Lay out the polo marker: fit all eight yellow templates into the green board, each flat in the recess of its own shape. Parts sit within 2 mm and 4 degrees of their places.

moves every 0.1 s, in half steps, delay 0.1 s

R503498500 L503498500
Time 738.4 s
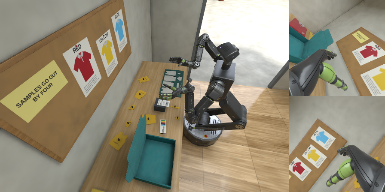C546 R559676525417484446449481584096t515488623i521606624m504606625r487607622l472604602e639654586 L522677432405486529530497595096t515512623i521394624m504394625r487393622l472396602e587754418

Rm500498500
Ri498500500m500481499r500489501l500498501
Ri496500500m500456485r500458494l502476507 L503496503
Ri495500500m502445462r502437467l506446496
Rm502460457r503451448l507440468
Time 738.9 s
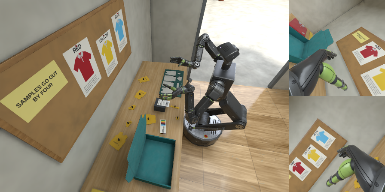C546 R559676525417484446449481584085t515488623i518605624m504571617r487575620l473588608e639654586 L522677432405486529530497595096t515512623i521394624m504394625r487393622l472396602e587754418

Ri498500500m502484470l505463455
Rm501496488l501490466
Rm500499494l500500486
Rm500500495r500500495l500501494
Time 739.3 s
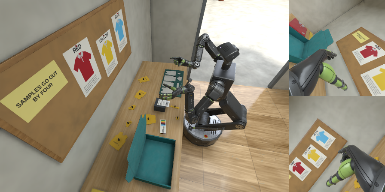C546 R559676525417484446449481584072t515488623i515605624m506544579r490540571l479538566e639654586 L522677432405486529530497595096t515512623i521394624m504394625r487393622l472396602e587754418

R503494503 L503494500
R503484503e499486499 L503484500e501488499
R504470502e499472499 L504470502e503474500
R504460502e497462497 L504458502e503462500
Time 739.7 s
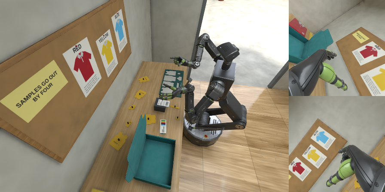C546 R559674525417484446449481584072t515488623i515606624m506544574r490540566l479539560e639651586 L522675432405486529530497595096t515512623i521394624m504394625r487393622l472396602e587751418

R503452500e501456499 L503450503e497456500
R501444501e504454499 L501444501e492450500
R501448501e503456500 L503450500e496454498
R504456502e499460499 L503456500e501460499
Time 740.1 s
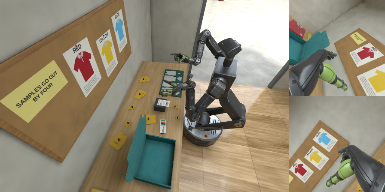C546 R558665525417484446449481584072t515488623i515606624m506544574r490540566l479539560e640644587 L522666432405486529530497595096t515512623i521394624m504394625r487393622l472396602e586743418

R504458502e499460499 L504456502e503462500
R504458502e497458497 L504456502e501460501
R504456502e499456499 L504454502e500458500
R503456500e497458497 L503456500e501460499
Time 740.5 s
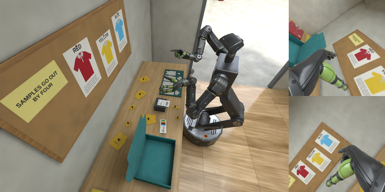C546 R558654525417484446449481584072t515488623i515606624m506544574r490540566l479539560e640632587 L522655432405486529530497595096t515512623i521394624m504394625r487393622l472396602e586731418

R503458500e497460497 L503458500e503462500
R503460500e497462497 L504458502e503464500
R504458502e499460499 L504458502e503462500
R504456502e499460499 L504456502e503460500
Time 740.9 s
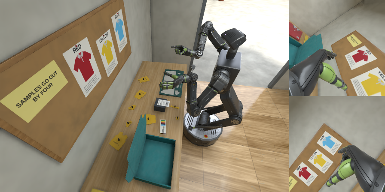C546 R558645525417484446449481584072t515488623i515606624m506544574r490540566l479539560e640623586 L522646432405486529530497595096t515512623i521394624m504394625r487393622l472396602e586722418

R504462502e496462498 L504462502e506466500
R504474502e492470497 L504472502e511476501
R504488502 L503486500
hold
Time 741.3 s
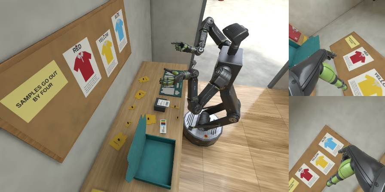C546 R558639525417484446449481584072t515488623i515606624m506544574r490540566l479539560e639617586 L522640432405486529530497595096t515512623i521394624m504394625r487393622l472396602e587717418

R504498499
hold
hold
hold
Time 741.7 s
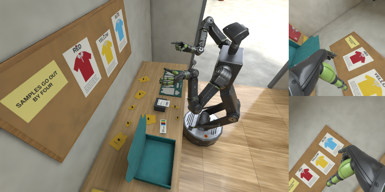C546 R559639525417484446449481584072t515488623i515606624m506544574r490540566l479539560e639617586 L522640432405486529530497595096t515512623i521394624m504394625r487393622l472396602e587717418

B502503503
L504496502 B507508508
B513515514
B518523521
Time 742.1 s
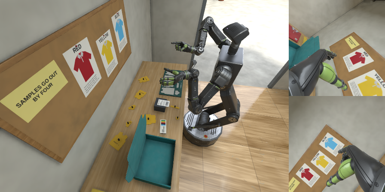C546 R558638523418484445448481583072t515488623i515606624m506544574r490540566l479539560e636617585 L522639430405486528529498596096t515512623i521394624m504394625r487393622l472396602e586717416

B523530527
B528536533
B532541537
B535545541
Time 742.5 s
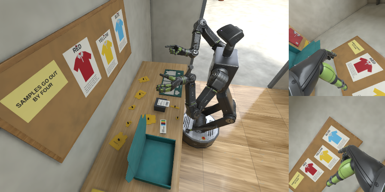C546 R538639504423484438441481578072t515488623i515606624m506544574r490540566l479539560e608617571 L511640408403486519520497598096t515512623i521394624m504394625r487393622l472396602e576717398

B537549545
B539552548
B541554549
B541555550
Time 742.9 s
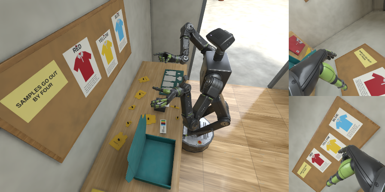C546 R517639478431484429432481571072t515488623i515606624m506544574r490540566l479539560e581617555 L502640379401486507508497600096t515512623i521394624m504394625r487393622l472396602e569717380

B541555550
B541554550
B539552548
B537549545
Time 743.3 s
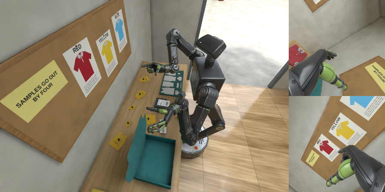C546 R495639440443484419422481559072t515488623i515606624m506544574r490540566l479539560e547617527 L495640340401486492493497600096t515512623i521394624m504394625r487393622l472396602e561717351

B535545541
B531540537
B527535532
B523530527
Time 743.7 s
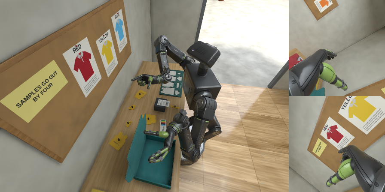C546 R481639406454484413415481549072t515488623i515606624m506544574r490540566l479539560e522617500 L494640307403487480480497598096t515512623i521394624m504394625r487393622l472396602e558717327

B518523521
B513516515
B507508508
hold
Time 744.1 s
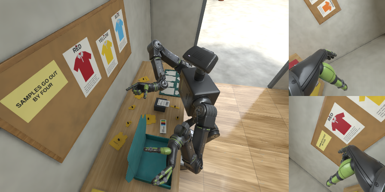C546 R476639387460484410412481543072t515488623i515606624m506544574r490540566l479539560e510617483 L496640289405486473473497596096t515512623i521394624m504394625r487393622l472396602e558717313

hold
hold
hold
hold
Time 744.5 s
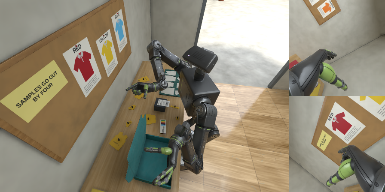C546 R476638389460484410412481543072t515488623i515606624m506544574r490540566l479539560e510617483 L496639291405486473473498596096t515512623i521394624m504394625r487393622l472396602e558717314

hold
hold
hold
hold
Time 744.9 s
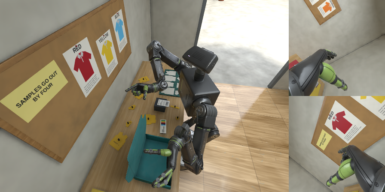C546 R476639387460484410412481543072t515488623i515606624m506544574r490540566l479539560e510617483 L496640289405486473473497596096t515512623i521394624m504394625r487393622l472396602e558717314

hold
R500498503495500497500t500510502i500490502
R497500505489498491500t500512501i500489501
R494502511481496485500t500514501i500486501
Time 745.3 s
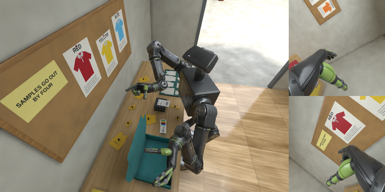C546 R476638388460483410411482543068t515490624i515603625m506544574r490540566l479539560e509617483 L496640290405486473473497596096t515512623i521394624m504394625r487393622l472396602e558717314

R492502518473494479500t500511500i500489500
R489502523466494474500t500511500i500488500
R486504526461494471500t500511500i500489500
R483506526459496469500t500510500i500490500
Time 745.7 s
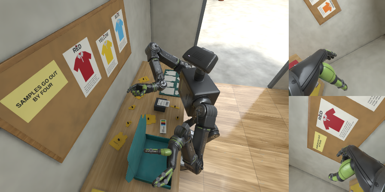C546 R473639391460473413409504541043t515507625i515585626m506544574r490540566l479539560e505623487 L496640290405486473473497596096t515512623i521394624m504394625r487393622l472396602e558717314

R483508526459496469500t500503500i500495500
R481508527458496471500t500502500i500497500
R481510530458496471500t500502500
R480512531458498471500t500503500
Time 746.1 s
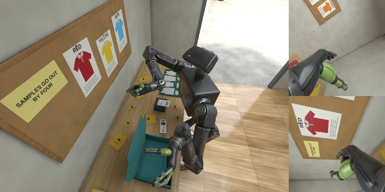C546 R469641396454456423412537532031t515514625i515576626m506544574r490540566l479539560e500632492 L496640290405486473473497596096t515512623i521394624m504394625r487393622l472396602e558717314

R481514533458500471500t500505499i500494499r500500499l500500499
R481516533458500471500t500502500i499500500r500501500
R478518533456500472500
R478520536456502472500i500503500
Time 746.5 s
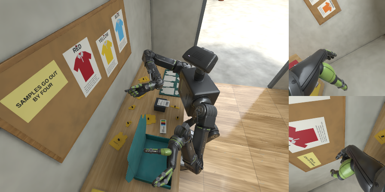C546 R463644404442445441426566512025t515519624i515574625m506544574r490540566l478539559e496645499 L496640290405486473473497596096t515512623i521394624m504394625r487393622l472396602e558717314

R480522534456502472500i500501500l500500501
R481524536456504472500
R481526536458504474500
R480528537456506475500r500499500
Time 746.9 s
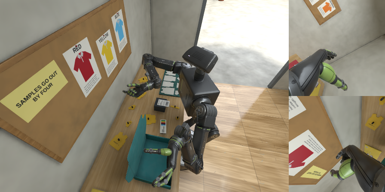C546 R458649411430442459440579492027t515518625i515576625m506544574r490541566l478539560e495653502 L496640290405486473473497596096t515512623i521394624m504394625r487393622l472396602e558717314

R480530537456506475500
R482532537456506475500
R484534536456508475500
R484536539456510475500
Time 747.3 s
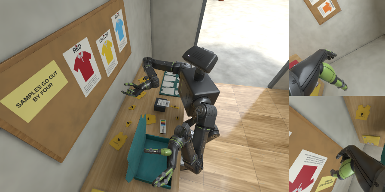C546 R453656420417447481455583467027t515518625i515576625m506544574r490540566l478539560e496664507 L496640290405486473473497596096t515512623i521394624m504394625r487393622l472396602e558717314

R485536537456510475500e508538517
R487538536456510475500
R488538538456510475500
R489540536456512478500
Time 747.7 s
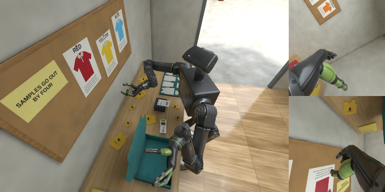C546 R449665428408462503467575443027t515518625i515576625m506544574r490540566l478539560e497673511 L496640290405486473473497596096t515512623i521394624m504394625r487393622l472396602e558717314

R491542535456514478500
R491544535456514478500
R492544534456514478500
R497542532456516478500
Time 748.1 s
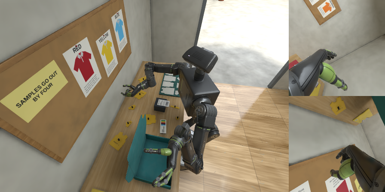C546 R446676436404483522472558423027t515518625i515576625m506544574r490540566l478539560e500682515 L496640290405486473473497596096t515512623i521394624m504394625r487393622l472396602e558717314

R497544532456516478500
R498544531457516479500
R498544531456518481500
R500544530456520481500
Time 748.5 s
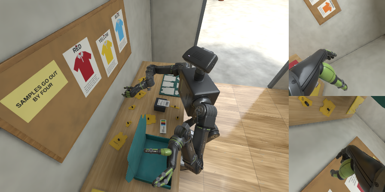C546 R445687443407509535470535411027t515518625i515576625m506544574r490540566l478539560e505691518 L496640290405486473473497596096t515512623i521394624m504394625r487393622l472396602e558717314

R501544528457520479500e522530515
R503544527459520481500
R504544526457520482500
R504544526457522482500
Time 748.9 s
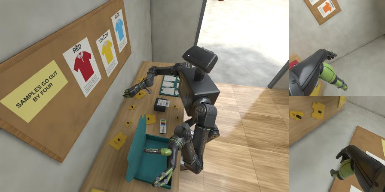C546 R445698449416535541460510409027t515518625i515576625m506544574r490540566l478539560e509699521 L496640290405486473473497596096t515512623i521394624m504394625r487393622l472396602e558717314

R504542526457522482500
R506542524457524482500
R507542523458524484500
R507542523458524484500
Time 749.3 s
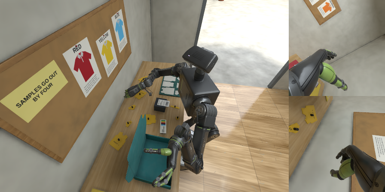C546 R447710455431562538443485419027t515518625i515576625m506544574r490540566l478539560e517708524 L496640290405486473473497596096t515512623i521394624m504394625r487393622l472396602e558717314

R507542523458526484500
R507542523460528485500
R507542523458528486500
R507540523458528486500e534524508
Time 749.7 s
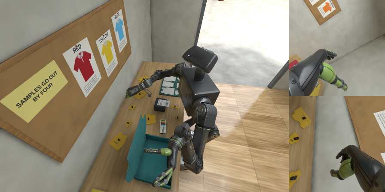C546 R449721459446580528426471440027t515518625i515576625m506544574r490540566l478539560e525715525 L496640290405486473473497596096t515512623i521394624m504394625r487393622l472396602e558717314

R507540523460528485500
R507542523461528487500
R507544523460530488500
R507542526460532488500
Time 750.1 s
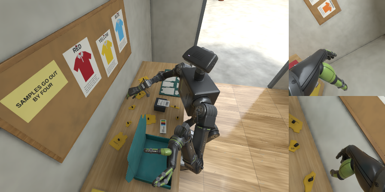C546 R450729463458590513414465464027t515518625i515576625m506544574r490540566l478539560e531719526 L496640290405486473473497596096t515512623i521394624m504394625r487393622l472396602e558717314

R507542526462532488500
R508544527462532488500
R508546527462532488500
R510550529462534491500
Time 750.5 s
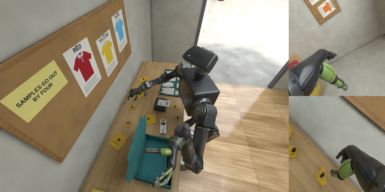C546 R452741468469595492405469500027t515518625i515576625m506544574r490540566l478539560e542727525 L496640290405486473473497596096t515512623i521394624m504394625r487393622l472396602e558717314

R510552529465534491500
R508550527469532493500e540522491
R507546526473528494500e535518491
R506534519482518495500
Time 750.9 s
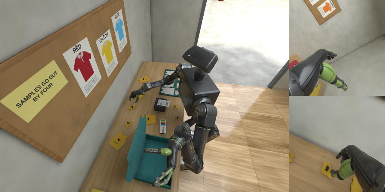C546 R454751473471593477407478528027t515518625i515576625m506544574r490540566l478539560e549732523 L496640290405486473473497596096t515512623i521394624m504394625r487393622l472396602e558717314

R505522512489512497500
hold
R503502503
hold
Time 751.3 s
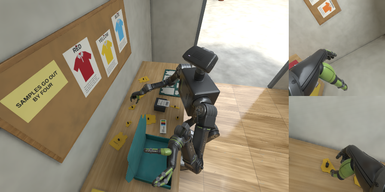C546 R455756475471591471409483539027t515518625i515576625m506544574r490540566l478539560e554734521 L496640290405486473473497596096t515512623i521394624m504394625r487393622l472396602e558717314

hold
hold
hold
R504494502
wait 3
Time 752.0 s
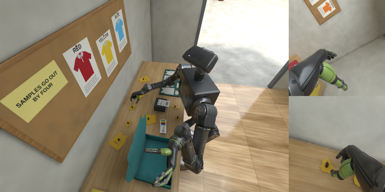C546 R455756475471591471409483539027t515518625i515576625m506544574r490540566l478539560e554734522 L496640290405486473473497596096t515512623i521394624m504394625r487393622l472396602e558717314

R492508494t500506500i500495500
R485520486
R483528483t500506500i500495500
R481534482t500505500i500495500
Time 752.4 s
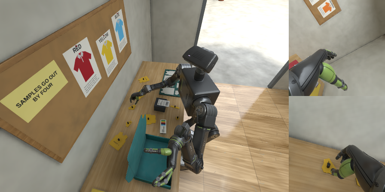C546 R453759473471591471409483539020t515523625i515572626m506544574r490540566l478539560e553735520 L496640290405486473473497596096t515512623i521394624m504394625r487393622l472396602e558717314

R484536485t500505500i500495500
R488534489t500505500i500494500
R493524493t500505500i500494500
R497512497t499505500i500494500
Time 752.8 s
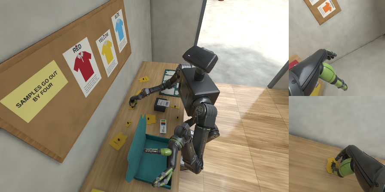C546 R449767470471591471409483538011t515529625i515566626m506544574r490540566l478539560e551737515 L496640290405486473473497596096t515512623i521394624m504394625r487393622l472396602e558717314

R500504500t499505500i500494500
Rt500506500i501494500
Rt500504500i501494500
Rt501504498i501495498l501500499
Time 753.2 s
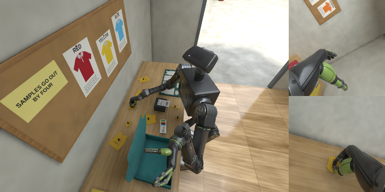C546 R449768469470591471409483538004t515534625i516560626m506544574r490540566l478539560e551738513 L496640290405486473473497596096t515512623i521394624m504394625r487393622l472396602e558717314

Rt501509497i501491497m500500498r500500498l501500498
Rt501513495i502488495m500500497r500500497l501500497
Rm500500497r500500497
Rt501513496i502488496m500500497r500500497l501500497
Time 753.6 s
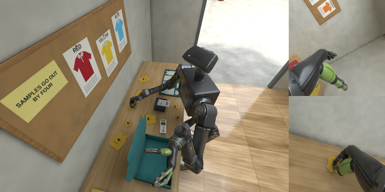C546 R449768469471591471409483538002t515534624i516559625m506544571r490540564l479539557e551738513 L496640290405486473473497596096t515512623i521394624m504394625r487393622l472396602e558717314

R501496501m500500497r500500497
R501484501m500500497r500500497l500500498
R504470504m500500497r500500497l500500498
R507456520500506500500
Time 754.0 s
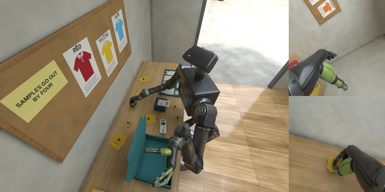C546 R449766469471591471409483539002t515535624i516559626m506544568r491540561l479539555e551737514 L496640290405486473473497596096t515512623i521394624m504394625r487393622l472396602e558717314

R512450540500512500500m500500497r500501497l500501498
R522454566500520500500e517488531
R529464587501528501500m500500497l500501498e529488536
R533470597501532501500m500501498r499501499l500501499
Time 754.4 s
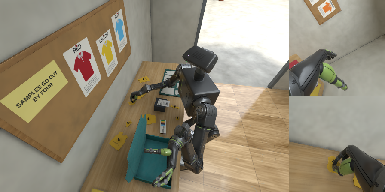C546 R452757480467591475415483549002t515535624i516559626m506544565r491540558l479540552e552736518 L496640290405486473473497596096t515512623i521394624m504394625r487393622l472396602e558717314

R537476598501534501500
R541480597503534500500
R543484596501534499500m500500499r500502499l500501499
R546486593501536499500e541492519
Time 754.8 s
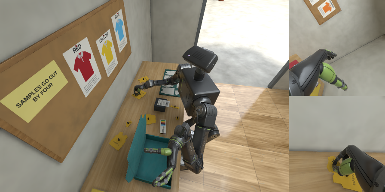C546 R460752502461591485429481568003t515535624i516559626m506545563r490541557l478541552e561734524 L496640290405486473473497596096t515512623i521394624m504394625r487393622l472396602e558717314

R550488592503538500500e542492516
R556488592503538500500
R557490588501538499500
R560492586503540497500
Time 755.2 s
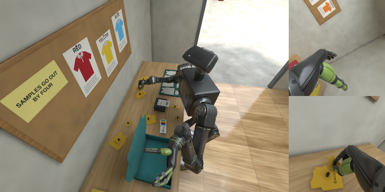C546 R471749522459591497451480585003t515535624i516559626m506545563r490543556l478542551e571732528 L496640290405486473473497596096t515512623i521394624m504394625r487393622l472396602e558717314

R565494582504540499500e541496501
R571494579503540500500e543494500
R574494576501540499500e541498495
R577496571503540497500e536500489
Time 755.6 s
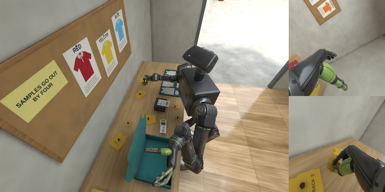C546 R487747542460591512481479596003t515535624i516559626m506545563r490543556l478542551e583731527 L496640290405486473473497596096t515512623i521394624m504394625r487393622l472396602e558717314

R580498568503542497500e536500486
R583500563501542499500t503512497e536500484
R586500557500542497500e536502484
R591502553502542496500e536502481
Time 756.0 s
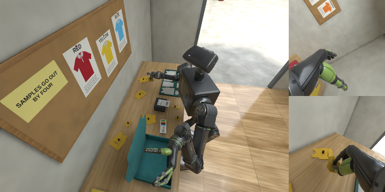C546 R502747555466591523507478597003t515534625i516559626m506545563r490543556l478542551e589731525 L496640290405486473473497596096t515512623i521394624m504394625r487393622l472396602e558717314

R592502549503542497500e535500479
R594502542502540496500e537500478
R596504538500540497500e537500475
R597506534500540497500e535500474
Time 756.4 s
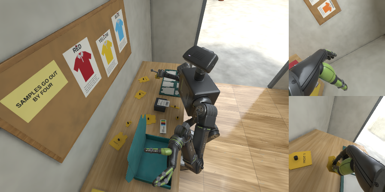C546 R523747566476591533536477590003t516534625i516559626m506545563r490543556l478542551e597731521 L496640290405486473473497596096t515512623i521394624m504394625r487393622l472396602e558717314

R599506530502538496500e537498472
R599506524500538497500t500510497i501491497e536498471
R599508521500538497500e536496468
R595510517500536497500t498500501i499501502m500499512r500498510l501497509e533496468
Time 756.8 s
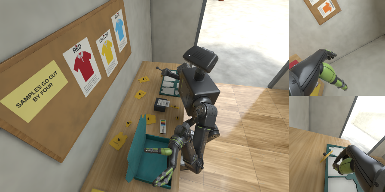C546 R546748572488592538560476576000t516541623i517552624m506545562r490543556l478542551e606731514 L496640290405486473473497596096t515512623i521394624m504394625r487393622l472396602e558717314

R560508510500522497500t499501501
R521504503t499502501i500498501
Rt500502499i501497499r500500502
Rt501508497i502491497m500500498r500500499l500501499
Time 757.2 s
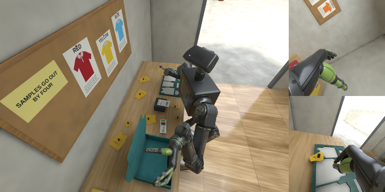C546 R557750574494592540569475568000t515541625i516554626m506544574r490541566l479539559e611730510 L496640290405486473473497596096t515512623i521394624m504394625r487393622l472396602e558717314

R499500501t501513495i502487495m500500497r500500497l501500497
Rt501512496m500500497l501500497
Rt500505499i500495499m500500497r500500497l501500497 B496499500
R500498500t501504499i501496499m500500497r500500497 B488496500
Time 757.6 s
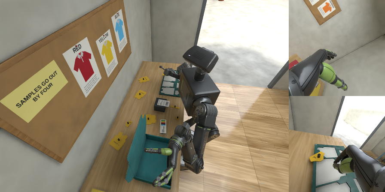C546 R557750574494592540569475568000t515542624i517552625m506544571r490541563l479539557e610730510 L496640290405486473473497596096t515512623i521394624m504394625r487393622l472396602e558717314

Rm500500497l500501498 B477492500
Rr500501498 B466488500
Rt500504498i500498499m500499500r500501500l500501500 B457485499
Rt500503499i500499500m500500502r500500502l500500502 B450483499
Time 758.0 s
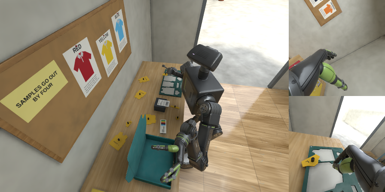C546 R570750580495592540569475567000t515540625i517551625m506544568r490541560l479540554e625730516 L509640296405486473473497596096t515512623i521394624m504394625r487393622l472396602e571717320

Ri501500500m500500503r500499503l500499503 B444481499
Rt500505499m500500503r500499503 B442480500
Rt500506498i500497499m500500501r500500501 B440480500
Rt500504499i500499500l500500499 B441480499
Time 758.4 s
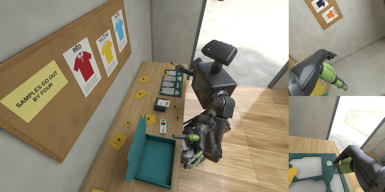C546 R595750591495592540569475567000t515540625i518551625m506543571r490540564l479539557e649730527 L534640307405486473473497596096t515512623i521394624m504394625r487393622l472396602e596717331

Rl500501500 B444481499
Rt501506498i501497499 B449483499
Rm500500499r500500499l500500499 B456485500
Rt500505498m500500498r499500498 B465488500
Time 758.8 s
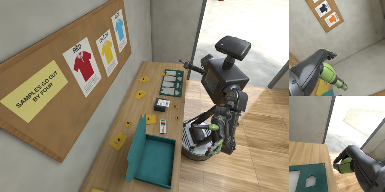C546 R616750600494592540570475567000t515541624i518552626m506544571r490541563l479540557e666730534 L554639317405486473474497596096t515512623i521394624m504394625r487393622l472396602e613717339

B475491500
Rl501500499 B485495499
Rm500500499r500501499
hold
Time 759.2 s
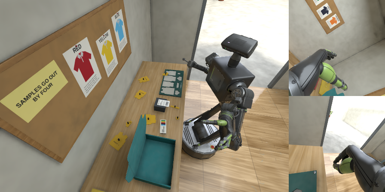C546 R625750604494592540570475567000t515541624i518552626m506544569r490541561l479540556e677730540 L563639321405486474474498596096t515512623i521394624m504394625r487393622l472396602e624717344

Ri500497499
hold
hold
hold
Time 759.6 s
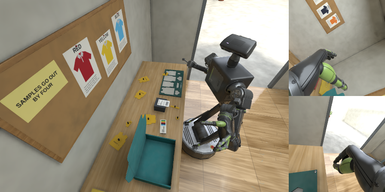C546 R624750604495592540570475567000t515541624i518552626m507544568r490541561l479540555e678730539 L562640320405486474474497596096t515512623i521394624m504394625r487393622l472396602e624717344

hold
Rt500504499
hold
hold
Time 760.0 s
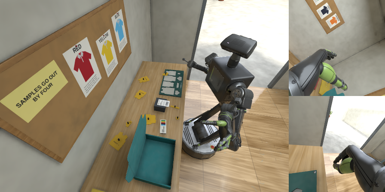C546 R624750604495592540570475567000t514541624i518552626m507544568r490541561l479540555e678730539 L562640320405486474474497596096t515512623i521394624m504394625r487393622l472396602e624717344

R493490504500498500500t500502499i500498499
R483480508500496503500t500493500i499507501m500500502r500500502l500500501
R462480521500494506500t500480500i498520501m500500505l500500503
R441484534500490506500t500476500i498524500m500500506r500501503
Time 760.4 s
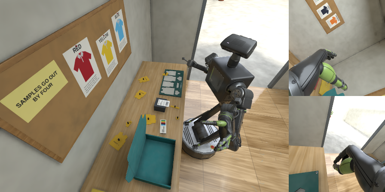C546 R622747605493592540569476568000t514538624i517556626m507544569r490541562l479540556e677730541 L562640320405486474474497596096t515512623i521394624m504394625r487393622l472396602e624717344

R424488544498484507500r500500502e452500548
R413492543498482510500r500500502l500500502e446498548
R405496534497480511500t501498500e442500541
R400500523495480512500i500500499r500499501e441500534
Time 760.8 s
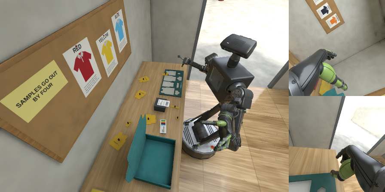C546 R604745614483591537562481576029t514517624i515577626m506544575r490541565l479540559e666731550 L562640320405486474474497596096t515512623i521394624m504394625r487393622l472396602e624717344

R399504507494480511500r500499501e442502525
R397508493494478511500i500499500e444504518
R401510476494478511500t500501500e447506510
R404512462492480509500e449508503
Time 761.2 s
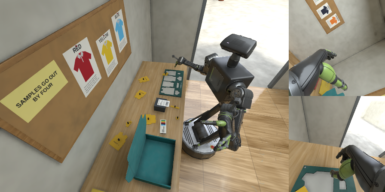C546 R581747614471591529550489586029t515517624i515577625m506544575r490540566l478540560e653731556 L562640320405486474474497596096t515512623i521394624m504394625r487393622l472396602e624717344

R411514451491482508500i500499500e452510497
R419518446493482507500
R431520447494484505500
R445520453493488504500
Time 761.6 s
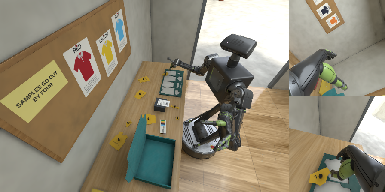C546 R562751603463591519538496592028t515517624i515576626m506544575r490540566l478540560e642733556 L562640320405486473474497596096t515512623i521394624m504394625r487393622l472396602e624717344

R465518470
R480514483497496503500
R492508494
hold
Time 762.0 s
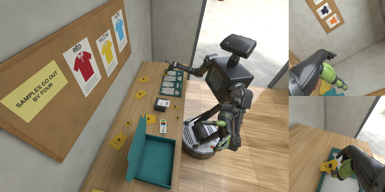C546 R554755597461591514534500594028t515517624i515576626m506544575r490540566l478540560e637735553 L562640320405486473474497596096t515512623i521394624m504394625r487393622l472396602e624717344

hold
hold
R498510504t500504501i500495500
R495522510
R492528509t500504500i500494500e499498501
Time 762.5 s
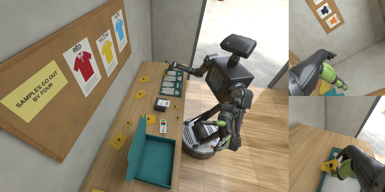C546 R554758598460591514534500594023t515520625i515572626m507544575r490540566l478540560e637735552 L562640320405486473474497596096t515512623i521394624m504394625r487393622l472396602e624717344

R491528508t500506500i500494500
R491524505t500506500i500494500
R491518502t500505500i500494500
R494512503t500505500i500494500
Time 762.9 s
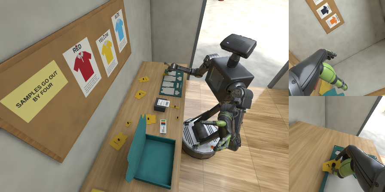C546 R552763599460591514534500594013t515526625i515565626m507544575r490540566l478540560e635735552 L562640320405486474474497596096t515512623i521394624m504394625r487393622l472396602e624717344

R499506501t500505500i500494500
Rt499505500i500494500
Rt500506500i501494500
Rt500506500i501493500
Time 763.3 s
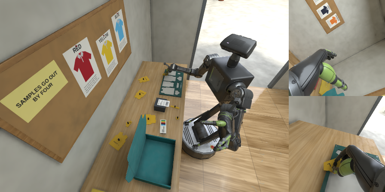C546 R551764599460591514534500594005t515531625i516559626m507544575r490540566l478540560e635736552 L562640320405486474474497596096t515512623i521394624m504394625r487393622l472396602e624717344

Rt500504499i501495499m500500499
Rt500508497i501491496m500500498r500500498l501500498
Rt501512495i502488494m500500497r500500497
Rt501513495m500500497r500500497l501500497
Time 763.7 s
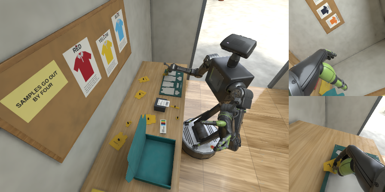C546 R551764599460591514534500594004t515532625i516557625m507544573r490540564l479540558e635736552 L562640320405486474474497596096t515512623i521394624m504394625r487393622l472396602e624717344

Ri502489496m500500497r500500497
R500496500t502512497m500500497r500500497l500500498
R500484500m500500497r500500497l500500498
R503472500500498500500
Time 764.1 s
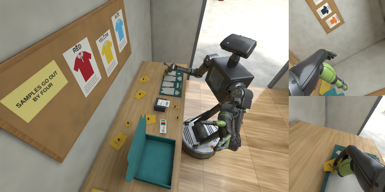C546 R551764599460591514534500594003t515533624i516558625m507544569r490540561l479540556e635736552 L562640320405486473474497596096t515512623i521394624m504394625r487393622l472396602e624717344

R507462499500488500500m500500497r500501497l500501498
R513462496501474501500
R516470494501460501500m500500497r500501498l500501498e558480529
R519478494501452501500e569474532
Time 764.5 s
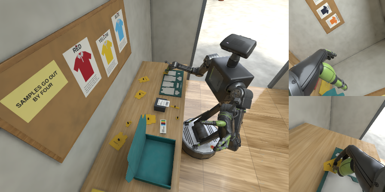C546 R552757598459591509521500598003t515533624i516558625m507544566r490541558l478541553e639734554 L562640320405486474474497596096t515512623i521394624m504394625r487393622l472396602e624717344

R519482494501448501500m500500497r500501498l500501498e572470527
R517484492501448501500e570466524
R517488492501448501500e565462522
R517490492503448503500m500501499r499501499e561458523
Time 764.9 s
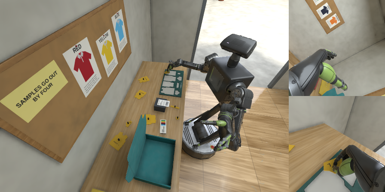C546 R556754596458591493482499598003t515533624i516558625m507544563r490542556l478542551e653727561 L562639320405486474474497596096t515512623i521394624m504394625r487393622l472396602e624717344

R517490492501450504500e555452526
R516490491500450503500
R516492491501448501500
R516494491501448501500
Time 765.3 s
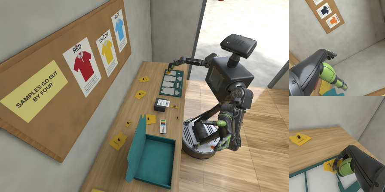C546 R560752594463590478446498584004t515533624i516558625m507545562r490543556l478542551e665717566 L562640320405486474474497596096t515512623i521394624m504394625r487393622l472396602e624717344

R516494491499448501500
R513494491499450501500e509458525
R513494491500448503500e497484511
R515496489500448503500e491494508
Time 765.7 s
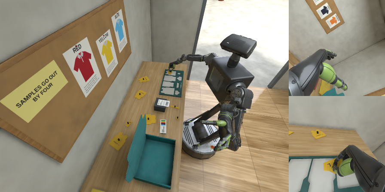C546 R564752592474590465418498558004t515533624i516558625m507545562r490543556l478542551e670705573 L562639321405486474474497596096t515512623i521394624m504394625r487393622l472396602e624717344

R513494488500448503500
R513496488500448503500
R513496488500448503500
R513496488500446503500
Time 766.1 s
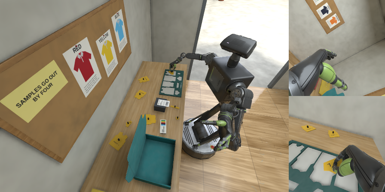C546 R568751589487589457403497523004t515533624i516558625m507545562r490543556l478542551e666705575 L562639321405486474474497596096t515512623i521394624m504394625r487393622l472396602e624717344

R513496488501446501500
R513498488501448501500
R513500488500450500500
R515500487499448501500
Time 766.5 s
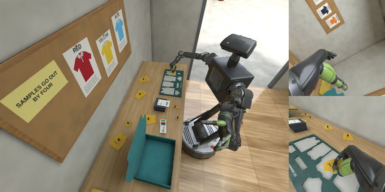C546 R571751587504589455401497483004t515533624i516558625m507545562r490543556l478542551e658704578 L562639321405486474474497596096t515512623i521394624m504394625r487393622l472396602e624717344

R515500487499448501500e454478520
R514500485500448500500
R512500487501450501500
R514502485501450501500
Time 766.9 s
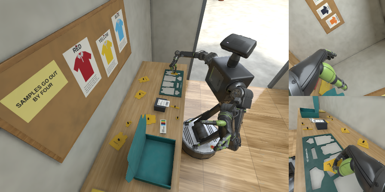C546 R575751584521589459415496447004t515533624i516558625m507545562r490543556l478542551e648700582 L562639321405486473474498596096t515512623i521394624m504394625r487393622l472396602e624717344

R515502484500448500500e452472516
R515500484500448500500e454470514
R515502487500450500500
R516502485499450501500
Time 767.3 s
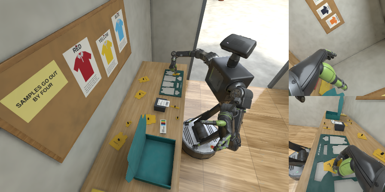C546 R579752582537589472446495416004t515533624i516558625m507545562r490543556l478542551e636695586 L562639321405486474474497596096t515512623i521394624m504394625r487393622l472396602e624717344

R516502485499450501500
R516504485500448500500e463496498
R517506483500448500500e466486501
R517506483500450500500e469486501
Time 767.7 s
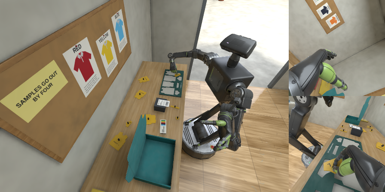C546 R583754579545588487482494402004t515533624i516558625m507545562r490543556l478542551e628693585 L562639321405486473474498596096t515512623i521394624m504394625r487393622l472396602e624717344

R518508484500450500500t503511497e473490500
R519510483500448500500e477494499
R519512483500448500500e479500497
R518514484500452500500e483502496
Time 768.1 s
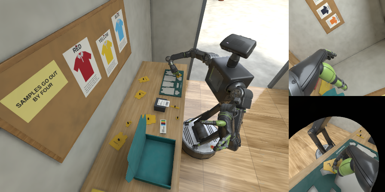C546 R587756577547588505521494402004t517533624i516558625m507545562r490543556l478542551e623692585 L562640321405486473474497596096t515512623i521394624m504394625r487393622l472396602e624717344

R516518485499458499500e485504495
R513520488499466499500e488504495
R509520492500478500500e489502497
R507518496500488500500e496510496
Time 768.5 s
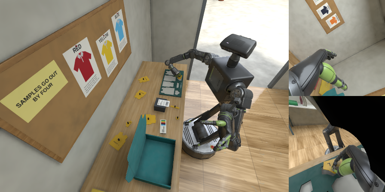C546 R589760575545588516544493411004t517533624i516558625m507545562r490543556l478542551e621692584 L562640321405486473474497596096t515512623i521394624m504394625r487393622l472396602e624717344

Re500508497
R503502497
R501498499501500501500
hold
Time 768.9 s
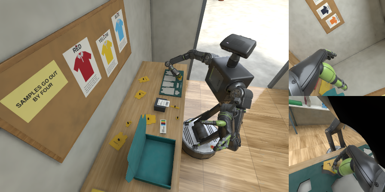C546 R590762575545588517547493412004t517533624i516558625m507545562r490543556l478542551e620694584 L562640321405486474474497596096t515512623i521394624m504394625r487393622l472396602e624717344

Rt500511496
R501498499499498499500
R504498502497492494500
R504500504498484491500e481506493
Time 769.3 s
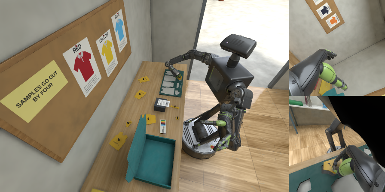C546 R590762575545587517549492413004t516533624i516558625m507545562r490543556l478542551e620694584 L562640321405486474474497596096t515512623i521394624m504394625r487393622l472396602e624717344

R504502504499484490500
R503504503499488493500
R504508502e489500497
R503508500e492494500
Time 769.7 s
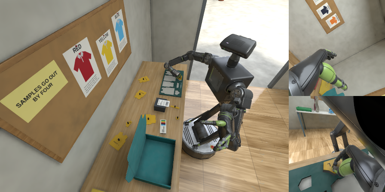C546 R590763576549585521557488419004t516533624i516558625m507545562r490543556l478542551e616696582 L562640321405486474474497596096t515512623i521394624m504394625r487393622l472396602e624717344

R499506501e493498498
R496504501e492500497
R494500500500500503500e494496500
R494500500501500504500e499494501
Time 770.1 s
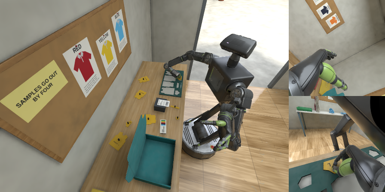C546 R590765576548585521557488419004t516533624i516558625m507545562r490543556l478542551e615695582 L562640321405486474474497596096t515512623i521394624m504394625r487393622l472396602e624717344

R500502500504500510500e508484509
R504502499503500516500
R506502497503500516500
R506504497502500511500
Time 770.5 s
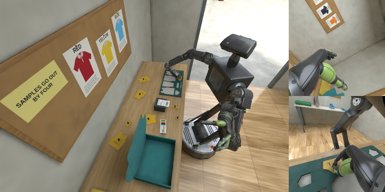C546 R590765576542588523558494418004t517533624i516558626m507545562r490543556l478542551e616692583 L562640320405486474474497596096t515512623i521394624m504394625r487393622l472396602e624717344

hold
hold
hold
R501496499t499505499i501494498
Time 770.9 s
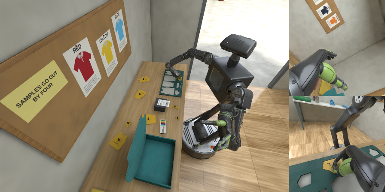C546 R590766576538589524558497419004t517533624i516558626m507545562r490543556l478542551e618690585 L562640321405486474474497596096t515512623i521394624m504394625r487393622l472396602e624717344

Rt499500500i500499500
Rt500498500i500502500
Rt500496500i499504500
Rt500490500i499513500m500500502r500499502l500499501
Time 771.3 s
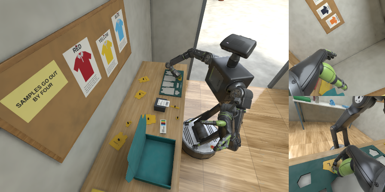C546 R590766576538589523558497419007t517531624i516560626m507545562r490543556l478542551e618690585 L562640321405486473474497596096t515512623i521394624m504394625r487393622l472396602e624717344

Rt499486500i499517499m500497504r500498506l500500503
Rt499490500i500512499m500500505r500499505l500499503
Ri500505500m499500506l501498506
Rm499500506r500500502
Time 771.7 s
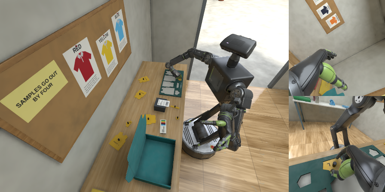C546 R590766576538589523558496419027t516518624i515575625m507544567r490541561l478541554e618690585 L562640321405486473474497596096t515512623i521394624m504394625r487393622l472396602e624717344

R501496499m500500505r500500502l500500503
R496484496m500500504r500500502l500500502
R488472492r500500502
R475458487501506501500r500500502
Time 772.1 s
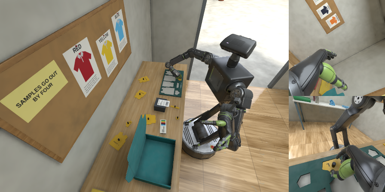C546 R589764575538589523558496419027t516518624i515576626m506544573r490541563l478540559e618689585 L562640321405486474474497596096t515512623i521394624m504394625r487393622l472396602e624717344

R460450479501516501500r500500502
R442454471500532500500
R427466466499544501500r500499501l501500500
R421476466499550501500
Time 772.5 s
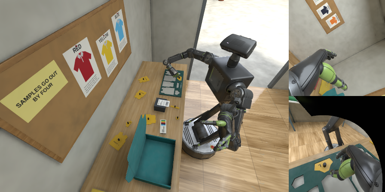C546 R578755570541590517543497410027t516518624i515576626m506544574r490541565l478539559e615690584 L562640320405486473474497596096t515512623i521394624m504394625r487393622l472396602e624717344

R424482469499552501500
R427486469500552503500
R429488469500550503500
R428490468500552503500
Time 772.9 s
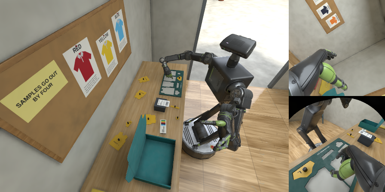C546 R559752562543590498500497400027t516518624i515576626m506544574r490540566l479539559e606695579 L562640321405486474474497596096t515512623i521394624m504394625r487393622l472396602e624717344

R429492469501552501500
R431492471501552501500
R429492469500552503500
R429494469501552501500
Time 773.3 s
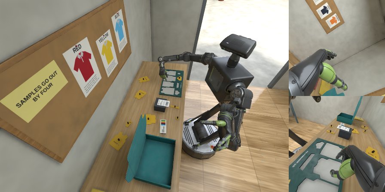C546 R543750554538591482462498408027t516518624i515576626m506544574r490540566l479539559e603697576 L562640321405486474474497596096t515512623i521394624m504394625r487393622l472396602e624717344

R431494468503552503500e497500500
R432496469503552503500e500500500
R432496469501552501500e499500499
R432498467501552501500e496506496
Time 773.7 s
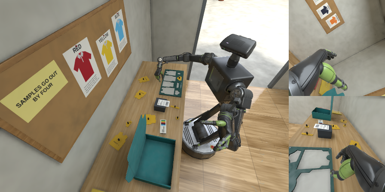C546 R527750547528591470429499429027t516518624i515576626m506544574r490540566l479539559e602698575 L562640321405486473474497596096t515512623i521394624m504394625r487393622l472396602e624717344

R432498467503552503500
R434500468504552502500
R434500468503552500500
R432502467503554500500
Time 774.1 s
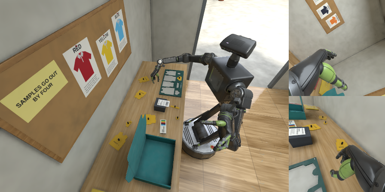C546 R511750540515592464408500462027t516518624i515576626m506544574r490540566l479539559e600699573 L562640321405486473474497596096t515512623i521394624m504394625r487393622l472396602e624717344

R434502465503552500500
R433504464503552500500
R434504465504552499500
R434506465504552499500
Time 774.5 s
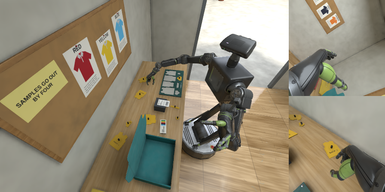C546 R498751533502593462400501495027t516518624i515576626m506544574r490540566l479539559e596700570 L562640320405486473474497596096t515512623i521394624m504394625r487393622l472396602e624717344

R433508464506552500500
R433510464504552499500
R433512464503552500500
R438514467503548500500
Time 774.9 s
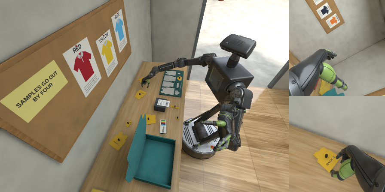C546 R480753525487593466407501538027t516518624i515576626m506544574r490540566l479539559e582704555 L562640320405486473474497596096t515512623i521394624m504394625r487393622l472396602e624717344

R449518470504540499500
R466518480504526499500
R482518486503514500500
R493510495
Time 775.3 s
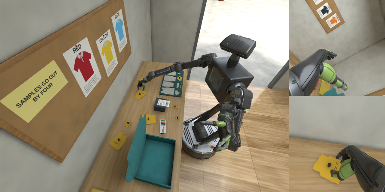C546 R471757520481594471417501556027t516518624i515576626m506544574r490540566l479539559e575704543 L562640320405486473474497596096t515512623i521394624m504394625r487393622l472396602e624717344

hold
hold
hold
R497512500t500505500i500494500
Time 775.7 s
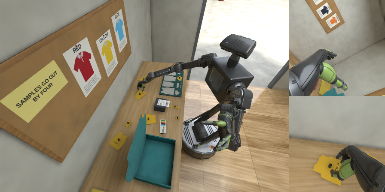C546 R470758520480594471418500557027t516518624i515576626m506544574r490540566l479539559e574705541 L562640320405486473474497596096t515512623i521394624m504394625r487393622l472396602e624717344

R492526497
R491534492i500494500
R492534491t500504500i500494500
R493528493i500494500
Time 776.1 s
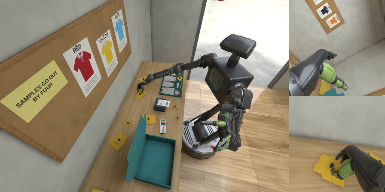C546 R468765518481594471417500556019t516523624i515569626m506544574r490540566l479539559e572706535 L562640320405486473474497596096t515512623i521394624m504394625r487393622l472396602e624717344

R497520494t499504500i500494500
R500512497t499504500i500494500
R501508499t499504500i500494500
Rt500504500i501493500
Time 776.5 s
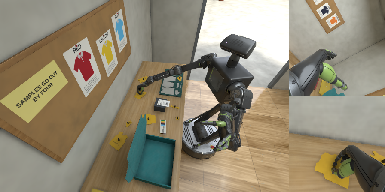C546 R467768517481594471417500556011t515527624i515562626m506544574r490540566l479539559e571706532 L562640320405486473474497596096t515512623i521394624m504394625r487393622l472396602e624717344

R501498501t500504500i501493500
Rt500504500i501493500
Rt500501500i500497499
Rt501506498i501493497m500500499r500500499
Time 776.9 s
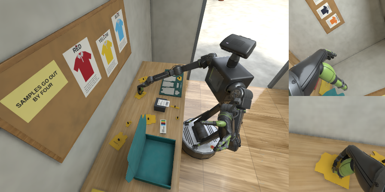C546 R467769517481594472417500556006t515529625i516556627m506544574r490540566l479539559e571706531 L562640320405486473474497596096t515512623i521394624m504394625r487393622l472396602e624717344

Rt501510497i501490495m500500497r500500497l500500497
Rt502515496i502491496
Rm500500497r500500497l501500497
R503494500t501515497i502487496m500500497r500500497l501501498
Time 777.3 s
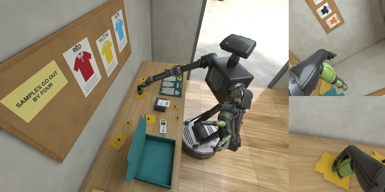C546 R467769517481594472418500557004t515530624i516555626m506544571r490540563l479539557e571706531 L562640320405486473474497596096t515512623i521394624m504394625r487393622l472396602e624717344

R503484500t501513497i502485495m500500497l501501498
R505468503m500500497r500500497l500500498
R516450509500492500500m500500497l500500498
R530440516500480500500m500500497r500501497l500500498e524490569
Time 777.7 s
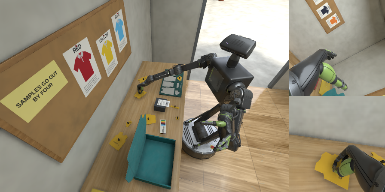C546 R468763517481594471416500555004t515531625i516556626m506544567r490540559l479540554e573706536 L562640320405486473474497596096t515512623i521394624m504394625r487393622l472396602e624717344

R552442526500466503500e540490593
R573452531500454503500m500500497r500501498l500501498e557490602
R580464533499448501500e560486594
R579472531497448503500e556482581
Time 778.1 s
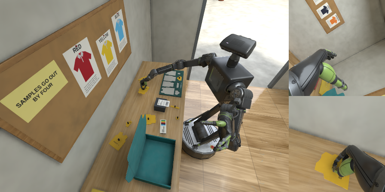C546 R482753523489594467404499527004t515531625i516555626m506544564r490541557l478541551e584703557 L562640320405486474474497596096t515512623i521394624m504394625r487393622l472396602e624717344

R578480533497448503500m500501499r500502499l500501499
R578484533497448500500
R578486533497448500500
R579488531497446503500
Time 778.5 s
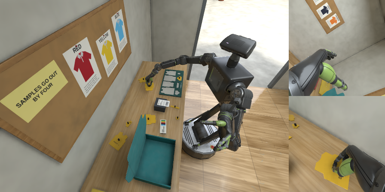C546 R497750529501593464400499495005t515531625i516555626m506545563r490542556l478542551e592700568 L562640320405486474474497596096t515512623i521394624m504394625r487393622l472396602e624717344

R578490530497448503500
R578492530497448503500
R576496531499448501500
R576498531497448500500
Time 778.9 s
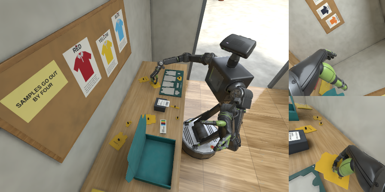C546 R516749537515593467412498453005t515531625i516555626m506545563r490543556l478542551e603697576 L562640321405486474474497596096t515512623i521394624m504394625r487393622l472396602e624717344

R578500530496448501500
R578504530497448500500
R578508530497448500500
R578512530497448500500e508492506
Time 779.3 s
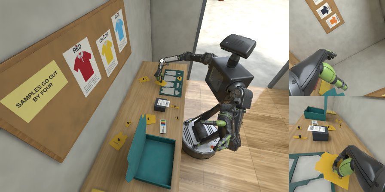C546 R531750542526592472432497427005t515531625i516555626m506545563r490543556l478542551e606697578 L562640321405486474474497596096t515512623i521394624m504394625r487393622l472396602e624717344

R578520530497448500500
R575526527499450499500
R565534522499458499500
R551538518500468500500
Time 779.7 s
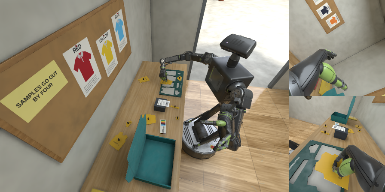C546 R549755550536592483467495406005t515531625i516555626m506545563r490543556l478542551e609696579 L562640321405486474474497596096t515512623i521394624m504394625r487393622l472396602e624717344

R531534510500480500500
R513522502
R504510499500498500500
R503502500500498500500
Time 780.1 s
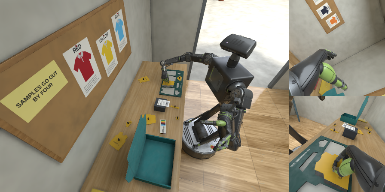C546 R553761551537592486475495403005t515531625i516555626m506545563r490543556l478542551e609698578 L562640321405486474474497596096t515512623i521394624m504394625r487393622l472396602e624717344

hold
hold
R500510503
R498520504501498501500
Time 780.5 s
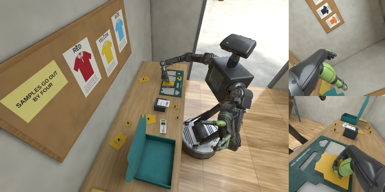C546 R553762552537592486476495403005t515531625i516555626m506545563r490543556l478542551e608699578 L562640321405486474474497596096t515512623i521394624m504394625r487393622l472396602e624717344

R500518503
R501510501
R500506503499500501500
R498504504
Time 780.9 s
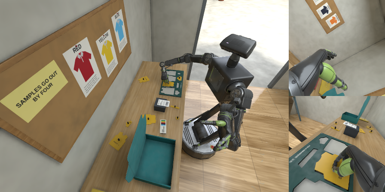C546 R553765552537592487477495403005t515531625i516555626m506545563r490543556l478542551e607700576 L562640321405486474474497596096t515512623i521394624m504394625r487393622l472396602e624717344

R497500505501500501500
R497500505504500502500
R500500503505500503500
R500502500508500503500
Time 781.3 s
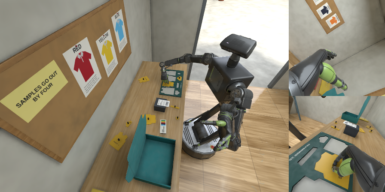C546 R552766553536593488477497403004t515531625i516556626m506545563r490543556l478542551e607701576 L562640320405486473474497596096t515512623i521394624m504394625r487393622l472396602e624717344

R501504499508500503500
R501506499505500503500
R501502499
hold
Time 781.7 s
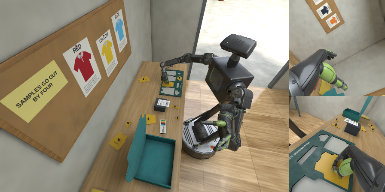C546 R552767553535594492478500403004t515531625i516555626m506545563r490543556l478542551e608700577 L562640320405486473474497596096t515512623i521394624m504394625r487393622l472396602e624717344

hold
Rt500507499i501493498
R503498500t500499500i500499500
Rt500498500i500502500
Rt500496500i500504500
Rt500491499i499514498m500500502r500499502l500499501
Rt500485500i499522498m500500504r500497503l501497503
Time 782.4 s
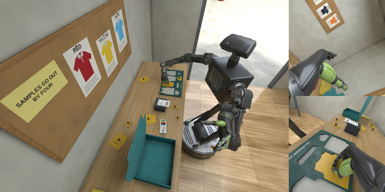C546 R552767553534594492478500403010t515527625i516559627m506545563r490543556l478542551e608700577 L562640320405486474474497596096t515512623i521394624m504394625r487393622l472396602e624717344

Rt500491500i499516499m500500505r500498506l500499504
Rt500497500i500507500m500498508r500499504l500499503
R500496500m500499507r500500503l501499506
R499488501i500499500r500500502
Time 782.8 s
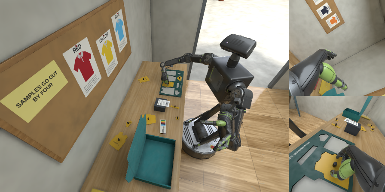C546 R552767553534594492478500403028t515517625i515577625m506544571r490540562l478540555e608700577 L562640321405486474474497596096t515512623i521394624m504394625r487393622l472396602e624717344

R496476501m500500502r500500502
R491460502501500501500m500500501r500500502
R489444502r500500502
R491438502r500500502
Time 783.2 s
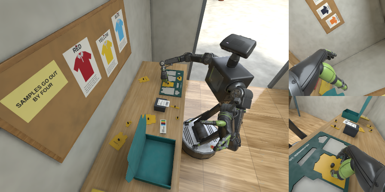C546 R550760553534594493478501403027t515518625i515576625m506544574r490540564l479539559e607697578 L562640321405486473474497596096t515512623i521394624m504394625r487393622l472396602e624717344

R496442501
R499454501
R499468499
R501482499
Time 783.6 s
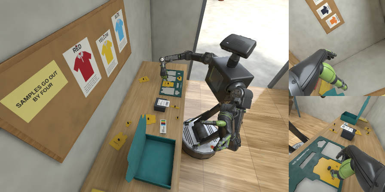C546 R549750554534594493477501403027t515518625i515576625m506544574r490540566l479539559e608694579 L562640320405486473474497596096t515512623i521394624m504394625r487393622l472396602e624717344

hold
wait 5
R501498499
hold
R501498499
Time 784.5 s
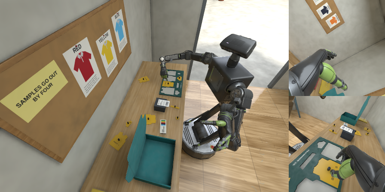C546 R549749553534594493477500403027t515518625i515576625m506544574r490540566l479539559e608694580 L562640321405486474474497596096t515512623i521394624m504394625r487393622l472396602e624717344

hold
B501500500
B507502500
B516506500
B526510501
B536513501
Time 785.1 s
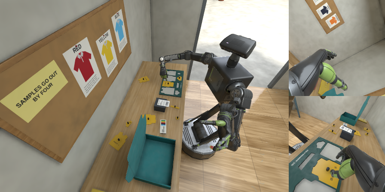C546 R547749553534594492477500403027t515518625i515576625m506544574r490540566l479539559e604694578 L560639320405486474474498596096t515512623i521394624m504394625r487393622l472396602e621717342

B544515501
B549517501
B554519501
B557520501
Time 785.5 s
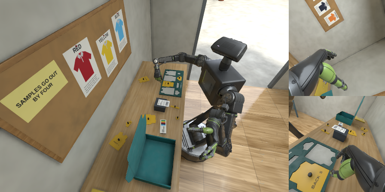C546 R528749544534594493478500403027t515518625i515576625m506544574r490540566l479539559e587694570 L542640311405486473473497596096t515512623i521394624m504394625r487393622l472396602e604717334

B557521501
B555520501
B552519501
B548517501
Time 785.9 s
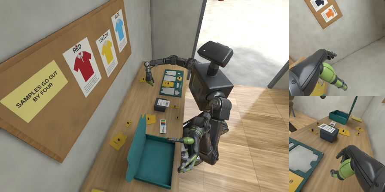C546 R501749531534594493478501402027t515518625i515576625m506544574r490540566l479539559e557694556 L515640298405487473473497596096t515512623i521394624m504394625r487393622l472396602e575717321

B541514501
B532511501
B524508501
B514505500
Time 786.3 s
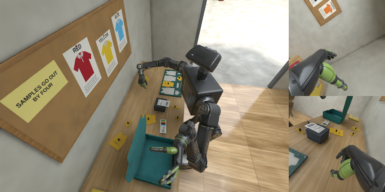C546 R486749524534594493478501402027t515518625i515576625m506544574r490540566l479539559e545693551 L500640291405487473473497596096t515512623i521394624m504394625r487393622l472396602e564717315

hold
hold
hold
hold
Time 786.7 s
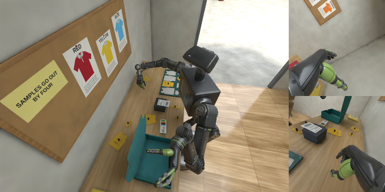C546 R483749522534594493478501402027t515518625i515576625m506544574r490540566l479539559e542693549 L498640289405486473473497596096t515512623i521394624m504394625r487393622l472396602e560717313

hold
hold
hold
hold
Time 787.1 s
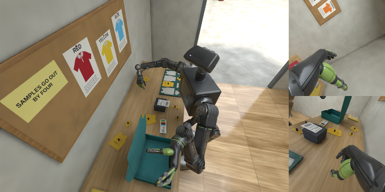C546 R483749522534594493478500402027t515518625i515576625m506544574r490540566l479539559e541694549 L498640289405486473473497596096t515512623i521394624m504394625r487393622l472396602e560717313

hold
hold
R496488493500502500500
R487480482500504500500
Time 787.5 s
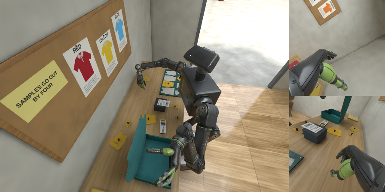C546 R483749522534594493478500402027t515518625i515576625m506544574r490540566l479539559e541694549 L498640290405486473473497596096t515512623i521394624m504394625r487393622l472396602e560717313

R478476463499510499500
R472478445496516498500
R467482425496522498500
R463488410496526498500
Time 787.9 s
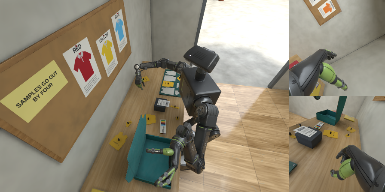C546 R477745513534593488469499405027t515518625i515576625m506544574r490540566l479539559e538695547 L498640290405486473473497596096t515512623i521394624m504394625r487393622l472396602e560717313

R461492406496528498500
R461494406496528498500
R464496406496528501500
R464498403496528501500
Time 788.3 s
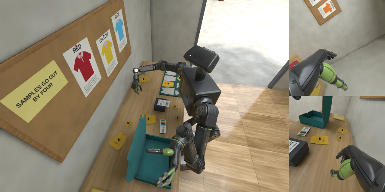C546 R468744492532592479450497413027t515518625i515576625m506544574r490540566l479539559e534700542 L498640289405486473473497596096t515512623i521394624m504394625r487393622l472396602e560717313

R466502405494528500500e476518473
R464502406496528501500
R464502406496528501500
R467504406494528503500
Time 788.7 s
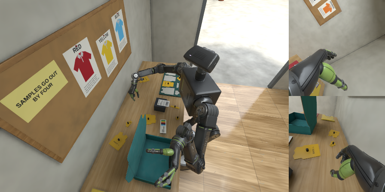C546 R460744470526592470433495426027t515518625i515576625m506544574r490540566l479539559e528704535 L498640289405486473473497596096t515512623i521394624m504394625r487393622l472396602e560717314

R467506406494528503500
R467508406497528503500
R466508405497528503500
R467508403496528504500
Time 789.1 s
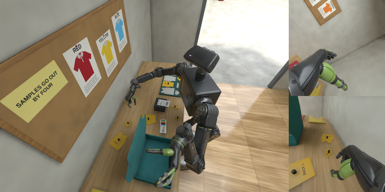C546 R451746449518591462420491441027t515518625i515576625m506544574r490540566l479539559e521710525 L498640289405486473473497596096t515512623i521394624m504394625r487393622l472396602e560717314

R466510405496528504500
R467510406497528503500
R467512406497528503500
R467514406498528504500
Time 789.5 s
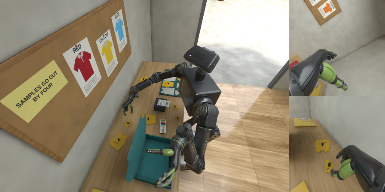C546 R444748430509590457411488457027t515518625i515576625m506544574r490540566l479539559e517714514 L498640289405486473473497596096t515512623i521394624m504394625r487393622l472396602e560717313

R467516406498528504500
R467518406498528504500
R467520406498528504500
R467522409500528506500
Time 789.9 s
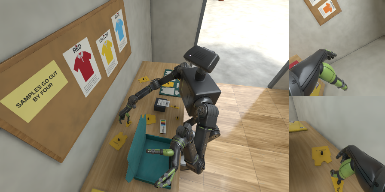C546 R437751408498589455404485475027t515518625i515576625m506544574r490540566l479539559e513719493 L498640289405486472473497596096t515512623i521394624m504394625r487393622l472396602e560717313

R472524421500524506500
R478526436500518503500
R487522461501512501500e496486442
R493518480501508501500e495488467
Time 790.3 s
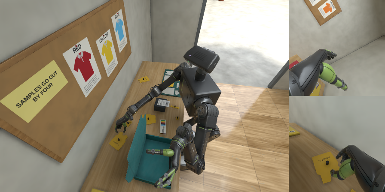C546 R429756388487588455402482492027t515518625i515576625m506544574r490540566l479539559e512718468 L498640289405486472473497596096t515512623i521394624m504394625r487393622l472396602e560717313

R497510494e497494484
Re499496493
hold
hold
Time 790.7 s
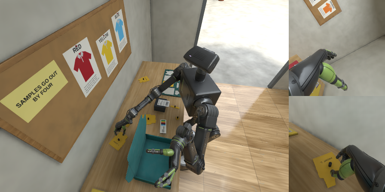C546 R429758387486588455402481494027t515518625i515576625m506544574r490540566l479539559e512717466 L498640289405486473473497596096t515512623i521394624m504394625r487393622l472396602e560717313

hold
hold
R501498504
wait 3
R495506497t500505500i500495500e492488491
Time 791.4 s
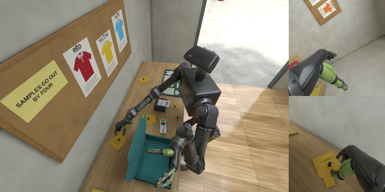C546 R428759387486588456402481494027t515518625i515576625m506544574r490540566l479539559e512717466 L498640289405486473473497596096t515512623i521394624m504394625r487393622l472396602e560717313

R488514489e487476479
R487520482t500505500i500496500e488470468
R487526479t500505500i500496500e490466458
R491530484t500504500i500496500e494470454
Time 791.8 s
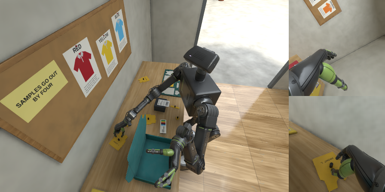C546 R425764383486589456402482494019t515524625i515571625m506544574r490540566l479539559e509711460 L498640289405486473473497596096t515512623i521394624m504394625r487393622l472396602e560717313

R496526487t500505500i500496500e500474455
R499518493t500505500i500495500e502480463
R500508497t500505500e501486475
Rt500505500i500495500
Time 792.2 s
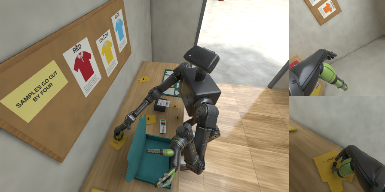C546 R424768381486588456402481494011t516529625i515566625m506544574r490540566l479539559e509708454 L498640289405486473473497596096t515512623i521394624m504394625r487393622l472396602e560717313

Rt499504500i500495500
Rt499505500i500495500
Rt499502500i500495500
Rt499501499i500498499
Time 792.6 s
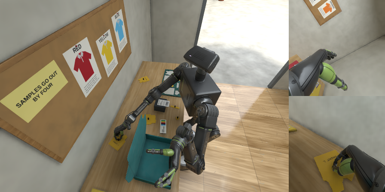C546 R424768381486588456402481494004t516534625i515562626m506544574r490540566l479539559e509707453 L498640289405486473473497596096t515512623i521394624m504394625r487393622l472396602e560717313

Rt500505498i501494498m500500499r500500499
Rt500510497i501490497m500500497r500500497l500500498
Rt500508498i501492498l501500497
R503494503t500505499i501496499m500500497r500500497
R503482503m500500497r500500497l500500497
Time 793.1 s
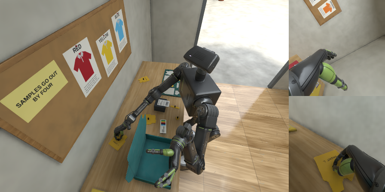C546 R424768381486589456402481494003t516534624i516560625m506544571r491540563l479539557e509707453 L498640289405486473473497596096t515512623i521394624m504394625r487393622l472396602e560717313

R503468503m500500497e487494522
R505446509499498501500m500500497r499501498l500501499
R509428522499494501500i500495498l500501499
R513420547500488500500t501507498i501494498m500500498
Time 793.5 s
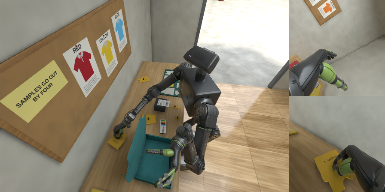C546 R425758383486588455402481493004t515534624i516560625m506544567r490541560l479540555e505707464 L498640289405486473473497596096t515512623i521394624m504394625r487393622l472396602e560717313

R517422568500482500500t501508498i501493498m500500498r500501498l500501498
R524430583500476500500t501509497i501492498m500500497
R532442590500472500500t501510497i501491497r500501498l500501498e491472618
R534450595500470500500t501511496i501490496m500501498r500501498e499466619
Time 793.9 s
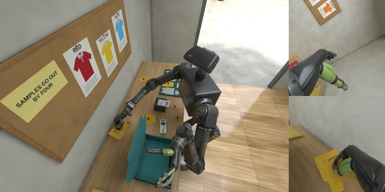C546 R429746397492589454404481480003t516535624i516560625m507544565r490541558l478541553e502706482 L498640289405486473473497596096t515512623i521394624m504394625r487393622l472396602e560717313

R534456595500470500500l500501499e508464611
R539464597500470500500m500501499r500501499l500501499e515464604
R541466597500468500500m500500499r500501499e521462599
R544472597500468500500e530468591
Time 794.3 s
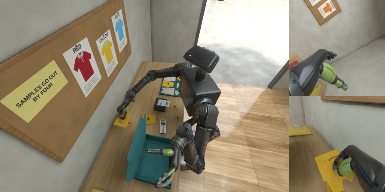C546 R438737420503589455412481457003t516535624i516560625m507545563r490543556l478542551e505697513 L498640289405486473473497596096t515512623i521394624m504394625r487393622l472396602e560717313

R546474596499468501500e538478581
R547476595499468501500e541482573
R550480595500468500500
R553482592500468500500
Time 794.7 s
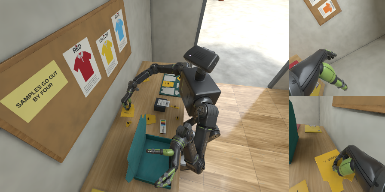C546 R449733441513589457424481438003t516535624i516560625m507545563r490543556l478542551e515693529 L498640289405486473473497596096t515512623i521394624m504394625r487393622l472396602e560717313

R556486592499468501500
R559488590499468501500
R560490588500466503500
R563492586500466503500
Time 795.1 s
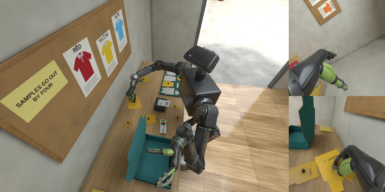C546 R462731460522590461441481422003t516535624i516560625m507545563r490543556l478542551e526691541 L498640289405486473473497596096t515512623i521394624m504394625r487393622l472396602e560717313

R565496584500468500500
R568498582500468500500
R569500578500468500500e541478531
R574502576500468500500e542474529
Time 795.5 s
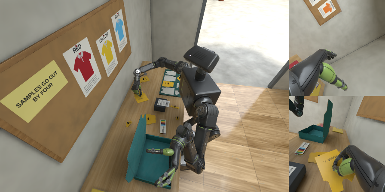C546 R475731476529590467458481411003t516535624i516560625m507545563r490543556l478542551e534689547 L498640289405486473473497596096t515512623i521394624m504394625r487393622l472396602e560717313

R575504575500468500500e542476526
R577506571500468500500
R580510568500468500500
R581512567500468503500
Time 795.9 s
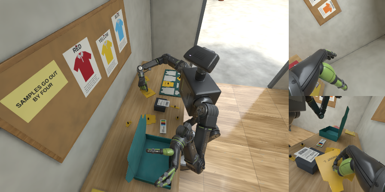C546 R492732492536590475480481404003t516535624i516560625m507545563r490543556l478542551e543683553 L498640290405486473473497596096t515512623i521394624m504394625r487393622l472396602e560717313

R584516564499470501500
R584520561500470500500
R585522559500470500500
R586526554501470501500
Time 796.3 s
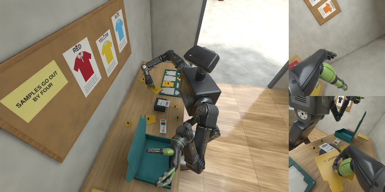C546 R511736506540590484503481402003t516535624i516560625m507545563r490543556l478542551e553677557 L498640290405486473473497596096t515512623i521394624m504394625r487393622l472396602e560717313

R585530550501472501500
R585536547500472500500
R585542544500472500500
R581552540500476500500
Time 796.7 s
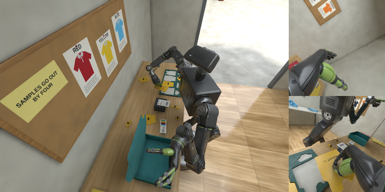C546 R529743517542590492524481405003t516535624i516560625m507545563r490543556l478542551e560669559 L498640290405486473473497596096t515512623i521394624m504394625r487393622l472396602e560717313

R573562534500478500500
R554564524501484501500
R532558515501490501500
R517542507
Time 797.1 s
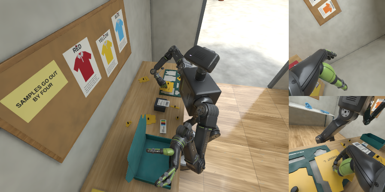C546 R544756524543590499538481409003t516535624i516560625m507545563r490543556l478542551e562668559 L498640290405486473473497596096t515512623i521394624m504394625r487393622l472396602e560717313

R507526502
R503510500
hold
Rt502511497i501491498
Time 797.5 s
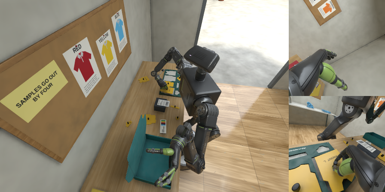C546 R545762525543590499539481410003t516535624i516560625m507545563r490543556l478542551e561671559 L498640290405486473473497596096t515512623i521394624m504394625r487393622l472396602e560717313

hold
hold
Ri502489496
R499498499
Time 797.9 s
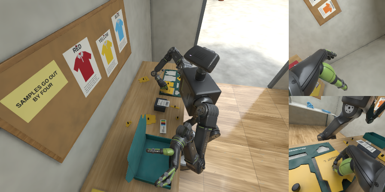C546 R545762525543591499539481410003t516535624i515560625m507545563r490543556l478542551e561671559 L498640290405486473473497596096t515512623i521394624m504394625r487393622l472396602e560717313

R499498496
hold
hold
hold
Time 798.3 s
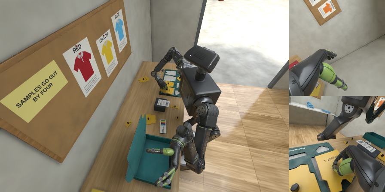C546 R545762525542591499539481410003t517535624i516560625m507545563r490543556l478542551e561671559 L498640290405486473473497596096t515512623i521394624m504394625r487393622l472396602e560717313

R506506500504492499500
R511514501509484498500
R508512500506488497500
R504508502
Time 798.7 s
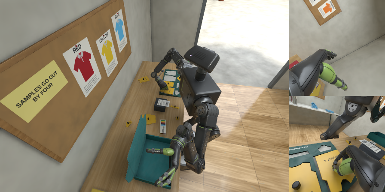C546 R546764525543590506545484412003t517535624i516560625m507545563r490543556l478542551e560673559 L498640290405486473473497596096t515512623i521394624m504394625r487393622l472396602e560717313

R504506502
R508504503
R510502505501500499500
R508502503503500497500
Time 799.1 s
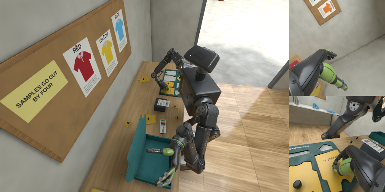C546 R547765526544590506545484412003t517535624i516560625m507545563r490543556l478542551e560674559 L498640290405486473473497596096t515512623i521394624m504394625r487393622l472396602e560717313

R504502502504500496500
R500504500505500493500
R499506499505500493500
R499506499
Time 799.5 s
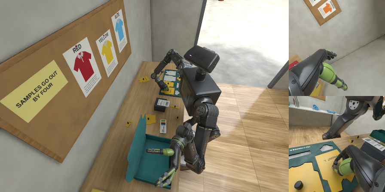C546 R547766526547588509545485412003t516535624i516560625m507545563r490543556l478542551e559676558 L498640289405486473473497596096t515512623i521394624m504394625r487393622l472396602e560717313

R499502499501500499500
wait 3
Rt500505499i501495499
R500498500t499500500i500499500
Rt500498500i500502500
Rt500496500i500504500
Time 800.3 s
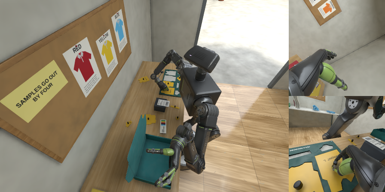C546 R547766526548587510544485412004t517534624i516562626m507545563r490543556l478542551e558677558 L498640289405486473473497596096t515512623i521394624m504394625r487393622l472396602e560717313

Rt500488500i500511500m500500502r500499502l500499501
Rt499481500i499515500m500497504r500498504l501498505
Rt498481499i499509500m500498507r500499503l500499503
Rt497484499m500499507r500499506l501498503
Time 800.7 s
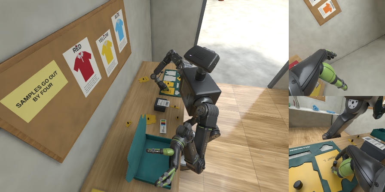C546 R547766526548587510544485412017t518526624i516572626m507544565r490542558l478541553e558677558 L498640289405486473473497596096t515512623i521394624m504394625r487393622l472396602e560717313

Rt496488499m500501506l501498503
R496492501t496491500m500501504r500499505
R490480501t495493501r500500502
R482458495t498501501r500500502l500500501
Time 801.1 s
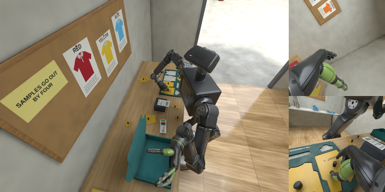C546 R547766526548587510544485412033t515511623i515575625m507543573r490540564l479538557e558677558 L498640289405486473473497596096t515512623i521394624m504394625r487393622l472396602e560717313

R475438490t501507501m500500501l500500501
R463426477500506500500t502508501
R448422463500512500500t502506500l500501501
R436430450499516499500t501503500
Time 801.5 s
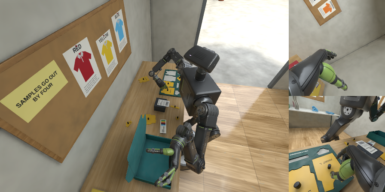C546 R540754523548587509543485411030t514515624i515575625m507544574r490540566l479538558e559673559 L498640290405486473473497596096t515512623i521394624m504394625r487393622l472396602e560717313

R428444441497518500500
R426456438497522500500
R424462433499524501500e458528486
R423468432499524501500
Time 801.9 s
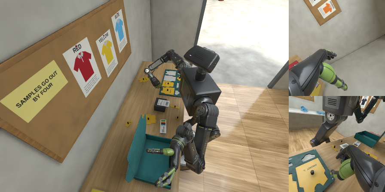C546 R523741509549587500528484405027t515518624i515575625m507544574r490540566l479539559e552679557 L498640290405486473473497596096t515512623i521394624m504394625r487393622l472396602e560717313

R422474430499524501500
R422480428499524501500
R422482428499524501500
R422486428499524501500
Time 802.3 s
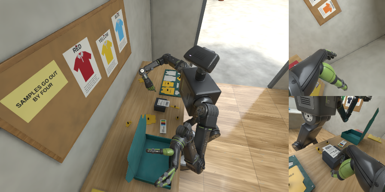C546 R507736495547588492513484402027t515518624i515575625m507544574r490540566l479539559e543685553 L498640289405486473473497596096t515512623i521394624m504394625r487393622l472396602e560717313

R423490429500524503500
R425492428500526503500
R423494426497526503500
R423500426497524503500e449514457
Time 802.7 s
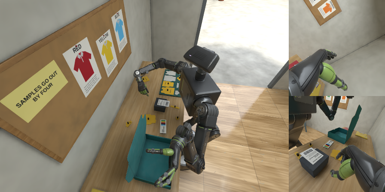C546 R489734478544588483494484401027t515518624i515575625m507544574r490540566l479539559e532692545 L498640289405486473473497596096t515512623i521394624m504394625r487393622l472396602e560717313

R422502428500524503500e449510455
R423506426500526503500
R426510426500526503500
R426514426500526503500
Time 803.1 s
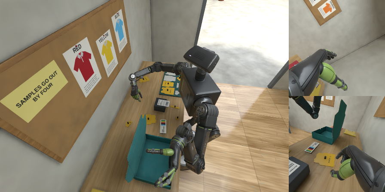C546 R469735459539588473474483405027t515518624i515575625m507544574r490540566l479539559e518696531 L498640289405486473473497596096t515512623i521394624m504394625r487393622l472396602e560717313

R425518428500526503500
R426524426501526504500
R429530427501524504500
R433540428500524503500
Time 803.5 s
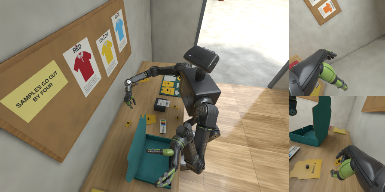C546 R454739445533589468459483410027t515518624i515575625m507544574r490540566l479539559e511698520 L498640289405486473473497596096t515512623i521394624m504394625r487393622l472396602e560717313

R436550431500524503500
R449558443500520503500
R467562457501514504500e486514440
R483554475503508503500e494512454
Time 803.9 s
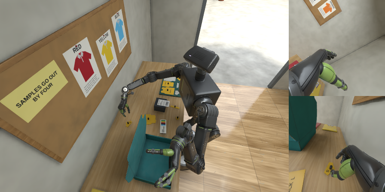C546 R440749429527589463445482418027t515518624i515575625m507544574r490540566l479539559e504702503 L498640289405486473473497596096t515512623i521394624m504394625r487393622l472396602e560717313

R495538491501504501500e499512472
R501522499
hold
hold
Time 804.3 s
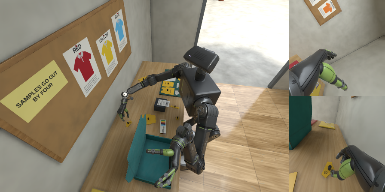C546 R438758426525589463442482420027t515518624i515575625m507544574r490540566l479539559e504705497 L498640289405486473473497596096t515512623i521394624m504394625r487393622l472396602e560717313

hold
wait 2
R504498504
hold
hold
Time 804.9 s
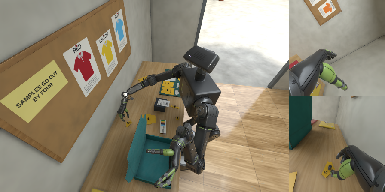C546 R438758426524590463443482420027t515518624i515575625m507544574r490540566l479539559e504705497 L498640289405486473473497596096t515512623i521394624m504394625r487393622l472396602e560717313

R503510500t500502500i500497500
R506526495t500505500i500495500
R509532489i500495500
R509532489t500504500i500495500
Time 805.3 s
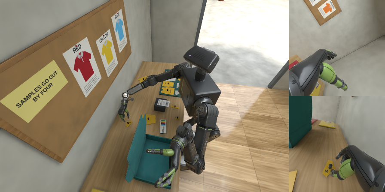C546 R439761425524590463443482420024t515519624i515573625m507544574r490540566l479539559e504706496 L498640289405486473473497596096t515512623i521394624m504394625r487393622l472396602e560717313

R508528491t500504500i500495500
R509520492t500504500i500495500
R507512496t500504500i500495500
R504506499t500504500i500494500
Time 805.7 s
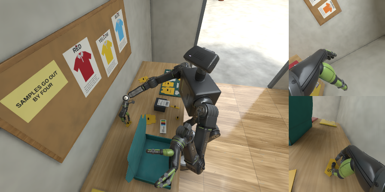C546 R440768423524590463443483420015t515525624i515566626m507544574r490540566l479539559e505709492 L498640289405486473473497596096t515512623i521394624m504394625r487393622l472396602e560717313

R503502500t500504500i501494500
Rt500505500i501494500
Rt500505500i501494500
Rt499504500i500494500
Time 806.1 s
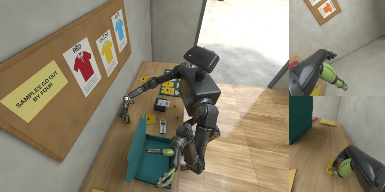C546 R440769422524590463443482420007t516530624i516560626m507544574r490540566l479539559e505709491 L498640289405486473473497596096t515512623i521394624m504394625r487393622l472396602e560717313

Rt500501499i500497499
Rt500506498i501493497m500500499r500500499
Rt501510497i502490496m500500497r500500497l501500497
Rt500507498i501494498
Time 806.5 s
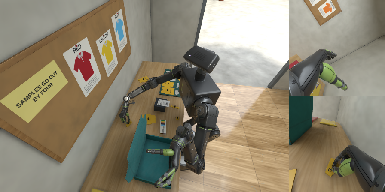C546 R441769422524590463443482420005t515531624i516557626m507544574r490540566l479539559e505709491 L498640289405486473473497596096t515512623i521394624m504394625r487393622l472396602e560717313

R501494501t500505499i500496499m500500497r500500497
R501484501m500500497r500500497l500500498
R503470503m500500497
R503452503i501495498m500500497r500501498l500501498
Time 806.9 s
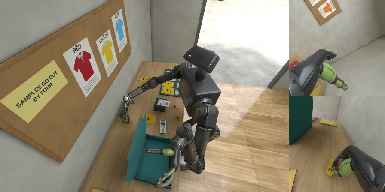C546 R440768422524590463443483420005t515531624i516557626m507544570r490540562l479539556e505709492 L498640289405486473473497596096t515512623i521394624m504394625r487393622l472396602e560717313

R503438503
R504434502
R504442502e493474522
R503458503e494478514
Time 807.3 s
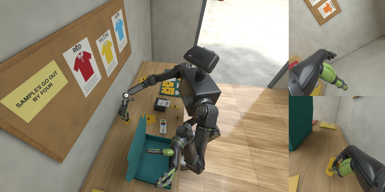C546 R440756422524590463442482420005t515531624i516557625m507544567r491541560l479540554e504705498 L498640289405486473473497596096t515512623i521394624m504394625r487393622l472396602e560717313

R501472501e495486507
R501488501
hold
hold
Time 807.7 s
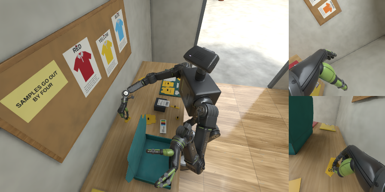C546 R440750422524590463442482420005t515531624i516557625m507544567r491541560l479540554e503702501 L498640289405486473473497596096t515512623i521394624m504394625r487393622l472396602e560717313

R504496502
hold
hold
hold
B495503496
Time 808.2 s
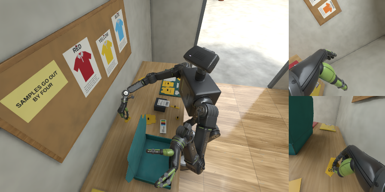C546 R441750422524590463442482420005t515531624i516557625m507544567r491541560l479540554e503702501 L498640289405486473473497596096t515512623i521394624m504394625r487393622l472396602e560717313

R501498501 B485508489
B474513480
Rt501506498i500496499r499501499 B465518473
B457523467
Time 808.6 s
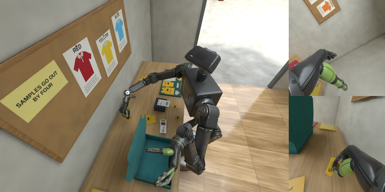C546 R445751425523589462440482422005t515531624i516557625m507544567r491541560l479540554e512702502 L498640290404487476476498597096t515512623i521394624m504394625r487393622l472396602e563717312

B451527462
B447529459
B443531456
B444530456
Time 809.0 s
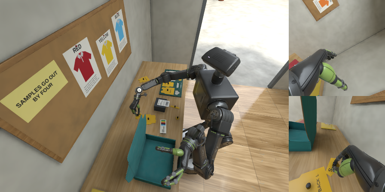C546 R472750432518590459430482430004t515532624i516558626m507544567r490542560l479540554e552702499 L508640291402486488488497599096t515512623i521394624m504394625r487393622l472396602e574717304

B445530457
B448528459
Rt502504499 B453525464
B460521469
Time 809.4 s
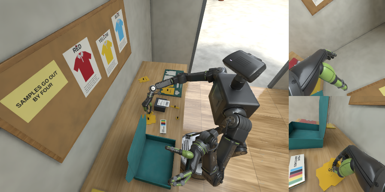C546 R498750435512590457422482440004t515532624i516558626m507544567r490542560l479540554e584702491 L516640291401486501501497600096t515512623i521394624m504394625r487393622l472396602e583717296

B468517475
B478512483
B488506491
Rt500505499
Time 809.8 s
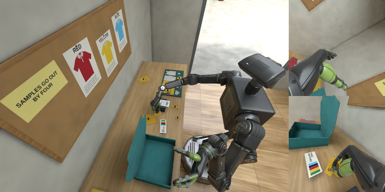C546 R512750435509590457418482445005t516531624i516557626m507544567r490542560l479540554e597702487 L520640290401486507508497600096t515512623i521394624m504394625r487393622l472396602e586717292

hold
hold
hold
hold
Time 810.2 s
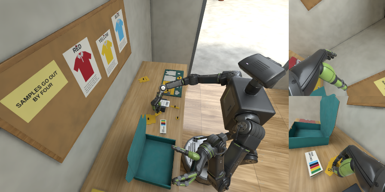C546 R512751436510589456418482446005t516531624i516557626m507544567r490542560l479540554e598702487 L519640292401487508508498600096t515512623i521394624m504394625r487393622l472396602e586717292

hold
hold
hold
hold
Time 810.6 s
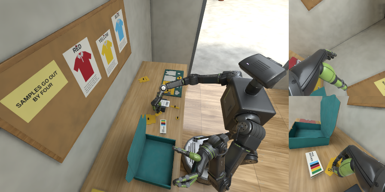C546 R512750436509590457418482445005t516531624i516557626m507544567r490542560l479540554e599702487 L520640291401486508508497600096t515512623i521394624m504394625r487393622l472396602e586717292

hold
R507484505500504500500
R512470511500508500500
R521464527500520500500
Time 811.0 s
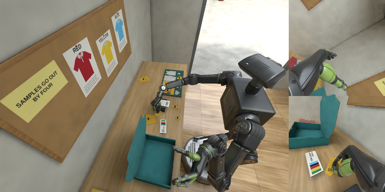C546 R513748436509590456417482447005t516531624i516557626m507544567r490542560l479540554e600701490 L519640291401486508508497600096t515512623i521394624m504394625r487393622l472396602e586717292

R533466540499532499500t499505499
R544472552497542497500
R551478557497548497500t499506499i501494498m500500499
R552484558496552498500t500507498i501493497r500500499l500501499
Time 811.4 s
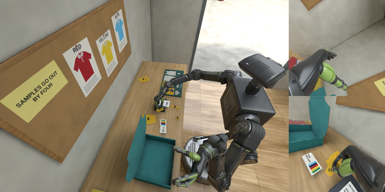C546 R518742444500589455408483466005t515531624i516557626m507544567r490542560l479540554e610698502 L519640291401486508508497600096t515512623i521394624m504394625r487393622l472396602e586717292

R551490557496552498500t501508498i501492497m500501498r500501498l500501498
R552494555496552498500t502510497i502491497m500500497r500501498
R549496555496552498500t502511497m500500497r500501498
R549498558496552501500t502512497i502490497m500500498l500500499
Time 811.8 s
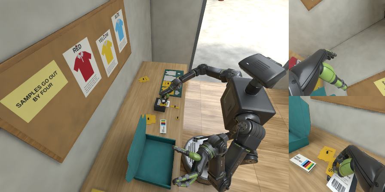C546 R528740456483588457402482504004t515531624i516557625m507545565r490542558l478541552e627694514 L520640291401486508508497600096t515512623i521394624m504394625r487393622l472396602e586717292

R548500559496552501500t502511497r500500498
R548502559497554500500
R548504556497554500500
R548508556497552500500
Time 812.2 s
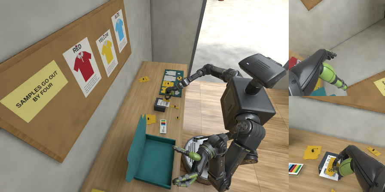C546 R538740469466587464411482541004t515532624i517557625m507545563r490543556l478541551e642698517 L520640291401486508508497600096t515512623i521394624m504394625r487393622l472396602e586717292

R548510556499552501500
R548510556499552501500
R548512556499554501500
R548514556499554501500e514508498
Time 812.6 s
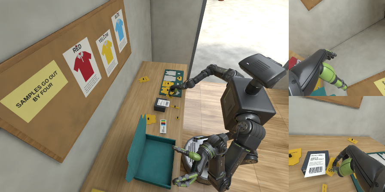C546 R550741483452586481437482576004t515532624i517557625m507545563r490543556l478541551e652700517 L519640291401486508508497600096t515512623i521394624m504394625r487393622l472396602e586717292

R547516555499552501500e510508496
R547520555497552500500e507514493
R547522555497554500500e503518492
R548526556499554501500
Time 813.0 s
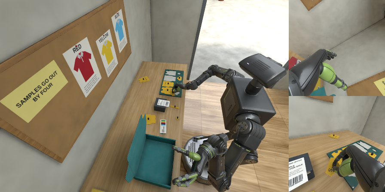C546 R558744494447584497467482593004t515532624i517557625m507545563r490543556l478541551e654701516 L519640291401486508508497600096t515512623i521394624m504394625r487393622l472396602e586717292

R547528555500554500500
R548534554500554500500
R544540552500552500500
R539546546500544500500
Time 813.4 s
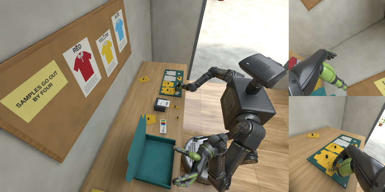C546 R568750507448583518505483598004t515532624i517557625m507545563r490543556l478541551e655706514 L519640291401486508508497600096t515512623i521394624m504394625r487393622l472396602e586717292

R529546536500534500500
R519538521500520500500t503509497i501491497r500501500
R508524506500508500500t502505498i500495498e495508494
R504512502t502504499i500496499m500500501r500500501l501500501
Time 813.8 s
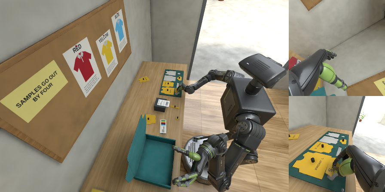C546 R574759515453583530530483594004t516532624i517557625m507545563r490543556l478541551e655711511 L519640291401486508508497600096t515512623i521394624m504394625r487393622l472396602e586717292

R503502500500502500500t501505499m500500502r500499502l501500502
Rm500500503r500499502
Rr500499502
hold
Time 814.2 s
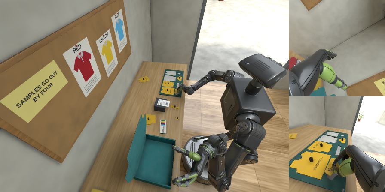C546 R575761515454583531532483593005t517532624i516558626m507544566r490542558l479541553e654712510 L519640291401486508508497600096t515512623i521394624m504394625r487393622l472396602e586717292

hold
R500498497
hold
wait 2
R506506500500490506500
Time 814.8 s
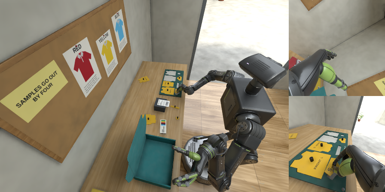C546 R574761515454583531531483593005t517532624i516558626m507545566r490542559l479541553e654712510 L519640291401486508508497600096t515512623i521394624m504394625r487393622l472396602e586717292

R508514500498484510500
R508516500497488505500t500505499i501494498l500499501
R504512499i500495498
R504506499t499505499
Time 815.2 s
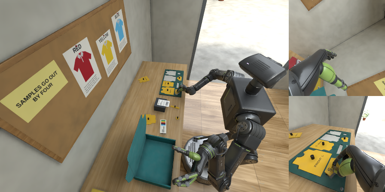C546 R575764515448582526525485596005t517532624i516557626m507545566r490542559l479541553e658710512 L520640291401486508508497600096t515512623i521394624m504394625r487393622l472396602e586717292

R507502499
R509500498
R509500498499500496500
R504502499495500488500
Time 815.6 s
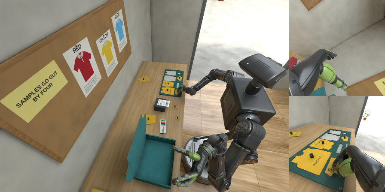C546 R576765514449582526524485596005t516531624i516557625m507545566r490542559l478540554e659710512 L519640291401486508508497600096t515512623i521394624m504394625r487393622l472396602e586717292

R499502501495500483500
R494502503497500484500
R494502503498500489500
R497502500497500494500
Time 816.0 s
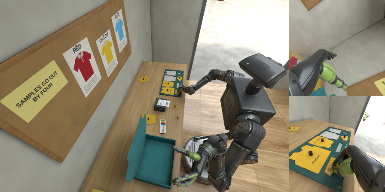C546 R576766514457587523523485596005t516531624i516557625m507545566r490542559l478540554e656710511 L519640291401486508508497600096t515512623i521394624m504394625r487393622l472396602e586717292

hold
R503498500
hold
hold
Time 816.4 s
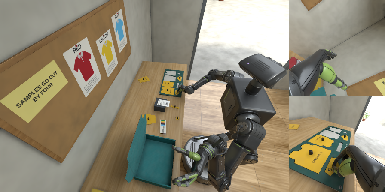C546 R576766515459589522523486596005t516531624i516557625m507545566r490542559l478540554e656710511 L520640291401486508508497600096t515512623i521394624m504394625r487393622l472396602e586717292

hold
hold
R503500500
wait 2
R503498500t500504499i501497499
R503496500t500501500i500499500
Rt500499500i500501500
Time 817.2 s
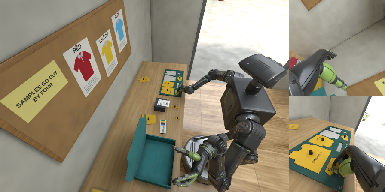C546 R576766515459589522523486596005t516531624i516557625m507545566r490542559l478540554e656710511 L519640291401486508508497600096t515512623i521394624m504394625r487393622l472396602e586717292

Rt500497500i500503500
Rt500495500i499505500
Rt500486500i499517500m500500502r500500502l500500502
Rt499493500i499512500l501498503
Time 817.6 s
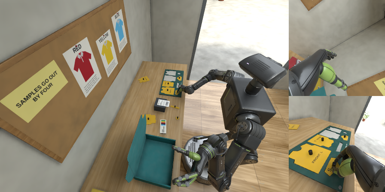C546 R576766515459589522523486596010t516528625i516560625m507545566r490542559l478540554e656710511 L519640291401486508508497600096t515512623i521394624m504394625r487393622l472396602e586717292

Rt499502500i500502500
Rt499507500i500496500m499499505r500500502l501499503
Rt499507500
Rt500502500m500500502r500500502
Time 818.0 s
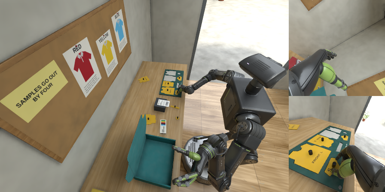C546 R576766515459589522523486596015t515526625i515568626m506544571r490541562l479538558e656710511 L519640291401486508508497600096t515512623i521394624m504394625r487393622l472396602e586717292

Rm500500502r500500502
Rm500500502l500501501
Rr500500502
Rr500499501l500500501
Rt500499500r500499501
R504490499t500491500i500508500
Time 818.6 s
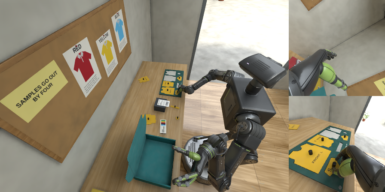C546 R576766515459589522523486596014t515527625i515568626m506543574r490541565l479539560e656710511 L519640291401486508508497600096t515512623i521394624m504394625r487393622l472396602e586717292

R510478496
R512462489500498500500
R507446483501494499500e501476516
R480440475501486499500
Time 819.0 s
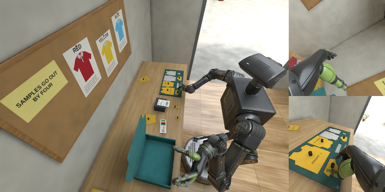C546 R577762514459589522522486597026t515519625i515575626m506543574r490540566l479539560e657709512 L519640291401486508508497600096t515512623i521394624m504394625r487393622l472396602e586717292

R445444469501476499500
R423448462500468500500
R417454456500466500500
R418458450501466499500
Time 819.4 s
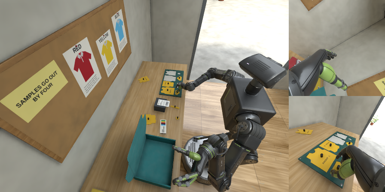C546 R564749505457589515503485599027t515518625i515576626m506543574r490540566l479539560e648708513 L519640291401486508508497600096t515512623i521394624m504394625r487393622l472396602e586717292

R424460445501464499500e444502488
R428460438501462499500e447498489
R435464430501462499500e448502484
R441466422500462500500e447504480
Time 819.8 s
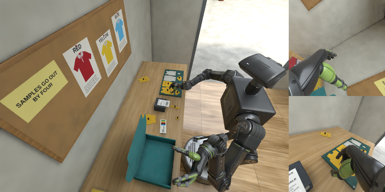C546 R549742494456590505479484597027t515518625i515576626m506543574r490540566l479539560e639708510 L519640291401486508508497600096t515512623i521394624m504394625r487393622l472396602e586717292

R447468416501462501500e449504479
R455470414503464500500e450502477
R463474410501464499500e450502475
R470476406500466500500e452502473
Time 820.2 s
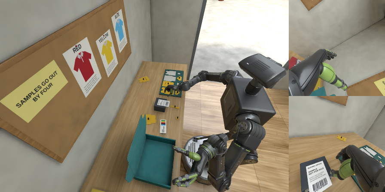C546 R537735476457590494453483587027t515518625i515576626m506543574r490540566l479539560e627709506 L519640291401486508508497600096t515512623i521394624m504394625r487393622l472396602e586717292

R476480401500466500500e452504470
R477482400501466501500e454504466
R479490401503468500500e453506462
R465512419500478500500e456510456
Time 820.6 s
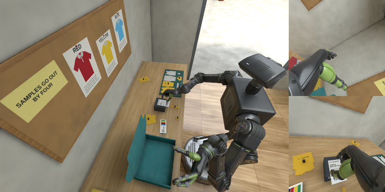C546 R530731454460590484432483572027t515518625i515576626m506543574r490540566l479539560e617710499 L519640291401486508508497600096t515512623i521394624m504394625r487393622l472396602e586717292

R444540446500490500500e460514452
R428556468500496500500
R423562477
R423564480
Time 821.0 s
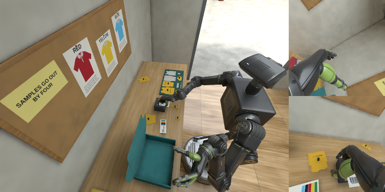C546 R519738440463591481425483564027t515518625i515576626m506543574r490540566l479539560e607712489 L519640291401486508508497600096t515512623i521394624m504394625r487393622l472396602e586717292

R423566480499502501500
R430560482
R440552484e466498444
R455536489
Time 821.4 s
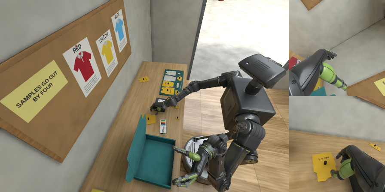C546 R502753435464591481424483563027t515518625i515576626m506543574r490540566l479539560e600715475 L519640291401486508508497600096t515512623i521394624m504394625r487393622l472396602e586717292

R472522496
R487512501
R497504503
hold
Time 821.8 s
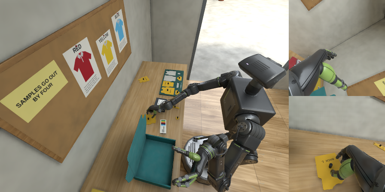C546 R494759433463591481425483563027t515518625i515576626m506543574r490540566l479539560e596714468 L519640291401486508508497600096t515512623i521394624m504394625r487393622l472396602e586717292

hold
R501500501t500503500i500498500
R496510501t500507500i500495500
R490520501i500495500
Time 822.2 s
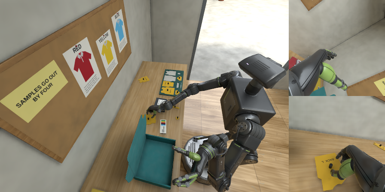C546 R494759433463591481425483564025t515519625i515575626m506543574r490540566l479539560e596714468 L519640291401486508508497600096t515512623i521394624m504394625r487393622l472396602e586717292

R487528501499500501500t500506500i500495500
R489528499t500505500i500494500
R492524497t500505500i500494500
R495518497t500505500i500494500
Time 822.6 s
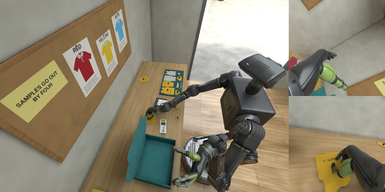C546 R491766432463591480425483564014t515527625i515568626m506543574r490540566l479539560e595715464 L519640291401486508508497600096t515512623i521394624m504394625r487393622l472396602e586717292

R499512499t500505500i500494500
R500506500t500505500i500494500
Rt500506500i501494500
Rt500503500i501494500
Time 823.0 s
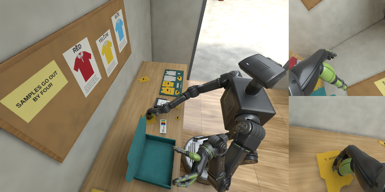C546 R490768432463591480425483563005t515533625i515561626m506543574r490540566l479539560e594715461 L519640291401486508508497600096t515512623i521394624m504394625r487393622l472396602e586717292

Rt500504498i501495498l500500499
Rt500508497i501491497m500500498r500500498l500500498
Rt501512495i502488495m500500497r500500497l501500497
Rt500508497i501492497m500500497
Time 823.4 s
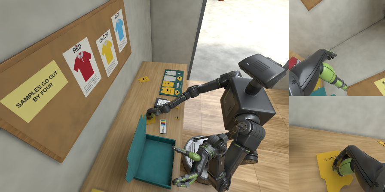C546 R490768432463591480425483564003t516534624i516559626m506544573r490540565l479539559e594715461 L519640291401486508508497600096t515512623i521394624m504394625r487393622l472396602e586717292

Rt500505499i501495499m500500497r500500497l501501497
Ri500495499m500500497r500500497
Rm500500497
Rm500500497r499501498l500501499
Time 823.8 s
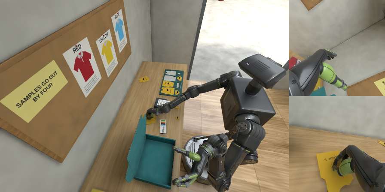C546 R490768432463591480425483564003t516534624i516560626m506544569r490540561l479540555e594715461 L519640291401486508508497600096t515512623i521394624m504394625r487393622l472396602e586717292

R501490501
R501478501
R508460503
R519444507e504488534
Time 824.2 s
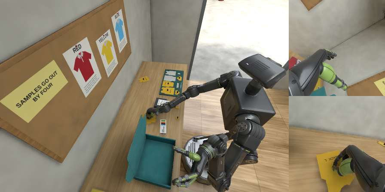C546 R490764432463591480425483564004t515533625i516560626m506544567r490541560l479541554e594714463 L519640291401486508508497600096t515512623i521394624m504394625r487393622l472396602e586717292

R539434513t501506498i501494498e513490553
R563430522t501507498i501493498l500500499
R578430527t501509497i501492497m500500498r500501498l500500498
R582430526t501510497i501491497
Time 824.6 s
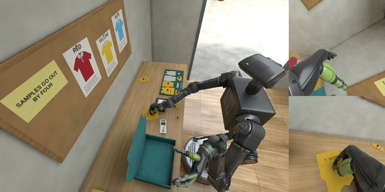C546 R502750436462590480425482564003t515534624i516559626m506544566r490541559l478541553e600714477 L519640291401486508508497600096t515512623i521394624m504394625r487393622l472396602e586717292

R582432526t501511497i501490497m500501497r500501498l500501498
R582432526t502512496i502489496r500501498e534486559
R578434533501500499500e532480557
R570440545m500500499e535478557
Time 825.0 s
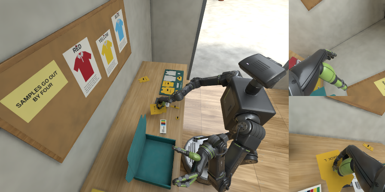C546 R517737440462590480425482564003t515534624i516559625m506545564r490543557l478542552e606713487 L519640291401486508508497600096t515512623i521394624m504394625r487393622l472396602e586717292

R553454565e541476558
R529470589500504500500e548474559
R513486604500506500500e549472555
R505494608500504497500
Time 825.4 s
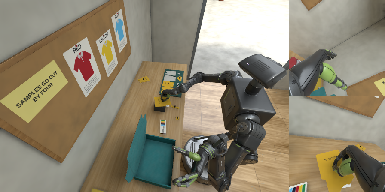C546 R526729456462591482427482566003t515534624i516559625m507545563r490543556l478542551e615708500 L519640291401486508508497600096t515512623i521394624m504394625r487393622l472396602e586717292

R504498606500504497500
R504500606500506500500
R505504605501506501500
R508504605501506501500e546472531
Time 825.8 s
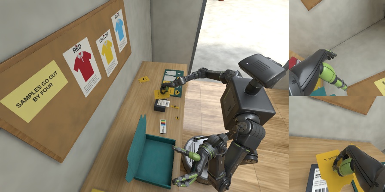C546 R527730482462591484429483568003t515534624i516559625m507545563r490543556l478542551e629702511 L519640291401486508508497600096t515512623i521394624m504394625r487393622l472396602e586717292

R511506605500506500500e544470528
R513508604500506500500e540476523
R517512603501506499500e539480519
R520512600501506499500e536480516
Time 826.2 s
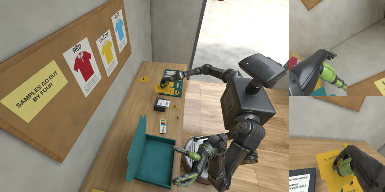C546 R529732503462591485432483571003t515534624i516559625m507545563r490543556l478542551e636697515 L519640291401486508508497600096t515512623i521394624m504394625r487393622l472396602e586717292

R521512602500506500500e532478515
R526516601500506500500
R529516598501506501500
R533516597501506501500
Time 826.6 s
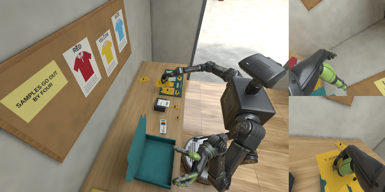C546 R534737528462592487435483574003t515534624i516559625m507545563r490543556l478542551e646692519 L519640291401486508508497600096t515512623i521394624m504394625r487393622l472396602e586717292

R537518596501506499500
R540522593501506499500
R543524590500506500500
R546524590500508500500
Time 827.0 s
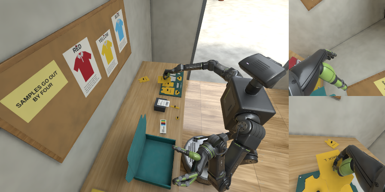C546 R543742549463592489438484577003t515534624i516559625m507545563r490543556l478542551e651689521 L519640291401486508508497600096t515512623i521394624m504394625r487393622l472396602e586717292

R548528586501506499500
R551530584501506499500
R554534581503506500500
R555540577501506501500
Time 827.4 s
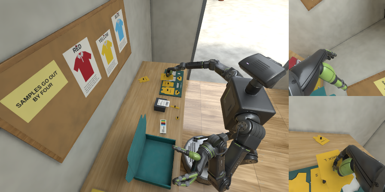C546 R552748565463592491441484579003t515534624i516559625m507545563r490543556l478542551e652689521 L520640291401486508508498600096t515512623i521394624m504394625r487393622l472396602e586717292

R549544566500504500500
R538546549501504499500e485516495
R525540531
R513526515
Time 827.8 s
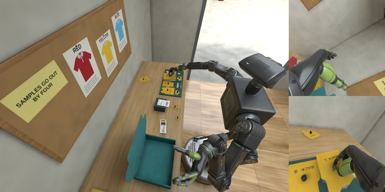C546 R562758579463593493444484581003t515534624i516559625m507545563r490543556l478542551e651692520 L520639292401486508508498600096t515512623i521394624m504394625r487393622l472396602e586717292

R507514505
R503504500
hold
hold
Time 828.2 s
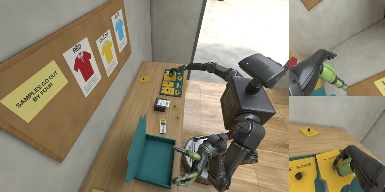C546 R563762580463593493444484581003t515534624i516559625m507545563r490543556l478542551e650694519 L520640291401486508508498600096t515512623i521394624m504394625r487393622l472396602e586717292

hold
hold
R499494496
R499492496
hold
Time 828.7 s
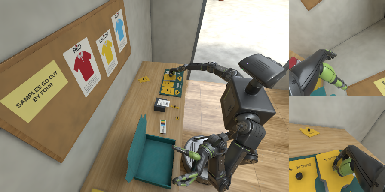C546 R563761580463593493444484581003t515534624i516559625m507545563r490543556l478542551e650694519 L520640291401486508508498600096t515512623i521394624m504394625r487393622l472396602e586717292

hold
hold
R506500497497504500500
R510502499496508498500
R510508502497508500500
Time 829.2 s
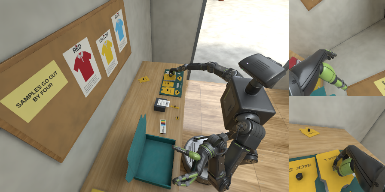C546 R563762580463593493445485582003t515534624i516559625m507545563r490543556l478542551e650694519 L520640291401486508508498600096t515512623i521394624m504394625r487393622l472396602e586717292

R508512500497506500500t503511497l500500499
R506514497
R501508499
R497504497
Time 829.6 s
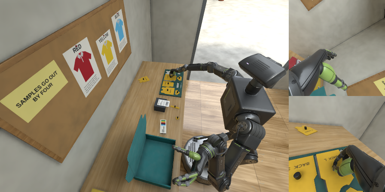C546 R565764580464593492448487584003t516534624i516559625m507545563r490543556l478542551e649695519 L520640291401486508508498600096t515512623i521394624m504394625r487393622l472396602e586717292

R495500494
R493498493
R495500494500500503500
R497502497497500505500
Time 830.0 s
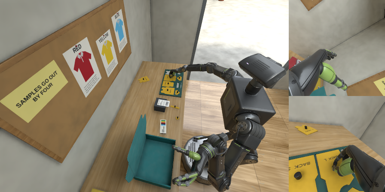C546 R564766580464593493448486584003t516534624i516559625m507545563r490543556l478542551e648696518 L520640291401486508508498600096t515512623i521394624m504394625r487393622l472396602e586717292

R501502499495500507500
R504502499495500507500
R506504500497500505500
hold
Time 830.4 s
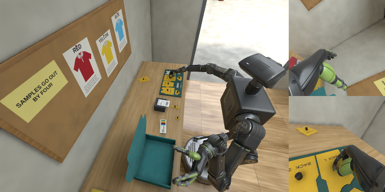C546 R563767579460591490449487585003t516534624i516559625m507545563r490543556l478542551e648698517 L520639291401486508508498600096t515512623i521394624m504394625r487393622l472396602e586717292

hold
hold
R503498500
hold
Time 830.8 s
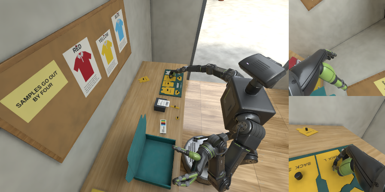C546 R564767580459590489449487585003t516534624i516559625m507545563r490543556l478542551e648699517 L520640291401486508508497600096t515512623i521394624m504394625r487393622l472396602e586717292

hold
Rt501509498i501492498
R500496497t500503499i500497499
Rt500499500i500501500
Rt500497500i500503500
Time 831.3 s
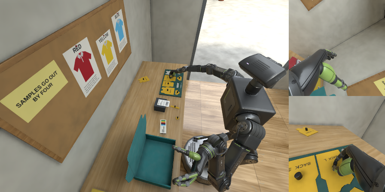C546 R564767580459590489449487585005t516533624i516560626m507545563r490543556l478542551e648699517 L520640291401486508508497600096t515512623i521394624m504394625r487393622l472396602e586717292

Rt501495500i500504500
Rt500484500i499516500m500498503r500499502l501499504
Rt499484500i499513500m500499507r500498506l500499503
Rt499486500r500499504l501498505
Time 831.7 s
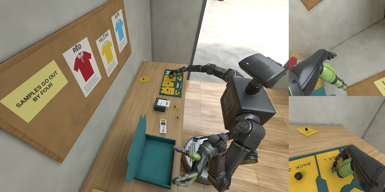C546 R563767580458590489449487585018t517524624i515571626m507544565r490542558l478541553e648699517 L520640291401486508508497600096t515512623i521394624m504394625r487393622l472396602e586717292

Rt498491500m500500506l500499503
Rm500500505r500500502
R507492499l500500502
R513480499t498497500r500500502
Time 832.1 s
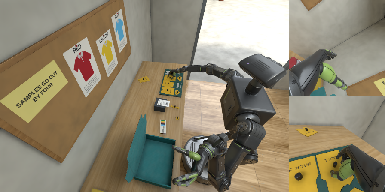C546 R563767580459590489449487585029t516515624i515575626m507543573r490541562l478540556e648699517 L520640291401486508508497600096t515512623i521394624m504394625r487393622l472396602e586717292

R517460495t499501500r500500502l501500502
R521444487t500504500r500500502l501500502
R519450464497502500500r500500502
R509466438495502497500t500503500e546458510
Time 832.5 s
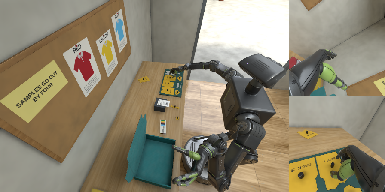C546 R567758578458590490449486585029t515516624i515575626m507543574r490541564l479539559e655692520 L520639292401486508508498600096t515512623i521394624m504394625r487393622l472396602e586717292

R500476422495502497500r500499501e541476504
R495482410496502498500t500501500
R493486402494502500500
R492488398493502498500
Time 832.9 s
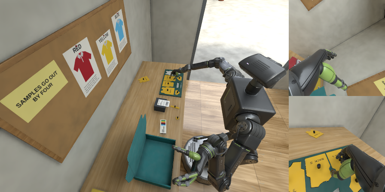C546 R567754560460591487450490586027t515518624i515575626m507543574r490540566l479539559e664684522 L519640291401486508508498600096t515512623i521394624m504394625r487393622l472396602e586717292

R492492398493502498500
R490496399495502497500
R489496397495502497500
R489498397495502497500
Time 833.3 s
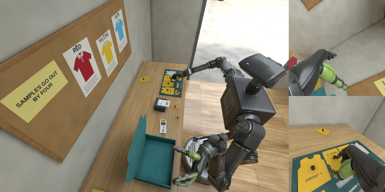C546 R564753535461591484452495588027t515518624i515575626m507543574r490540566l479539559e667684521 L520640291401486508508497600096t515512623i521394624m504394625r487393622l472396602e586717292

R490500399496502498500
R492502398496502498500
R493502399495500497500
R496504399
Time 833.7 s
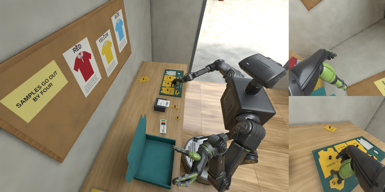C546 R562753516462591482454498589027t515518624i515575626m507543574r490540566l479539559e665689520 L519640291401486508508497600096t515512623i521394624m504394625r487393622l472396602e586717292

R499506399499500499500
R503508398e471552480
R504510400e470554476
R504510400e468560470
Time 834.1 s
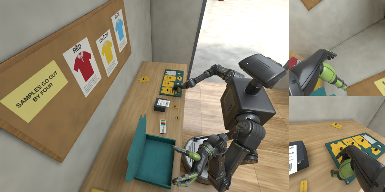C546 R561755491462591481454499589027t515518624i515575626m507543574r490540566l479539559e658703515 L519640291401486508508497600096t515512623i521394624m504394625r487393622l472396602e586717292

R505510401
R505506412
R504506429
R504504451
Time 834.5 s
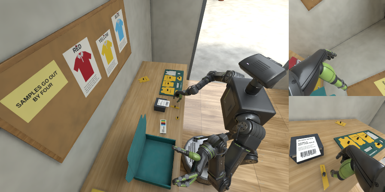C546 R562757474462591481454499589027t515518624i515575626m507543574r490540566l479539559e653713509 L519640291401486508508497600096t515512623i521394624m504394625r487393622l472396602e586717292

R503502470
R504500486
hold
hold
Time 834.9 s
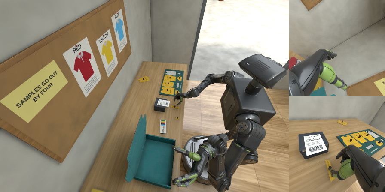C546 R562757468462591481453499588027t515518624i515575626m507543574r490540566l479539559e650719505 L519640291401486508508497600096t515512623i521394624m504394625r487393622l472396602e586717292

hold
hold
hold
R503502503
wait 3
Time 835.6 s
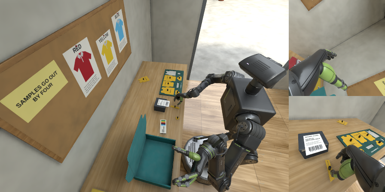C546 R562758468462591481453499588027t515518624i515575626m507543574r490540566l479539559e650718505 L519640291401486508508497600096t515512623i521394624m504394625r487393622l472396602e586717292

R500510497t500505500i500494500
R498524491
R494532487t500505500i500494500
R491530490t500504500i500494500e491512487
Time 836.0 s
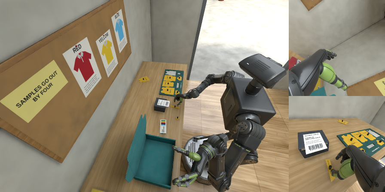C546 R562761467463591481453499588022t515521624i515571626m507543574r490540566l479539559e650720504 L519640291401486508508497600096t515512623i521394624m504394625r487393622l472396602e586717292

R492526494t500504500i500494500e492508491
R493520495t500504500i500494500
R496512498t500505500i500494500
R499506499t500505500i501494500
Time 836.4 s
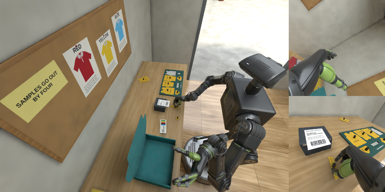C546 R560767465462591481453499588014t515526625i515564626m507543574r490540566l479539559e648722502 L519640291401486508508497600096t515512623i521394624m504394625r487393622l472396602e586717292

Rt500505500i501493500
Rt500505500i501493500
Rt500505500i501493500
Rt500502499i500497499
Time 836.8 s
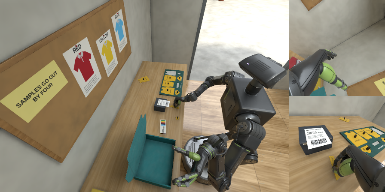C546 R559768465462591481453499588004t515531625i516557626m507543574r490540566l479539559e648723501 L519640291401486508508497600096t515512623i521394624m504394625r487393622l472396602e586717292

Rt500506498i501493497m500500499r500500499
Rt501511497i502489496m500500497r500500497l500500497
Rt501513496i502488495l501500497
Rm500500497r500500497
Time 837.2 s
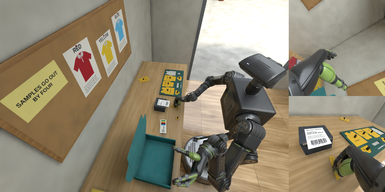C546 R559768465462591481453499588003t515532624i516555626m507544573r490540565l479539558e648723501 L519640291401486508508497600096t515512623i521394624m504394625r487393622l472396602e586717292

R503496500t501513496i502487495m500500497r500500497l501501498
R503484500t501512497m500500497l500500498
R503470503m500500497r500500497l500500498
R501460516m500500497l500500498
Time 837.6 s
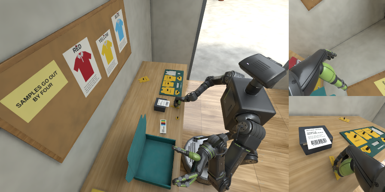C546 R560766465463591481453499588002t515532624i516555626m507544568r490540561l479540555e648722502 L519640291401486508508497600096t515512623i521394624m504394625r487393622l472396602e586717292

R501458534i502488496m500500497r500501497l500501498
R501468564
R499480592t502513496m500500497l500501498e530440548
R498486606m500501498r500501499e533432549
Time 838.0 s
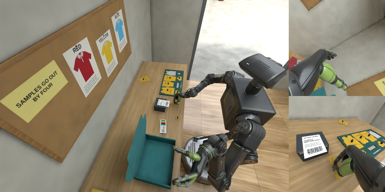C546 R559759473462591481453499588002t515533624i516555626m507544565r490541558l479541553e650717506 L519640291401486508508497600096t515512623i521394624m504394625r487393622l472396602e586717292

R497486607e532434541
R499486603
R501486603499504501500t502512496i502487495r499501499l500501499
R513486593497522503500
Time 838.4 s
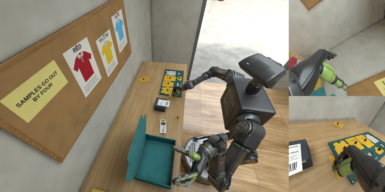C546 R558757499463591481454500589002t515533624i516555626m507545563r490542557l478541551e658700517 L519640291401486508508497600096t515512623i521394624m504394625r487393622l472396602e586717292

R524486581496540504500
R530490567494548505500
R529492557494548505500
R531494550494550505500
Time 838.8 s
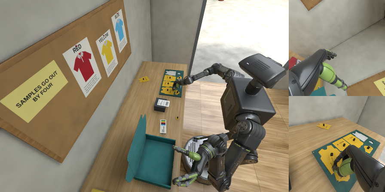C546 R562754514456589487476502597003t515532624i516555626m507545563r490542556l478542551e661697518 L520640291401486508508497600096t515512623i521394624m504394625r487393622l472396602e586717292

R530494546494550505500e497500500
R532496544496550504500
R530496543497550505500
R530498540495548507500
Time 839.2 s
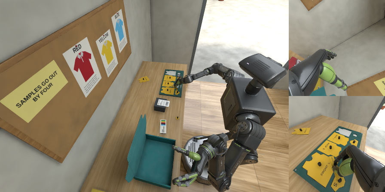C546 R569753527450586504518506598003t515532624i516555626m507545563r490542556l478542551e661698517 L519640291401486508508497600096t515512623i521394624m504394625r487393622l472396602e586717292

R529500541495550507500
R529504538497550505500
R529506538498550507500
R529510538498550507500
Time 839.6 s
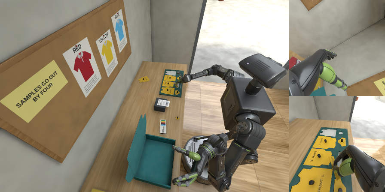C546 R574754536449584518548510587003t515532624i516555626m507545563r490542556l478542551e660701516 L519640291401486508508497600096t515512623i521394624m504394625r487393622l472396602e586717292

R528516537498548507500
R524524530498540507500
R520530522500534506500
R512528513501520504500e488514492
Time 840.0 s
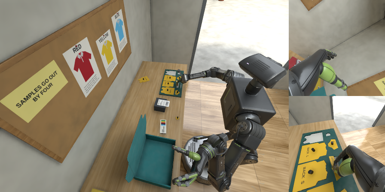C546 R580757544454582534574515565003t515532624i516555626m507545563r490542556l478542551e657707513 L519640291401486508508497600096t515512623i521394624m504394625r487393622l472396602e586717292

R505518506501508501500
R504508502
hold
hold
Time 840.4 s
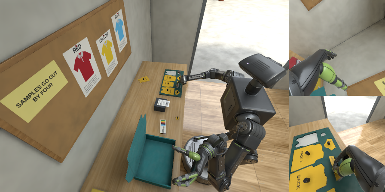C546 R581762546456581539580516558003t515532624i516555626m507545563r490542556l478542551e656709512 L519640291401486508508497600096t515512623i521394624m504394625r487393622l472396602e586717292

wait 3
R499496499
hold
R501498499
hold
hold
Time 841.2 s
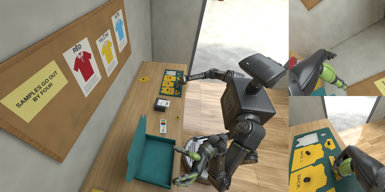C546 R581762546456581539580516558003t515532624i516555626m507545563r490542556l478542551e656709512 L519640291401486508508497600096t515512623i521394624m504394625r487393622l472396602e586717292

R500502497501500499500
R496508496503500497500
R497512497
R501510499e499514490
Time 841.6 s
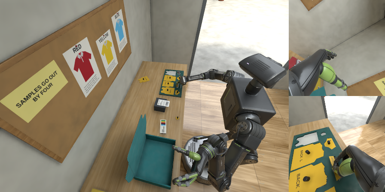C546 R580764546457581540580514558003t515532624i516555626m507545563r490542556l478542551e654711511 L519640291401486508508497600096t515512623i521394624m504394625r487393622l472396602e586717292

R504508499e503516489
R506504497e505514490
R509500498e507510493
R511498498e510510493
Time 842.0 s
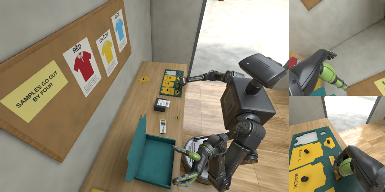C546 R581765545457581540580514558003t515532624i516555626m507545563r490542556l478542551e656714509 L520640291401486508508497600096t515512623i521394624m504394625r487393622l472396602e586717292

R511498498500500494500e503510495
R509498498498500489500e492510494
R500500500495500480500
R496500501493502474500
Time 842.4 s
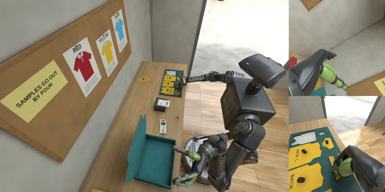C546 R583766545464585538581508558003t516532624i516554626m507545563r490542556l478542551e654716508 L520640291401486508508497600096t515512623i521394624m504394625r487393622l472396602e586717292

R493502501493502474500
R493502501495500480500
hold
hold
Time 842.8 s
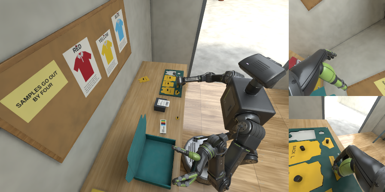C546 R582766545477591536582498557003t515532624i516554626m507545563r490542556l478542551e647716507 L519640291401486508508497600096t515512623i521394624m504394625r487393622l472396602e586717292

R503500500499500499500
hold
R501500499500500500500i502489496r500501500
Rt501510497i501492497
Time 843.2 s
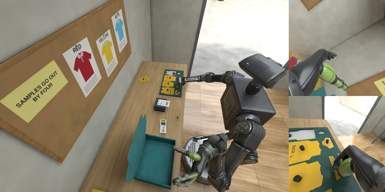C546 R582766545478591535582498557003t515532624i516554626m507545563r490542556l478542551e646716507 L519640291401486508508497600096t515512623i521394624m504394625r487393622l472396602e586717292

R503498500t500503499i500497499r500500499
Rt500499500i500501500r500499500
Rt500497500i500503500
Rt500495500i499505500
R501496499t500484500i499521499m500500502r500499502l501498502
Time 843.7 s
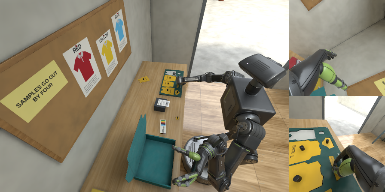C546 R582766545478591535582498557007t515529624i516557626m507545563r490542556l478542550e646716507 L519640291401486508508497600096t515512623i521394624m504394625r487393622l472396602e586717292

R500496500t500486500i499519500m500499507r500499506l501498505
Rt500493500i500513500m500499505r500499505l500499504
Rm500500506l500499506
R503492497t500502500m499500505r500500502
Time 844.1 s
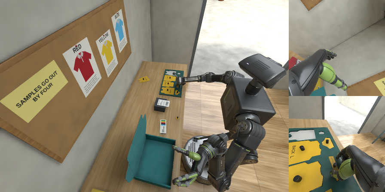C546 R582766545478591535582498557029t515516624i515575626m507544569r490541561l478540554e646716507 L519640291401486508508497600096t515512623i521394624m504394625r487393622l472396602e586717292

R506480492r500500502l501499503
R504466486500496500500r500500502
R494450478500490500500m500500501r500500502l501500501
R472444474500478500500r500500502
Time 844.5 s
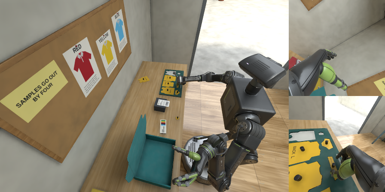C546 R582763544477591535581498558027t515518624i515576626m506544573r490541563l479539559e647715507 L519640291401486508508497600096t515512623i521394624m504394625r487393622l472396602e586717292

R439452471499464499500r500500502l500500501
R418460469499452499500e467482505
R417464467497448500500
R424468469497448500500
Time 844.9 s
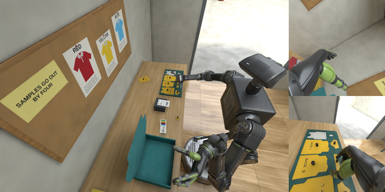C546 R568751536469592526560498580027t515518624i515576626m506544574r490541566l479539560e642711509 L519640291401486508508497600096t515512623i521394624m504394625r487393622l472396602e586717292

R430472466499448499500
R437472465499448499500
R444472464499448499500
R452474465500448500500
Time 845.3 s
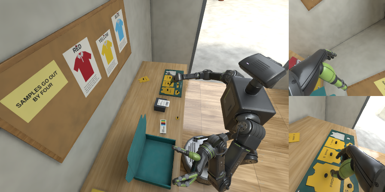C546 R554747529464593513530499595027t515518624i515576626m506544574r490541566l479539560e639709510 L519640291401486508508497600096t515512623i521394624m504394625r487393622l472396602e586717292

R458476462500450500500e501482513
R465474461500450500500
R472476460500448497500
R478476458500448497500
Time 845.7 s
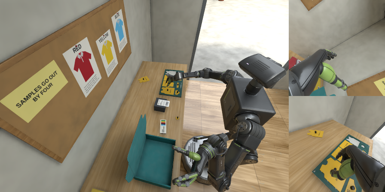C546 R544742521464593498492499600027t515518624i515576626m506544574r490541566l479539560e638706512 L519640291401486508508497600096t515512623i521394624m504394625r487393622l472396602e586717292

R485478457500450500500
R491478454500448500500
R498480453501448499500
R506478449501448499500
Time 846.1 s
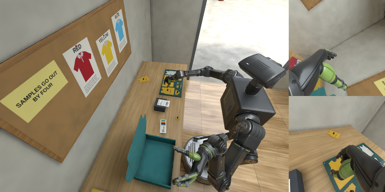C546 R540737509470594484450499587027t515518624i515576626m506544574r490541566l479539560e641702515 L519640291401486508508497600096t515512623i521394624m504394625r487393622l472396602e586717292

R513480448501448499500e520474514
R519480446501448499500e522472515
R527480443501450499500
R536484441501450499500
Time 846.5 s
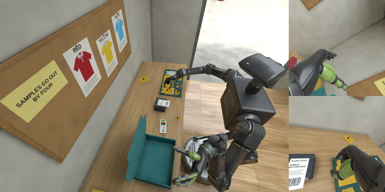C546 R542733499479595476424499565027t515518624i515576626m506544574r490541566l479539560e645697517 L519640291401486508508497600096t515512623i521394624m504394625r487393622l472396602e586717292

R542484439501448499500
R547486436501448499500
R553486434503448500500
R562488428503448500500
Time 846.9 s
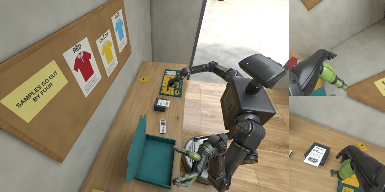C546 R551731485490595472405500531027t515518624i515576626m506544574r490541566l479539560e650693520 L520640291401486508508497600096t515512623i521394624m504394625r487393622l472396602e586717292

R568492426501450499500
R558508421501458499500
R530532417501474499500
R503552417499488499500
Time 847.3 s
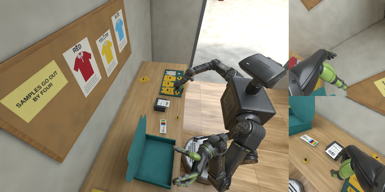C546 R564730469501596472400499496027t515518624i515576626m506544574r490541566l479539560e655689521 L520640291401486508508497600096t515512623i521394624m504394625r487393622l472396602e586717292

R488562417
R483566418500500500500
R483566418
R484560423
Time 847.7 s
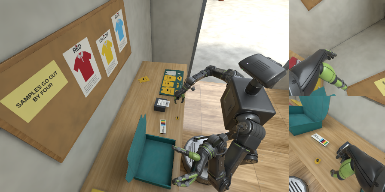C546 R562745449503596472401500490027t515518624i515576626m506544574r490541566l479539560e643708512 L519640291401486508508497600096t515512623i521394624m504394625r487393622l472396602e586717292

R487554431
R490540447
R493526466
R497516481
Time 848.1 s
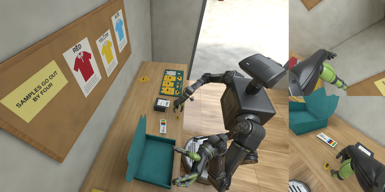C546 R560755436503596472401500490027t515518624i515576626m506544574r490541566l479539560e638717504 L519640291401486508508497600096t515512623i521394624m504394625r487393622l472396602e586717292

hold
hold
hold
hold
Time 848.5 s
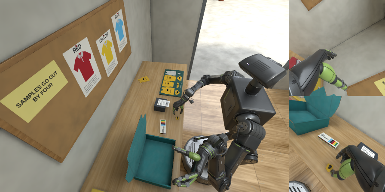C546 R559757433503596472401500490027t515518624i515576626m506544574r490541566l479539560e637719502 L519640291401486508508497600096t515512623i521394624m504394625r487393622l472396602e586717292

hold
R503498503
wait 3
R503512497t500505500i500494500
R503526495
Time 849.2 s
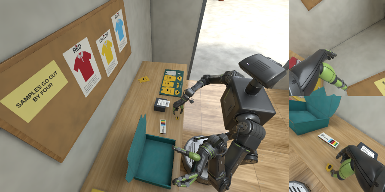C546 R559757434503596472401500490027t515518624i515576626m506544574r490541566l479539560e637719503 L519640291401486508508497600096t515512623i521394624m504394625r487393622l472396602e586717292

R505534493t500505500i500494500
R503534492t500504500i500494500e503508492
R503528492t500504500i500494500
R503522495t500504500i500494500
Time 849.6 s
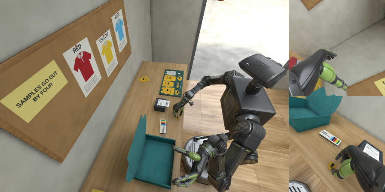C546 R560764432503596472401500490018t515524624i516569626m506544574r490541566l479539560e638721501 L519640291401486508508497600096t515512623i521394624m504394625r487393622l472396602e586717292

R503516497t500504500i500494500
R501508499t500505500i500494500
Rt499505500i500493500
Rt499505500i500493500
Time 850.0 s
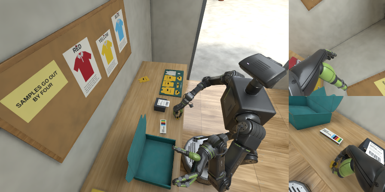C546 R560768431503596472401500490009t516529625i516561626m506544574r490541566l479539560e639722499 L519640291401486508508497600096t515512623i521394624m504394625r487393622l472396602e586717292

Rt500505500i501493500
Rt500501499
Rt501505498i501493497m500500499l500500499
Rt501510497i502490496m500500497r500500497l501500497
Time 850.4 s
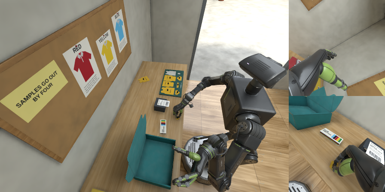C546 R560768431503596472401500490004t515531625i516556627m506544574r490541566l479539560e639722499 L519640291401486508508497600096t515512623i521394624m504394625r487393622l472396602e586717292

Rt502514496i502489495
Rm500500497r500500497l501501497
R503496500m500500497r500500497l501500497
R503482500i502488496m500500497l501500498
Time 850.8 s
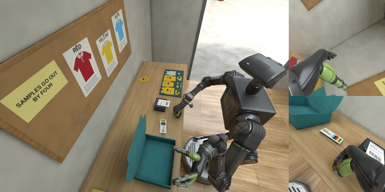C546 R560768431503596472401500490002t515532624i517555626m506544571r490540563l479539557e639722499 L519640291401486508508497600096t515512623i521394624m504394625r487393622l472396602e586717292

R503466503t501512497m500500497r500500497l500500498
R505452514
R508442527m500500497r500501497l500500498
R514440546
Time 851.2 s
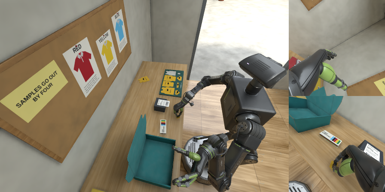C546 R560762432502596472401500490002t515533624i517555626m506544567r490540560l479540554e638720501 L519640291401486508508497600096t515512623i521394624m504394625r487393622l472396602e586717292

R518440562m500500497r500501498l500501498
R519442569
R519442569
R519442569t502512496m500501499r499501499l500501499
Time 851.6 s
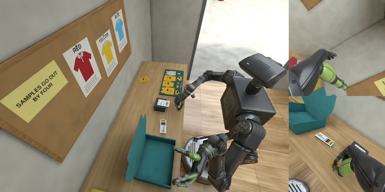C546 R563747446502596472400500490002t515533624i517555626m506544564r490541557l478540552e646706513 L519640291401486508508497600096t515512623i521394624m504394625r487393622l472396602e586717292

R517442568
R515448562
R513456550
R509468535
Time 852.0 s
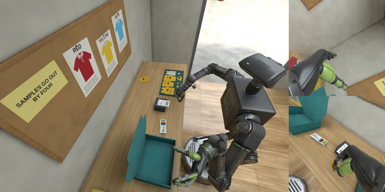C546 R566737459503596472400500490003t515533624i517555626m506545563r490542556l478541551e652696518 L519640291401486508508497600096t515512623i521394624m504394625r487393622l472396602e586717292

R506480522
R504490510
hold
hold
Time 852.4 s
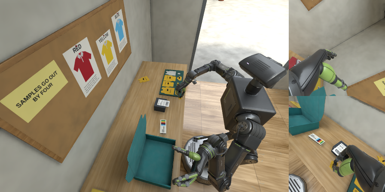C546 R567732464503596472400500490003t515533624i517555626m506545563r490542556l478541551e655690520 L519640291401486508508497600096t515512623i521394624m504394625r487393622l472396602e586717292

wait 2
R504500499
hold
R501500499
hold
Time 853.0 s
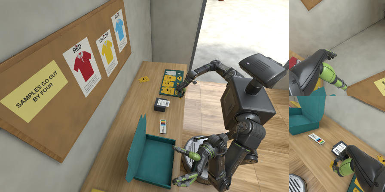C546 R568733464503596472400500490003t515533624i517555626m506545563r490542556l478541551e655690520 L519640291401486508508497600096t515512623i521394624m504394625r487393622l472396602e586717292

hold
Rt503511497r500501499
B502498500
B506491500
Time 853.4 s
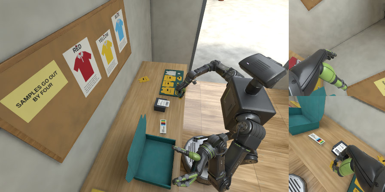C546 R567733464503596472400500490003t516533624i517555626m506545563r490543556l478541551e655691520 L519640291401486508508497600096t515512623i521394624m504394625r487393622l472396602e586717292

B513481501
B521471502
B527462502
B531455502
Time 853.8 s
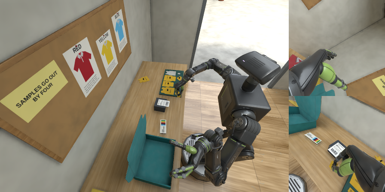C546 R564732474503596472400500490003t517533624i517555626m506545563r490543556l478541551e652690529 L517640300401486507508497600096t515512623i521394624m504394625r487393622l472396602e583717300

B535451502
B536449502
R502496496500498500500 B537448502
B536450502
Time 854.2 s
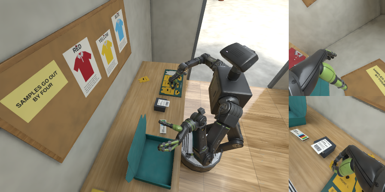C546 R553733499503596472401500489003t517533624i517555626m506545563r490543556l478541551e642690553 L507640326401486507507497600096t515512623i521394624m504394625r487393622l472396602e575717324

R503498500 B533453502
Rt500512497 B529459502
B524466501
B517475501
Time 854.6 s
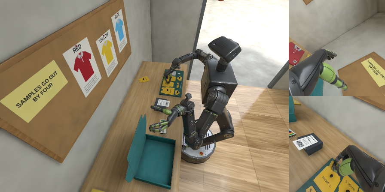C546 R544733522504596472401500488003t517533624i517555626m506545563r490543556l478541551e632690576 L499639348401486506507498600096t515512623i521394624m504394625r487393622l472396602e566717347

B511484501
hold
hold
hold
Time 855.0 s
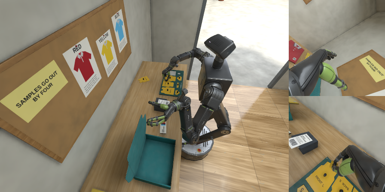C546 R542733527503596472401500488003t516533624i517555626m506545563r490543556l478541551e629690585 L497640353401486506506497600096t515512623i521394624m504394625r487393622l472396602e564717355

hold
hold
hold
hold
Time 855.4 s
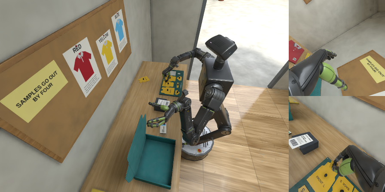C546 R542733527504596472401500488003t516533624i517555626m506545563r490543556l478541551e629690585 L497640353401486506506497600096t515512623i521394624m504394625r487393622l472396602e563717355

hold
hold
R508500509500496500500
R516502524499490499500
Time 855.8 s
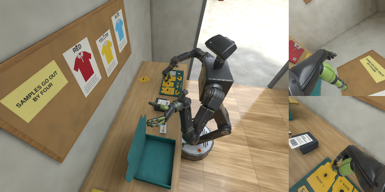C546 R542733527504596472401500487003t516533624i517555626m506545563r490543556l478541551e629690585 L497640353401486506506497600096t515512623i521394624m504394625r487393622l472396602e563717355

R528504540497482497500
R538506555497474497500
R547510568497468497500
R552512577497464497500
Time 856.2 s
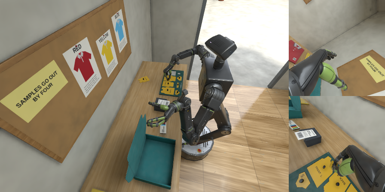C546 R550735539512595472405503469003t516533624i517555626m506545563r490543556l478541551e638680587 L497640353401486506506497600096t515512623i521394624m504394625r487393622l472396602e563717355

R555514580497462497500
R554514578496462496500
R554514578496462496500
R554516578499462496500
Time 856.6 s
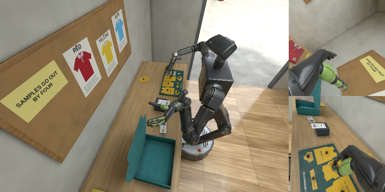C546 R561738555521594474415504447003t516533624i517555626m506545563r490543556l478541551e642675587 L497640353401486506506497600096t515512623i521394624m504394625r487393622l472396602e563717355

R554518578500460494500
R555520577500460494500
R555524577502462496500 L501498499
R554528575503462495500
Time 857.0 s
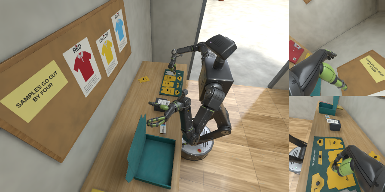C546 R573742572531593480434507426003t516533624i517555626m506545563r490543556l478541551e641676587 L497640353401486506506497600096t515512623i521394624m504394625r487393622l472396602e563717355

R554530575505462493500
R553532574505462493500
R551538572506462495500
R549544566506466495500
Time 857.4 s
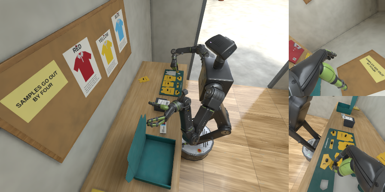C546 R585749590539592491457510410003t516533624i517555626m506545563r490543556l478541551e638682586 L497640353401486506506497600096t515512623i521394624m504394625r487393622l472396602e563717355

R540546553506472495500
R528546537504480496500
R515536519503488497500
R505522506
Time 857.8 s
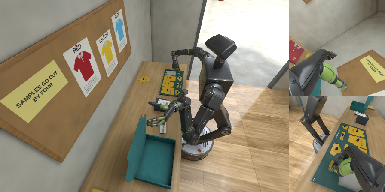C546 R593759601543590500474513404003t516533624i517555626m506545563r490543556l478541551e632690585 L497640354401486506506498600096t515512623i521394624m504394625r487393622l472396602e563717355

R503510500
R501502499503498500500
hold
hold
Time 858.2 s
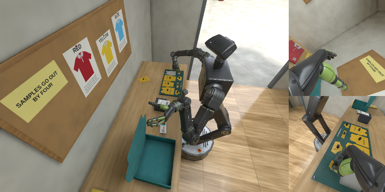C546 R593761601543590502476514404003t516533624i517555626m506545563r490543556l478541551e631691585 L497639353401486506506497600096t515512623i521394624m504394625r487393622l472396602e563717355

hold
R501498499
R504502499
R509508498501498499500
R509510498500498497500
R506510497
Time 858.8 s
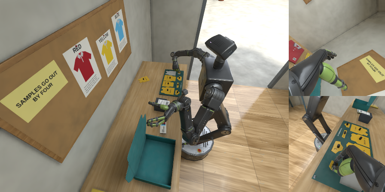C546 R594762601543590503476514404003t516533624i517555626m506545563r490543556l478541551e631691585 L497640354401486506506498600096t515512623i521394624m504394625r487393622l472396602e563717355

R501508499
R496504496
R492500494
R495500494500500503500
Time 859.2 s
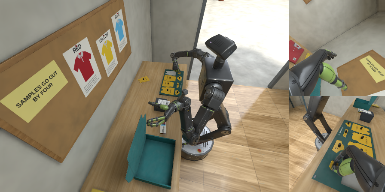C546 R594764601544590503477514404003t516533624i517555626m506545563r490543556l478541551e630693584 L497640354401486506506498600096t515512623i521394624m504394625r487393622l472396602e563717355

R500500497497500508500
R504500502491500516500
R508502503487500522500
R510504505489500521500e513490502
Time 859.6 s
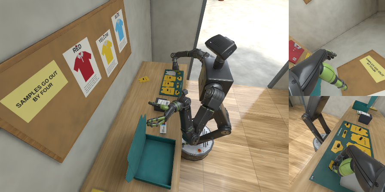C546 R593765600538592499476509403003t516533625i517555626m506545563r490543556l478541551e631693584 L497640353401486506506497600096t515512623i521394624m504394625r487393622l472396602e563717355

R508502503492500515500
hold
hold
R501498499
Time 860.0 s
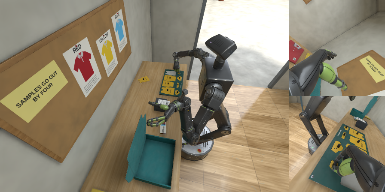C546 R594766601528596494476501403003t516533624i517556626m506545563r490543556l478541551e633691584 L497639354401486506506498600096t515512623i521394624m504394625r487393622l472396602e563717355

hold
Rt500506499i500493498
R501496499t500499500i500499500
Rt500498500i500502500
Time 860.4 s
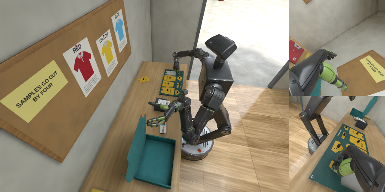C546 R594766601528596494475501403003t516533625i517556626m506545563r490543556l478541551e633691584 L497640353401486506506497600096t515512623i521394624m504394625r487393622l472396602e563717355

Rt500496500i500504500
Rt500491500i499513499m500500502r500499502l500499501
Rt500484500i499520499m500501504r501497503l501498505
Rt500490499i499515499m500499507r500498506
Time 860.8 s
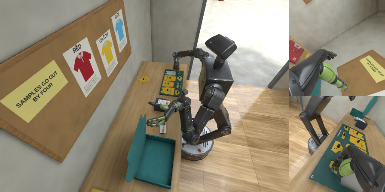C546 R594766601528596494475501403011t516528625i517561626m506545563r490543556l478541551e633691584 L497640354401486506506497600096t515512623i521394624m504394625r487393622l472396602e563717355

Rm500500506r500499504
Rt499500500m500499505l500500502
R500496497m500499504r500500502l500500502
Rm500499503
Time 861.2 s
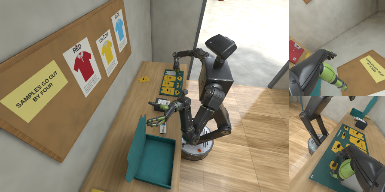C546 R594766601528596494475501403028t515518624i516576625m506544572r490540561l478539556e633691584 L497640354401486506506497600096t515512623i521394624m504394625r487393622l472396602e563717355

Rr500500502l500500502
Rr500500502
Rr500500502l501500502
R501494499r500500502
R499484499
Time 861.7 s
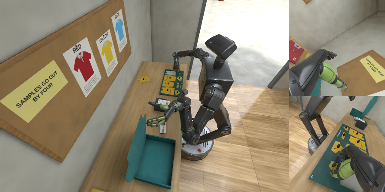C546 R594765601528596494475501403027t515518625i516576625m506543574r490540565l479539559e633691585 L497640354401486506506498600096t515512623i521394624m504394625r487393622l472396602e563717355

R492470500500502500500r500500501
R480454499500508500500
R466444498499516499500
R451452496496530498500
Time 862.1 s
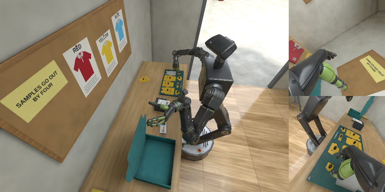C546 R589757601528596492469501405027t515518625i516576625m506543574r490540566l479539560e633688585 L497639354401486506506498600096t515512623i521394624m504394625r487393622l472396602e563717355

R437468489496542498500
R433478488496548498500
R433482488496550498500
R436486488494550500500
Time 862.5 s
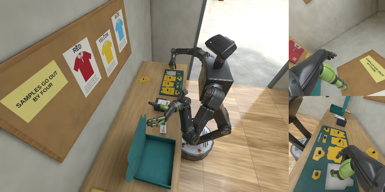C546 R576752599525595481443499418027t515518625i516576625m506543574r490540566l479539560e631689585 L497640354401486506506498600096t515512623i521394624m504394625r487393622l472396602e563717355

R437488487494550500500
R440490487494550500500
R438490488494552500500
R438492488496552501500
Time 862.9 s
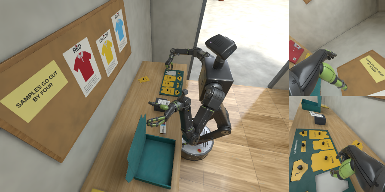C546 R562750596516594470416497446027t515518625i516576625m506543574r490540566l479539560e631690585 L497640354401486506506497600096t515512623i521394624m504394625r487393622l472396602e563717355

R438494485496550504500
R438494485496550504500e511492503
R438496485496550501500e510488502
R438498485497552503500
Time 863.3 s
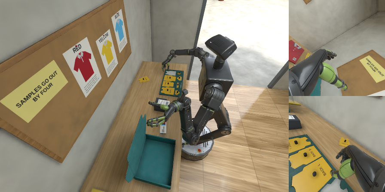C546 R547750593502593463402495481027t515518625i516576625m506543574r490540566l479539560e634689585 L497640353401486506506497600096t515512623i521394624m504394625r487393622l472396602e563717355

R440500487498552504500
R441500485498550504500
R440500484498550504500
R444502483498548504500
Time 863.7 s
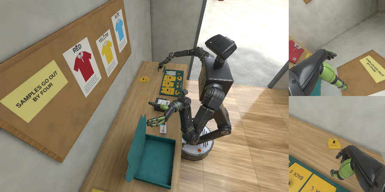C546 R531750590483592465403492524027t515518625i516576625m506543574r490540566l479539560e633688585 L497640353401486506506497600096t515512623i521394624m504394625r487393622l472396602e563717355

R450502486498542504500
R451500485500540503500
R451500485500542503500
R450502486501542504500
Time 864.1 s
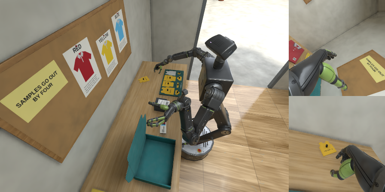C546 R521751587472591470413490549027t515518625i516576625m506543574r490540566l479539560e629689585 L497640353401486506506497600096t515512623i521394624m504394625r487393622l472396602e563717355

R444502488501546504500
R440504487501552504500
R437506487503552506500
R436510485503552506500
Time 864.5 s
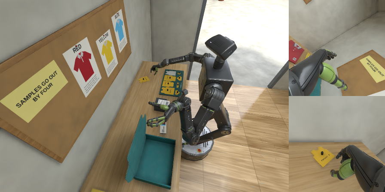C546 R507752584461590483435486575027t515518625i516576625m506543574r490540566l479539560e620701580 L497640353401486506506497600096t515512623i521394624m504394625r487393622l472396602e563717355

R436512485503554503500
R434514484503552503500
R440516487504546502500
R448518487503540500500
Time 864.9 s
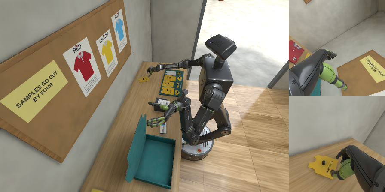C546 R490755582454589503472482594027t515518625i516576625m506543574r490540566l479539560e597715563 L496640353401486506506497600096t515512623i521394624m504394625r487393622l472396602e563717355

R464518492503526500500
R479518497503514500500
R493510501
R500502500500502500500
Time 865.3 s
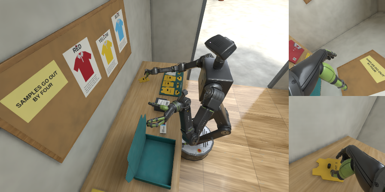C546 R484758581454588510484481597027t515518625i516576625m506543574r490540566l479539560e588716555 L496640353401486506506497600096t515512623i521394624m504394625r487393622l472396602e563717355

hold
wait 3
R504498502
R504498504
hold
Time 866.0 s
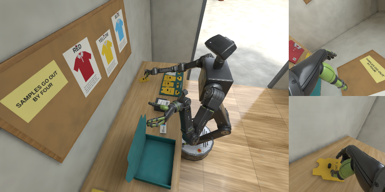C546 R484758581454588510484481597027t515518625i516576625m506543574r490540566l479539560e587716555 L496640353401486506506497600096t515512623i521394624m504394625r487393622l472396602e563717355

hold
hold
R494510503t500506500i499496500
R486522505
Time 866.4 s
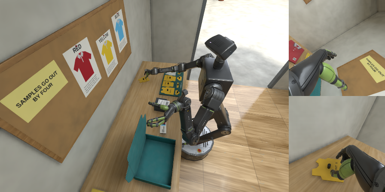C546 R484758581454588510484481597027t515518625i516576625m506543574r490540566l479539560e587716555 L497640353401486506506497600096t515512623i521394624m504394625r487393622l472396602e563717355

R480530505t500506500i500496500
R483530505t500505500i500495500
R487526504t500505500i500495500
R491520502t500505500i500495500
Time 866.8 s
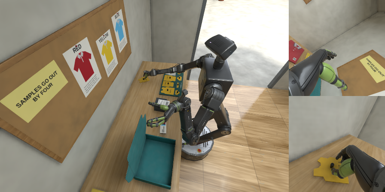C546 R480764582455588510484481597018t515525625i515572625m506543574r490540566l479539560e583715550 L496640353401486506506497600096t515512623i521394624m504394625r487393622l472396602e563717355

R494512503t500505500i500495500
R497506503t500505500i500495500
Rt500505500i500495500
Rt500505500i500495500
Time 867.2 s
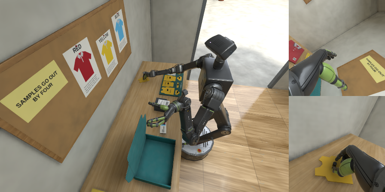C546 R478768583454588510484481597009t515531625i515565625m506543574r490540566l479539560e580715548 L497640353401486506506497600096t515512623i521394624m504394625r487393622l472396602e563717355

Rt500506500i501495500
Rt500506500i501494500
Rt500504499i500496499
Rt501508497i501492497m500500498r500500498l500500498
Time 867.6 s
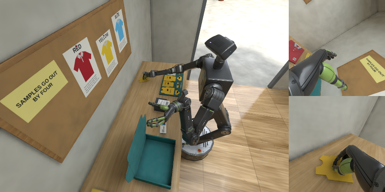C546 R478768583454588510484481597003t515535626i516562626m506543574r490540566l479539560e580715548 L497640353401486506506497600096t515512623i521394624m504394625r487393622l472396602e563717355

Rt501512495i502488495m500500497r500500497
Rm500500497r500500497l501500497
R503494500m500500497r500500497
R503482500m500500497r500500497l501500497
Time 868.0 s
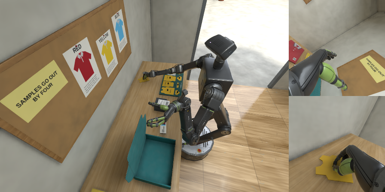C546 R478768583454588510484481597002t515535624i516560625m506544571r490540563l479539557e580715548 L496640353401486506506497600096t515512623i521394624m504394625r487393622l472396602e563717355

R506468500i501490497m500500497r500500497
R517450504500504500500e517494528
R536440511500508500500m500500497r500501497l500500498e532494541
R564442518499512501500
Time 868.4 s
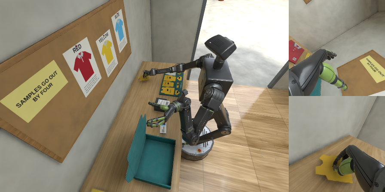C546 R481760583455588511486481597002t515535624i516560625m506544568r490540560l479539554e582714551 L496640353401486506506497600096t515512623i521394624m504394625r487393622l472396602e563717355

R591452523496516501500
R603464526496520501500m500500497r499501498l500501498
R608472527497522500500
R605480527497522500500
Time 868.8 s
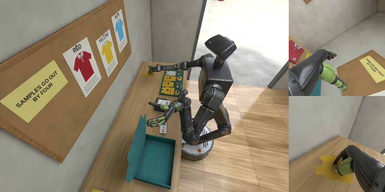C546 R500751588455588515499483598002t515535624i516560625m506544564r490541557l479540552e596716562 L497640353401486506506497600096t515512623i521394624m504394625r487393622l472396602e563717355

R608486527497522500500m500501499r500502499l500501499e577494538
R609492529497522500500e579488537
R609494529499522501500e579486531
R610498527499522501500e579484528
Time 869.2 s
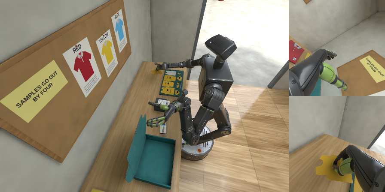C546 R523748594457588521515484598003t515535624i516561625m506545563r490543556l478541551e613715570 L497640353401486506506497600096t515512623i521394624m504394625r487393622l472396602e563717355

R609502526496522501500e579480526
R608508527496522501500e578474521
R608512527499522501500e577466520
R605520527499522501500e573462518
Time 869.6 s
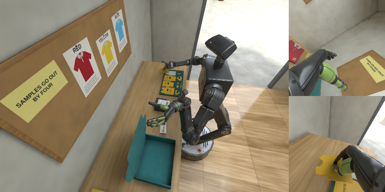C546 R549750601460588526533487593003t515536624i516561625m506545563r490543556l478541551e635709576 L497639353401486506506498600096t515512623i521394624m504394625r487393622l472396602e563717355

R601528525499522501500e566462514
R580536520499518501500
R557540513499512501500
R534534508499506499500
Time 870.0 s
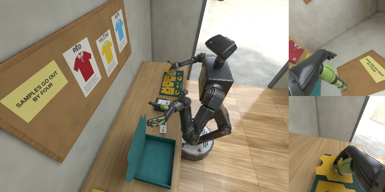C546 R565757605462587530544489589003t515536624i516561625m506545563r490543556l478541551e645703578 L497639353401486506506498600096t515512623i521394624m504394625r487393622l472396602e563717355

R514522504
R506510500500502500500
hold
hold
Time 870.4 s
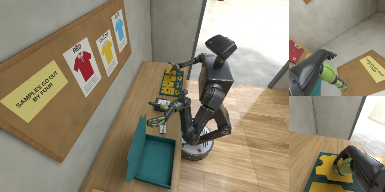C546 R568761606463588531546489588003t515536624i516561625m506545563r490543556l478541551e648704577 L497640353401486506506497600096t515512623i521394624m504394625r487393622l472396602e563717355

hold
hold
hold
R499498499
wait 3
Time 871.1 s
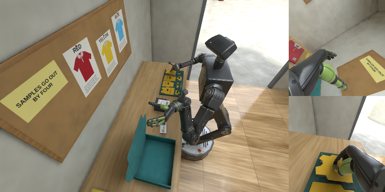C546 R568761606463588531546489588003t515536624i516561625m506545563r490543556l478541551e647704577 L497640353401486506506497600096t515512623i521394624m504394625r487393622l472396602e563717355

R499506499497498500500
R497514500494498500500
R499514499
R501510499
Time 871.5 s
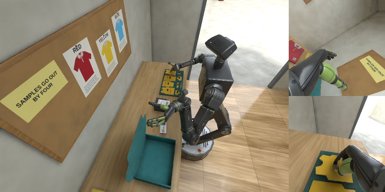C546 R567764606463588528545491589003t515536624i516561625m506545563r490543556l478541551e647705577 L497640353401486506506497600096t515512623i521394624m504394625r487393622l472396602e563717355

R504506502500498500500
R508504503
R508500503
R508500503501500499500
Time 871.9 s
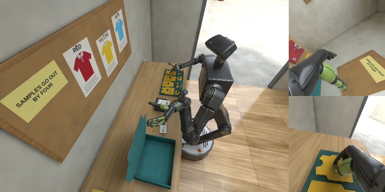C546 R568765606463589528544491589003t515536624i516561625m506545563r490543556l478541551e648705577 L497640353401486506506497600096t515512623i521394624m504394625r487393622l472396602e563717355

R504502502503500495500
R501504499506502492500
R500504497505502493500
R500504497503500495500
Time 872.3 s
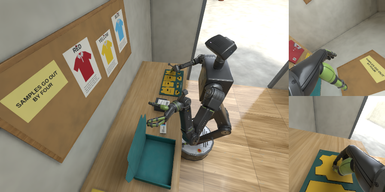C546 R569766606466589530544487589003t516535624i516560625m506545563r490543556l478541551e647706576 L497640353401486506506497600096t515512623i521394624m504394625r487393622l472396602e563717355

R500502497
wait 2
Rt501506498i501495498
R501498499t500499500i500499500
Rt500498500i500502500
Rt500496500i500504500
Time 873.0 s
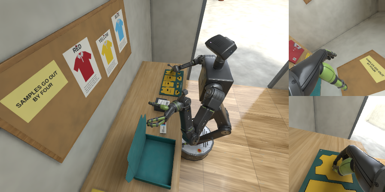C546 R568766606468589531544485589004t516534624i516561625m506545563r490543556l478541551e646708576 L497640353401486506506497600096t515512623i521394624m504394625r487393622l472396602e563717355

Rt500488500i500510500m500500502r500499502l500499501
Rt499484500i499514500m500500504r500497503l500498505
Rt499486500i499510500m500500506r500499505
Rt499489500m500500506r500499503
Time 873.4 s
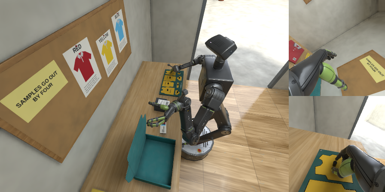C546 R568766606468589531544485589022t516522624i515573625m506545566r490541558l478539554e646708576 L497640353401486506506497600096t515512623i521394624m504394625r487393622l472396602e563717355

R501496499i500501500m500500506r500500502l501500502
R507484493t498494500m500499505r500500502l501500502
R513466491r500500502e509470513
R519444497t500502500r500500502l500500502e513450523
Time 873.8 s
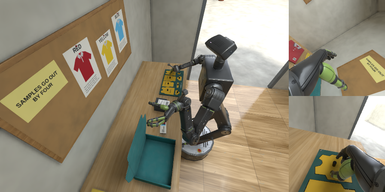C546 R569765605468589531544485589031t515514624i515575625m506544573r490541561l479539557e646707576 L497640353401486506506497600096t515512623i521394624m504394625r487393622l472396602e563717355

R524430506t501504500r500500502e517432528
R526422517501500499500r500500502l500500502e517412531
R524420527r500500502e511392530
R517434528t500501500e513420518
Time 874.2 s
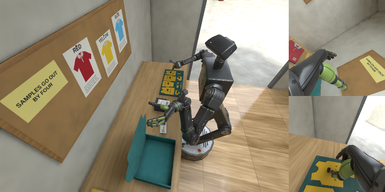C546 R574751607468589532544485588028t515517624i515576625m506544574r490541564l478539559e650692582 L497639353401486506506497600096t515512623i521394624m504394625r487393622l472396602e563717355

R512446522t500501500r500499501e524472500
R512460516500500500500e529506490
R509470513e522512491
R505484509e512508495
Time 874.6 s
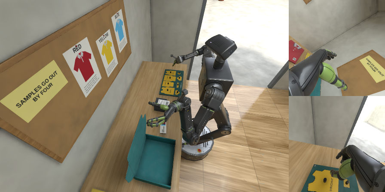C546 R576739612468589531544485589027t515518624i515576625m506544574r490540566l478539560e654683583 L497639353401486506506497600096t515512623i521394624m504394625r487393622l472396602e563717355

R503492503e504502499
hold
hold
hold
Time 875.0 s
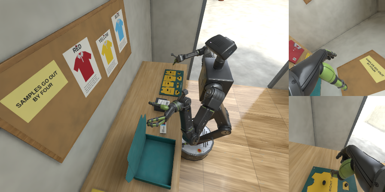C546 R577737613468589531544485588027t515518624i515576625m506544574r490540566l478539560e656684582 L497640353401486506506497600096t515512623i521394624m504394625r487393622l472396602e563717355

hold
hold
hold
hold
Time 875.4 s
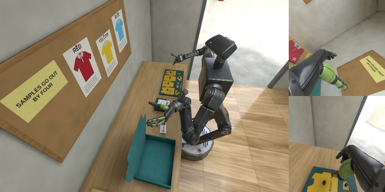C546 R577737613468589532544485588027t515518624i515576625m506544574r490540566l478539560e655684582 L497639353401486506506497600096t515512623i521394624m504394625r487393622l472396602e563717355

hold
hold
hold
hold
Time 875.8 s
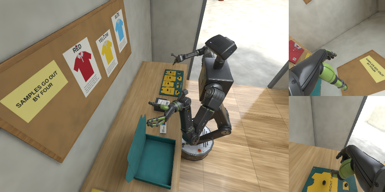C546 R577737613468589532544485588027t515518624i515576625m506544574r490540566l478539560e655684582 L497639353401486506506497600096t515512623i521394624m504394625r487393622l472396602e563717355

done
